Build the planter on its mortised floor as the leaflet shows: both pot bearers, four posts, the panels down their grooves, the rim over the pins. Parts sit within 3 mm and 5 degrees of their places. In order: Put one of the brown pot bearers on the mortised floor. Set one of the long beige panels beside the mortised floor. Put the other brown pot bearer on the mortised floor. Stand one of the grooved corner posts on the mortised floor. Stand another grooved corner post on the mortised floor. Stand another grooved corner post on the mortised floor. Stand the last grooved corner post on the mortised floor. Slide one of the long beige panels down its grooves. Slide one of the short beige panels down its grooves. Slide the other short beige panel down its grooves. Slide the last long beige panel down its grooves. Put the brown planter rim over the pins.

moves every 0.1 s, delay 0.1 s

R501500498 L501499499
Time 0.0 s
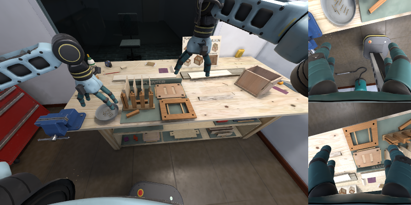C548 R538559352500600500401500512112t519434631i519566631m481566631r481434631e572518284 L438583323500600500599500488112t519566631i519434631m481434631r481566631e382539273 E508547

R501497498 L501497499
R501491498e498493501 L501491499e501491501
R501482499e498485501 L501482499e501483501
R501473499e498477501 L501473498e501475501
R501467498e496472501 L501466498e501471502
R501468498e497472501 L500467498e501471501
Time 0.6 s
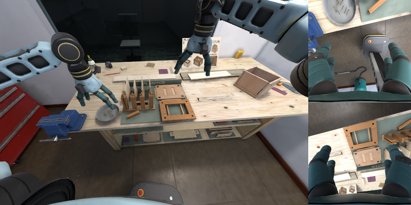C548 R538559352500600500401500512112t519434631i519566631m481566631r481434631e571518284 L438582323500600500599500488112t519566631i519434631m481434631r481566631e382539273 E508547

R501469498e497472501 L500469499e501471501
R501472499e498474501 L501471499e501471501
R501473499e499474501 L501473499e501472501
R501472498e499474501 L501472499e501472501
R501474498e500474501 L501474499e501473501
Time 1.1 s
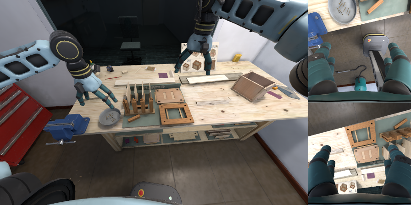C548 R538558352500600500401500512112t519434631i519566631m481566631r481434631e571518284 L438581323500600500599500488112t519566631i519434631m481434631r481566631e382539273 E508547

R501480498e502477501 L501480499e500475501
hold
L501495498
hold
L501498499
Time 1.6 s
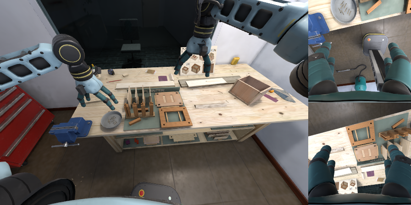C548 R538560352500600500401500512112t519434631i519566631m481566631r481434631e572518284 L438583323500600500599500488112t519566631i519434631m481434631r481566631e382540273 E508547

hold
hold
hold
B503501505
B511505516
B522510530
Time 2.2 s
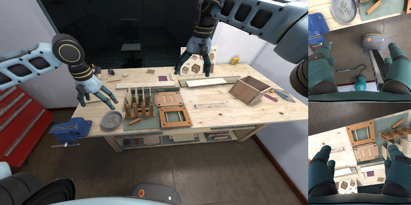C548 R538559352500600500401500512112t519434631i519566631m481566631r481434631e571518284 L438583323500600500599500488112t519566631i519434631m481434631r481566631e382540273 E508547

B532514544
B540518556
B545521564
B548523569
B549523571
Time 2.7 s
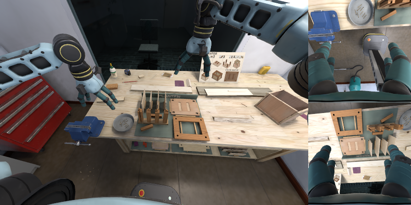C548 R538560352500600500401500512112t519434631i519566631m481566631r481434631e571519284 L438583324500600499599500488112t519566631i519434631m481434631r481566631e382539273 E508547

B549523570
B545522565
B540519556
B532514545
B523510533
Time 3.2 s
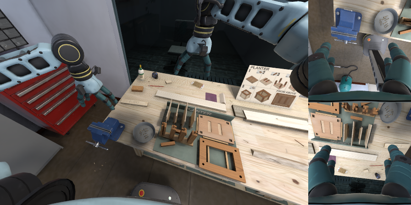C548 R538560351500600499401500512112t519434631i519566631m481566631r481434631e572518282 L438583323500600499599500488112t519566631i519434631m481434631r481566631e382539271 E508547

B512505518
hold
hold
hold
hold
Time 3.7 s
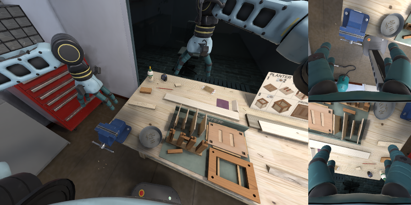C548 R539559351500600500401500512112t519434631i519566631m481566631r481434631e572518283 L438582323500600500599500488112t519566631i519434631m481434631r481566631e382539272 E508547

hold
hold
hold
hold
hold
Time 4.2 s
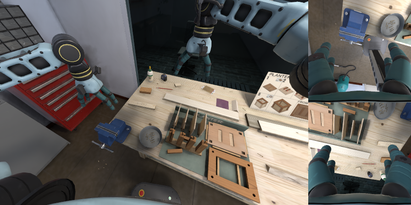C548 R538560352500600500401500512112t519434631i519566631m481566631r481434631e572518283 L438583323500600499599500488112t519566631i519434631m481434631r481566631e382539272 E508547

hold
hold
E498500
E483503
E454508
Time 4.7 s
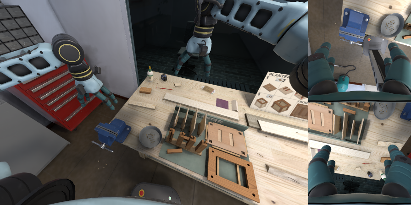C548 R538560352500600500401500512112t519434631i519566631m481566631r481434631e572518284 L438583323500600500599500488112t519566631i519434631m481434631r481566631e382539272 E508547

E419514
E390518
E373521
E373521
E388519
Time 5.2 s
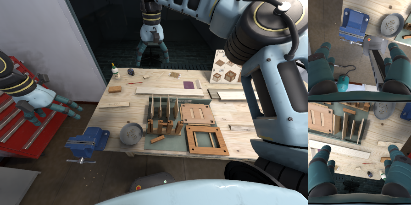C551 R486558358500600500404500472112t519434631i519566631m481566631r481434631e544517309 L405581292500600500596500528112t519566631i519434631m481434631r481566631e374538223 E484551

E419514
hold
hold
hold
hold
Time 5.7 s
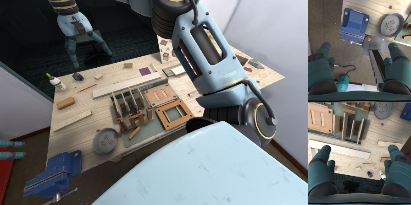C556 R435557343500600500424500435112t519434631i519566631m481566631r481434631e508516322 L388580250500600500576500565112t519566631i519434631m481434631r481566631e387537175 E460555

hold
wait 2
R505501495500496500500t500511500i500490500m500490500r500510500
R508504490500491500500t500512500i500488500m500488500r500512500
R513516482500483500500t500511500i500489500m500489500r500511500
R517529476500476500500t500511499i500490499m500490499r500510499
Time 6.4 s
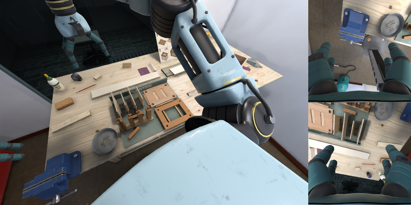C556 R435557342500600500427500432099t519443632i519559632m481559632r481441632e509515322 L388580249500600500576500565112t519566631i519434631m481434631r481566631e388537174 E460555

R521542470500471500500t500511500i500489500m500489500r500511500
R522549466499468500500t500511500i500489500m500489500r500511500
R523553464499466500500t500512500i500489500m500489500r500511500
R523554463499465500500t500511500i500489500m500489500r500511500
R523554463499465500500t500505500i500490500m500490500r500510500
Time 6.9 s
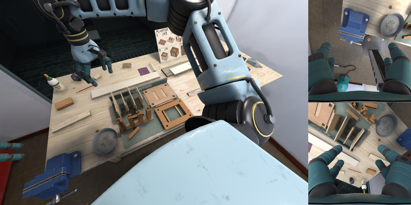C556 R442573330500600501458501409068t519459631i519543631m481543631r481457631e519517329 L388580249501600500576500565112t519566631i519434631m481434631r481566631e388537174 E460555

R523554463499465500500t500503500i500496500m500496500r500504500
R524553463499465500500
R524554463499465500500t500507499i500492499m500492499r500508499
R523554464499466500500t500501500i500499500m500499500r500501500e500517507
R523554464499466500500t500506499i500490498m500490498r500510498e496517505
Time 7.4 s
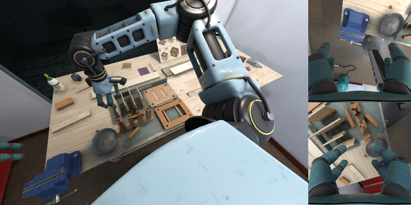C556 R451596316500600501507501400051t519467631i519535631m481535631r481465631e524525334 L388580250501600500576500565112t519566631i519434631m481434631r481566631e388537174 E460555

R523553464499466500500t500498500i500501500m500501500r500499500
R523554463500465500500
R523555465500465500500
R522556467500466500500
R521558475499470500500
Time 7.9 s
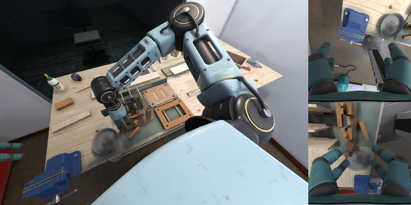C556 R460618301500600501553501415048t519468631i519532631m481532631r481468631e521532336 L388580250500600500576500565112t519566631i519434631m481434631r481566631e387537174 E460555

R519560482499475500500
R514561490499483500500e485531499
R509559495e483533496
R504550499500497501500
R502537500e493528497
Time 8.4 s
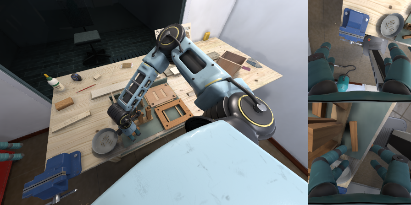C556 R466643294501600500578499437049t519467631i519533631m481533631r481467631e514544335 L388580250500600500576500565112t519566631i519434631m481434631r481566631e387537174 E460555

R501522500e498519499
hold
hold
hold
hold
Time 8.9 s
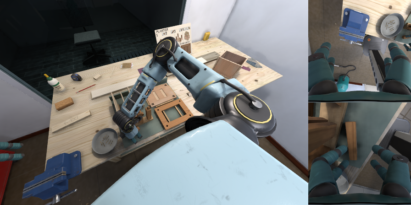C556 R466653294500600500578500437049t519467631i519533631m481533631r481467631e512552335 L388580250500600500576500565112t519566631i519434631m481434631r481566631e388537174 E460555

hold
hold
R502499500
hold
hold
R502500500
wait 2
R499500502
R497501503
R497508503
R499515501e498515498
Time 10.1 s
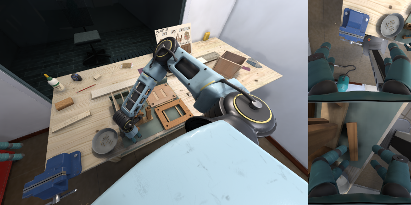C556 R466653295500600500578500437049t519467631i519533631m481533631r481467631e512552335 L388580250500600500576500565112t519566631i519434631m481434631r481566631e387537174 E460555

R501517500e500520498
R501514500e503520499
R501508500e504514500
hold
hold
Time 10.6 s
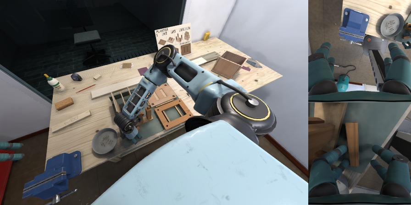C556 R466659295500600500578500437049t519467631i519533631m481533631r481467631e513558335 L388580250500600500576500565112t519566631i519434631m481434631r481566631e388537174 E460555

hold
R501500500t500505500i500495500m500495500r500505500
hold
Rt500505500i500495500m500495500r500505500
Rt500505500i500495500m500495500r500505500
Rt500505500i500495500m500495500r500505500
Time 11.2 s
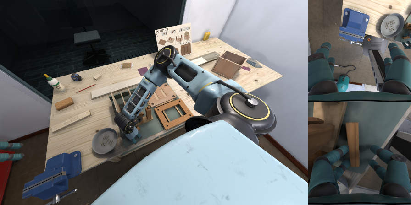C556 R466659295500600500578500437041t519472631i519529631m481529631r481471631e513559335 L388580250500600500576500565112t519566631i519434631m481434631r481566631e388537174 E460555

Rt500505500i500495500m500495500r500505500
Rt500504500i500495500m500495500r500505500
Rt500504500i500495500m500495500r500505500
Rt500504500i500495500m500495500r500505500
Rt500504500i500495500m500495500r500505500
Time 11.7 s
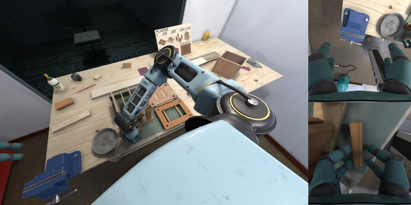C556 R466659295500600500578500437027t519478631i519522631m481522631r481478631e513559335 L388580250500600500576500565112t519566631i519434631m481434631r481566631e388537174 E460555

Rt500504500i500495500m500495500r500505500
Rt500504500i500495500m500495500r500505500
Rt500505500i500495500m500495500r500505500
Rt500504498i500492497m500492497r500508497
Rt500515493i500476488m500476488r500524488
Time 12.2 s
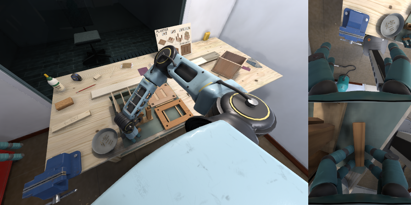C556 R466659295500600500578500437017t519484631i519516632m481517632r481484632e513558335 L388580250500600500576500565112t519566631i519434631m481434631r481566631e388537174 E460555

Rt500524486i500463476m500463476r500536476
Rt500527485i500461473m500460473r500539473
Rt500525486m500461473
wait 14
R501497500
R501487500
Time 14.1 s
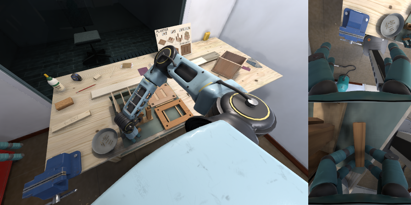C556 R466659295500600500578500437013t519486630i519515631m481515631r481486630e513559335 L388580250500600500576500565112t519566631i519434631m481434631r481566631e388537174 E460555

R501474500
R501457499
R502445500501499500500
R506441502500498499500e516464506
R511442506500496499500
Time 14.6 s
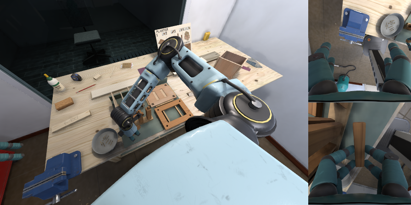C556 R466645295499600500578501437013t519486629i519515631m481515631r481486630e516552337 L388580250500600500576500565112t519566631i519434631m481434631r481566631e388537174 E460555

R520445515500491499500
R529447525500487499500
R533451538500482499500
R532458547500479499500
R528469557500477499500
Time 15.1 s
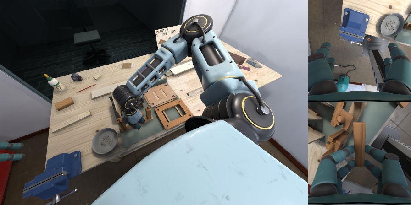C556 R474623304499600500587501450013t519486629i519515631m481515631r481486630e532538340 L388580250501600500576500565112t519566631i519434631m481434631r481566631e388537174 E460555

R523482564500475499500t500524488i500461472m500461472
R520495569500474499500e542504496
R519506571500474499500e531507496
R522517569500475499500e524513497
R526527564501475499500e523520497
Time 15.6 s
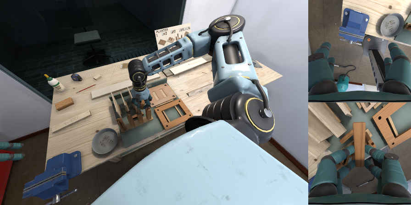C556 R482619330500600499599500483013t519485630i519515631m481515631r481486630e553538339 L388580250500600500576500565112t519566631i519434631m481434631r481566631e387537174 E460555

R530535560501475500500e520523497
R532539557501475500500
R533541556501475500500
R533542554501475500500
R532543552502476500500
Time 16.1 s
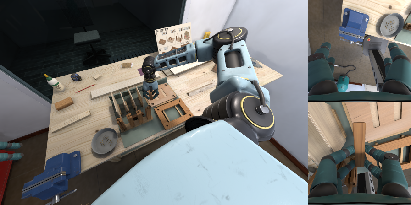C556 R493632354500600499598500518013t519485630i519515631m481515631r481486630e561545338 L388579250500600500576500565112t519566631i519434631m481434631r481566631e387536174 E460555

R530542548502477500500e497521501 Le499500501
R524538537502482500500
R517532524501488500500
R510521512
hold
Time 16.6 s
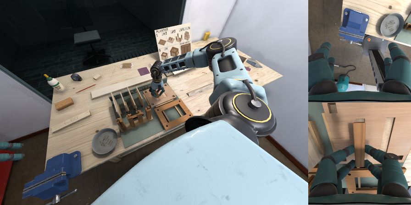C556 R502648370500600499591500542013t519485630i519515631m481515631r481486630e560553338 L388580249500600500576500565112t519566631i519434631m481434631r481566631e387537174 E460555

hold
hold
R501500499501500500500
hold
hold
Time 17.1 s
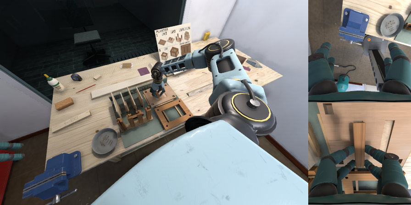C556 R503650371500600500590500543013t519485630i519515631m481515631r481486630e559554338 L388580250500600500576500565112t519566631i519434631m481434631r481566631e387537174 E460555

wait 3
R500499499
hold
hold
R498503499498500495500
R496507499497501490500
R495508499498501487500
R495507499499500487500
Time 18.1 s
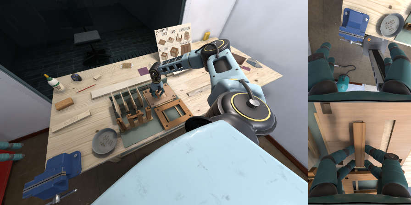C556 R502651371507600498590495543013t519485630i519515631m481515631r481486630e556555339 L388580250500600500576500565112t519566631i519434631m481434631r481566631e387537174 E460555

R497505499501500491500
R499504498
R499503498501500498500
R498502498
R499501499498500504500
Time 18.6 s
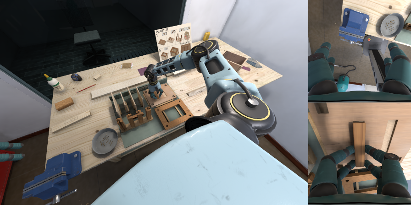C556 R502654371517599498589486543013t519485630i519515631m481515631r481486630e548556340 L388580249500600500576500565112t519566631i519434631m481434631r481566631e387537174 E460555

R501501501496501509500
R503502502496501511500
R503503503498500511500
R503504501501500508500
R502504500503500505500
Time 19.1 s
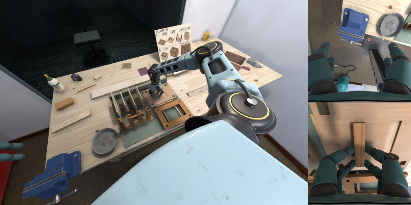C556 R502654372506600495590497542013t519485630i519515630m481515631r481486630e552557340 L388580250500600500576500565112t519566631i519434631m481434631r481566631e387537174 E460555

R502505499504500503500
R502505498505500503500
hold
R501504498
hold
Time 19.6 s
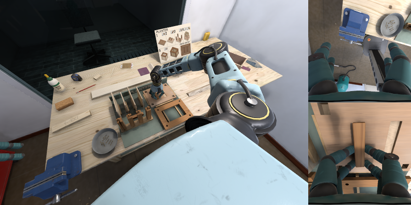C556 R502656372501600501591499542013t519485630i519514630m481515631r481486630e556557339 L388580250500600500576500565112t519566631i519434631m481434631r481566631e387537174 E460555

hold
hold
hold
Rt500512495i500478489m500477489r500521490
R500498499t499500500i500501500m500501500r500501500
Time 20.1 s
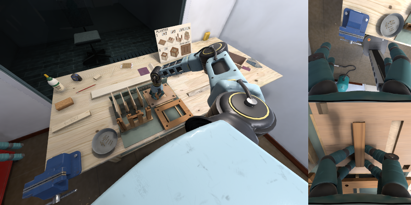C556 R502656371501600500591499542013t519485630i519514630m481515631r481486630e556557339 L388580250500600500576500565112t519566631i519434631m481434631r481566631e387537174 E460555

Rt500498500i500502500m500502500r500498500
Rt500497500i500503500m500503500r500497500
hold
R501496499
R501487499t500501500
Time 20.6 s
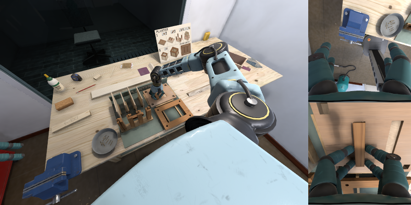C556 R502656371501600500591499542020t518482630i519518631m481519631r481482631e556557339 L388580250500600500576500565112t519566631i519434631m481434631r481566631e387537174 E460555

R498476499t500501500i500501500m500501500r500498500
R488465499t500499500i500502500m500502500
R474458498t500498501r500498500
R460454497t500497501i500502500r500498500e479483506
R450454495499499500500
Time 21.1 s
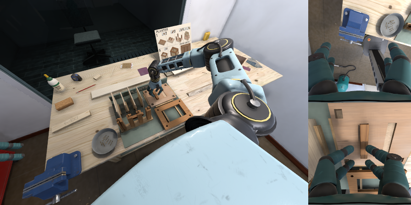C556 R497645371500600501591499542023t518481630i519520631m481520631r481480631e557554339 L388580250500600500576500565112t519566631i519434631m481434631r481566631e387537174 E460555

R443455494
R439460493
R435468491
R432478489
R435488488
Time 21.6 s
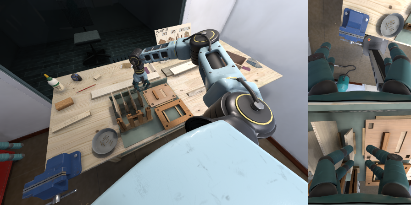C556 R474629368501600500590499543025t518479631i519521631m481521631r481479631e543548341 L388580249500600500576500565112t519566631i519434631m481434631r481566631e387537174 E460555

R442497489
R460506491
R476513494
R490512498
R498508499
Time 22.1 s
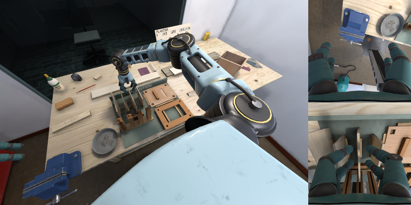C556 R455629365501600499590499543025t518479631i519521631m481521631r481479631e524550339 L388580249500600500576500565112t519566631i519434631m481434631r481566631e388537174 E460555

hold
hold
hold
R502510500500499501500t500505500i500496500m500495500r500504500
R502519500
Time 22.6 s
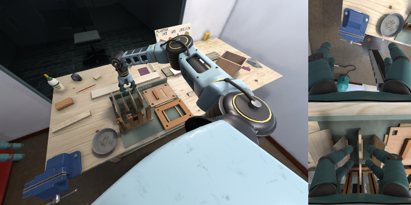C556 R454631365500600500590500543025t518479631i519521631m481521631r481479631e522551339 L388580249500600500576500565112t519566631i519434631m481434631r481566631e387537174 E460555

R503521500i500496500r500504500
R502517499t500505500i500496500m500495500r500504500
R502509499501500501500i500496500m500495500r500504500
R501504499t500505500i500496500r500504500
Rt500505500i500496500m500495500r500504500
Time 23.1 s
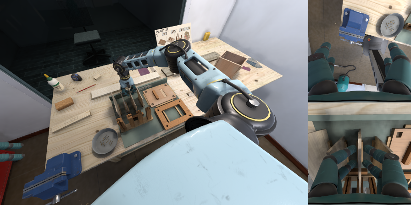C556 R455637365500600500590500544011t518487631i519515631m481513631r481485631e522555338 L388580249500600500576500565112t519566631i519434631m481434631r481566631e387537174 E460555

Rt500505500i500496500m500495500r500504500
Rt500505500i500496500r500504500
Rt500499500i500496500m500501500r500504500
Ri500501500r500504500
Rt500499499i500501500r500502500
Rt500512495i500484493m500483492r500514493
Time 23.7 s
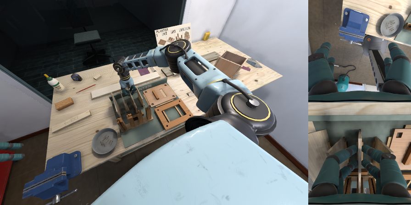C556 R454638365499600500590501544004t518490631i519511631m481511631r481490631e522555338 L388580249500600500576500565112t519566631i519434631m481434631r481566631e387537174 E460555

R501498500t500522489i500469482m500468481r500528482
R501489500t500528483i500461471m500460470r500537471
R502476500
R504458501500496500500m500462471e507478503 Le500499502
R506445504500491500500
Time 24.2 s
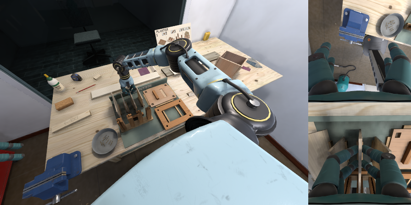C556 R455635365499600501590501544000t518494630i519509630m481508630r481493630e523553338 L388580249500600500576500565112t519566631i519434631m481434631r481566631e387537174 E460555

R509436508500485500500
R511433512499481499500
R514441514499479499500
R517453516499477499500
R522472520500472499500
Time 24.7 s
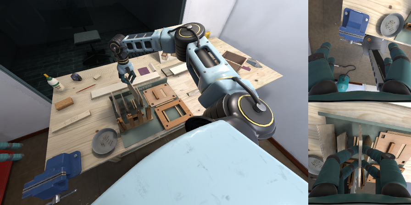C556 R457611369499600501580500560000t518494630i519509630m481508630r481493630e528542340 L388580249500600500576500565112t519566631i519434631m481434631r481566631e387537174 E460555

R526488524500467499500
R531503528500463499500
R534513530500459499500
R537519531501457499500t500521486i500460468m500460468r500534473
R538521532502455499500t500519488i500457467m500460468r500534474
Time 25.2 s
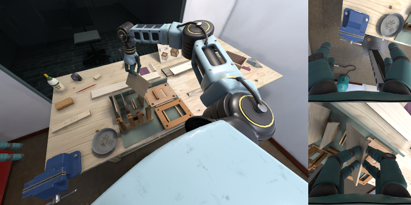C556 R467606378499600500545501589000t519498628i519514632m481510632r481494629e534542340 L388580249500600500576500565112t519566631i519434631m481434631r481566631e388537174 E460555

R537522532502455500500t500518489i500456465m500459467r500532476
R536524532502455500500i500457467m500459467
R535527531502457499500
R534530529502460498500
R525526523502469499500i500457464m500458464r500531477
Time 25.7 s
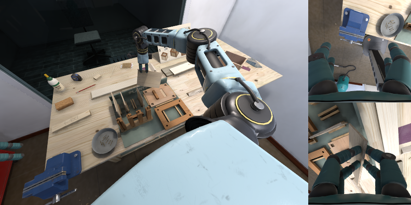C556 R481614392498600500484500599000t519497628i519512632m481510632r481495628e539548342 L388580250500600500576500565112t519566631i519434631m481434631r481566631e387537174 E460555

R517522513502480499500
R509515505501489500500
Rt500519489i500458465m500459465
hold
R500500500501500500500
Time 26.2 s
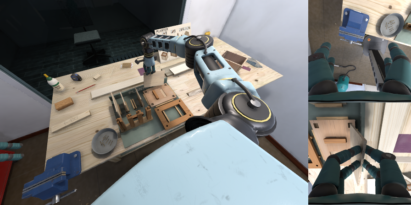C556 R488623398499600501456499590000t519497628i519511632m481510632r481495628e539552341 L388580249500600500576500565112t519566631i519434631m481434631r481566631e387537174 E460555

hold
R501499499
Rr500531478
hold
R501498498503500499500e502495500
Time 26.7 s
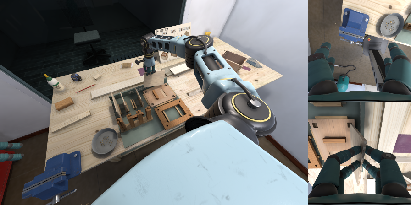C556 R488623398499600501456498590000t519497628i519511632m481510632r481495629e539552341 L388580249500600500576500565112t519566631i519434631m481434631r481566631e387537174 E460555

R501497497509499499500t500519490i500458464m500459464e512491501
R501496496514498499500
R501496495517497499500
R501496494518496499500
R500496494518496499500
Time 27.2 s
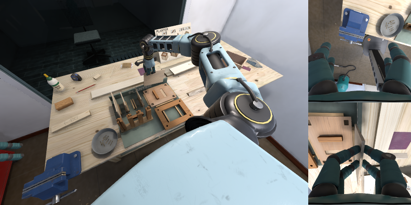C556 R488622398500599514455487588000t519495629i519511631m481509631r481494629e545549341 L388580249500600500576500565112t519566631i519434631m481434631r481566631e387537174 E460555

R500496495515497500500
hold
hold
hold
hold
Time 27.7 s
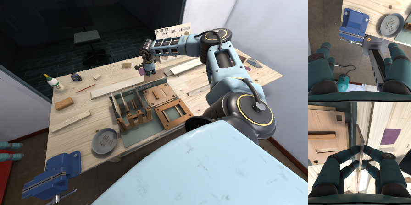C556 R488621397499595532451472583000t519495629i519510631m481509631r481493630e551547340 L388580249500600500576500565112t519566631i519434631m481434631r481566631e387537174 E460555

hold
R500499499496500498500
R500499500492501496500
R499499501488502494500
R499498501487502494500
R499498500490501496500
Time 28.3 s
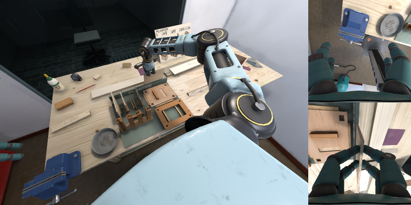C556 R488621397503597525451479585000t519495629i519510631m481508631r481493630e547547341 L388580249500600500576500565112t519566631i519434631m481434631r481566631e387537174 E460555

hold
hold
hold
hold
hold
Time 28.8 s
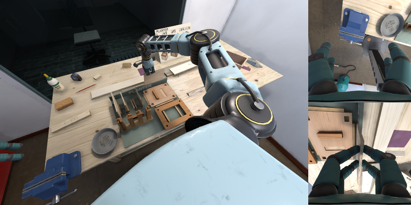C556 R488621397507598516451489587000t519495629i519510631m481508631r481493630e542548341 L388580249500600500576500565112t519566631i519434631m481434631r481566631e387537174 E460555

R499500499500500498500
R499501498500500497500
R499511498500500497500
R500522498
R500530499
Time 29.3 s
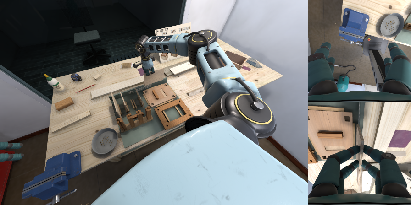C556 R488623397509598516451490587000t519495629i519510631m481508631r481493630e541548341 L388580249500600500576500565112t519566631i519434631m481434631r481566631e387537174 E460555

R501533499
R501527499
R501520499
R501512499
R500506499
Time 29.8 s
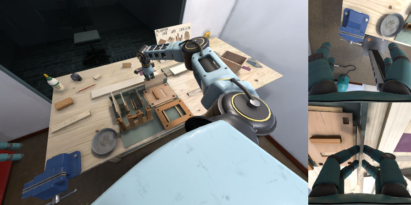C556 R488634397510598516451491587000t519495629i519510631m481508631r481493630e537554341 L388580249500600500576500565112t519566631i519434631m481434631r481566631e387537173 E460555

R499503501t499520489i501459464m501460464r501532478
R499500503
R498500504
R498500505
hold
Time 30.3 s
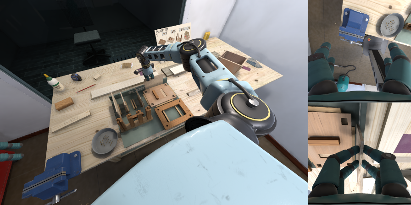C556 R487636398510598516451491587000t518495629i519510631m481508631r481493630e536555341 L388580249500600500576500565112t519566631i519434631m481434631r481566631e387537174 E460555

hold
hold
hold
Rt500511495i500475485m500476485r500518491
R500498500t500499500i500499500m500501500r500500501
Rt500498500i500502500m500502500r500498500
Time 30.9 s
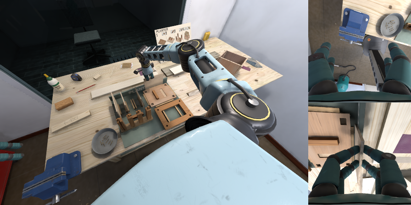C556 R487636399510598516451491587000t518495629i519510631m481509631r481493630e534555341 L388580250500600500576500565112t519566631i519434631m481434631r481566631e387537174 E460555

R501496500t500496500i500504500m500503500r500496500
R501490499t500489500i500509499m500509499r500489499
R501483498500501500500t500474501i500523499m500524499r500474500
R500479496500503500500t500466501i500531499m500531499r500467500
R499479492500505499500t500463501i500537500m500536500r500462501
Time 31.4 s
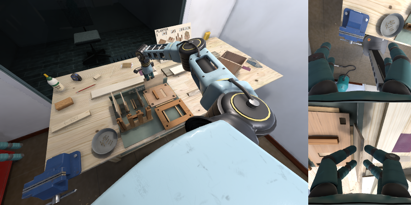C556 R487633399510598516451491587023t518482630i519521631m481520631r481482631e535554341 L388580249500600500576500565112t519566631i519434631m481434631r481566631e387537174 E460555

R497482485500509498500t500472500i500528500m500529500r500470500
R495485478500514497500
R492489470500520496500e494490500
R490492463500525495500e490490499 Le500497502
R489495458499528494500
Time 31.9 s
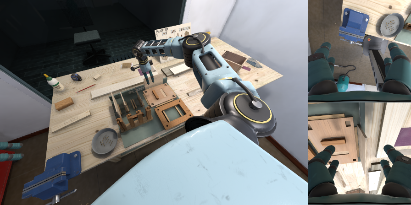C556 R485626393515598515464491593099t518442631i519558632m481558632r481442631e536550341 L388580249500600500576500565112t519566631i519434631m481434631r481566631e387537174 E460555

R488497455499530494500
R488497454498531494500
R488498454498532495500
R488498453497532495500
R488498453497532495500
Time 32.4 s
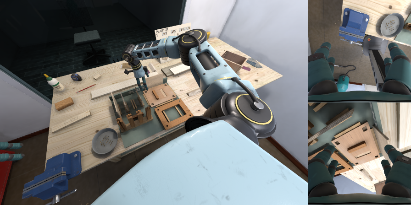C556 R481625375526596505504493600101t518442631i519559631m481559631r481441631e532548341 L388580249500600500576500565112t519566631i519434631m481434631r481566631e388536174 E460555

R488498453496532495500
R488498453496532496500
R488498454495532496500
R488498454495532496500
R489498454494532497500
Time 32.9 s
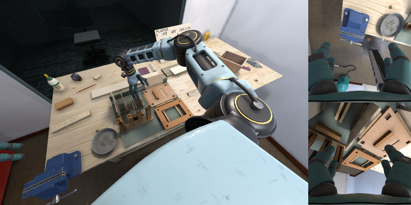C556 R476624356531594488547495588101t518442631i519559631m481559631r481441631e528548340 L388580249500600500576500565112t519566631i519434631m481434631r481566631e388536174 E460555

R489499454494532497500
R490499456494530498500e502502501
R491501459495528499500e503502501
R492503464495525499500
R493506471495521500500
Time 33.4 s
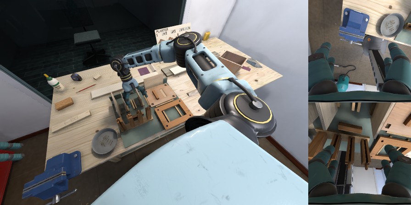C556 R471624338526592470580498560101t518441631i519559631m481559631r481441631e529549340 L388580249500600500576500565112t519566631i519434631m481434631r481566631e388536174 E460555

R496509479496515500500
R498512487497509500500
hold
R500506497
hold
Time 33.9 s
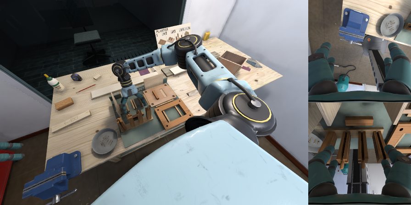C556 R469628329519590461590499543101t518442631i519559631m481559631r481441631e530552340 L388580249500600500576500565112t519566631i519434631m481434631r481566631e388536174 E460555

hold
hold
hold
Rm500506499r500494499
Rm500513496r500493499
Rm500517493r500493499
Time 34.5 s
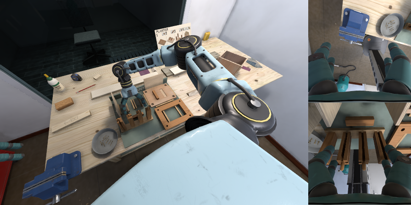C556 R469628329519590460590500543101t518442631i519559631m481561631r481438631e530552340 L388580249500600500576500565112t519566631i519434631m481434631r481566631e388536174 E460555

Rm500516493r500493498
Rm500512494r500493498
Rm500509496r500493498
Rm500507496r500494498
Rm500507496r500496498
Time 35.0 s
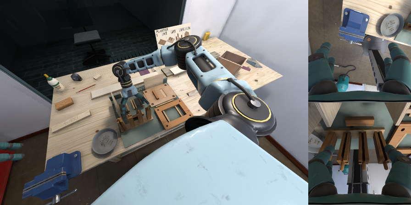C556 R469628329519590460590500543101t518442631i519559631m481581623r481428628e530552340 L388580249500600500576500565112t519566631i519434631m481434631r481566631e388536174 E460555

Rm500507496
hold
hold
R503499498
R504500497m500501499
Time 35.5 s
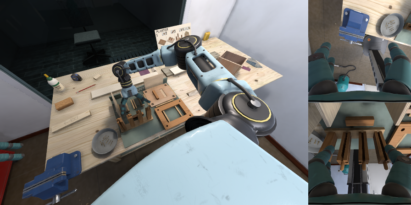C556 R469628329519590460590500543101t518442631i519559631m481589618r481425627e530552340 L388580249500600500576500565112t519566631i519434631m481434631r481566631e388536174 E460555

R504508497m500502498
R503519498
R502527499
R501530500
R501531500
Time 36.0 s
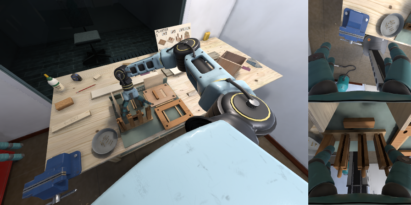C556 R470634328519590460590499543101t518442631i519559631m481591617r481425627e530554340 L388580249500600500576500565112t519566631i519434631m481434631r481566631e388536174 E460555

R501532499
R501532499
R501532500
R501531500
R501530500
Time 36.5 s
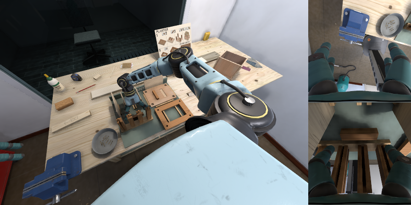C556 R470647328519590460590500543101t518442631i519559631m481591616r481425627e526561339 L388580249500600500576500565112t519566631i519434631m481434631r481566631e388536174 E460555

R501524499
R501518499501500501500
hold
hold
R501501500
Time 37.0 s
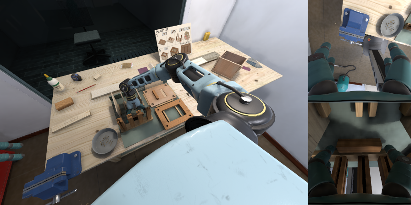C556 R470656328519590460590500543101t518442631i519559631m481591616r481425627e524566337 L388580249500600500576500565112t519566631i519434631m481434631r481566631e388536174 E460555

hold
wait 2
Rt500516500i500491501
Rt500519501i500488502
Rt500518499i500488501
Rt500517498i500487501
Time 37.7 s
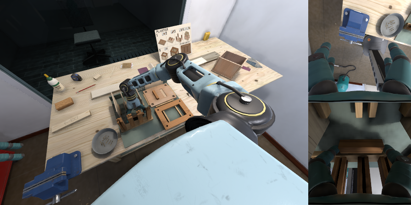C556 R470656328519590461590500543086t518453632i519555632m481591616r481425627e524566337 L388580249500600500576500565112t519566631i519434631m481434631r481566631e388536174 E460555

Rt501522497i500484502
Rt501526496
Rt501529495
Rt500527495
Rt499524496
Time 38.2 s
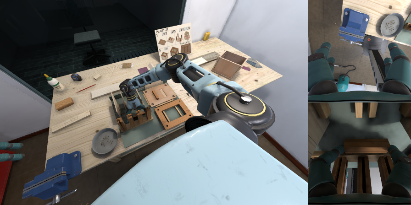C556 R470656328519590461590500543083t519466630i519565629m481591616r481425627e524566337 L388580249500600500576500565112t519566631i519434631m481434631r481566631e388536174 E460555

hold
hold
R501489499
R501476499e504484505
R501458499
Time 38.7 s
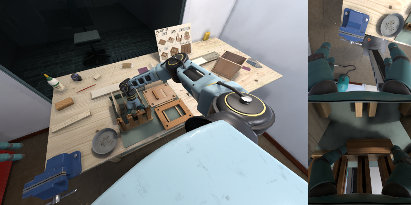C556 R470654328519590461590500543084t518469630i519569628m481591616r481425627e524566337 L388580249500600500576500565112t519566631i519434631m481434631r481566631e388536174 E460555

R501446500
R501440499
R502442501499501500500
R508452507499506500500
R516463516499513499500
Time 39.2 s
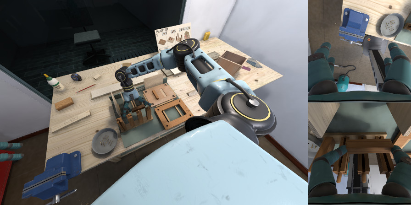C556 R470633329518590461591500542084t518469630i519569628m481591616r481425627e530555340 L388580249500600500576500565112t519566631i519434631m481434631r481566631e388536174 E460555

R527473528499524499500
R536480539499533499500
R542488546499539500500
R545496549499541500500
R545507549500542500500e547500492
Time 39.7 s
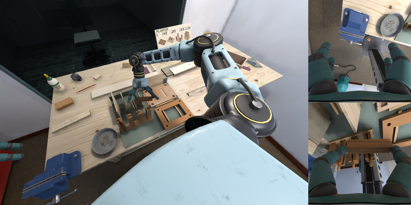C556 R481624342501590456600500504084t518469630i519569628m481591616r481425627e546550341 L388580249501600500576500565112t519566631i519434631m481434631r481566631e387536174 E460555

R544517549500543500500
R544524549500543499500
R544528549500543500500
R544529549500542500500
R543530548501542500500
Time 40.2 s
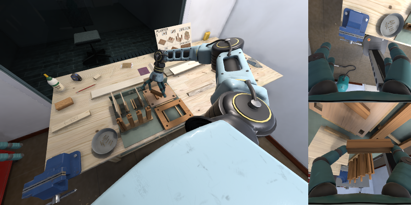C556 R497631363476589462584500446084t518469630i519569628m481591616r481425627e563552337 L388580250500600500576500565112t519566631i519434631m481434631r481566631e387536174 E460555

R541530546501540499500
R537530542501537499500
R527528531501528499500
R517525519501518500500
R508517509
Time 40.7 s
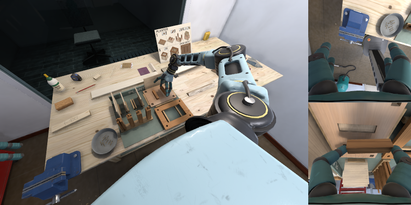C556 R512644380461590478548499412084t518469630i519569628m481591616r481425627e568557335 L388579250500600500576500565112t519566631i519434631m481434631r481566631e387536174 E460555

hold
hold
hold
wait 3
R499499498
hold
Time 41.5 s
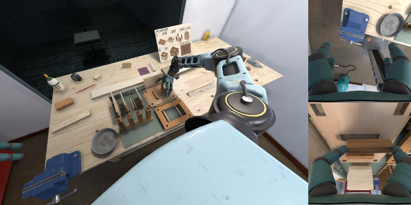C556 R513647382460590481544500410084t518469630i519569628m481591616r481425627e567559335 L388580250500600500576500565112t519566631i519434631m481434631r481566631e387536174 E460555

hold
hold
hold
Rt500488501r500510504
Rt501482500r500509504
Rt501479499r500509504
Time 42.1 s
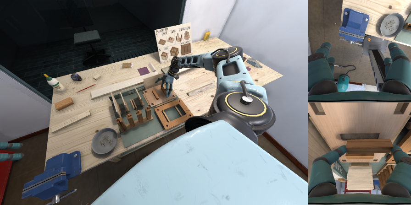C556 R513647382460590481544500410084t518467631i519567628m481591616r481426627e567559335 L388580250500600500576500565112t519566631i519434631m481434631r481566631e387536174 E460555

Rt501492499r500507502
Rt500506500i500490501
Ri500495501
Rt500508501i500494501r500502500
hold
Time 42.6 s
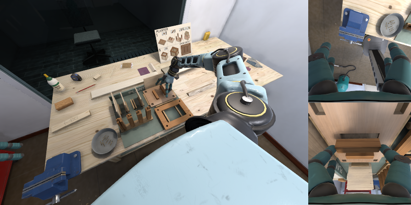C556 R513647382460590481544500410085t519447630i519549633m481591616r481437631e567559335 L388580250500600500576500565112t519566631i519434631m481434631r481566631e387536174 E460555

hold
R502501499500500506500
R503503498499499512500
R505505498499499515500
R505505499499499514500
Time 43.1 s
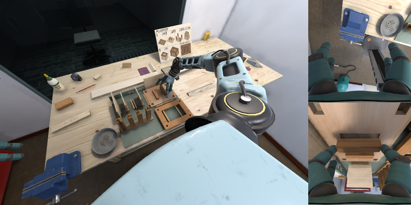C556 R513648382454586480544503410086t519448630i519550633m481591616r481439631e568559335 L388580250500600500576500565112t519566631i519434631m481434631r481566631e387536174 E460555

R504505500499500510500
R503505500
R502503500
R503502500500500500500
R501501498502500495500
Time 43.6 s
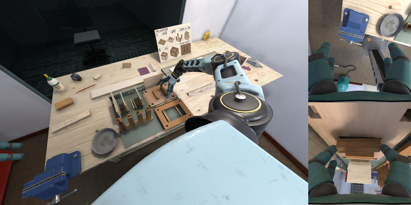C556 R514650382445581478544506410086t519448630i519550633m481591616r481439631e568563334 L388580250500600500576500565112t519566631i519434631m481434631r481566631e387536174 E460555

R499502497504501491500
R497502496504501489500
R496502496503501490500
R497502497500500493500
R498502499497500495500
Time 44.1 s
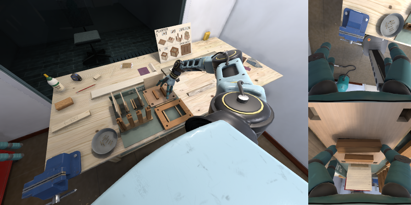C556 R513651381454587482544505410086t519448630i519550633m481591616r481439631e568561334 L388580250500600500576500565112t519566631i519434631m481434631r481566631e387536174 E460555

R499502500495500496500
R499502501495500497500
R499502501
R499502500
hold
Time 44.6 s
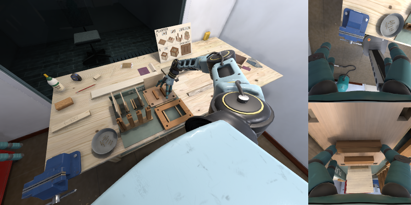C556 R513652382458588477544498410086t519448630i519550633m481591616r481439631e564562336 L388580249500600500576500565112t519566631i519434631m481434631r481566631e387536174 E460555

hold
hold
Rt500491500i500506500
Rt500491501i500503501
Ri500501502
Rt500491500i500505500
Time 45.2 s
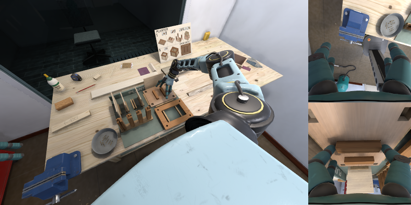C556 R513653382458588477544498410095t519441631i519553634m481591616r481439631e563563336 L388580250500600500576500565112t519566631i519434631m481434631r481566631e387536174 E460555

Rt500491499i500510498
Rt499493499i500513497
Ri500512496
Rt499500500i500508497
hold
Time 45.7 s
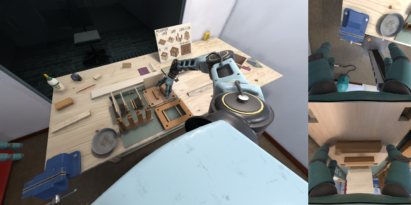C556 R513653382458588477544498410112t519430630i519564632m481591616r481439631e563563336 L388580250500600500576500565112t519566631i519434631m481434631r481566631e387536174 E460555

hold
R501493499t500515501i500486501m500463515r500512500
R500487499i500486501e502491501
R500482497t500513500i500487500r500511499
R498480495500499499500t500511500i500490500m500484502r500510500
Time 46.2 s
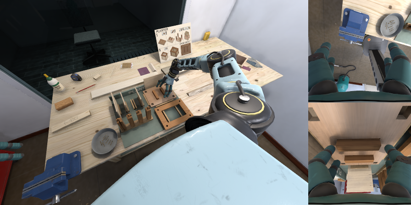C556 R513651382458588477544498410096t518444631i519557632m481562630r481448631e564562336 L388580250500600500576500565112t519566631i519434631m481434631r481566631e387536174 E460555

R496480490501496497500t500512500i500489500m500488500r500511500
R492480484502493496500t500512500i500489500m500488500r500512500
R490481479503491495500t500511500i500489500m500488500r500511500
R488481475504489494500t500512500i500489500m500488500r500512500
R486481470504488494500t500512500i500489500m500488500r500512500
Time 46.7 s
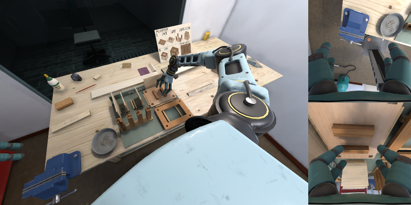C556 R511643377464591477550498414064t518461631i519542631m481544631r481463631e568556335 L388580250500600500576500565112t519566631i519434631m481434631r481566631e387536174 E460555

R485481467505486493500t500511500i500489500m500488500r500505500
R484481465505486493500t500505500i500488500m500488500r500505500
R483481465505485494500t500504500i500495500m500495500r500504500
R483482464505485494500i500495500m500495500
R483482464506485494500t500503499i500496499m500496499r500504499
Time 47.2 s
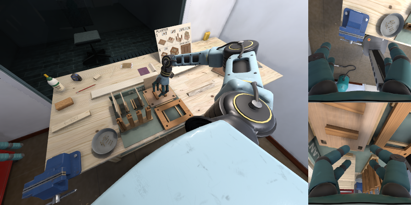C556 R505636364477595478566499425039t518473631i519528632m481530631r481473631e573552333 L388580250500600500576500565112t519566631i519434631m481434631r481566631e387536174 E460555

R483482464506485494500t500507498i500488497m500489497r500510497
R484482464506485495500t501500500i500499500m500497500r500500499
R484482464506485495500t500498501r500498501
R484483464507485495500m500503501e490492504
R483483464507485495500e488491506
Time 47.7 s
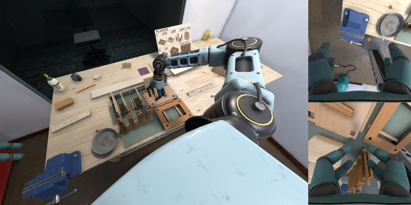C556 R498629349489598484580499440033t519475631i519524631m481524631r481476631e573550333 L388580250500600500576500565112t519566631i519434631m481434631r481566631e387536174 E460555

R484484464507485496500i500501500r500499500e487490506
R485486465507486496500
R486489466507486497500
R487492468506488497500
R488496471506489497500
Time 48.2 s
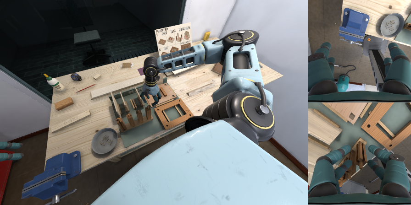C556 R492623335497600494590500457035t518474631i519526631m481526631r481475631e568546336 L388579250500600500576500565112t519566631i519434631m481434631r481566631e387536174 E460555

R491500477505491498500
R493504483503494499500
R496508489502496499500
R498509493
R499507495501498500500
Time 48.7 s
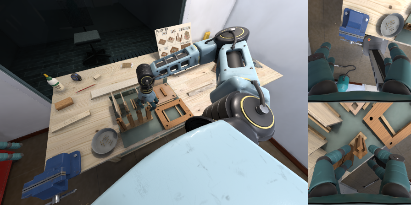C556 R489624328500600499594500467035t518474631i519526631m481526631r481474631e561545338 L388579250500600500576500565112t519566631i519434631m481434631r481566631e387536174 E460555

R500504497
hold
hold
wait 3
R502500501
hold
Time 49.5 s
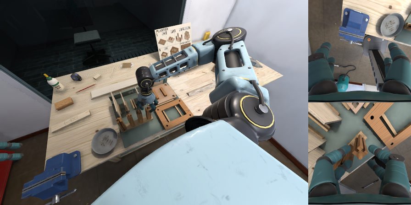C556 R488625327500600500595500468035t518474631i519526631m481526631r481474631e560545338 L388579250500600500576500565112t519566631i519434631m481434631r481566631e387536174 E460555

hold
hold
hold
R501511499t500506500i500495500m500495500r500505500
R501522498
R501524498500499500500t500506500i500495500r500505500
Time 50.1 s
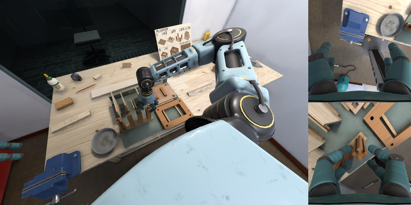C556 R489627327500600500595500468030t518477631i519524631m481524631r481476631e560545338 L388579250500600500576500565112t519566631i519434631m481434631r481566631e387536174 E460555

R501519499t500506500i500495500m500496500r500505500
Rt500506500i500495500m500496500r500505500
Rt500506500i500495500m500496500r500505500
R501501499t500506500i500495500m500496500r500505500
Rt500506500i500495500m500496500r500505500
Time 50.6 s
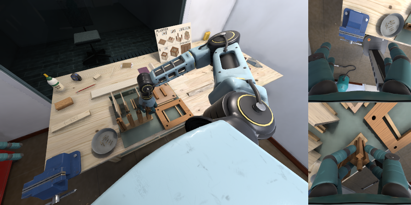C556 R489633327500600500595500469014t518486631i519517631m481518631r481484631e558548339 L388579250500600500576500565112t519566631i519434631m481434631r481566631e387536174 E460555

Rt500506500i500495500m500496500r500505500
Rt500506500i500495500m500496500r500505500
Rt500505499i500495500m500496500r500505500
Rt500502499i500498499m500499500r500501500
Rt500511494i500483492m500483493r500516492
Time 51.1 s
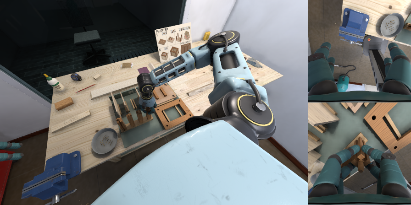C556 R489633327500600500595500469002t519493632i519511632m481514631r481489632e558548339 L388579250500600500576500565112t519566631i519434631m481434631r481566631e387536174 E460555

Rt500521487i500469480m500469481r500530480
Rt500526482i500461470m500461471r500538470
R501498499i500463472m500463473r500537472
R501491499t499522485
R501482500t498521486r500536473
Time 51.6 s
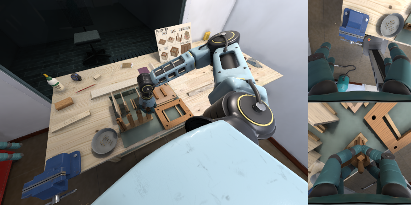C556 R489633327500600500595500469000t520498628i519508630m481511630r481492630e558548339 L388579250500600500576500565112t519566631i519434631m481434631r481566631e387536174 E460555

R502477505
R503476512500501500500
R506480525
R509485537
R512491548500501499500e511496496
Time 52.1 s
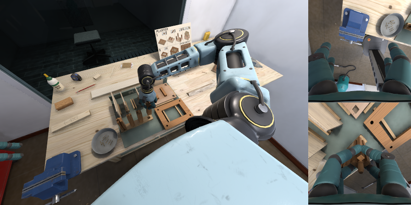C556 R490625332500600500595500468000t520498628i519508630m481511630r481491630e562546338 L388579250500600500576500565112t519566631i519434631m481434631r481566631e387536174 E460555

R513495554500502499500e505498498
R512500551e503497499
R511505543
R508511529500501500500
R505514517t497520487i501464472m501464473r501536472
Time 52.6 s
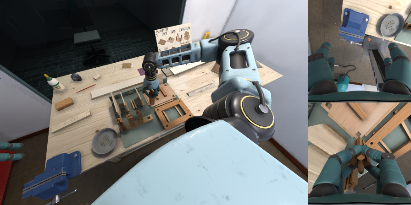C556 R494625352501600499594499466000t520498628i519508630m481511630r481491630e565546337 L388580250500600500576500565112t519566631i519434631m481434631r481566631e387536174 E460555

R502511507
R501506502
hold
hold
hold
R500500500499497500500
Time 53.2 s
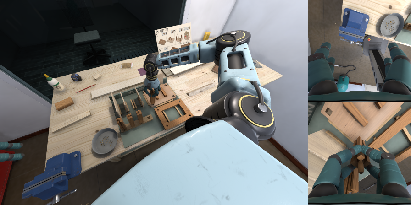C556 R495628355501600499594499466000t520498629i519508630m481511630r481491630e564547337 L388580250500600500576500565112t519566631i519434631m481434631r481566631e387536174 E460555

R499501502498494500500t497520488i501464472m501464473r501536472
R499503502498494500500i501464472m501464473r501536472
R500505501i501464472m501464473r501536472
R500506499t497516491i501470479m501469479r501531479
R501506499t497513493i502474483m502473483r502527483
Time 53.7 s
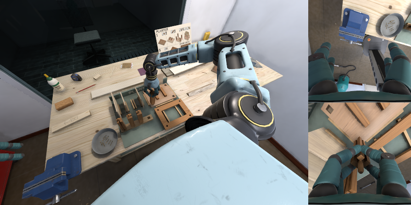C556 R494630356501600497596498471000t520498629i519508630m481511630r481491630e563547337 L388580250500600500576500565112t519566631i519434631m481434631r481566631e387536174 E460555

R501506498i502474483m502473483r502527482
R501507498i502473483m502473483r502528482
R500508498i502473483m502473483r502528482
R500507499i502473483m502472483r502528482
R500505499i502473483m502472483r502528482
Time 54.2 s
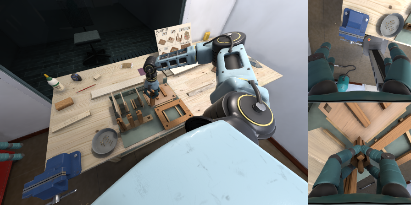C556 R494633355501600497596498472000t520497629i519508630m481511630r481491630e562548338 L388580250500600500576500565112t519566631i519434631m481434631r481566631e387536174 E460555

R501503499i502473483m502472483r502528482
Ri502473483m502472483r502528482
Rt497514492i502472481m502471481r502530480
Rt497517490i502469477m502467477r502533476
Rt497519488i502466474m502465474r502536472
Rt497520487i502464472m502463472r502537470
Ri502465472m502463472r502537471
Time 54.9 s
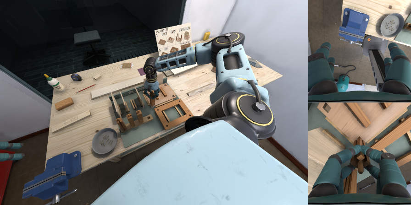C556 R494634355501600497596498472000t520497629i519508630m481511630r481491630e561548338 L388580250500600500576500565112t519566631i519434631m481434631r481566631e387536174 E460555

Rt499511495i501480489m501479489r501521489
R501499499t500499500i500501500m500501500r500499500
Rt500498500i500502500m500502500r500498500
R501499500t499496500i500504500m500504500r500496500
Rt499486501i500510500m500510500r500490500
Rt499477501i500518500m500518500r500482500
R500493499i500514500r500485500
R500483499t499491500i500508500m500506500r500493500
R500473496500497500500i500502500m500498500
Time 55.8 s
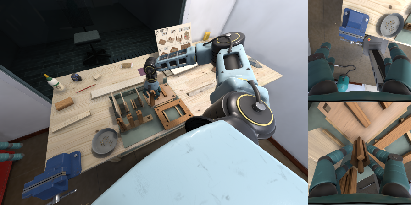C556 R494633355501600497596498472032t519476631i519524631m481527631r481475631e562548338 L388580250500600500576500565112t519566631i519434631m481434631r481566631e387536174 E460555

R500466492500492500500i500500501r500502501
R498467484500483500500
R496472475501472500500
R491481469501464500500e498492500
R486488466501459500500e490492503
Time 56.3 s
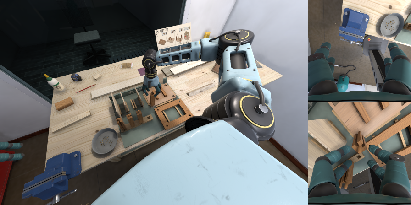C556 R494622351501600498599499487036t518474631i519526631m481525630r481475631e565546337 L388580250500600500576500565112t519566631i519434631m481434631r481566631e387536174 E460555

R482494466500458500500
R480498466500457500500
R479499467500457501500
R479500467500457501500
R479500467500457501500
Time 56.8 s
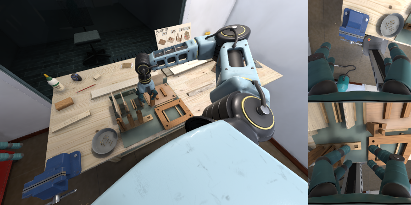C556 R487619338502600500590498545036t518474631i519526631m481525630r481475631e560543338 L388580250500600500576500565112t519566631i519434631m481434631r481566631e387536174 E460555

R479501467499457501500e473495505
R480504468499459501500
R482508471499461501500
R486513476499469501500
R491518484500478501500
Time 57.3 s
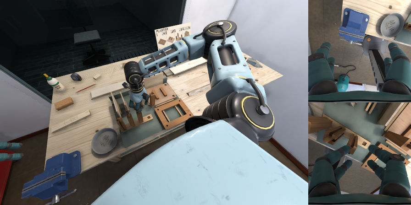C556 R478619325501600501549499587036t518474631i519526631m481525630r481475631e549541340 L388579250500600500576500565112t519566631i519434631m481434631r481566631e387536174 E460555

R496517490500488501500
R499512496
R501505498
hold
hold
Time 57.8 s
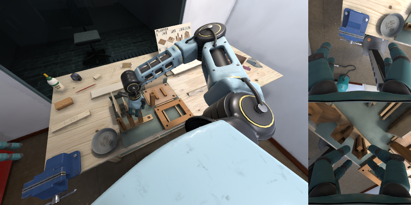C556 R476625321500600501531499595036t518474631i519526631m481525630r481475631e545543341 L388579250500600500576500565112t519566631i519434631m481434631r481566631e387536174 E460555

hold
R501512500499501501500t500504501i500494500m500496501r500506500
R501523500
R501526500t500504500m500496500r500506499
R501520499t500506500i500494500m500495500r500506500
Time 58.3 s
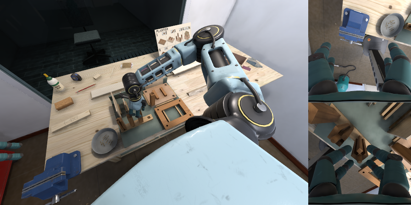C556 R476629321500600500531501595028t518477631i519521631m481522631r481479631e544545341 L388579250500600500576500565112t519566631i519434631m481434631r481566631e387536174 E460555

Rt500506500i500494500m500495500r500506500
R501504499t500505500i500494500m500495500r500505500
Rt500506500i500494500m500495500r500506500
Rt500506500i500494500m500495500r500506500
Rt500505500i500494500m500495500r500505500
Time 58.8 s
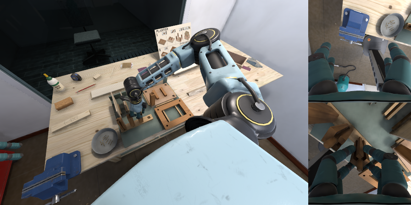C556 R476633321499600500531501595012t518485631i519513631m481516631r481487631e543547341 L388579250500600500576500565112t519566631i519434631m481434631r481566631e387536174 E460555

Rt500506500i500494500m500495500r500506500
Rt500506500i500499500m500495500r500501500
Rt500501499i500497499m500499499r500502499
Rt500510494i500481490m500483492r500518491
Rt500520488i500466478m500469481r500532479
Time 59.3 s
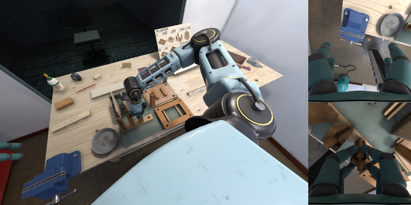C556 R476633321499600500531501595004t518490631i519511632m481512631r481490632e543547341 L388579250500600500576500565112t519566631i519434631m481434631r481566631e387536174 E460555

Rt500526483i500460469m500461471r500539469
R501498500i500462470
R501490500t499524485m500464472
R502481500i500463471r500537471
R507477505t499523486
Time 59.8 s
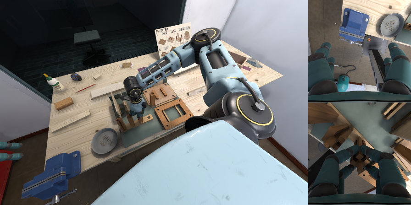C556 R476632321499600500531501595000t520493629i519507630m481509630r481493630e544547341 L388579250500600500576500565112t519566631i519434631m481434631r481566631e387536174 E460555

R514478511
R527484522e534493495
R538490531
R547494538500501499500
R552497541
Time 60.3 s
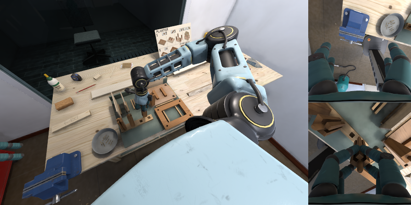C556 R484625329499600500531501595000t520494629i519507630m481509630r481493630e554545340 L388580250500600500576500565112t519566631i519434631m481434631r481566631e388537174 E460555

R553498543
R553499543
R553499544
R552499544501501499500
R552499545t498522487i501463471m501464472r501537470
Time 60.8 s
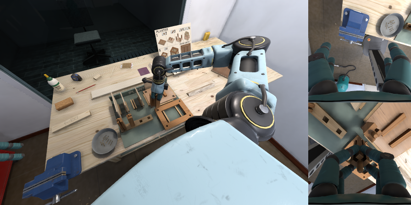C556 R505625347499600499532501595000t520494629i519507630m481509630r481493630e576548332 L388580250500600500576500565112t519566631i519434631m481434631r481566631e387536174 E460555

R552500545
R552500546
R552500545
R548502542
R542505537
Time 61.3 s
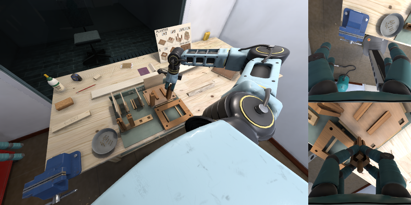C556 R525625365499600499533501594000t520494629i519507630m481509630r481493630e586551324 L388580250500600500576500565112t519566631i519434631m481434631r481566631e387536174 E460555

R531510527501501499500
R520513516
R510510508
hold
Rt498521487i501463471m501464472r501538470
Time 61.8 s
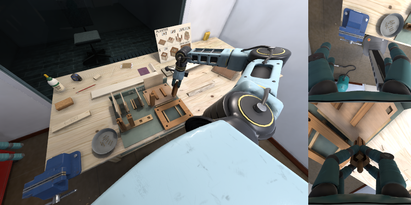C556 R535629374500600500534500594000t520494629i519507630m481509630r481493630e587551323 L388580250500600500576500565112t519566631i519434631m481434631r481566631e387536174 E460555

Ri501463470m501464471r501538470
Ri501463471m501464472r501538470
Ri501463471m501464472r501538470
Ri501463471m501464472r501538470
Ri501463471m501464472r501538470
R499499498i501463471m502463472r501538470
Ri502463471m502463472r502538470
Ri502463471m502463472r502538470
Ri502463471m502463472r502538470
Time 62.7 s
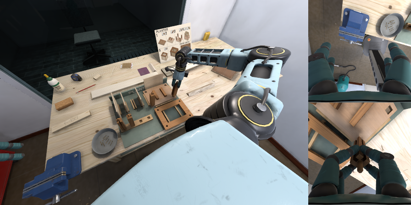C556 R535629375500600500534500594000t520494629i519507630m481509630r481493630e587551323 L388580250500600500576500565112t519566631i519434631m481434631r481566631e387536174 E460555

Ri502463470m502463471r502538469
Ri502463470m502463471r502538469
Ri502463470m502463471r502538469
R500500499501501499500t497521488i502463470m502463471r502538469
R499502499501503499500i502463470m502463471r502538469
R499504499501504499500i502463470m502463471r502538469
R499505499i502463470m502463471r502538469
R500505499i502463470m502463471r502538469
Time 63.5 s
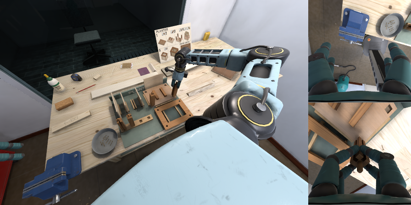C556 R535630375501600501536499593000t519493629i519507630m481509630r481493630e587551323 L388580250500600500576500565112t519566631i519434631m481434631r481566631e387536174 E460555

R501506498i502463470m502463471r502538469
R501507498i502463470m502463471r502538469
R501507498i502463470m502463471r502538469
R501506499i502463471m502463471r502538469
R501504499i502463471m502463471r502538469
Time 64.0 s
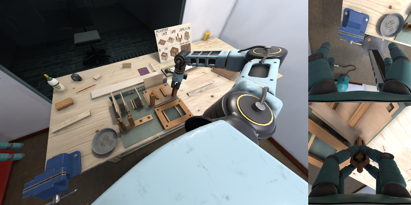C556 R535633374501600501537499593000t519493629i519507630m481509630r481493630e586552324 L388580250500600500576500565112t519566631i519434631m481434631r481566631e387536174 E460555

Ri502463471m502463471r502538469
Ri502463471m502463471r502538469
Ri502463471m502463471r502538469
Ri502463471m502463471r502538469
Ri502463471m502463471r502538469
Ri502463471m502463471r502538469
Rt498516492i502470480m502470480r502531479
Rt499506498i501489495m501489495r501512495
R500499499t500499500i500501500m500501500r500499500
Rt500497500i500503500m500503500r500497500
R500499499t500495500i500504500m500504500r500495500
Rt499483501i500517500m500516500r500483500
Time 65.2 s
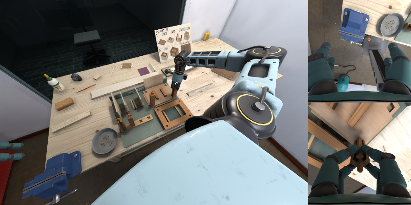C556 R535634374501600501537499593003t519490630i519510631m481512631r481490631e586552324 L388580250500600500576500565112t519566631i519434631m481434631r481566631e387536174 E460555

R500496499t499481500i500519499m500518499r500481499
R501487499t499488500i500514499m500511500r500487499
R500476498t500497500i500505500m500503500r500496500
R496465495
R491461489i500499501
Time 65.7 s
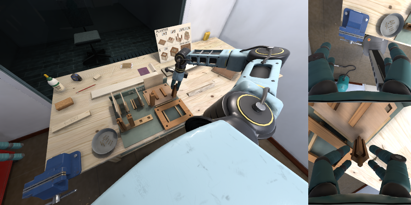C556 R535629374501600501537498593037t518474630i519527631m481527631r481473631e587552323 L388580250500600500576500565112t519566631i519434631m481434631r481566631e387536174 E460555

R479464479
R467473470500499500500i500499500
R456483462
R448491457
R444496454499499500500
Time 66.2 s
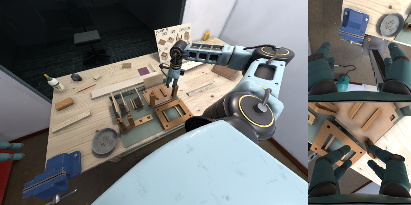C556 R524618364501600502536498593035t519474631i519526631m481526631r481474631e588551322 L388580250500600500576500565112t519566631i519434631m481434631r481566631e387536174 E460555

R442499453e470491524 Le500500501
R442501452499498501500e463490526
R442501453499498501500e457488527
R443501452e452488526
R443501452499499501500
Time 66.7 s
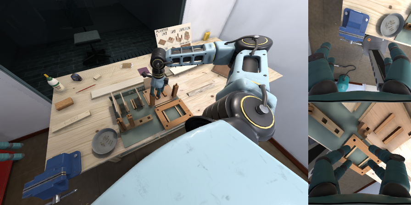C556 R501617346502600502535498594035t519474631i519526631m481526631r481474631e576547331 L388580250500600500576500565112t519566631i519434631m481434631r481566631e387536174 E460555

R442501452499499501500
R442501452499499501500
R442502452499498501500
R443503453e432496509
R448509456e435499504
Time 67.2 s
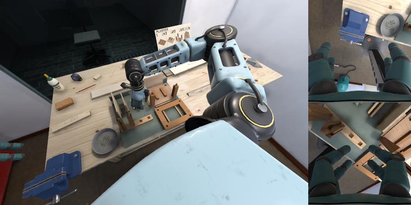C556 R478618327502600501533498594035t519474631i519526631m481526631r481474631e552544340 L388580250500600500576500565112t519566631i519434631m481434631r481566631e387536174 E460555

R455514462499499502500
R469520473
R482522483
R493517492
hold
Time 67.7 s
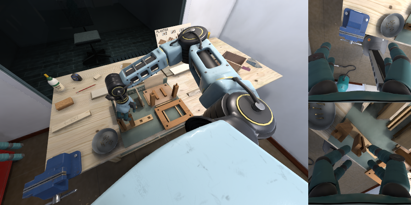C556 R463624315501600500532499595035t519474631i519526631m481526631r481474631e532545341 L388580250500600500576500565112t519566631i519434631m481434631r481566631e388536174 E460555

hold
hold
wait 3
R502500500
hold
hold
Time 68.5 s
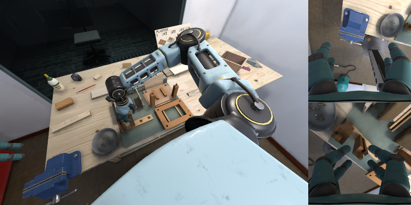C556 R463626314500600500532500595035t519474631i519526631m481526631r481474631e530547340 L388580250500600500576500565112t519566631i519434631m481434631r481566631e388536174 E460555

R501500500
hold
R501500500
hold
Rt500504500i500495500m500496500r500505500
R501499500500499500500
R501501501t500504500i500495500m500496500r500505500
R501511501t500504500i500495500m500496500r500505500
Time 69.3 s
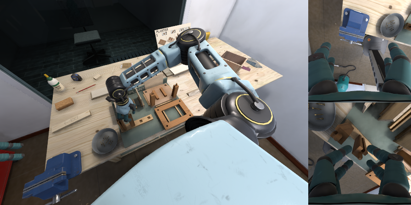C556 R463626314500600500531500595028t519478631i519522631m481523631r481478631e531547340 L388580250500600500576500565112t519566631i519434631m481434631r481566631e388536174 E460555

R502521500t500504500i500495500m500496500r500505500
R502523500t500504500i500495500m500496500r500505500
R501519500t500504500i500495500m500496500r500505500
Rt500504500i500495500m500496500r500505500
Rt500504500i500495500m500496500r500505500
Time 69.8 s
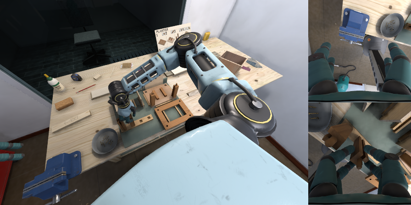C556 R463633315501600500531500595015t519484631i519515631m481518631r481485631e529550340 L388580250500600500576500565112t519566631i519434631m481434631r481566631e388536174 E460555

R501501499t500504500i500495500m500496500r500505500
Rt500504500i500495500m500496500r500505500
Rt500504500i500495500m500496500r500505500
Rt500504501i500500499m500496501r500499500
Rt500499500i500501499m500499500
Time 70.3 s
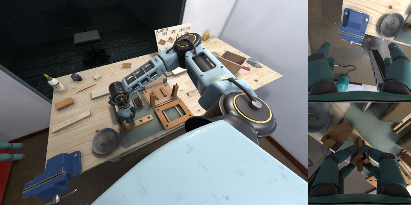C556 R463634315500600500531500595005t519489631i519510632m481513631r481490632e529551340 L388580250500600500576500565112t519566631i519434631m481434631r481566631e388536174 E460555

Rt500509496i500483492m500485494r500517492
Rt500519489i500468481m500471482r500533480
R501498499t500526483i500460470m500463472r500540469
R502489499i500463472r500538471
R502480501500501500500t499523485
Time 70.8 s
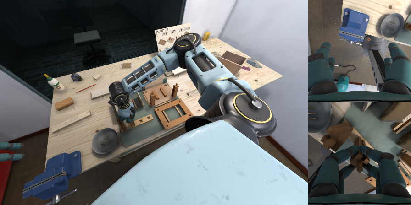C556 R463634315500600500531500595000t520493629i519507630m481509630r481493630e529551340 L388580250500600500576500565112t519566631i519434631m481434631r481566631e388536174 E460555

R507475507500506500500t498522486
R514475517500513500500r500537471
R524478529500523500500
R533481541500531500500e545490501
R539484549500538500500e547491498
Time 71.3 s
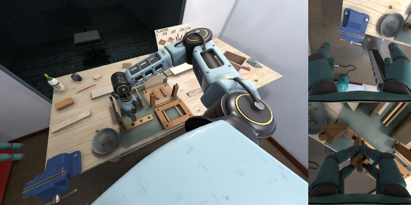C556 R467625321500600500546500589000t520493629i519507630m481509630r481493630e536547341 L388580250501600500576500565112t519566631i519434631m481434631r481566631e388536174 E460555

R541486553500541499500e547493496
R541487554500542499500e545498493
R537488553500541499500e536500493
R525490550500537499500
R511493548500534499500
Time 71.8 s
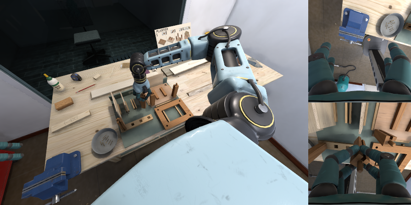C556 R482619342500600499586500550000t520493629i519507630m481509630r481493630e555544339 L388579250500600500576500565112t519566631i519434631m481434631r481566631e387536174 E460555

R500500552501533499500
R493505558501534499500
R492510563501536499500
R494513565501536499500
R496516563501535500500
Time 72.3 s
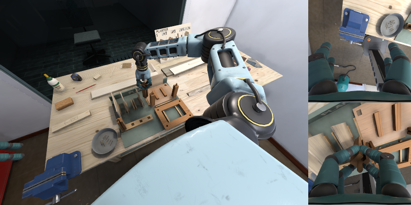C556 R482620365501600498600499504000t520493629i519507630m481509630r481493630e552546340 L388580250500600500576500565112t519566631i519434631m481434631r481566631e387536174 E460555

R497517557501532500500
R498518542502524500500t498521487i501464473m501465472r501537471
R499518527502515500500
R499513513
R500508505502503500500
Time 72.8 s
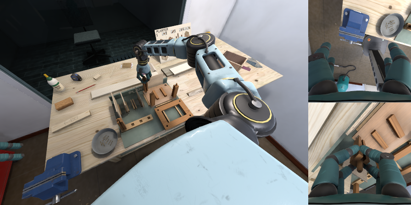C556 R481627384501600498595498468000t520493629i519506630m481509630r481493630e540551341 L388580249500600500576500565112t519566631i519434631m481434631r481566631e388536173 E460555

hold
hold
hold
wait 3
R500498498
hold
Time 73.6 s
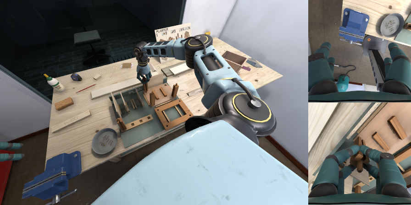C556 R480629385501600499594499467000t520493629i519506630m481509630r481493630e539552341 L388580249500600500576500565112t519566631i519434631m481434631r481566631e388536174 E460555

Rt498521488i501465473m501464472r501537470
hold
Ri501465473m501464471r501537470
Ri501465473m501464471r501537470
Ri501465473m501464471r501537470
R501500498500502500500i501465473m501464471r501537470
R501500498499505501500i501465473m501464471r501537470
R501502498499506501500i501465473m501464471r501537470
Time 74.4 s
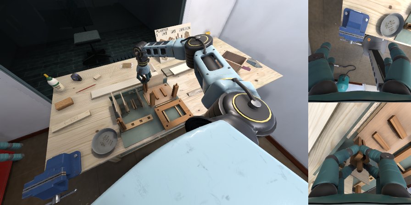C556 R480629385501600499594499466000t520493629i519506630m481509630r481493630e539551341 L388580249500600500576500565112t519566631i519434631m481434631r481566631e388536174 E460555

R501503499i501465473m501464471r501537470
R501505499i501465473m501464471r501537470
R501505499500501500500i502465474m501464472r501537470
R501506499i502465474m501464471r501537470
R500507499i502465474m502464471r502537470
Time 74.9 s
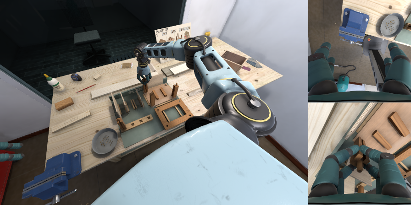C556 R480631384500600498592499461000t520493629i519506630m481509630r481493630e539552341 L388580249500600500576500565112t519566631i519434631m481434631r481566631e387536174 E460555

R500508499i502465474m502464471r502537470
R500507499i502465474m502464471r502537470
R501506499i502465474m502464471r502537470
R501504499i502465474m502464471r502537470
Ri502465474m502464471r502537470
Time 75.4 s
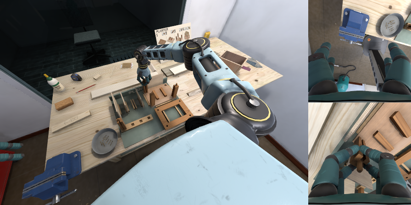C556 R480634384500600498592499461000t520493629i519506630m481509630r481493630e538554341 L388580249500600500576500565112t519566631i519434631m481434631r481566631e388536174 E460555

Ri502465474m502464471r502537470
Ri502465474m502464471r502537470
Ri502465474m502464471r502537470
Ri502465474m502464471r502537470
Ri502465474m502464471r502537470
Rt498516491i502472482m502471480r502530479
Rt499506498i501490496m501489495r501511495
R500500499t500499500i500501500m500501500r500499500
R500499499t500497500i500503500m500503500r500497500
Rt500495500i500504500m500504500r500495500
Rt499484501i500517500m500515500r500483500
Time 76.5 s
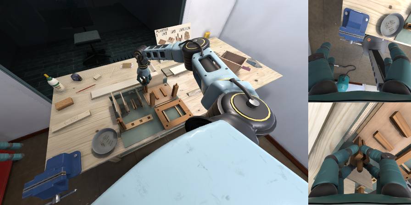C556 R480633385500600498592499461002t520491629i519509630m481511630r481490631e537554341 L388580250500600500576500565112t519566631i519434631m481434631r481566631e387536174 E460555

R501497499t499481501i500519500m500517500r500481500
R501487499t499489501i500514500m500511500r500487500
R501477498i500505500m500504500r500496500
R499472494e505484501
R496472487
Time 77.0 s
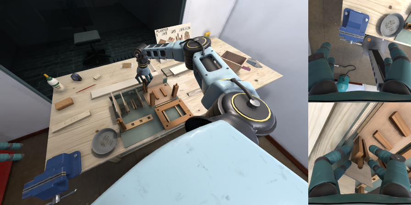C556 R480631384500600498592499461037t519474631i519527631m481526630r481473631e539553341 L388580249500600500576500565112t519566631i519434631m481434631r481566631e388536174 E460555

R490478472500499500500
R483485457500498500500
R478491444
R474495437500498500500
R474497433500498500500
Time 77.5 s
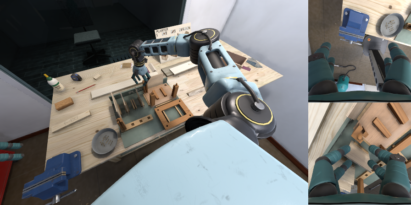C556 R475622373500600499593500462036t519474631i519526631m481526630r481474631e542547341 L388580249500600500576500565112t519566631i519434631m481434631r481566631e387536174 E460555

R473498432499498500500
R473498432499498500500
R473498431499498500500
R473498431499497500500e473493498
R473498431e469495497
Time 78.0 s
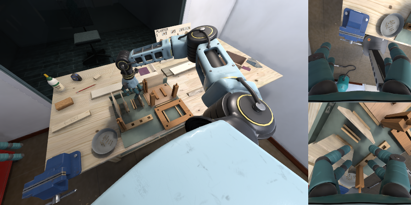C556 R464621346500600500594500465036t519474631i519526631m481526630r481474631e538545341 L388580249500600500576500565112t519566631i519434631m481434631r481566631e387536174 E460555

R473498432499498500500e464496495
R474499433500498500500e461498493
R476501438500498501500
R480504445500498501500
R486510460
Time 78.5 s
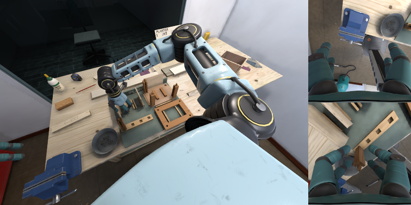C556 R454621319501600500595499468036t519474631i519526631m481526630r481474631e524543339 L388580250500600500576500565112t519566631i519434631m481434631r481566631e388536174 E460555

R492514475
R497513489
R500507496
hold
hold
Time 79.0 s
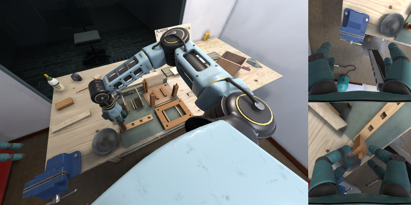C556 R450625308500600500595500469036t519474631i519526631m481526630r481474631e516546337 L388580250500600500576500565112t519566631i519434631m481434631r481566631e388536174 E460555

hold
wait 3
R502500501
hold
hold
hold
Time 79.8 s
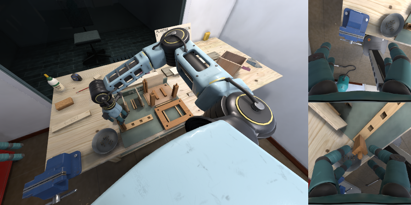C556 R450626308500600500595500469036t519474631i519526631m481526630r481474631e517546337 L388580250500600500576500565112t519566631i519434631m481434631r481566631e388536174 E460555

R502512500t500504500i500496500m500496500r500505500
R502523500500499500500
R502526499t500504500i500496500
R502520500t500504500i500496500m500496500r500505500
Rt500504500i500496500r500505500
Rt500504500i500496500m500497500
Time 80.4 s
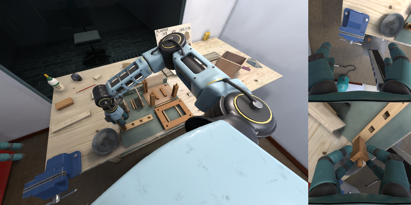C556 R450633308500600499595499470026t519479631i519522631m481522630r481479631e515549336 L388580250500600500576500565112t519566631i519434631m481434631r481566631e388536174 E460555

Rt500504500i500496500m500496500r500505500
Rt500504500i500496500r500504500
Rt500504500i500496500m500497500r500504500
Rt500504500i500496500m500497500r500504500
Rt500504500i500496500m500497500r500504500
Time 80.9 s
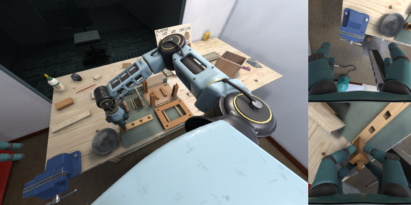C556 R450634308500600500595500470013t519486631i519515631m481517630r481486631e515550336 L388580250500600500576500565112t519566631i519434631m481434631r481566631e388536174 E460555

Rt500504500i500496500m500497500r500505500
Rt500504500i500496500m500497500r500505500
Rt500504500i500496500m500497501r500505500
Rt500499500i500501500m500497501r500499500
R501498500t500505498i500491496m500493497r500508496
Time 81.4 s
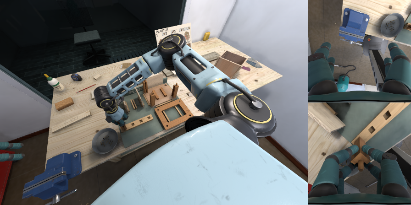C556 R450634308500600500595500470005t519491631i519512631m481513631r481491632e515550336 L388580250500600500576500565112t519566631i519434631m481434631r481566631e388536174 E460555

R501490500t500515492i500476487m500478488r500524486
R503481501t500524486i500465477m500467478r500535475
R511477506t500518490i500472483m500475485r500528482
R522479513r500526483
R537484524t499516491
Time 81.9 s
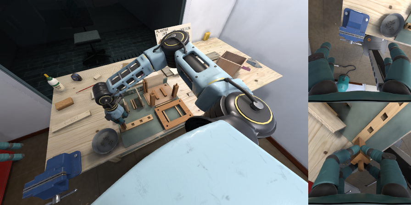C556 R452628309500600500595500470000t519494629i519509630m481510630r481494630e517548337 L388580250501600500576500565112t519566631i519434631m481434631r481566631e388536174 E460555

R549488533500501500500t499518490i500469480m500472482r500530480e552489510
R557492538t499520487i500466476m500469478r500533476
R561494540t499523485i500463472m500466474r500535472
R562495541m500466475
R563496541t499522486
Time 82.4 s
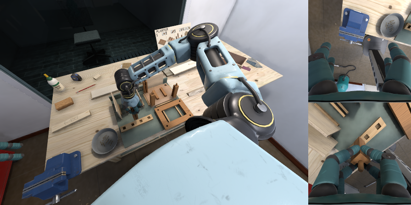C556 R471624323499600500595501469000t520494629i519509630m481509629r481494630e539543341 L388580249501600500576500565112t519566631i519434631m481434631r481566631e388536174 E460555

R562496542500501499500i500464473
R562496542
R561496543
R560497545500501498500
R553498550
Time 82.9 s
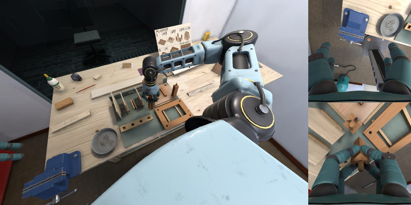C556 R495622341499600499595501468000t520494629i519509630m481509629r481494630e567546336 L388580250500600500576500565112t519566631i519434631m481434631r481566631e387536174 E460555

R545499557e523502486
R536500563e506498496
R528500568
R524500570
R521500572
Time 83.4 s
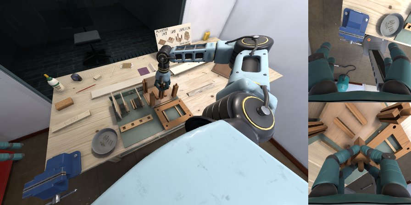C556 R511622365500600498595499467000t520494629i519509630m481509629r481494630e576547331 L388580250500600500576500565112t519566631i519434631m481434631r481566631e387536174 E460555

R521501572
R520504571501501500500
R519507568
R517510562
R513513547
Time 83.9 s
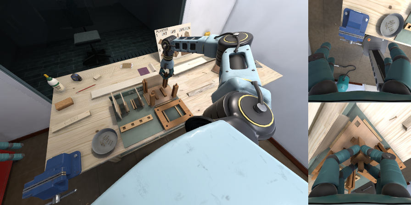C556 R519624394500600497594499467000t520494629i519509630m481509629r481494630e565547336 L388580250500600500576500565112t519566631i519434631m481434631r481566631e387536174 E460555

R508515531
R504512515
Rt498521487i501464472m501466475r501535473
hold
hold
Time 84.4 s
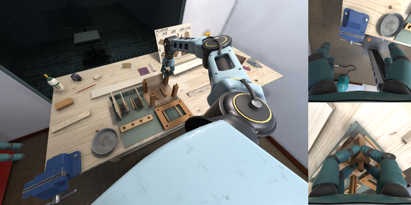C556 R521629404500600498594499467000t520494629i519509630m481509629r481494630e555552339 L388580249500600500576500565112t519566631i519434631m481434631r481566631e387536173 E460555

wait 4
R500498498
Ri501464473m501466475r501535473
Ri501464472m501466474r501535473
Ri501464472m501466474r501535473
Ri501464472m501466474r501535473
Ri501464472m501466474r501535473
R500499499500500499500i501464472m501466474r501535473
R498501498500501498500i501464472m501466474r501535473
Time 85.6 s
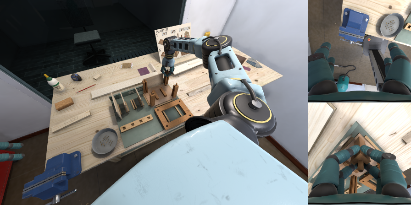C556 R521629404500600499594499467000t519494629i519509630m481509629r481494630e555551340 L388580249500600500576500565112t519566631i519434631m481434631r481566631e387536173 E460555

R497503498500502497500i501464472m501466474r501535473
R498504498i501464472m501466474r501535473
R499504499i501464472m502466474r501535473
R500505499i502464472m502466474r502535473
R501507499i502464472m502466474r502535473
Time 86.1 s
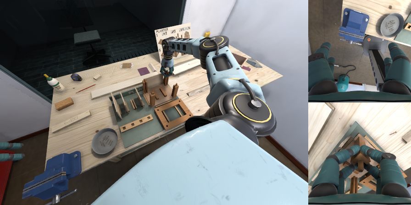C556 R520631404503600499594497465000t519494629i519509630m481509629r481494630e553552340 L388580249500600500576500565112t519566631i519434631m481434631r481566631e387536173 E460555

R501508499i502464472m502466474r502535473
R501507499i502464472m502466474r502535473
R500504499501500500500i502464472m502466474r502535473
R500502499i502464472m502466474r502535473
Ri502464472m502466474r502535473
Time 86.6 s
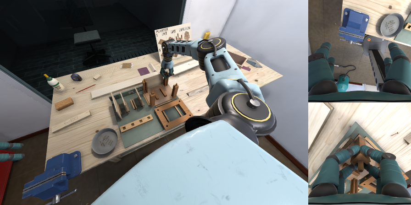C556 R520634404503600499594497465000t519494629i519509630m481509629r481494630e552554340 L388580249500600500576500565112t519566631i519434631m481434631r481566631e387536173 E460555

Ri502464472m502466474r502535473
Ri502464472m502466474r502535473
Ri502464472m502466474r502535473
Rt498521488i502464472m502466474r502535473
Ri502464472m502466474r502535473
Rt499511495i501479489m501481490r501520489
R501499499t500500499i500501500m500499500r500501500
R501498499t500498500i500502500m500502500r500498500
Rt500496500i500504500m500504500r500496500
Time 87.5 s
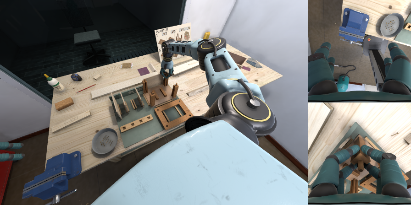C556 R520634405503600499594497465002t520492629i519511630m481511630r481493630e552554340 L388580250500600500576500565112t519566631i519434631m481434631r481566631e387536174 E460555

Rt500489501i500510500m500510500r500487500
R500498499t499480501i500517500m500519500r500479500
R500493498t499484501m500516501
R500483498t499491501i500508501m500507501r500490501
R498473499500503500500t500498500r500498500
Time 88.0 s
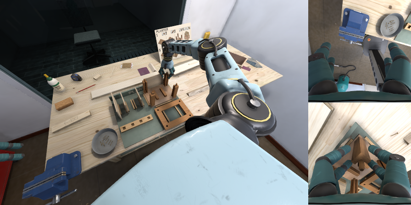C556 R520633405503600499594497465037t519473631i519527631m481528630r481473631e552553340 L388580249500600500576500565112t519566631i519434631m481434631r481566631e387536173 E460555

R495464500500508500500
R489463500500517501500r500501500
R481468499500527501500
R474480499500534501500e479490503
R469493500501538500500e472496504
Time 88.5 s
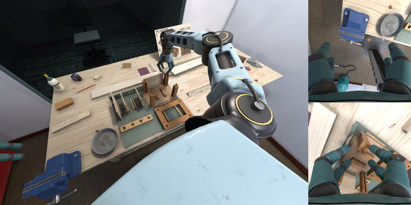C556 R516620405502600499584498446039t519473631i519528631m481527631r481473631e553548340 L388580249500600500576500565112t519566631i519434631m481434631r481566631e387536174 E460555

R470508502501538500500
R476521504501537500500
R484529504501530501500
R492530503501520501500
R497524501
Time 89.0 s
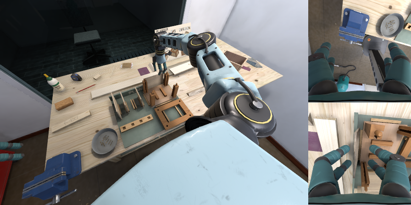C556 R506625406501600499548498413038t519473631i519528631m481527631r481473631e542550341 L388580249500600500576500565112t519566631i519434631m481434631r481566631e388536174 E460555

hold
hold
hold
hold
hold
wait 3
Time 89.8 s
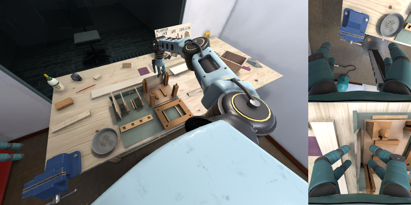C556 R506630407501600499544499410038t519473631i519528631m481527631r481473631e539554341 L388580249500600500576500565112t519566631i519434631m481434631r481566631e387536174 E460555

R501499498
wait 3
R502510498t500504501i500494500m500495500r500505500
R503519497501501501500
R503522497t500504500i500494499m500495500r500505500
R502517498t500506500i500494500m500495500r500505500
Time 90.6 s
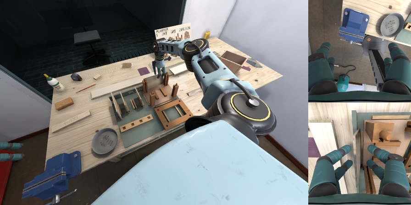C556 R506634406500600500543500410031t519476631i519523631m481523631r481477631e539555341 L388580249500600500576500565112t519566631i519434631m481434631r481566631e387536174 E460555

R501510498t500506500i500494500m500495500r500505500
Rt500505500i500495500m500495500r500505500
Rt500506500i500495500m500495500r500505500
Rt500506500i500495500m500495500r500505500
Rt500505500i500495500m500495500r500505500
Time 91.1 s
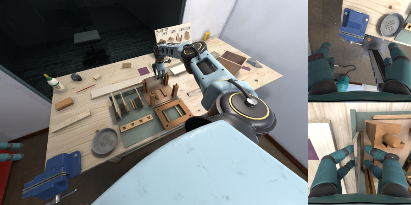C556 R506637406500600500543500410015t519484631i519516631m481516631r481484631e538558340 L388580249500600500576500565112t519566631i519434631m481434631r481566631e387536174 E460555

Rt500506500i500495500m500495500r500505500
Rt500506500i500495500m500495500r500505500
Rt500506500i500495500m500495500r500505500
Rt500502500i500497500m500495500r500505500
Rt500500499i500500499m500500499r500505500
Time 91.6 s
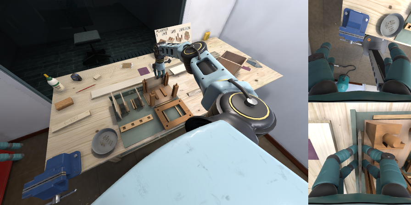C556 R506637406500600500543500410003t519491632i519510632m481511631r481490631e538558340 L388580249500600500576500565112t519566631i519434631m481434631r481566631e387536174 E460555

Rt500507497i500491496m500492496r500507497
Rt500518491i500475486m500476487r500522487
Rt500526484i500462474m500463475r500534475
R501497498t500528482i500459469m500461470r500537471
R501488498i500460469
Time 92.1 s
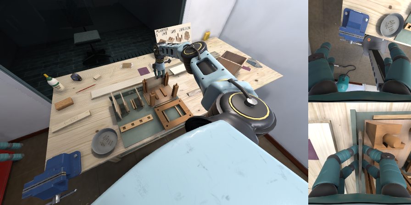C556 R506638406500600500543500410000t519494630i519509631m481509631r481493631e538558340 L388580249500600500576500565112t519566631i519434631m481434631r481566631e387536173 E460555

R501476499r500536471
R500459499
R500446498
R500436497
R501432496499500500500
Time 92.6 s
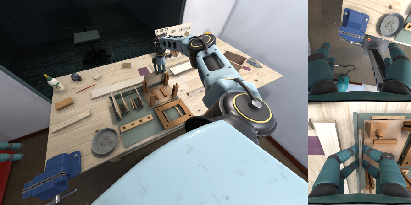C556 R506624406500600501543501410000t519494630i519509631m481509630r481493630e542551341 L388580249500600500576500565112t519566631i519434631m481434631r481566631e387536173 E460555

R502430493
R504432489
R507443483
R510457480e522481495
R510479481498500499500e517488495
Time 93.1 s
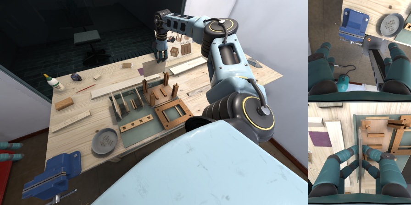C556 R507599403500600501543501410000t519494630i519509631m481509630r481493630e550540340 L388580249500600500576500565112t519566631i519434631m481434631r481566631e387536174 E460555

R507496485
R504504491
R502504495
hold
hold
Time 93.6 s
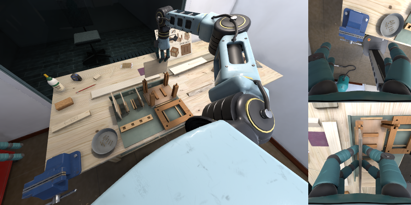C556 R510597399501600499543499410000t519494630i519509631m481509630r481493630e556537338 L388580249500600500576500565112t519566631i519434631m481434631r481566631e387536174 E460555

hold
Rt500526483r500536470
R500502499500499501500
R500508500499498501500
R501513501
R501514500
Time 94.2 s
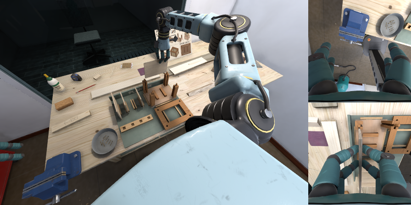C556 R510598399500600499544499410000t519494630i519509631m481509631r481493630e556538338 L388580249500600500576500565112t519566631i519434631m481434631r481566631e387536174 E460555

R501511500
R501507499
hold
hold
hold
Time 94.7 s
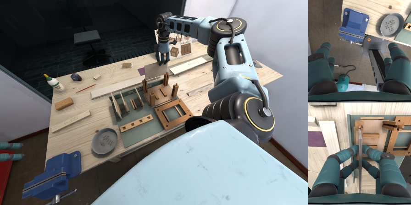C556 R510602399500600498545498411000t519494630i519509631m481509631r481493630e555539339 L388580249500600500576500565112t519566631i519434631m481434631r481566631e387536173 E460555

R500502498
R500505498
R500507498
R500506499
R500504499
hold
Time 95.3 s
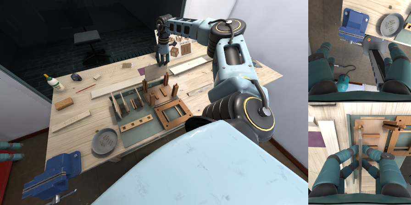C556 R510604399500600498545498411000t519494630i519509631m481509631r481493630e555540339 L388580249500600500576500565112t519566631i519434631m481434631r481566631e387536174 E460555

hold
hold
R501508498
R501518499
R501534499
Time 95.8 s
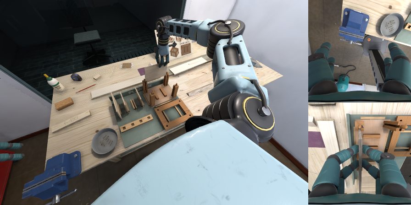C556 R510606399500600498545498411000t519494630i519509631m481509631r481493630e555540339 L388580249500600500576500565112t519566631i519434631m481434631r481566631e387536174 E460555

R500546499500500500500t499525484i500460468
R500553498
R501553498500500500500
R501544498
R501534499
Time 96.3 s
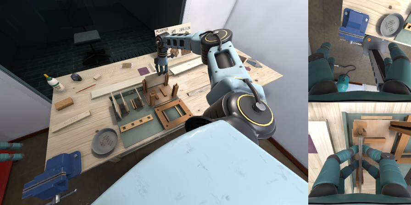C556 R510625399501600497545497411000t518494630i519509631m481509631r481493630e552547340 L388580249500600500576500565112t519566631i519434631m481434631r481566631e387536173 E460555

R501522499
R501513499
hold
R500502498
hold
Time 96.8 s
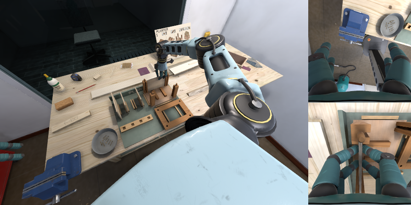C556 R510633399500600497545497411000t518494630i519509631m481509631r481493630e550552340 L388580249500600500576500565112t519566631i519434631m481434631r481566631e387536173 E460555

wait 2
R501499499t500514493i500477487m500478488r500521487
R501498499t500501500i500501500m500500501r500499500
R501497499t500498500i500502500m500502500r500498500
R500496499t500496500i500504500m500504500r500496500
R500487499t500489500i500509500m500510499r500490500
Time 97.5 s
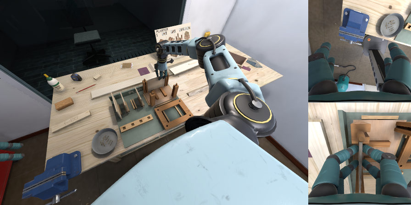C556 R510633399500600498545498411004t519491631i519512632m481511631r481491631e550551340 L388580249500600500576500565112t519566631i519434631m481434631r481566631e387536174 E460555

R499478498500499500500t500480500i500518499m500519499r500481500
R496472494500494500500t500484500i500514500m500514500r500485500
R490472489500487500500t500491500i500508500m500508500
R480476481500477500500t500498500e502486499
R472482475500468500500e498488500
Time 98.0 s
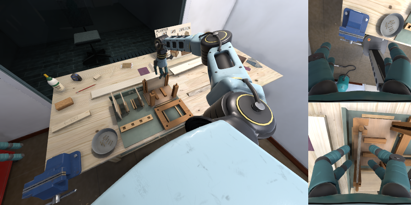C556 R508624397501600498552498415038t519473631i519527631m481527631r481474631e552548340 L388580249500600500576500565112t519566631i519434631m481434631r481566631e387536174 E460555

R466486470500461500500e495488500
R464488467500458500500e495492500
R463489466500457501500e492493501
R463491467500457501500
R462495467500457501500
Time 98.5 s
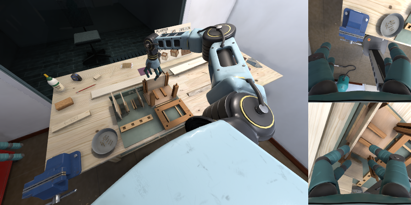C556 R494619385501600499589498455038t519473631i519527631m481527631r481473631e552543340 L388580249500600500576500565112t519566631i519434631m481434631r481566631e387536174 E460555

R462500467500457501500
R462507467500457501500
R462514467499457501500
R464519468499459501500
R467522471500462501500
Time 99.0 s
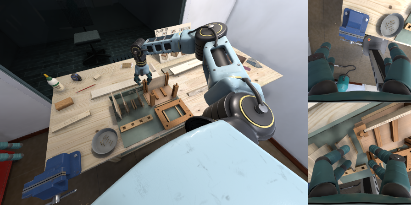C556 R478621372501600500599499514038t519473631i519527631m481527631r481473631e545543341 L388580249500600500576500565112t519566631i519434631m481434631r481566631e387536174 E460555

R476524479500472501500
R486523486500483501500
R494516493500492501500
hold
hold
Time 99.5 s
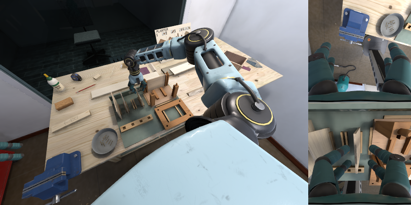C556 R470629365501600500590499545038t519473631i519527631m481527631r481473631e538547341 L388580249500600500576500565112t519566631i519434631m481434631r481566631e388536174 E460555

hold
hold
R501511500500501501500t500505500i500494500m500495500r500504500
R502520501500502501500
R502523501t500505500i500494500r500504500
R501517500t500505500i500494500m500495500r500504500
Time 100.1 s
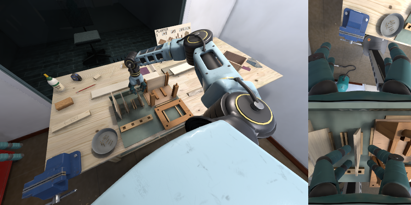C556 R470633365500600500590500544031t519476631i519523631m481524631r481476631e537549341 L388580249500600500576500565112t519566631i519434631m481434631r481566631e388536174 E460555

R501510499t500505500i500494500m500495500r500504500
Rt500505500i500494500r500504500
R501501499t500505500i500494500m500495500r500504500
Rt500505500i500494500m500496500r500504500
Rt500505500i500494500m500496500r500504500
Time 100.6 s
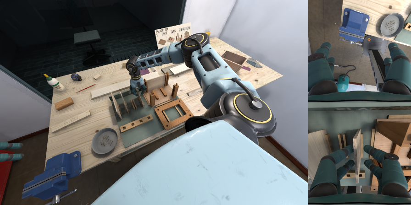C556 R470637365500600500590500543015t519484631i519515631m481518631r481481631e537551341 L388580249500600500576500565112t519566631i519434631m481434631r481566631e388536174 E460555

Rt500505500i500494500m500496500r500504500
Rt500505500i500494500m500496500r500504500
Rt500505500i500494499m500496500r500504500
Rt500500499i500499499m500496500r500499500
Rt500500499m500496500
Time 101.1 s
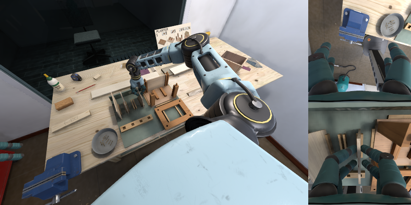C556 R470637365500600500590500543003t519490632i519509632m481512631r481487631e537551341 L388580249500600500576500565112t519566631i519434631m481434631r481566631e388536174 E460555

Rm500496500
Rm500495500
Rm500497500
R501497499t500511495i500484492m500485492r500516494
R501489500t500521489i500470481m500472481r500530484e500493501
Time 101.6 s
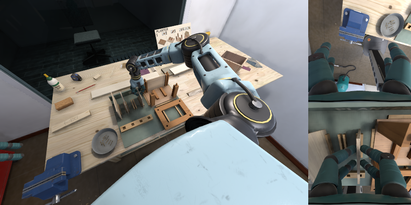C556 R470637365500600500590500543004t519488631i519508631m481507631r481485631e537551341 L388580249500600500576500565112t519566631i519434631m481434631r481566631e388536174 E460555

R501477500t500528482i500463471m500464470r500537474e502487500
R505460501t500527483m500465471r500534475
R509447503t500526484m500465472r500534476
R515437506
R520434508
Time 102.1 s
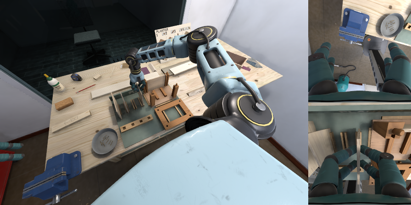C556 R472625366499600500590501543000t519491630i519506630m481505630r481490629e540546341 L388580249500600500576500565112t519566631i519434631m481434631r481566631e388536174 E460555

R523434510499501499500
R526436511
R530443513
R536452515
R545467520
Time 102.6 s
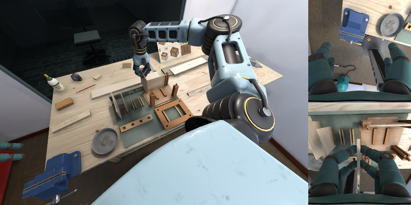C556 R482600371499600500590501543000t519491630i519506630m481505630r481490629e551538339 L388580249500600500576500565112t519566631i519434631m481434631r481566631e387536174 E460555

R553480524e532499491
R560490527500499500500e534503490
R564496528e533507490
R565498529e530509490
R565499528e526508490
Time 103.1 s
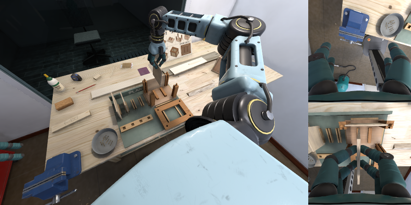C556 R503593381499600500590501543000t519491630i519506630m481505630r481490629e564537336 L388580249500600500576500565112t519566631i519434631m481434631r481566631e387536174 E460555

R561502527
R554505523
R540510517500499499500
R525513511
R513511505
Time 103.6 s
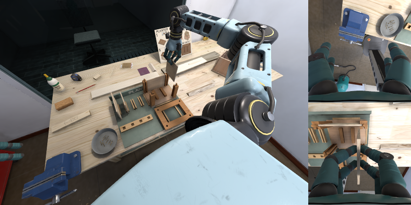C556 R525595392499600499590502544000t519491630i519506630m481505630r481490629e573541332 L388580250500600500576500565112t519566631i519434631m481434631r481566631e387536174 E460555

hold
hold
hold
hold
R500498499501499499500
R500498500501499498500
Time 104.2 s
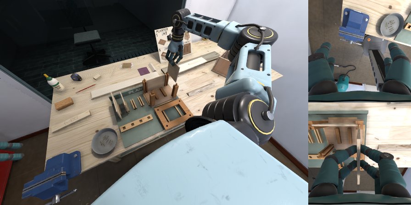C556 R527597393499600499590501544000t519491630i519506630m481505630r481490629e574542332 L388580250500600500576500565112t519566631i519434631m481434631r481566631e387536174 E460555

R500503500
R501508499500499499500
R501513499
R501515499
R500513499
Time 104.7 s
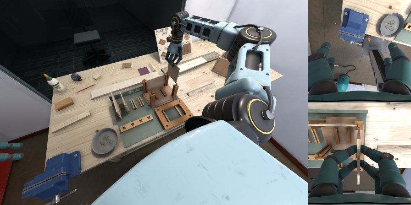C556 R527600393501600500589499546000t519491630i519506630m481505630r481490629e573542332 L388580250500600500576500565112t519566631i519434631m481434631r481566631e387536174 E460555

R500511498
R500509498
R500507499
R501504499
hold
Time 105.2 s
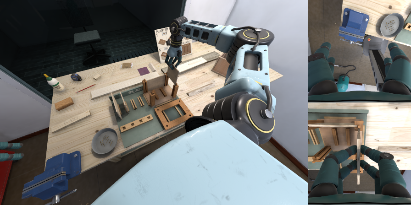C556 R527604393501600500589499546000t519491630i519506630m481505630r481490629e573543332 L388580250500600500576500565112t519566631i519434631m481434631r481566631e387536174 E460555

hold
hold
R500508498
R500518499
R500535499
R500546499
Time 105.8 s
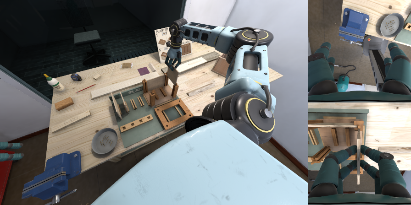C556 R527607393501600500589499546000t519491630i519506630m481505630r481490629e573544333 L388580250500600500576500565112t519566631i519434631m481434631r481566631e387536174 E460555

R501553499
R501552499
R501544499e488507505
R500534498
R501522499
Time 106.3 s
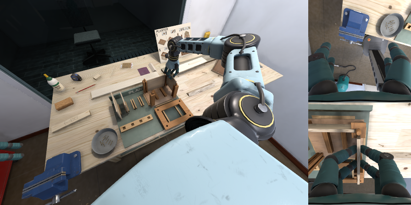C556 R527627393502600499589499546000t519491630i519506630m481505630r481490629e570548335 L388580250500600500576500565112t519566631i519434631m481434631r481566631e387536174 E460555

R500513498
R501506499
hold
hold
hold
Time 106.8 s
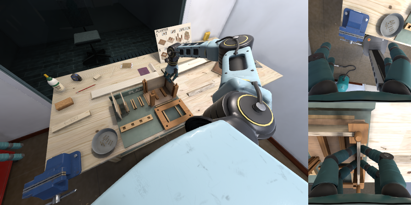C556 R527633393501600500589499546000t519491630i519506630m481505630r481490629e568549335 L388580249500600500576500565112t519566631i519434631m481434631r481566631e387536174 E460555

R500498499t500519489i500471480m500472480r500527483
Rt500507497i500489495m500490495r500510496
R500497499t500499500i500501500m500501500r500499500
R500495498t500497500i500503500m500503500r500497500
R500487498t500495500i500505500m500504500r500495500
R499479498t500490501i500513500m500514500r500489501
R494474496
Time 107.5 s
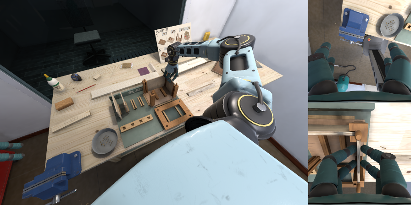C556 R527631393501600500589499545008t519486630i519510630m481509630r481486630e569549335 L388580249500600500576500565112t519566631i519434631m481434631r481566631e387536174 E460555

R486475492t500495500m500510500r500495501
R471481485t500499500m500504500
R457489479500501500500
R446495473
R440499470
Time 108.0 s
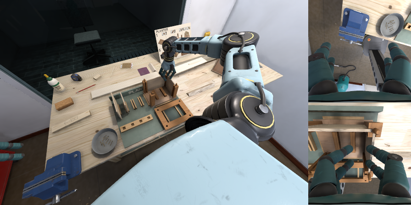C556 R517624389501600500589499545025t519479631i519521631m481521631r481479631e568547335 L388580250500600500576500565112t519566631i519434631m481434631r481566631e387536174 E460555

R438500469e468495511
R437501469e463494511
R437501469e460495510
R437502468500501501500e456496509
R437502468
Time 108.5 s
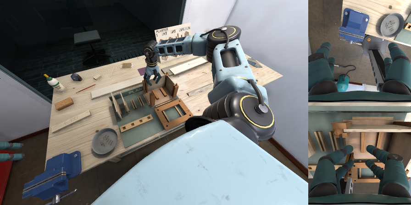C556 R492624376502600500589498545026t519479631i519521631m481521631r481479631e556545339 L388580250500600500576500565112t519566631i519434631m481434631r481566631e387536174 E460555

R437502469
R437501469
R438502469
R438502469500501501500
R439503469
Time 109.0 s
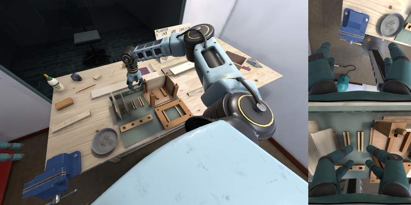C556 R466625364501600500590499544026t519479631i519521631m481521631r481479631e537544341 L388580249500600500576500565112t519566631i519434631m481434631r481566631e388536174 E460555

R443504472
R450507475
R465512482
R479515489
R492512495
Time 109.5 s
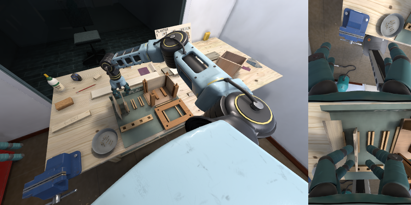C556 R446628354501600500590499543026t519479631i519521631m481521631r481479631e517548337 L388580249500600500576500565112t519566631i519434631m481434631r481566631e388536174 E460555

hold
hold
hold
hold
hold
R501500500
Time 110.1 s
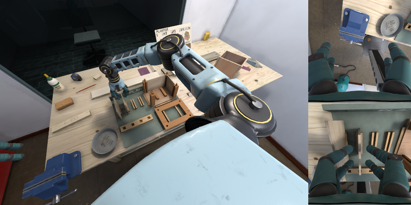C556 R444631353501600500590499543026t519479631i519521631m481521631r481479631e515550336 L388580249500600500576500565112t519566631i519434631m481434631r481566631e388536174 E460555

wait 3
R502509500500500501500t500504500i500496500m500496500r500504500
R503518499
R503521499t500505500m500496500r500504500
R502517499t500504500i500496500m500496500r500504500
Rt500504500i500496500m500496500r500504500
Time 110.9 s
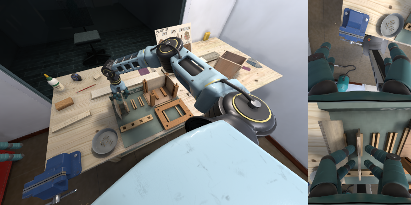C556 R444636353500600500590500543017t519484631i519518631m481517631r481483631e514552336 L388580249500600500576500565112t519566631i519434631m481434631r481566631e388536174 E460555

R501504500t500504500m500496500r500504500
Rt500504500i500496500m500496500r500504500
Rt500504500i500496500m500496500r500504500
Rt500505500m500496500r500504500
Rt500505500i500496500m500496500r500504500
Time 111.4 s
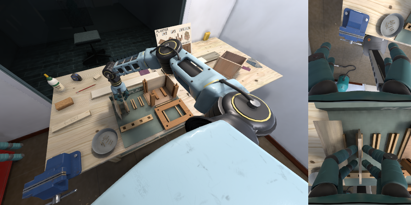C556 R444638353500600500590500543006t519490631i519512631m481512631r481488631e514554335 L388580249500600500576500565112t519566631i519434631m481434631r481566631e388536174 E460555

Rt500501500i500496500m500496500r500504500
Rt500499500i500501500m500501500r500504500
Rt500502499i500499499m500498499r500501499
R501498500t500513494i500484492m500483492r500516492
R501489500t500523487i500469481m500468480r500530480e501493500
R502479500t500527482i500461472m500461470r500537471e502485502
R506468502e509482504
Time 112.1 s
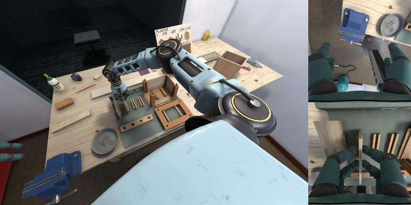C556 R444637353500600500590500543000t519493630i519510630m481509631r481493630e514553335 L388580249500600500576500565112t519566631i519434631m481434631r481566631e388536174 E460555

R513462504i500463472e516478505
R525458510
R536457516
R545456520
R549457522
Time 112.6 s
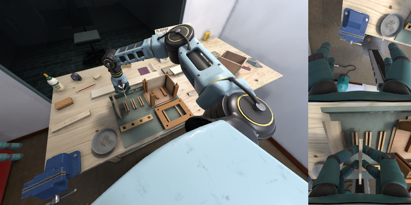C556 R451621356499600501590500543000t519494630i519509630m481509630r481493630e522543338 L388579249501600500576500565112t519566631i519434631m481434631r481566631e388536174 E460555

R551457522
R552458522
R552458523
R551460523
R547465521
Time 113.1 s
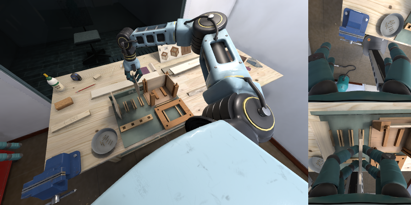C556 R470604365499600501590501543000t519494630i519509630m481509630r481493630e542536340 L388579249500600500576500565112t519566631i519434631m481434631r481566631e388536174 E460555

R541473518
R530487513
R520499508
R511504504
hold
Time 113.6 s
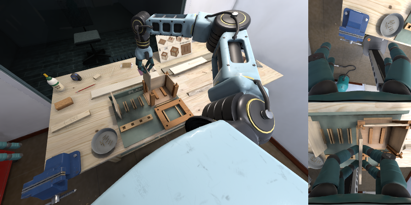C556 R485595373499600500590501543000t519494630i519509630m481509630r481493630e554535338 L388579250500600500576500565112t519566631i519434631m481434631r481566631e387536174 E460555

hold
hold
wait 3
R500499498
hold
hold
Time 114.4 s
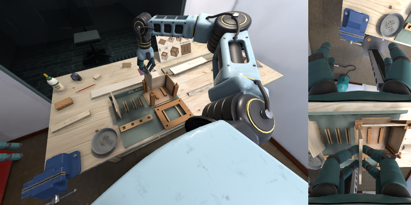C556 R486596373500600500590500543000t519494630i519509630m481509630r481493630e555536338 L388579249500600500576500565112t519566631i519434631m481434631r481566631e387536174 E460555

R500499499
Re498495500
hold
hold
R500500499500498499500
R498500499500497497500
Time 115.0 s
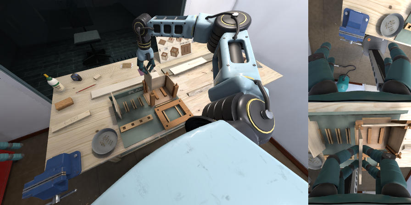C556 R486597373500600500590500543000t519494630i519509630m481509630r481493630e554535338 L388580249500600500576500565112t519566631i519434631m481434631r481566631e387536174 E460555

R498505499
R499510499
R500514499
R501515499t500525484i500463471m500462470r500535472
R501513499
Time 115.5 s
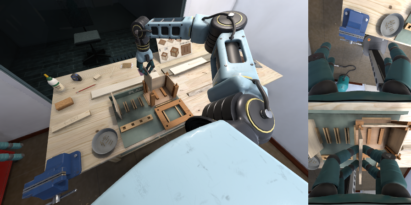C556 R485599373503600500589498545000t519494630i519509630m481509630r481493630e552536339 L388580249500600500576500565112t519566631i519434631m481434631r481566631e388536174 E460555

R501511499
R501509499
R501507499
R501505499
hold
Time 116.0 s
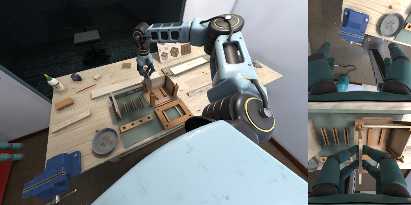C556 R485604373503600500589498545000t519494630i519509630m481509630r481493630e552537339 L388580249500600500576500565112t519566631i519434631m481434631r481566631e387536174 E460555

hold
hold
hold
R500507499
R500518499
R501534499
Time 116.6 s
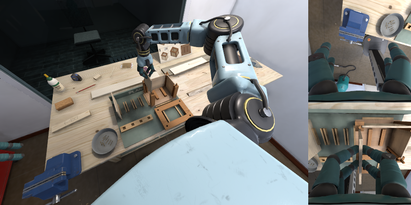C556 R485606373502600500589498545000t519494630i519509630m481509630r481493630e552538339 L388580249500600500576500565112t519566631i519434631m481434631r481566631e387536174 E460555

R501547499
R501553499
R501553499
R501544499
R501534498
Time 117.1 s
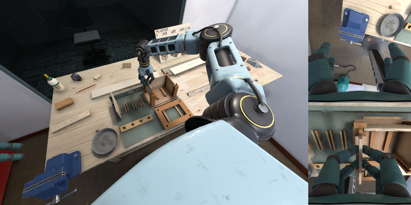C556 R485623373503600500589497545000t519494630i519509630m481509630r481493630e549544340 L388580249500600500576500565112t519566631i519434631m481434631r481566631e387536174 E460555

R500522498
R500514498
hold
hold
hold
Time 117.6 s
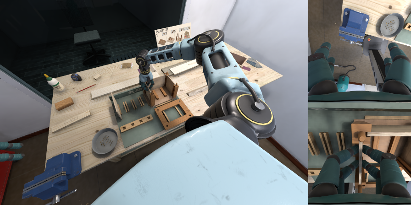C556 R485633373503600500589498545000t519494630i519509630m481509630r481493630e547548341 L388580249500600500576500565112t519566631i519434631m481434631r481566631e387536174 E460555

R501499500t500519489i500470480m500469479r500528481
R501498500t500507497i500489495m500488495r500510495
Rt500499500i500501500m500501500r500499500
R501496499t500497500i500503500m500503500r500497500
R501487499t500495500i500505500m500505500r500496500
R500478499t500487500i500512500m500512500r500488500e502488499
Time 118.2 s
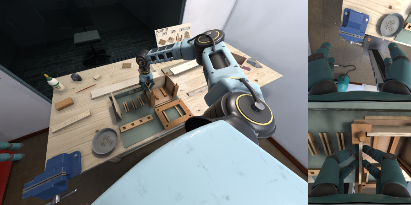C556 R485633373503600500589498545005t519491630i519512630m481511631r481490630e547548341 L388580249500600500576500565112t519566631i519434631m481434631r481566631e387536174 E460555

R493473497m500510500e496487500
R484475493i500506500m500506500
R467482487
R453490482
R441496478500501501500
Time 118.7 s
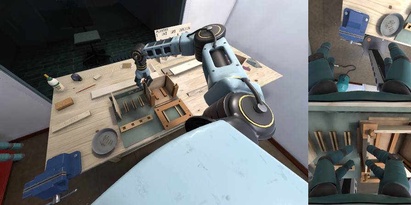C556 R478624371502600500589498545027t519479630i519522631m481521631r481479631e545544341 L388580250500600500576500565112t519566631i519434631m481434631r481566631e387536174 E460555

R435499476
R433501474
R432501474500500502500
R432503473
R433503474500500502500
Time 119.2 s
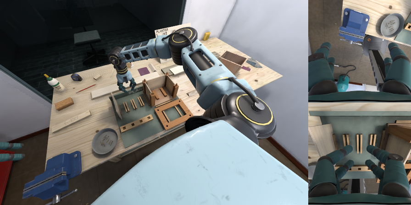C556 R452624361502600500589498545027t519479630i519522631m481521631r481479631e524546339 L388580249500600500576500565112t519566631i519434631m481434631r481566631e388536174 E460555

R438506476500501502500
R446509479
R462513485
R478516491
R491513496
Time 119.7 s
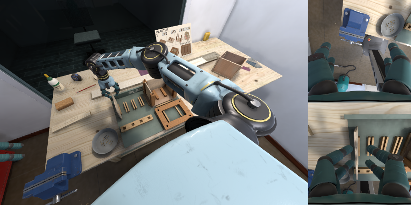C556 R430628352501600499590500544027t519479630i519522631m481521631r481479631e501553328 L388580249500600500576500565112t519566631i519434631m481434631r481566631e388536174 E460555

Rt500500501i500499501r500500501
hold
hold
R502500499
hold
hold
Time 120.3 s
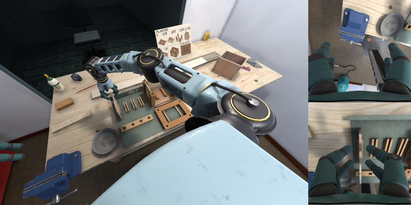C556 R428630352500600500590500544026t519479631i519521631m481521631r481479631e498555325 L388580249500600500576500565112t519566631i519434631m481434631r481566631e388536174 E460555

hold
hold
hold
R503499500
hold
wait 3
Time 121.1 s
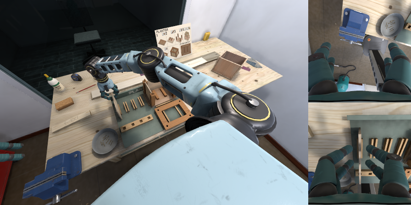C556 R429630352500600500590500544026t519479631i519521631m481521631r481479631e498555326 L388580249500600500576500565112t519566631i519434631m481434631r481566631e388536174 E460555

R502510500t500506500i500494500m500495500r500506500
R502520500
R502523500t500506499i500494499m500495500r500506499
R502517499t500506500i500494500m500495500r500506500
R502510499t500506500i500494500m500495500r500506500
R502504499501500501500t500505500i500495500m500495500r500505500
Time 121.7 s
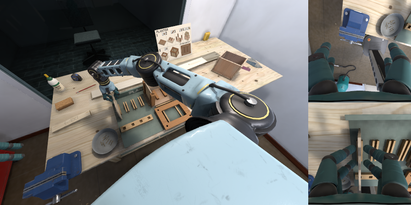C556 R429637352500600499590500544012t519486631i519514631m481515631r481485631e497559324 L388580249500600500576500565112t519566631i519434631m481434631r481566631e388536174 E460555

Rt500506500i500494500m500495500r500506500
Rt500506500i500494500m500495500r500506500
Rt500500499i500499500m500495500r500506500
Rt500506497i500490495m500491496r500509496
Rt500517490i500474484m500476486r500524485
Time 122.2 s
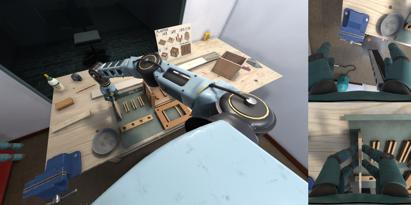C556 R429638352500600500590500544003t519491632i519510632m481510632r481491632e497560324 L388580249500600500576500565112t519566631i519434631m481434631r481566631e388536174 E460555

Rt500526484i500462472m500464473r500536472
Rt500527482i500461469m500462470r500538469
R502497500t500526483
R502488500r500537470
R503478500500501500500
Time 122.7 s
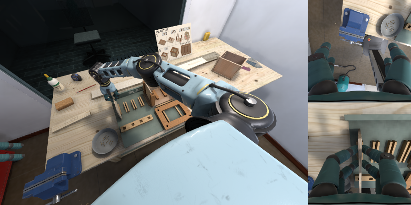C556 R429638352500600500590500544000t519493630i519508631m481508631r481493631e497560324 L388580249500600500576500565112t519566631i519434631m481434631r481566631e388536174 E460555

R508470500500503500500
R516466501499507500500
R530465504499514500500e533470523 Le500499502
R544465507499521500500
R555467509499527500500
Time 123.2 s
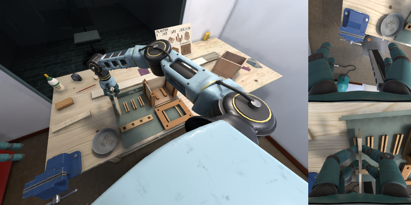C556 R434626353499600500594500535000t519493630i519508631m481508631r481493631e504551330 L388580249501600500576500565112t519566631i519434631m481434631r481566631e388536174 E460555

R561467510499530500500
R563468510499531499500
R564468510499532499500
R563468510498532499500
R564469510498532499500
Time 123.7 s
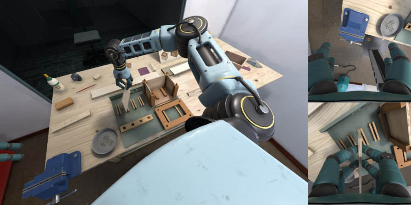C556 R457612357499600501600501494000t519493630i519508631m481508631r481493631e528539339 L388580249501600500576500565112t519566631i519434631m481434631r481566631e388536173 E460555

R564470511498531499500e557486497
R564471511499531498500
R565473512499531498500
R566476512499531498500
R566479512499531499500t500525484i500461469
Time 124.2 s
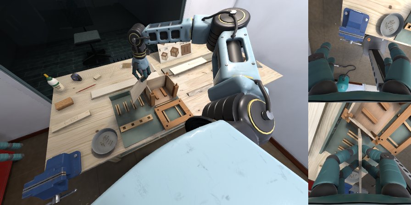C556 R483600363499600500588501452000t519493630i519508631m481508631r481493631e553534338 L388580249501600500576500565112t519566631i519434631m481434631r481566631e388536174 E460555

R567482511499530499500
R568486510499530499500
R569490509499529499500
R566495507499527499500
R559499506499524499500
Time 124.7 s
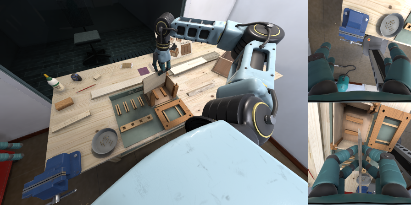C556 R509594368499600500561501421000t519493630i519508631m481508631r481493631e575539331 L388580250500600500576500565112t519566631i519434631m481434631r481566631e387536174 E460555

R544506504499517499500
R529510503499511499500
R515509501
hold
R502501499500501499500
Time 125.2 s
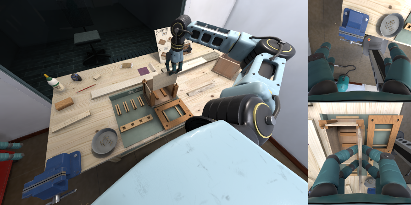C556 R524597370499600499544499410000t519493630i519508631m481508631r481493631e585547324 L388580250500600500576500565112t519566631i519434631m481434631r481566631e387536174 E460555

R501500498
hold
hold
R500499498499500499500t500525485m500462469r500537469
hold
R499504498499500499500
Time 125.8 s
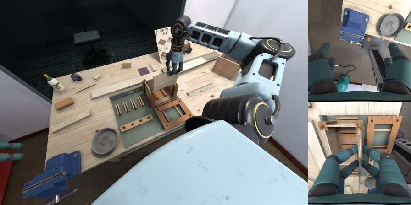C556 R524597369500600499544499410000t519493630i519508631m481508631r481493631e585547324 L388580250500600500576500565112t519566631i519434631m481434631r481566631e387536174 E460555

R500509498
R500513498
R501513498
R501510499
hold
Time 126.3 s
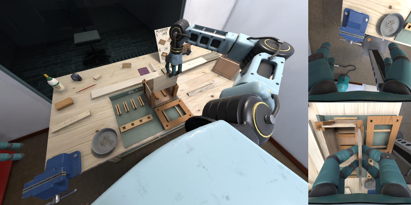C556 R524601369501600498544497410000t519493630i519508631m481508631r481493631e585547325 L388580250500600500576500565112t519566631i519434631m481434631r481566631e387536174 E460555

hold
R500499499
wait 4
R499499498
Rt500524486
hold
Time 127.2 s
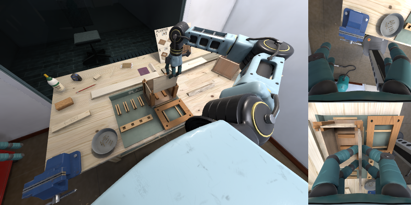C556 R524602369501600498544498410000t519493630i519508631m481508631r481493631e585547325 L388580250500600500576500565112t519566631i519434631m481434631r481566631e387536174 E460555

hold
R500499499
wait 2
R501502499500501500500
R501505500
R501507500
R500507500
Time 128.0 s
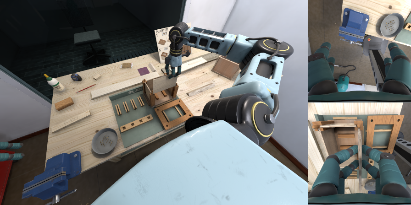C556 R524603369501600498543497410000t519493630i519508631m481508631r481493631e585547325 L388580250500600500576500565112t519566631i519434631m481434631r481566631e387536174 E460555

hold
hold
R501500498
hold
hold
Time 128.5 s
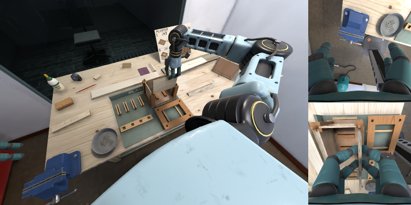C556 R524605369501600498543497410000t519493630i519508631m481508631r481493631e585547325 L388580250500600500576500565112t519566631i519434631m481434631r481566631e387536174 E460555

hold
R500508499
R500518499
R500534499
R501546499
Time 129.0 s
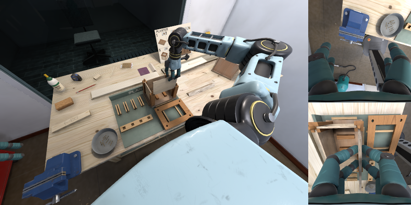C556 R524608369501600498543497410000t519493630i519508631m481508631r481493631e585548325 L388580250500600500576500565112t519566631i519434631m481434631r481566631e387536174 E460555

R501553499
R501553499
R501544498
R501534498
R501522498
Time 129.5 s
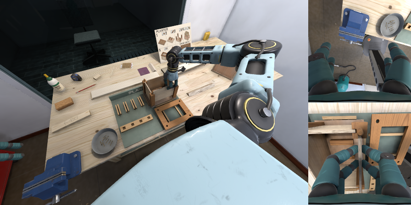C556 R524628369501600497543497410000t519493630i519508631m481508631r481493631e582549327 L388580250500600500576500565112t519566631i519434631m481434631r481566631e387536174 E460555

R501513499
R500506499
hold
hold
hold
hold
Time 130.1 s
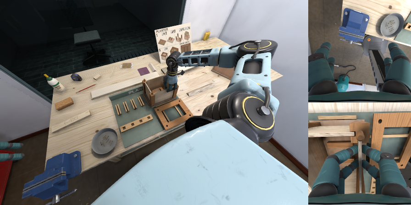C556 R524633369501600498543497410000t519493630i519508631m481508631r481493631e580549328 L388580250500600500576500565112t519566631i519434631m481434631r481566631e387536174 E460555

R500499499t500518491i500468479m500469478r500531478
R500498499t500506497i500488494m500488494r500512494
Rt500499500i500501500m500501500r500499500
R501496499t500497500i500503500m500503500r500497500
R501487499t500496500i500505500m500505500r500495500
R501478498500501500500t500483500i500517499m500517499r500482499
R502473493500505500500t500473500i500527499m500527499r500472499
R505475486500512500500i500522500m500522500r500477500
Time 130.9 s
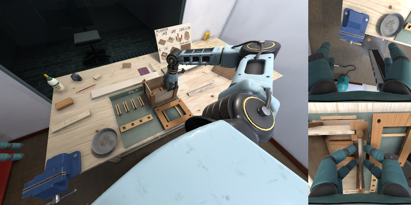C556 R524629369501600498542498409022t519481631i519519631m481519631r481482631e582549327 L388580250500600500576500565112t519566631i519434631m481434631r481566631e387536174 E460555

R509482475500522500500m500513500
R515491467500531500500t500496500
R521501466500538500500
R526511469500541500500
R529519475500543499500
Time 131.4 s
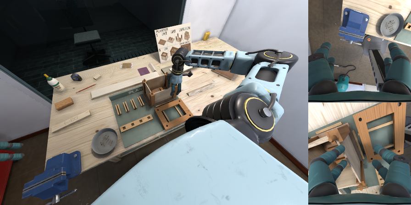C556 R529624359500600499507499400057t519463631i519537631m481537631r481463631e591552320 L388580250500600500576500565112t519566631i519434631m481434631r481566631e387536174 E460555

R530525480500543499500
R530528483500543499500
R530530484500543500500
R530531485500543500500
R530531485501543500500
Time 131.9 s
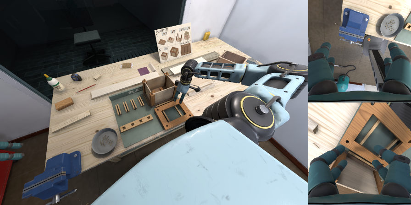C556 R541635352499600499449499414058t519463631i519537631m481537631r481463631e599556309 L387580250500600500576500565112t519566631i519434631m481434631r481566631e387536174 E460555

R530532486501542499500e507493488
R528533487501539499500e503490495
R522532490500530499500e499488504
R514528493500519499500e496492509
R507518496e496494509
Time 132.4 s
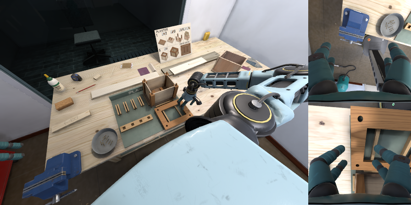C556 R552648347500600500412500453058t519463631i519537631m481537631r481463631e601554304 L387580250500600500576500565112t519566631i519434631m481434631r481566631e387536174 E460555

R502509498e498497505
hold
hold
hold
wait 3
R500500500
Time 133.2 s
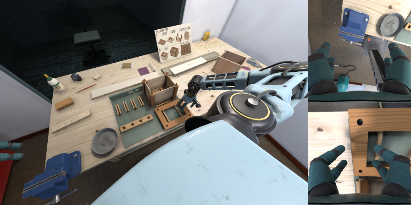C556 R553652346501600500410500457058t519463631i519537631m481537631r481463631e600552306 L387580250500600500576500565112t519566631i519434631m481434631r481566631e387536174 E460555

hold
hold
hold
R500507499501500501500t500505500i500495500m500495500r500505500
R500513499
R501516499t500505500i500495500m500495500r500505500
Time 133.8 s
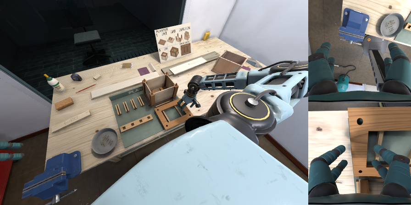C556 R553653347500600500410500457054t519465631i519535631m481535631r481465631e600553307 L387580250500600500576500565112t519566631i519434631m481434631r481566631e387536174 E460555

R501513499t500505500i500495500m500495500r500505500e494498511
R501508499t500505500i500495500m500495500r500505500
Rt500505500i500495500m500495500r500505500
Rt500505500i500495500m500495500r500505500
R500500499t500505500i500495500m500495500r500505500
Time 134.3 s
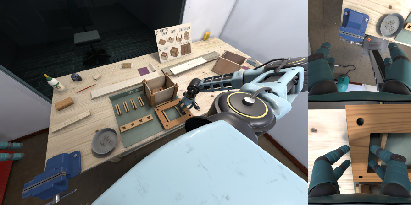C556 R553657347500600500410500457039t519473631i519528631m481528631r481472631e598552310 L387580250500600500576500565112t519566631i519434631m481434631r481566631e387536174 E460555

Rt500505500i500494500m500495500r500505500
Rt500499500i500499500m500499500r500502500
Rt500511497i500483495m500484495r500517495
Rt500522491i500467485m500468486r500532485
Rt500530486i500457475m500458476r500543475
R500497499i500458476r500542476
R500488499t500528488r500541477
R500476500t500527488
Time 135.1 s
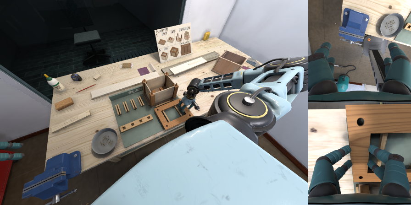C556 R553657347500600500410500457031t519477630i519524631m481524631r481477631e598552310 L387580250500600500576500565112t519566631i519434631m481434631r481566631e387536174 E460555

R498460502500499501500
R497446504
R495435506499498501500
R494431508499498501500e509499480
R492432512e505502489
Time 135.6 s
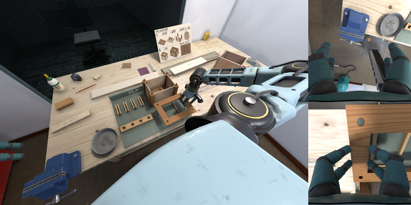C556 R552638348499600501410500456031t519477630i519524631m481524631r481477631e602550303 L387580250500600500576500565112t519566631i519434631m481434631r481566631e387536174 E460555

R489438517499498501500
R485450525499499502500
R481464534
R476477545
R471486554500501501500
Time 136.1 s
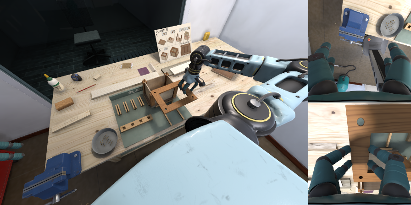C556 R546618358498600500411498454031t519477630i519524631m481524631r481477631e602551304 L387580250500600500576500565112t519566631i519434631m481434631r481566631e387536174 E460555

R468492559500502501500
R467495560500502502500
R469498557500502502500
R472502550
R479508537
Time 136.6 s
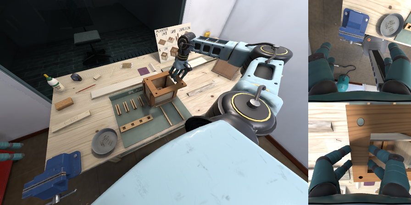C556 R534615381497600498410496456031t519477630i519524631m481524631r481477631e587550323 L388580250500600500576500565112t519566631i519434631m481434631r481566631e387536174 E460555

R487512523501501501500
R494510511
hold
hold
hold
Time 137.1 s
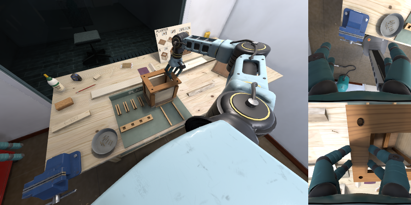C556 R529619389496600498410496457031t519477630i519524631m481524631r481477631e577551330 L388580249500600500576500565112t519566631i519434631m481434631r481566631e387536173 E460555

hold
R500502499501500500500
R499505499502500500500
R499507499
R500507499
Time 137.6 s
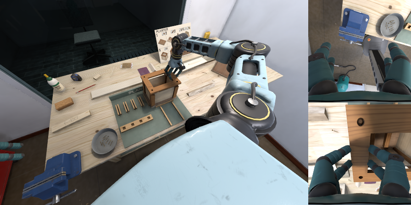C556 R529620390497600500410497457031t519477630i519524631m481524631r481477631e577552330 L388580250500600500576500565112t519566631i519434631m481434631r481566631e387536174 E460555

R500508499
R500509499
R500510498
R500510498
R500508499
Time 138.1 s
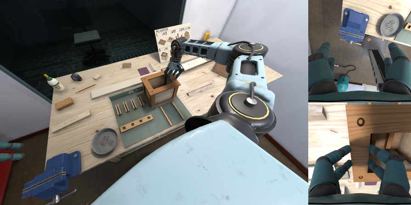C556 R529625390497600500410497457031t519477630i519524631m481524631r481477631e577552331 L388580250500600500576500565112t519566631i519434631m481434631r481566631e387536174 E460555

R500506499
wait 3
Rt500514496i500476491m500477492r500522492
Rt500499500i500499500m500501500r500501500
R500498499t500498500i500502500m500502500r500498500
Rt500496500i500504500m500504500r500496500
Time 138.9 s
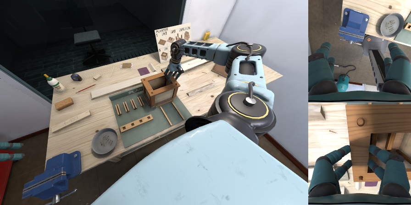C556 R529627390497600500410497457033t519476630i519525631m481525631r481476631e576553331 L388580250500600500576500565112t519566631i519434631m481434631r481566631e387536174 E460555

Rt500490501i500511500m500510500r500489500
R501497499t500475500i500523499m500522500r500474499
R501491498t500468501i500531500m500531500r500467500
R501482498t500472500i500529499m500529500r500471500
R501470497t500485500i500521499m500521499r500480499
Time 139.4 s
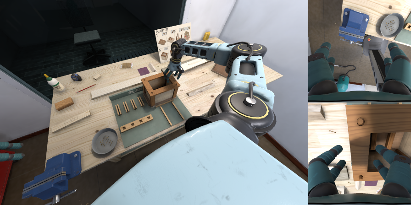C556 R529626390496600500410497457077t519452631i519546632m481545632r481454631e577553331 L388580250500600500576500565112t519566631i519434631m481434631r481566631e387536174 E460555

R502460494t500492499i500511499r500490499
R505451488
R509447480
R513449473t500499500
R515455468
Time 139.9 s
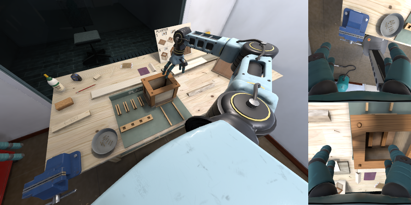C556 R530610387496600501410497457112t519434631i519566631m481566631r481434631e582550328 L388580250500600500576500565112t519566631i519434631m481434631r481566631e387536174 E460555

R514465469
R512475474
R508485483
hold
hold
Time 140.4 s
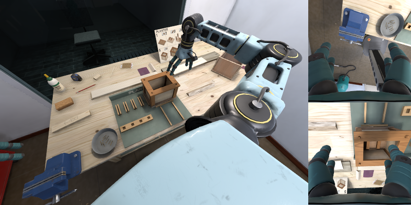C556 R535596376496600501410497457112t519434631i519566631m481566631r481434631e590549321 L388580250500600500576500565112t519566631i519434631m481434631r481566631e387536174 E460555

hold
hold
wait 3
R501499498
hold
hold
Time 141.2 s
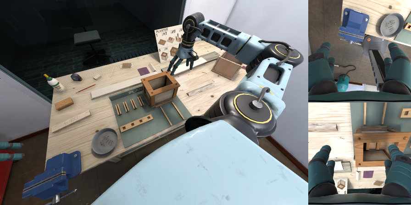C556 R535596376496600500410497457112t519434631i519566631m481566631r481434631e590549320 L388580250500600500576500565112t519566631i519434631m481434631r481566631e387536174 E460555

hold
hold
hold
hold
hold
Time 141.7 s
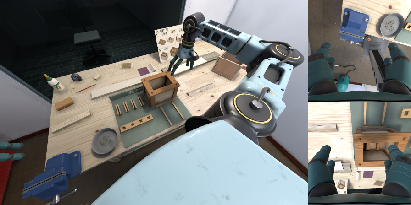C556 R536596375496600500410497457112t519434631i519566631m481566631r481434631e590549320 L388580250500600500576500565112t519566631i519434631m481434631r481566631e387536174 E460555

hold
hold
hold
hold
hold
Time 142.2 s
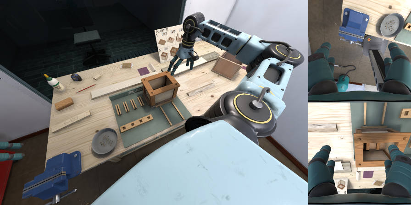C556 R536596375496600500410497457112t519434631i519566631m481566631r481434631e590549320 L388580250500600500576500565112t519566631i519434631m481434631r481566631e387536174 E460555

done
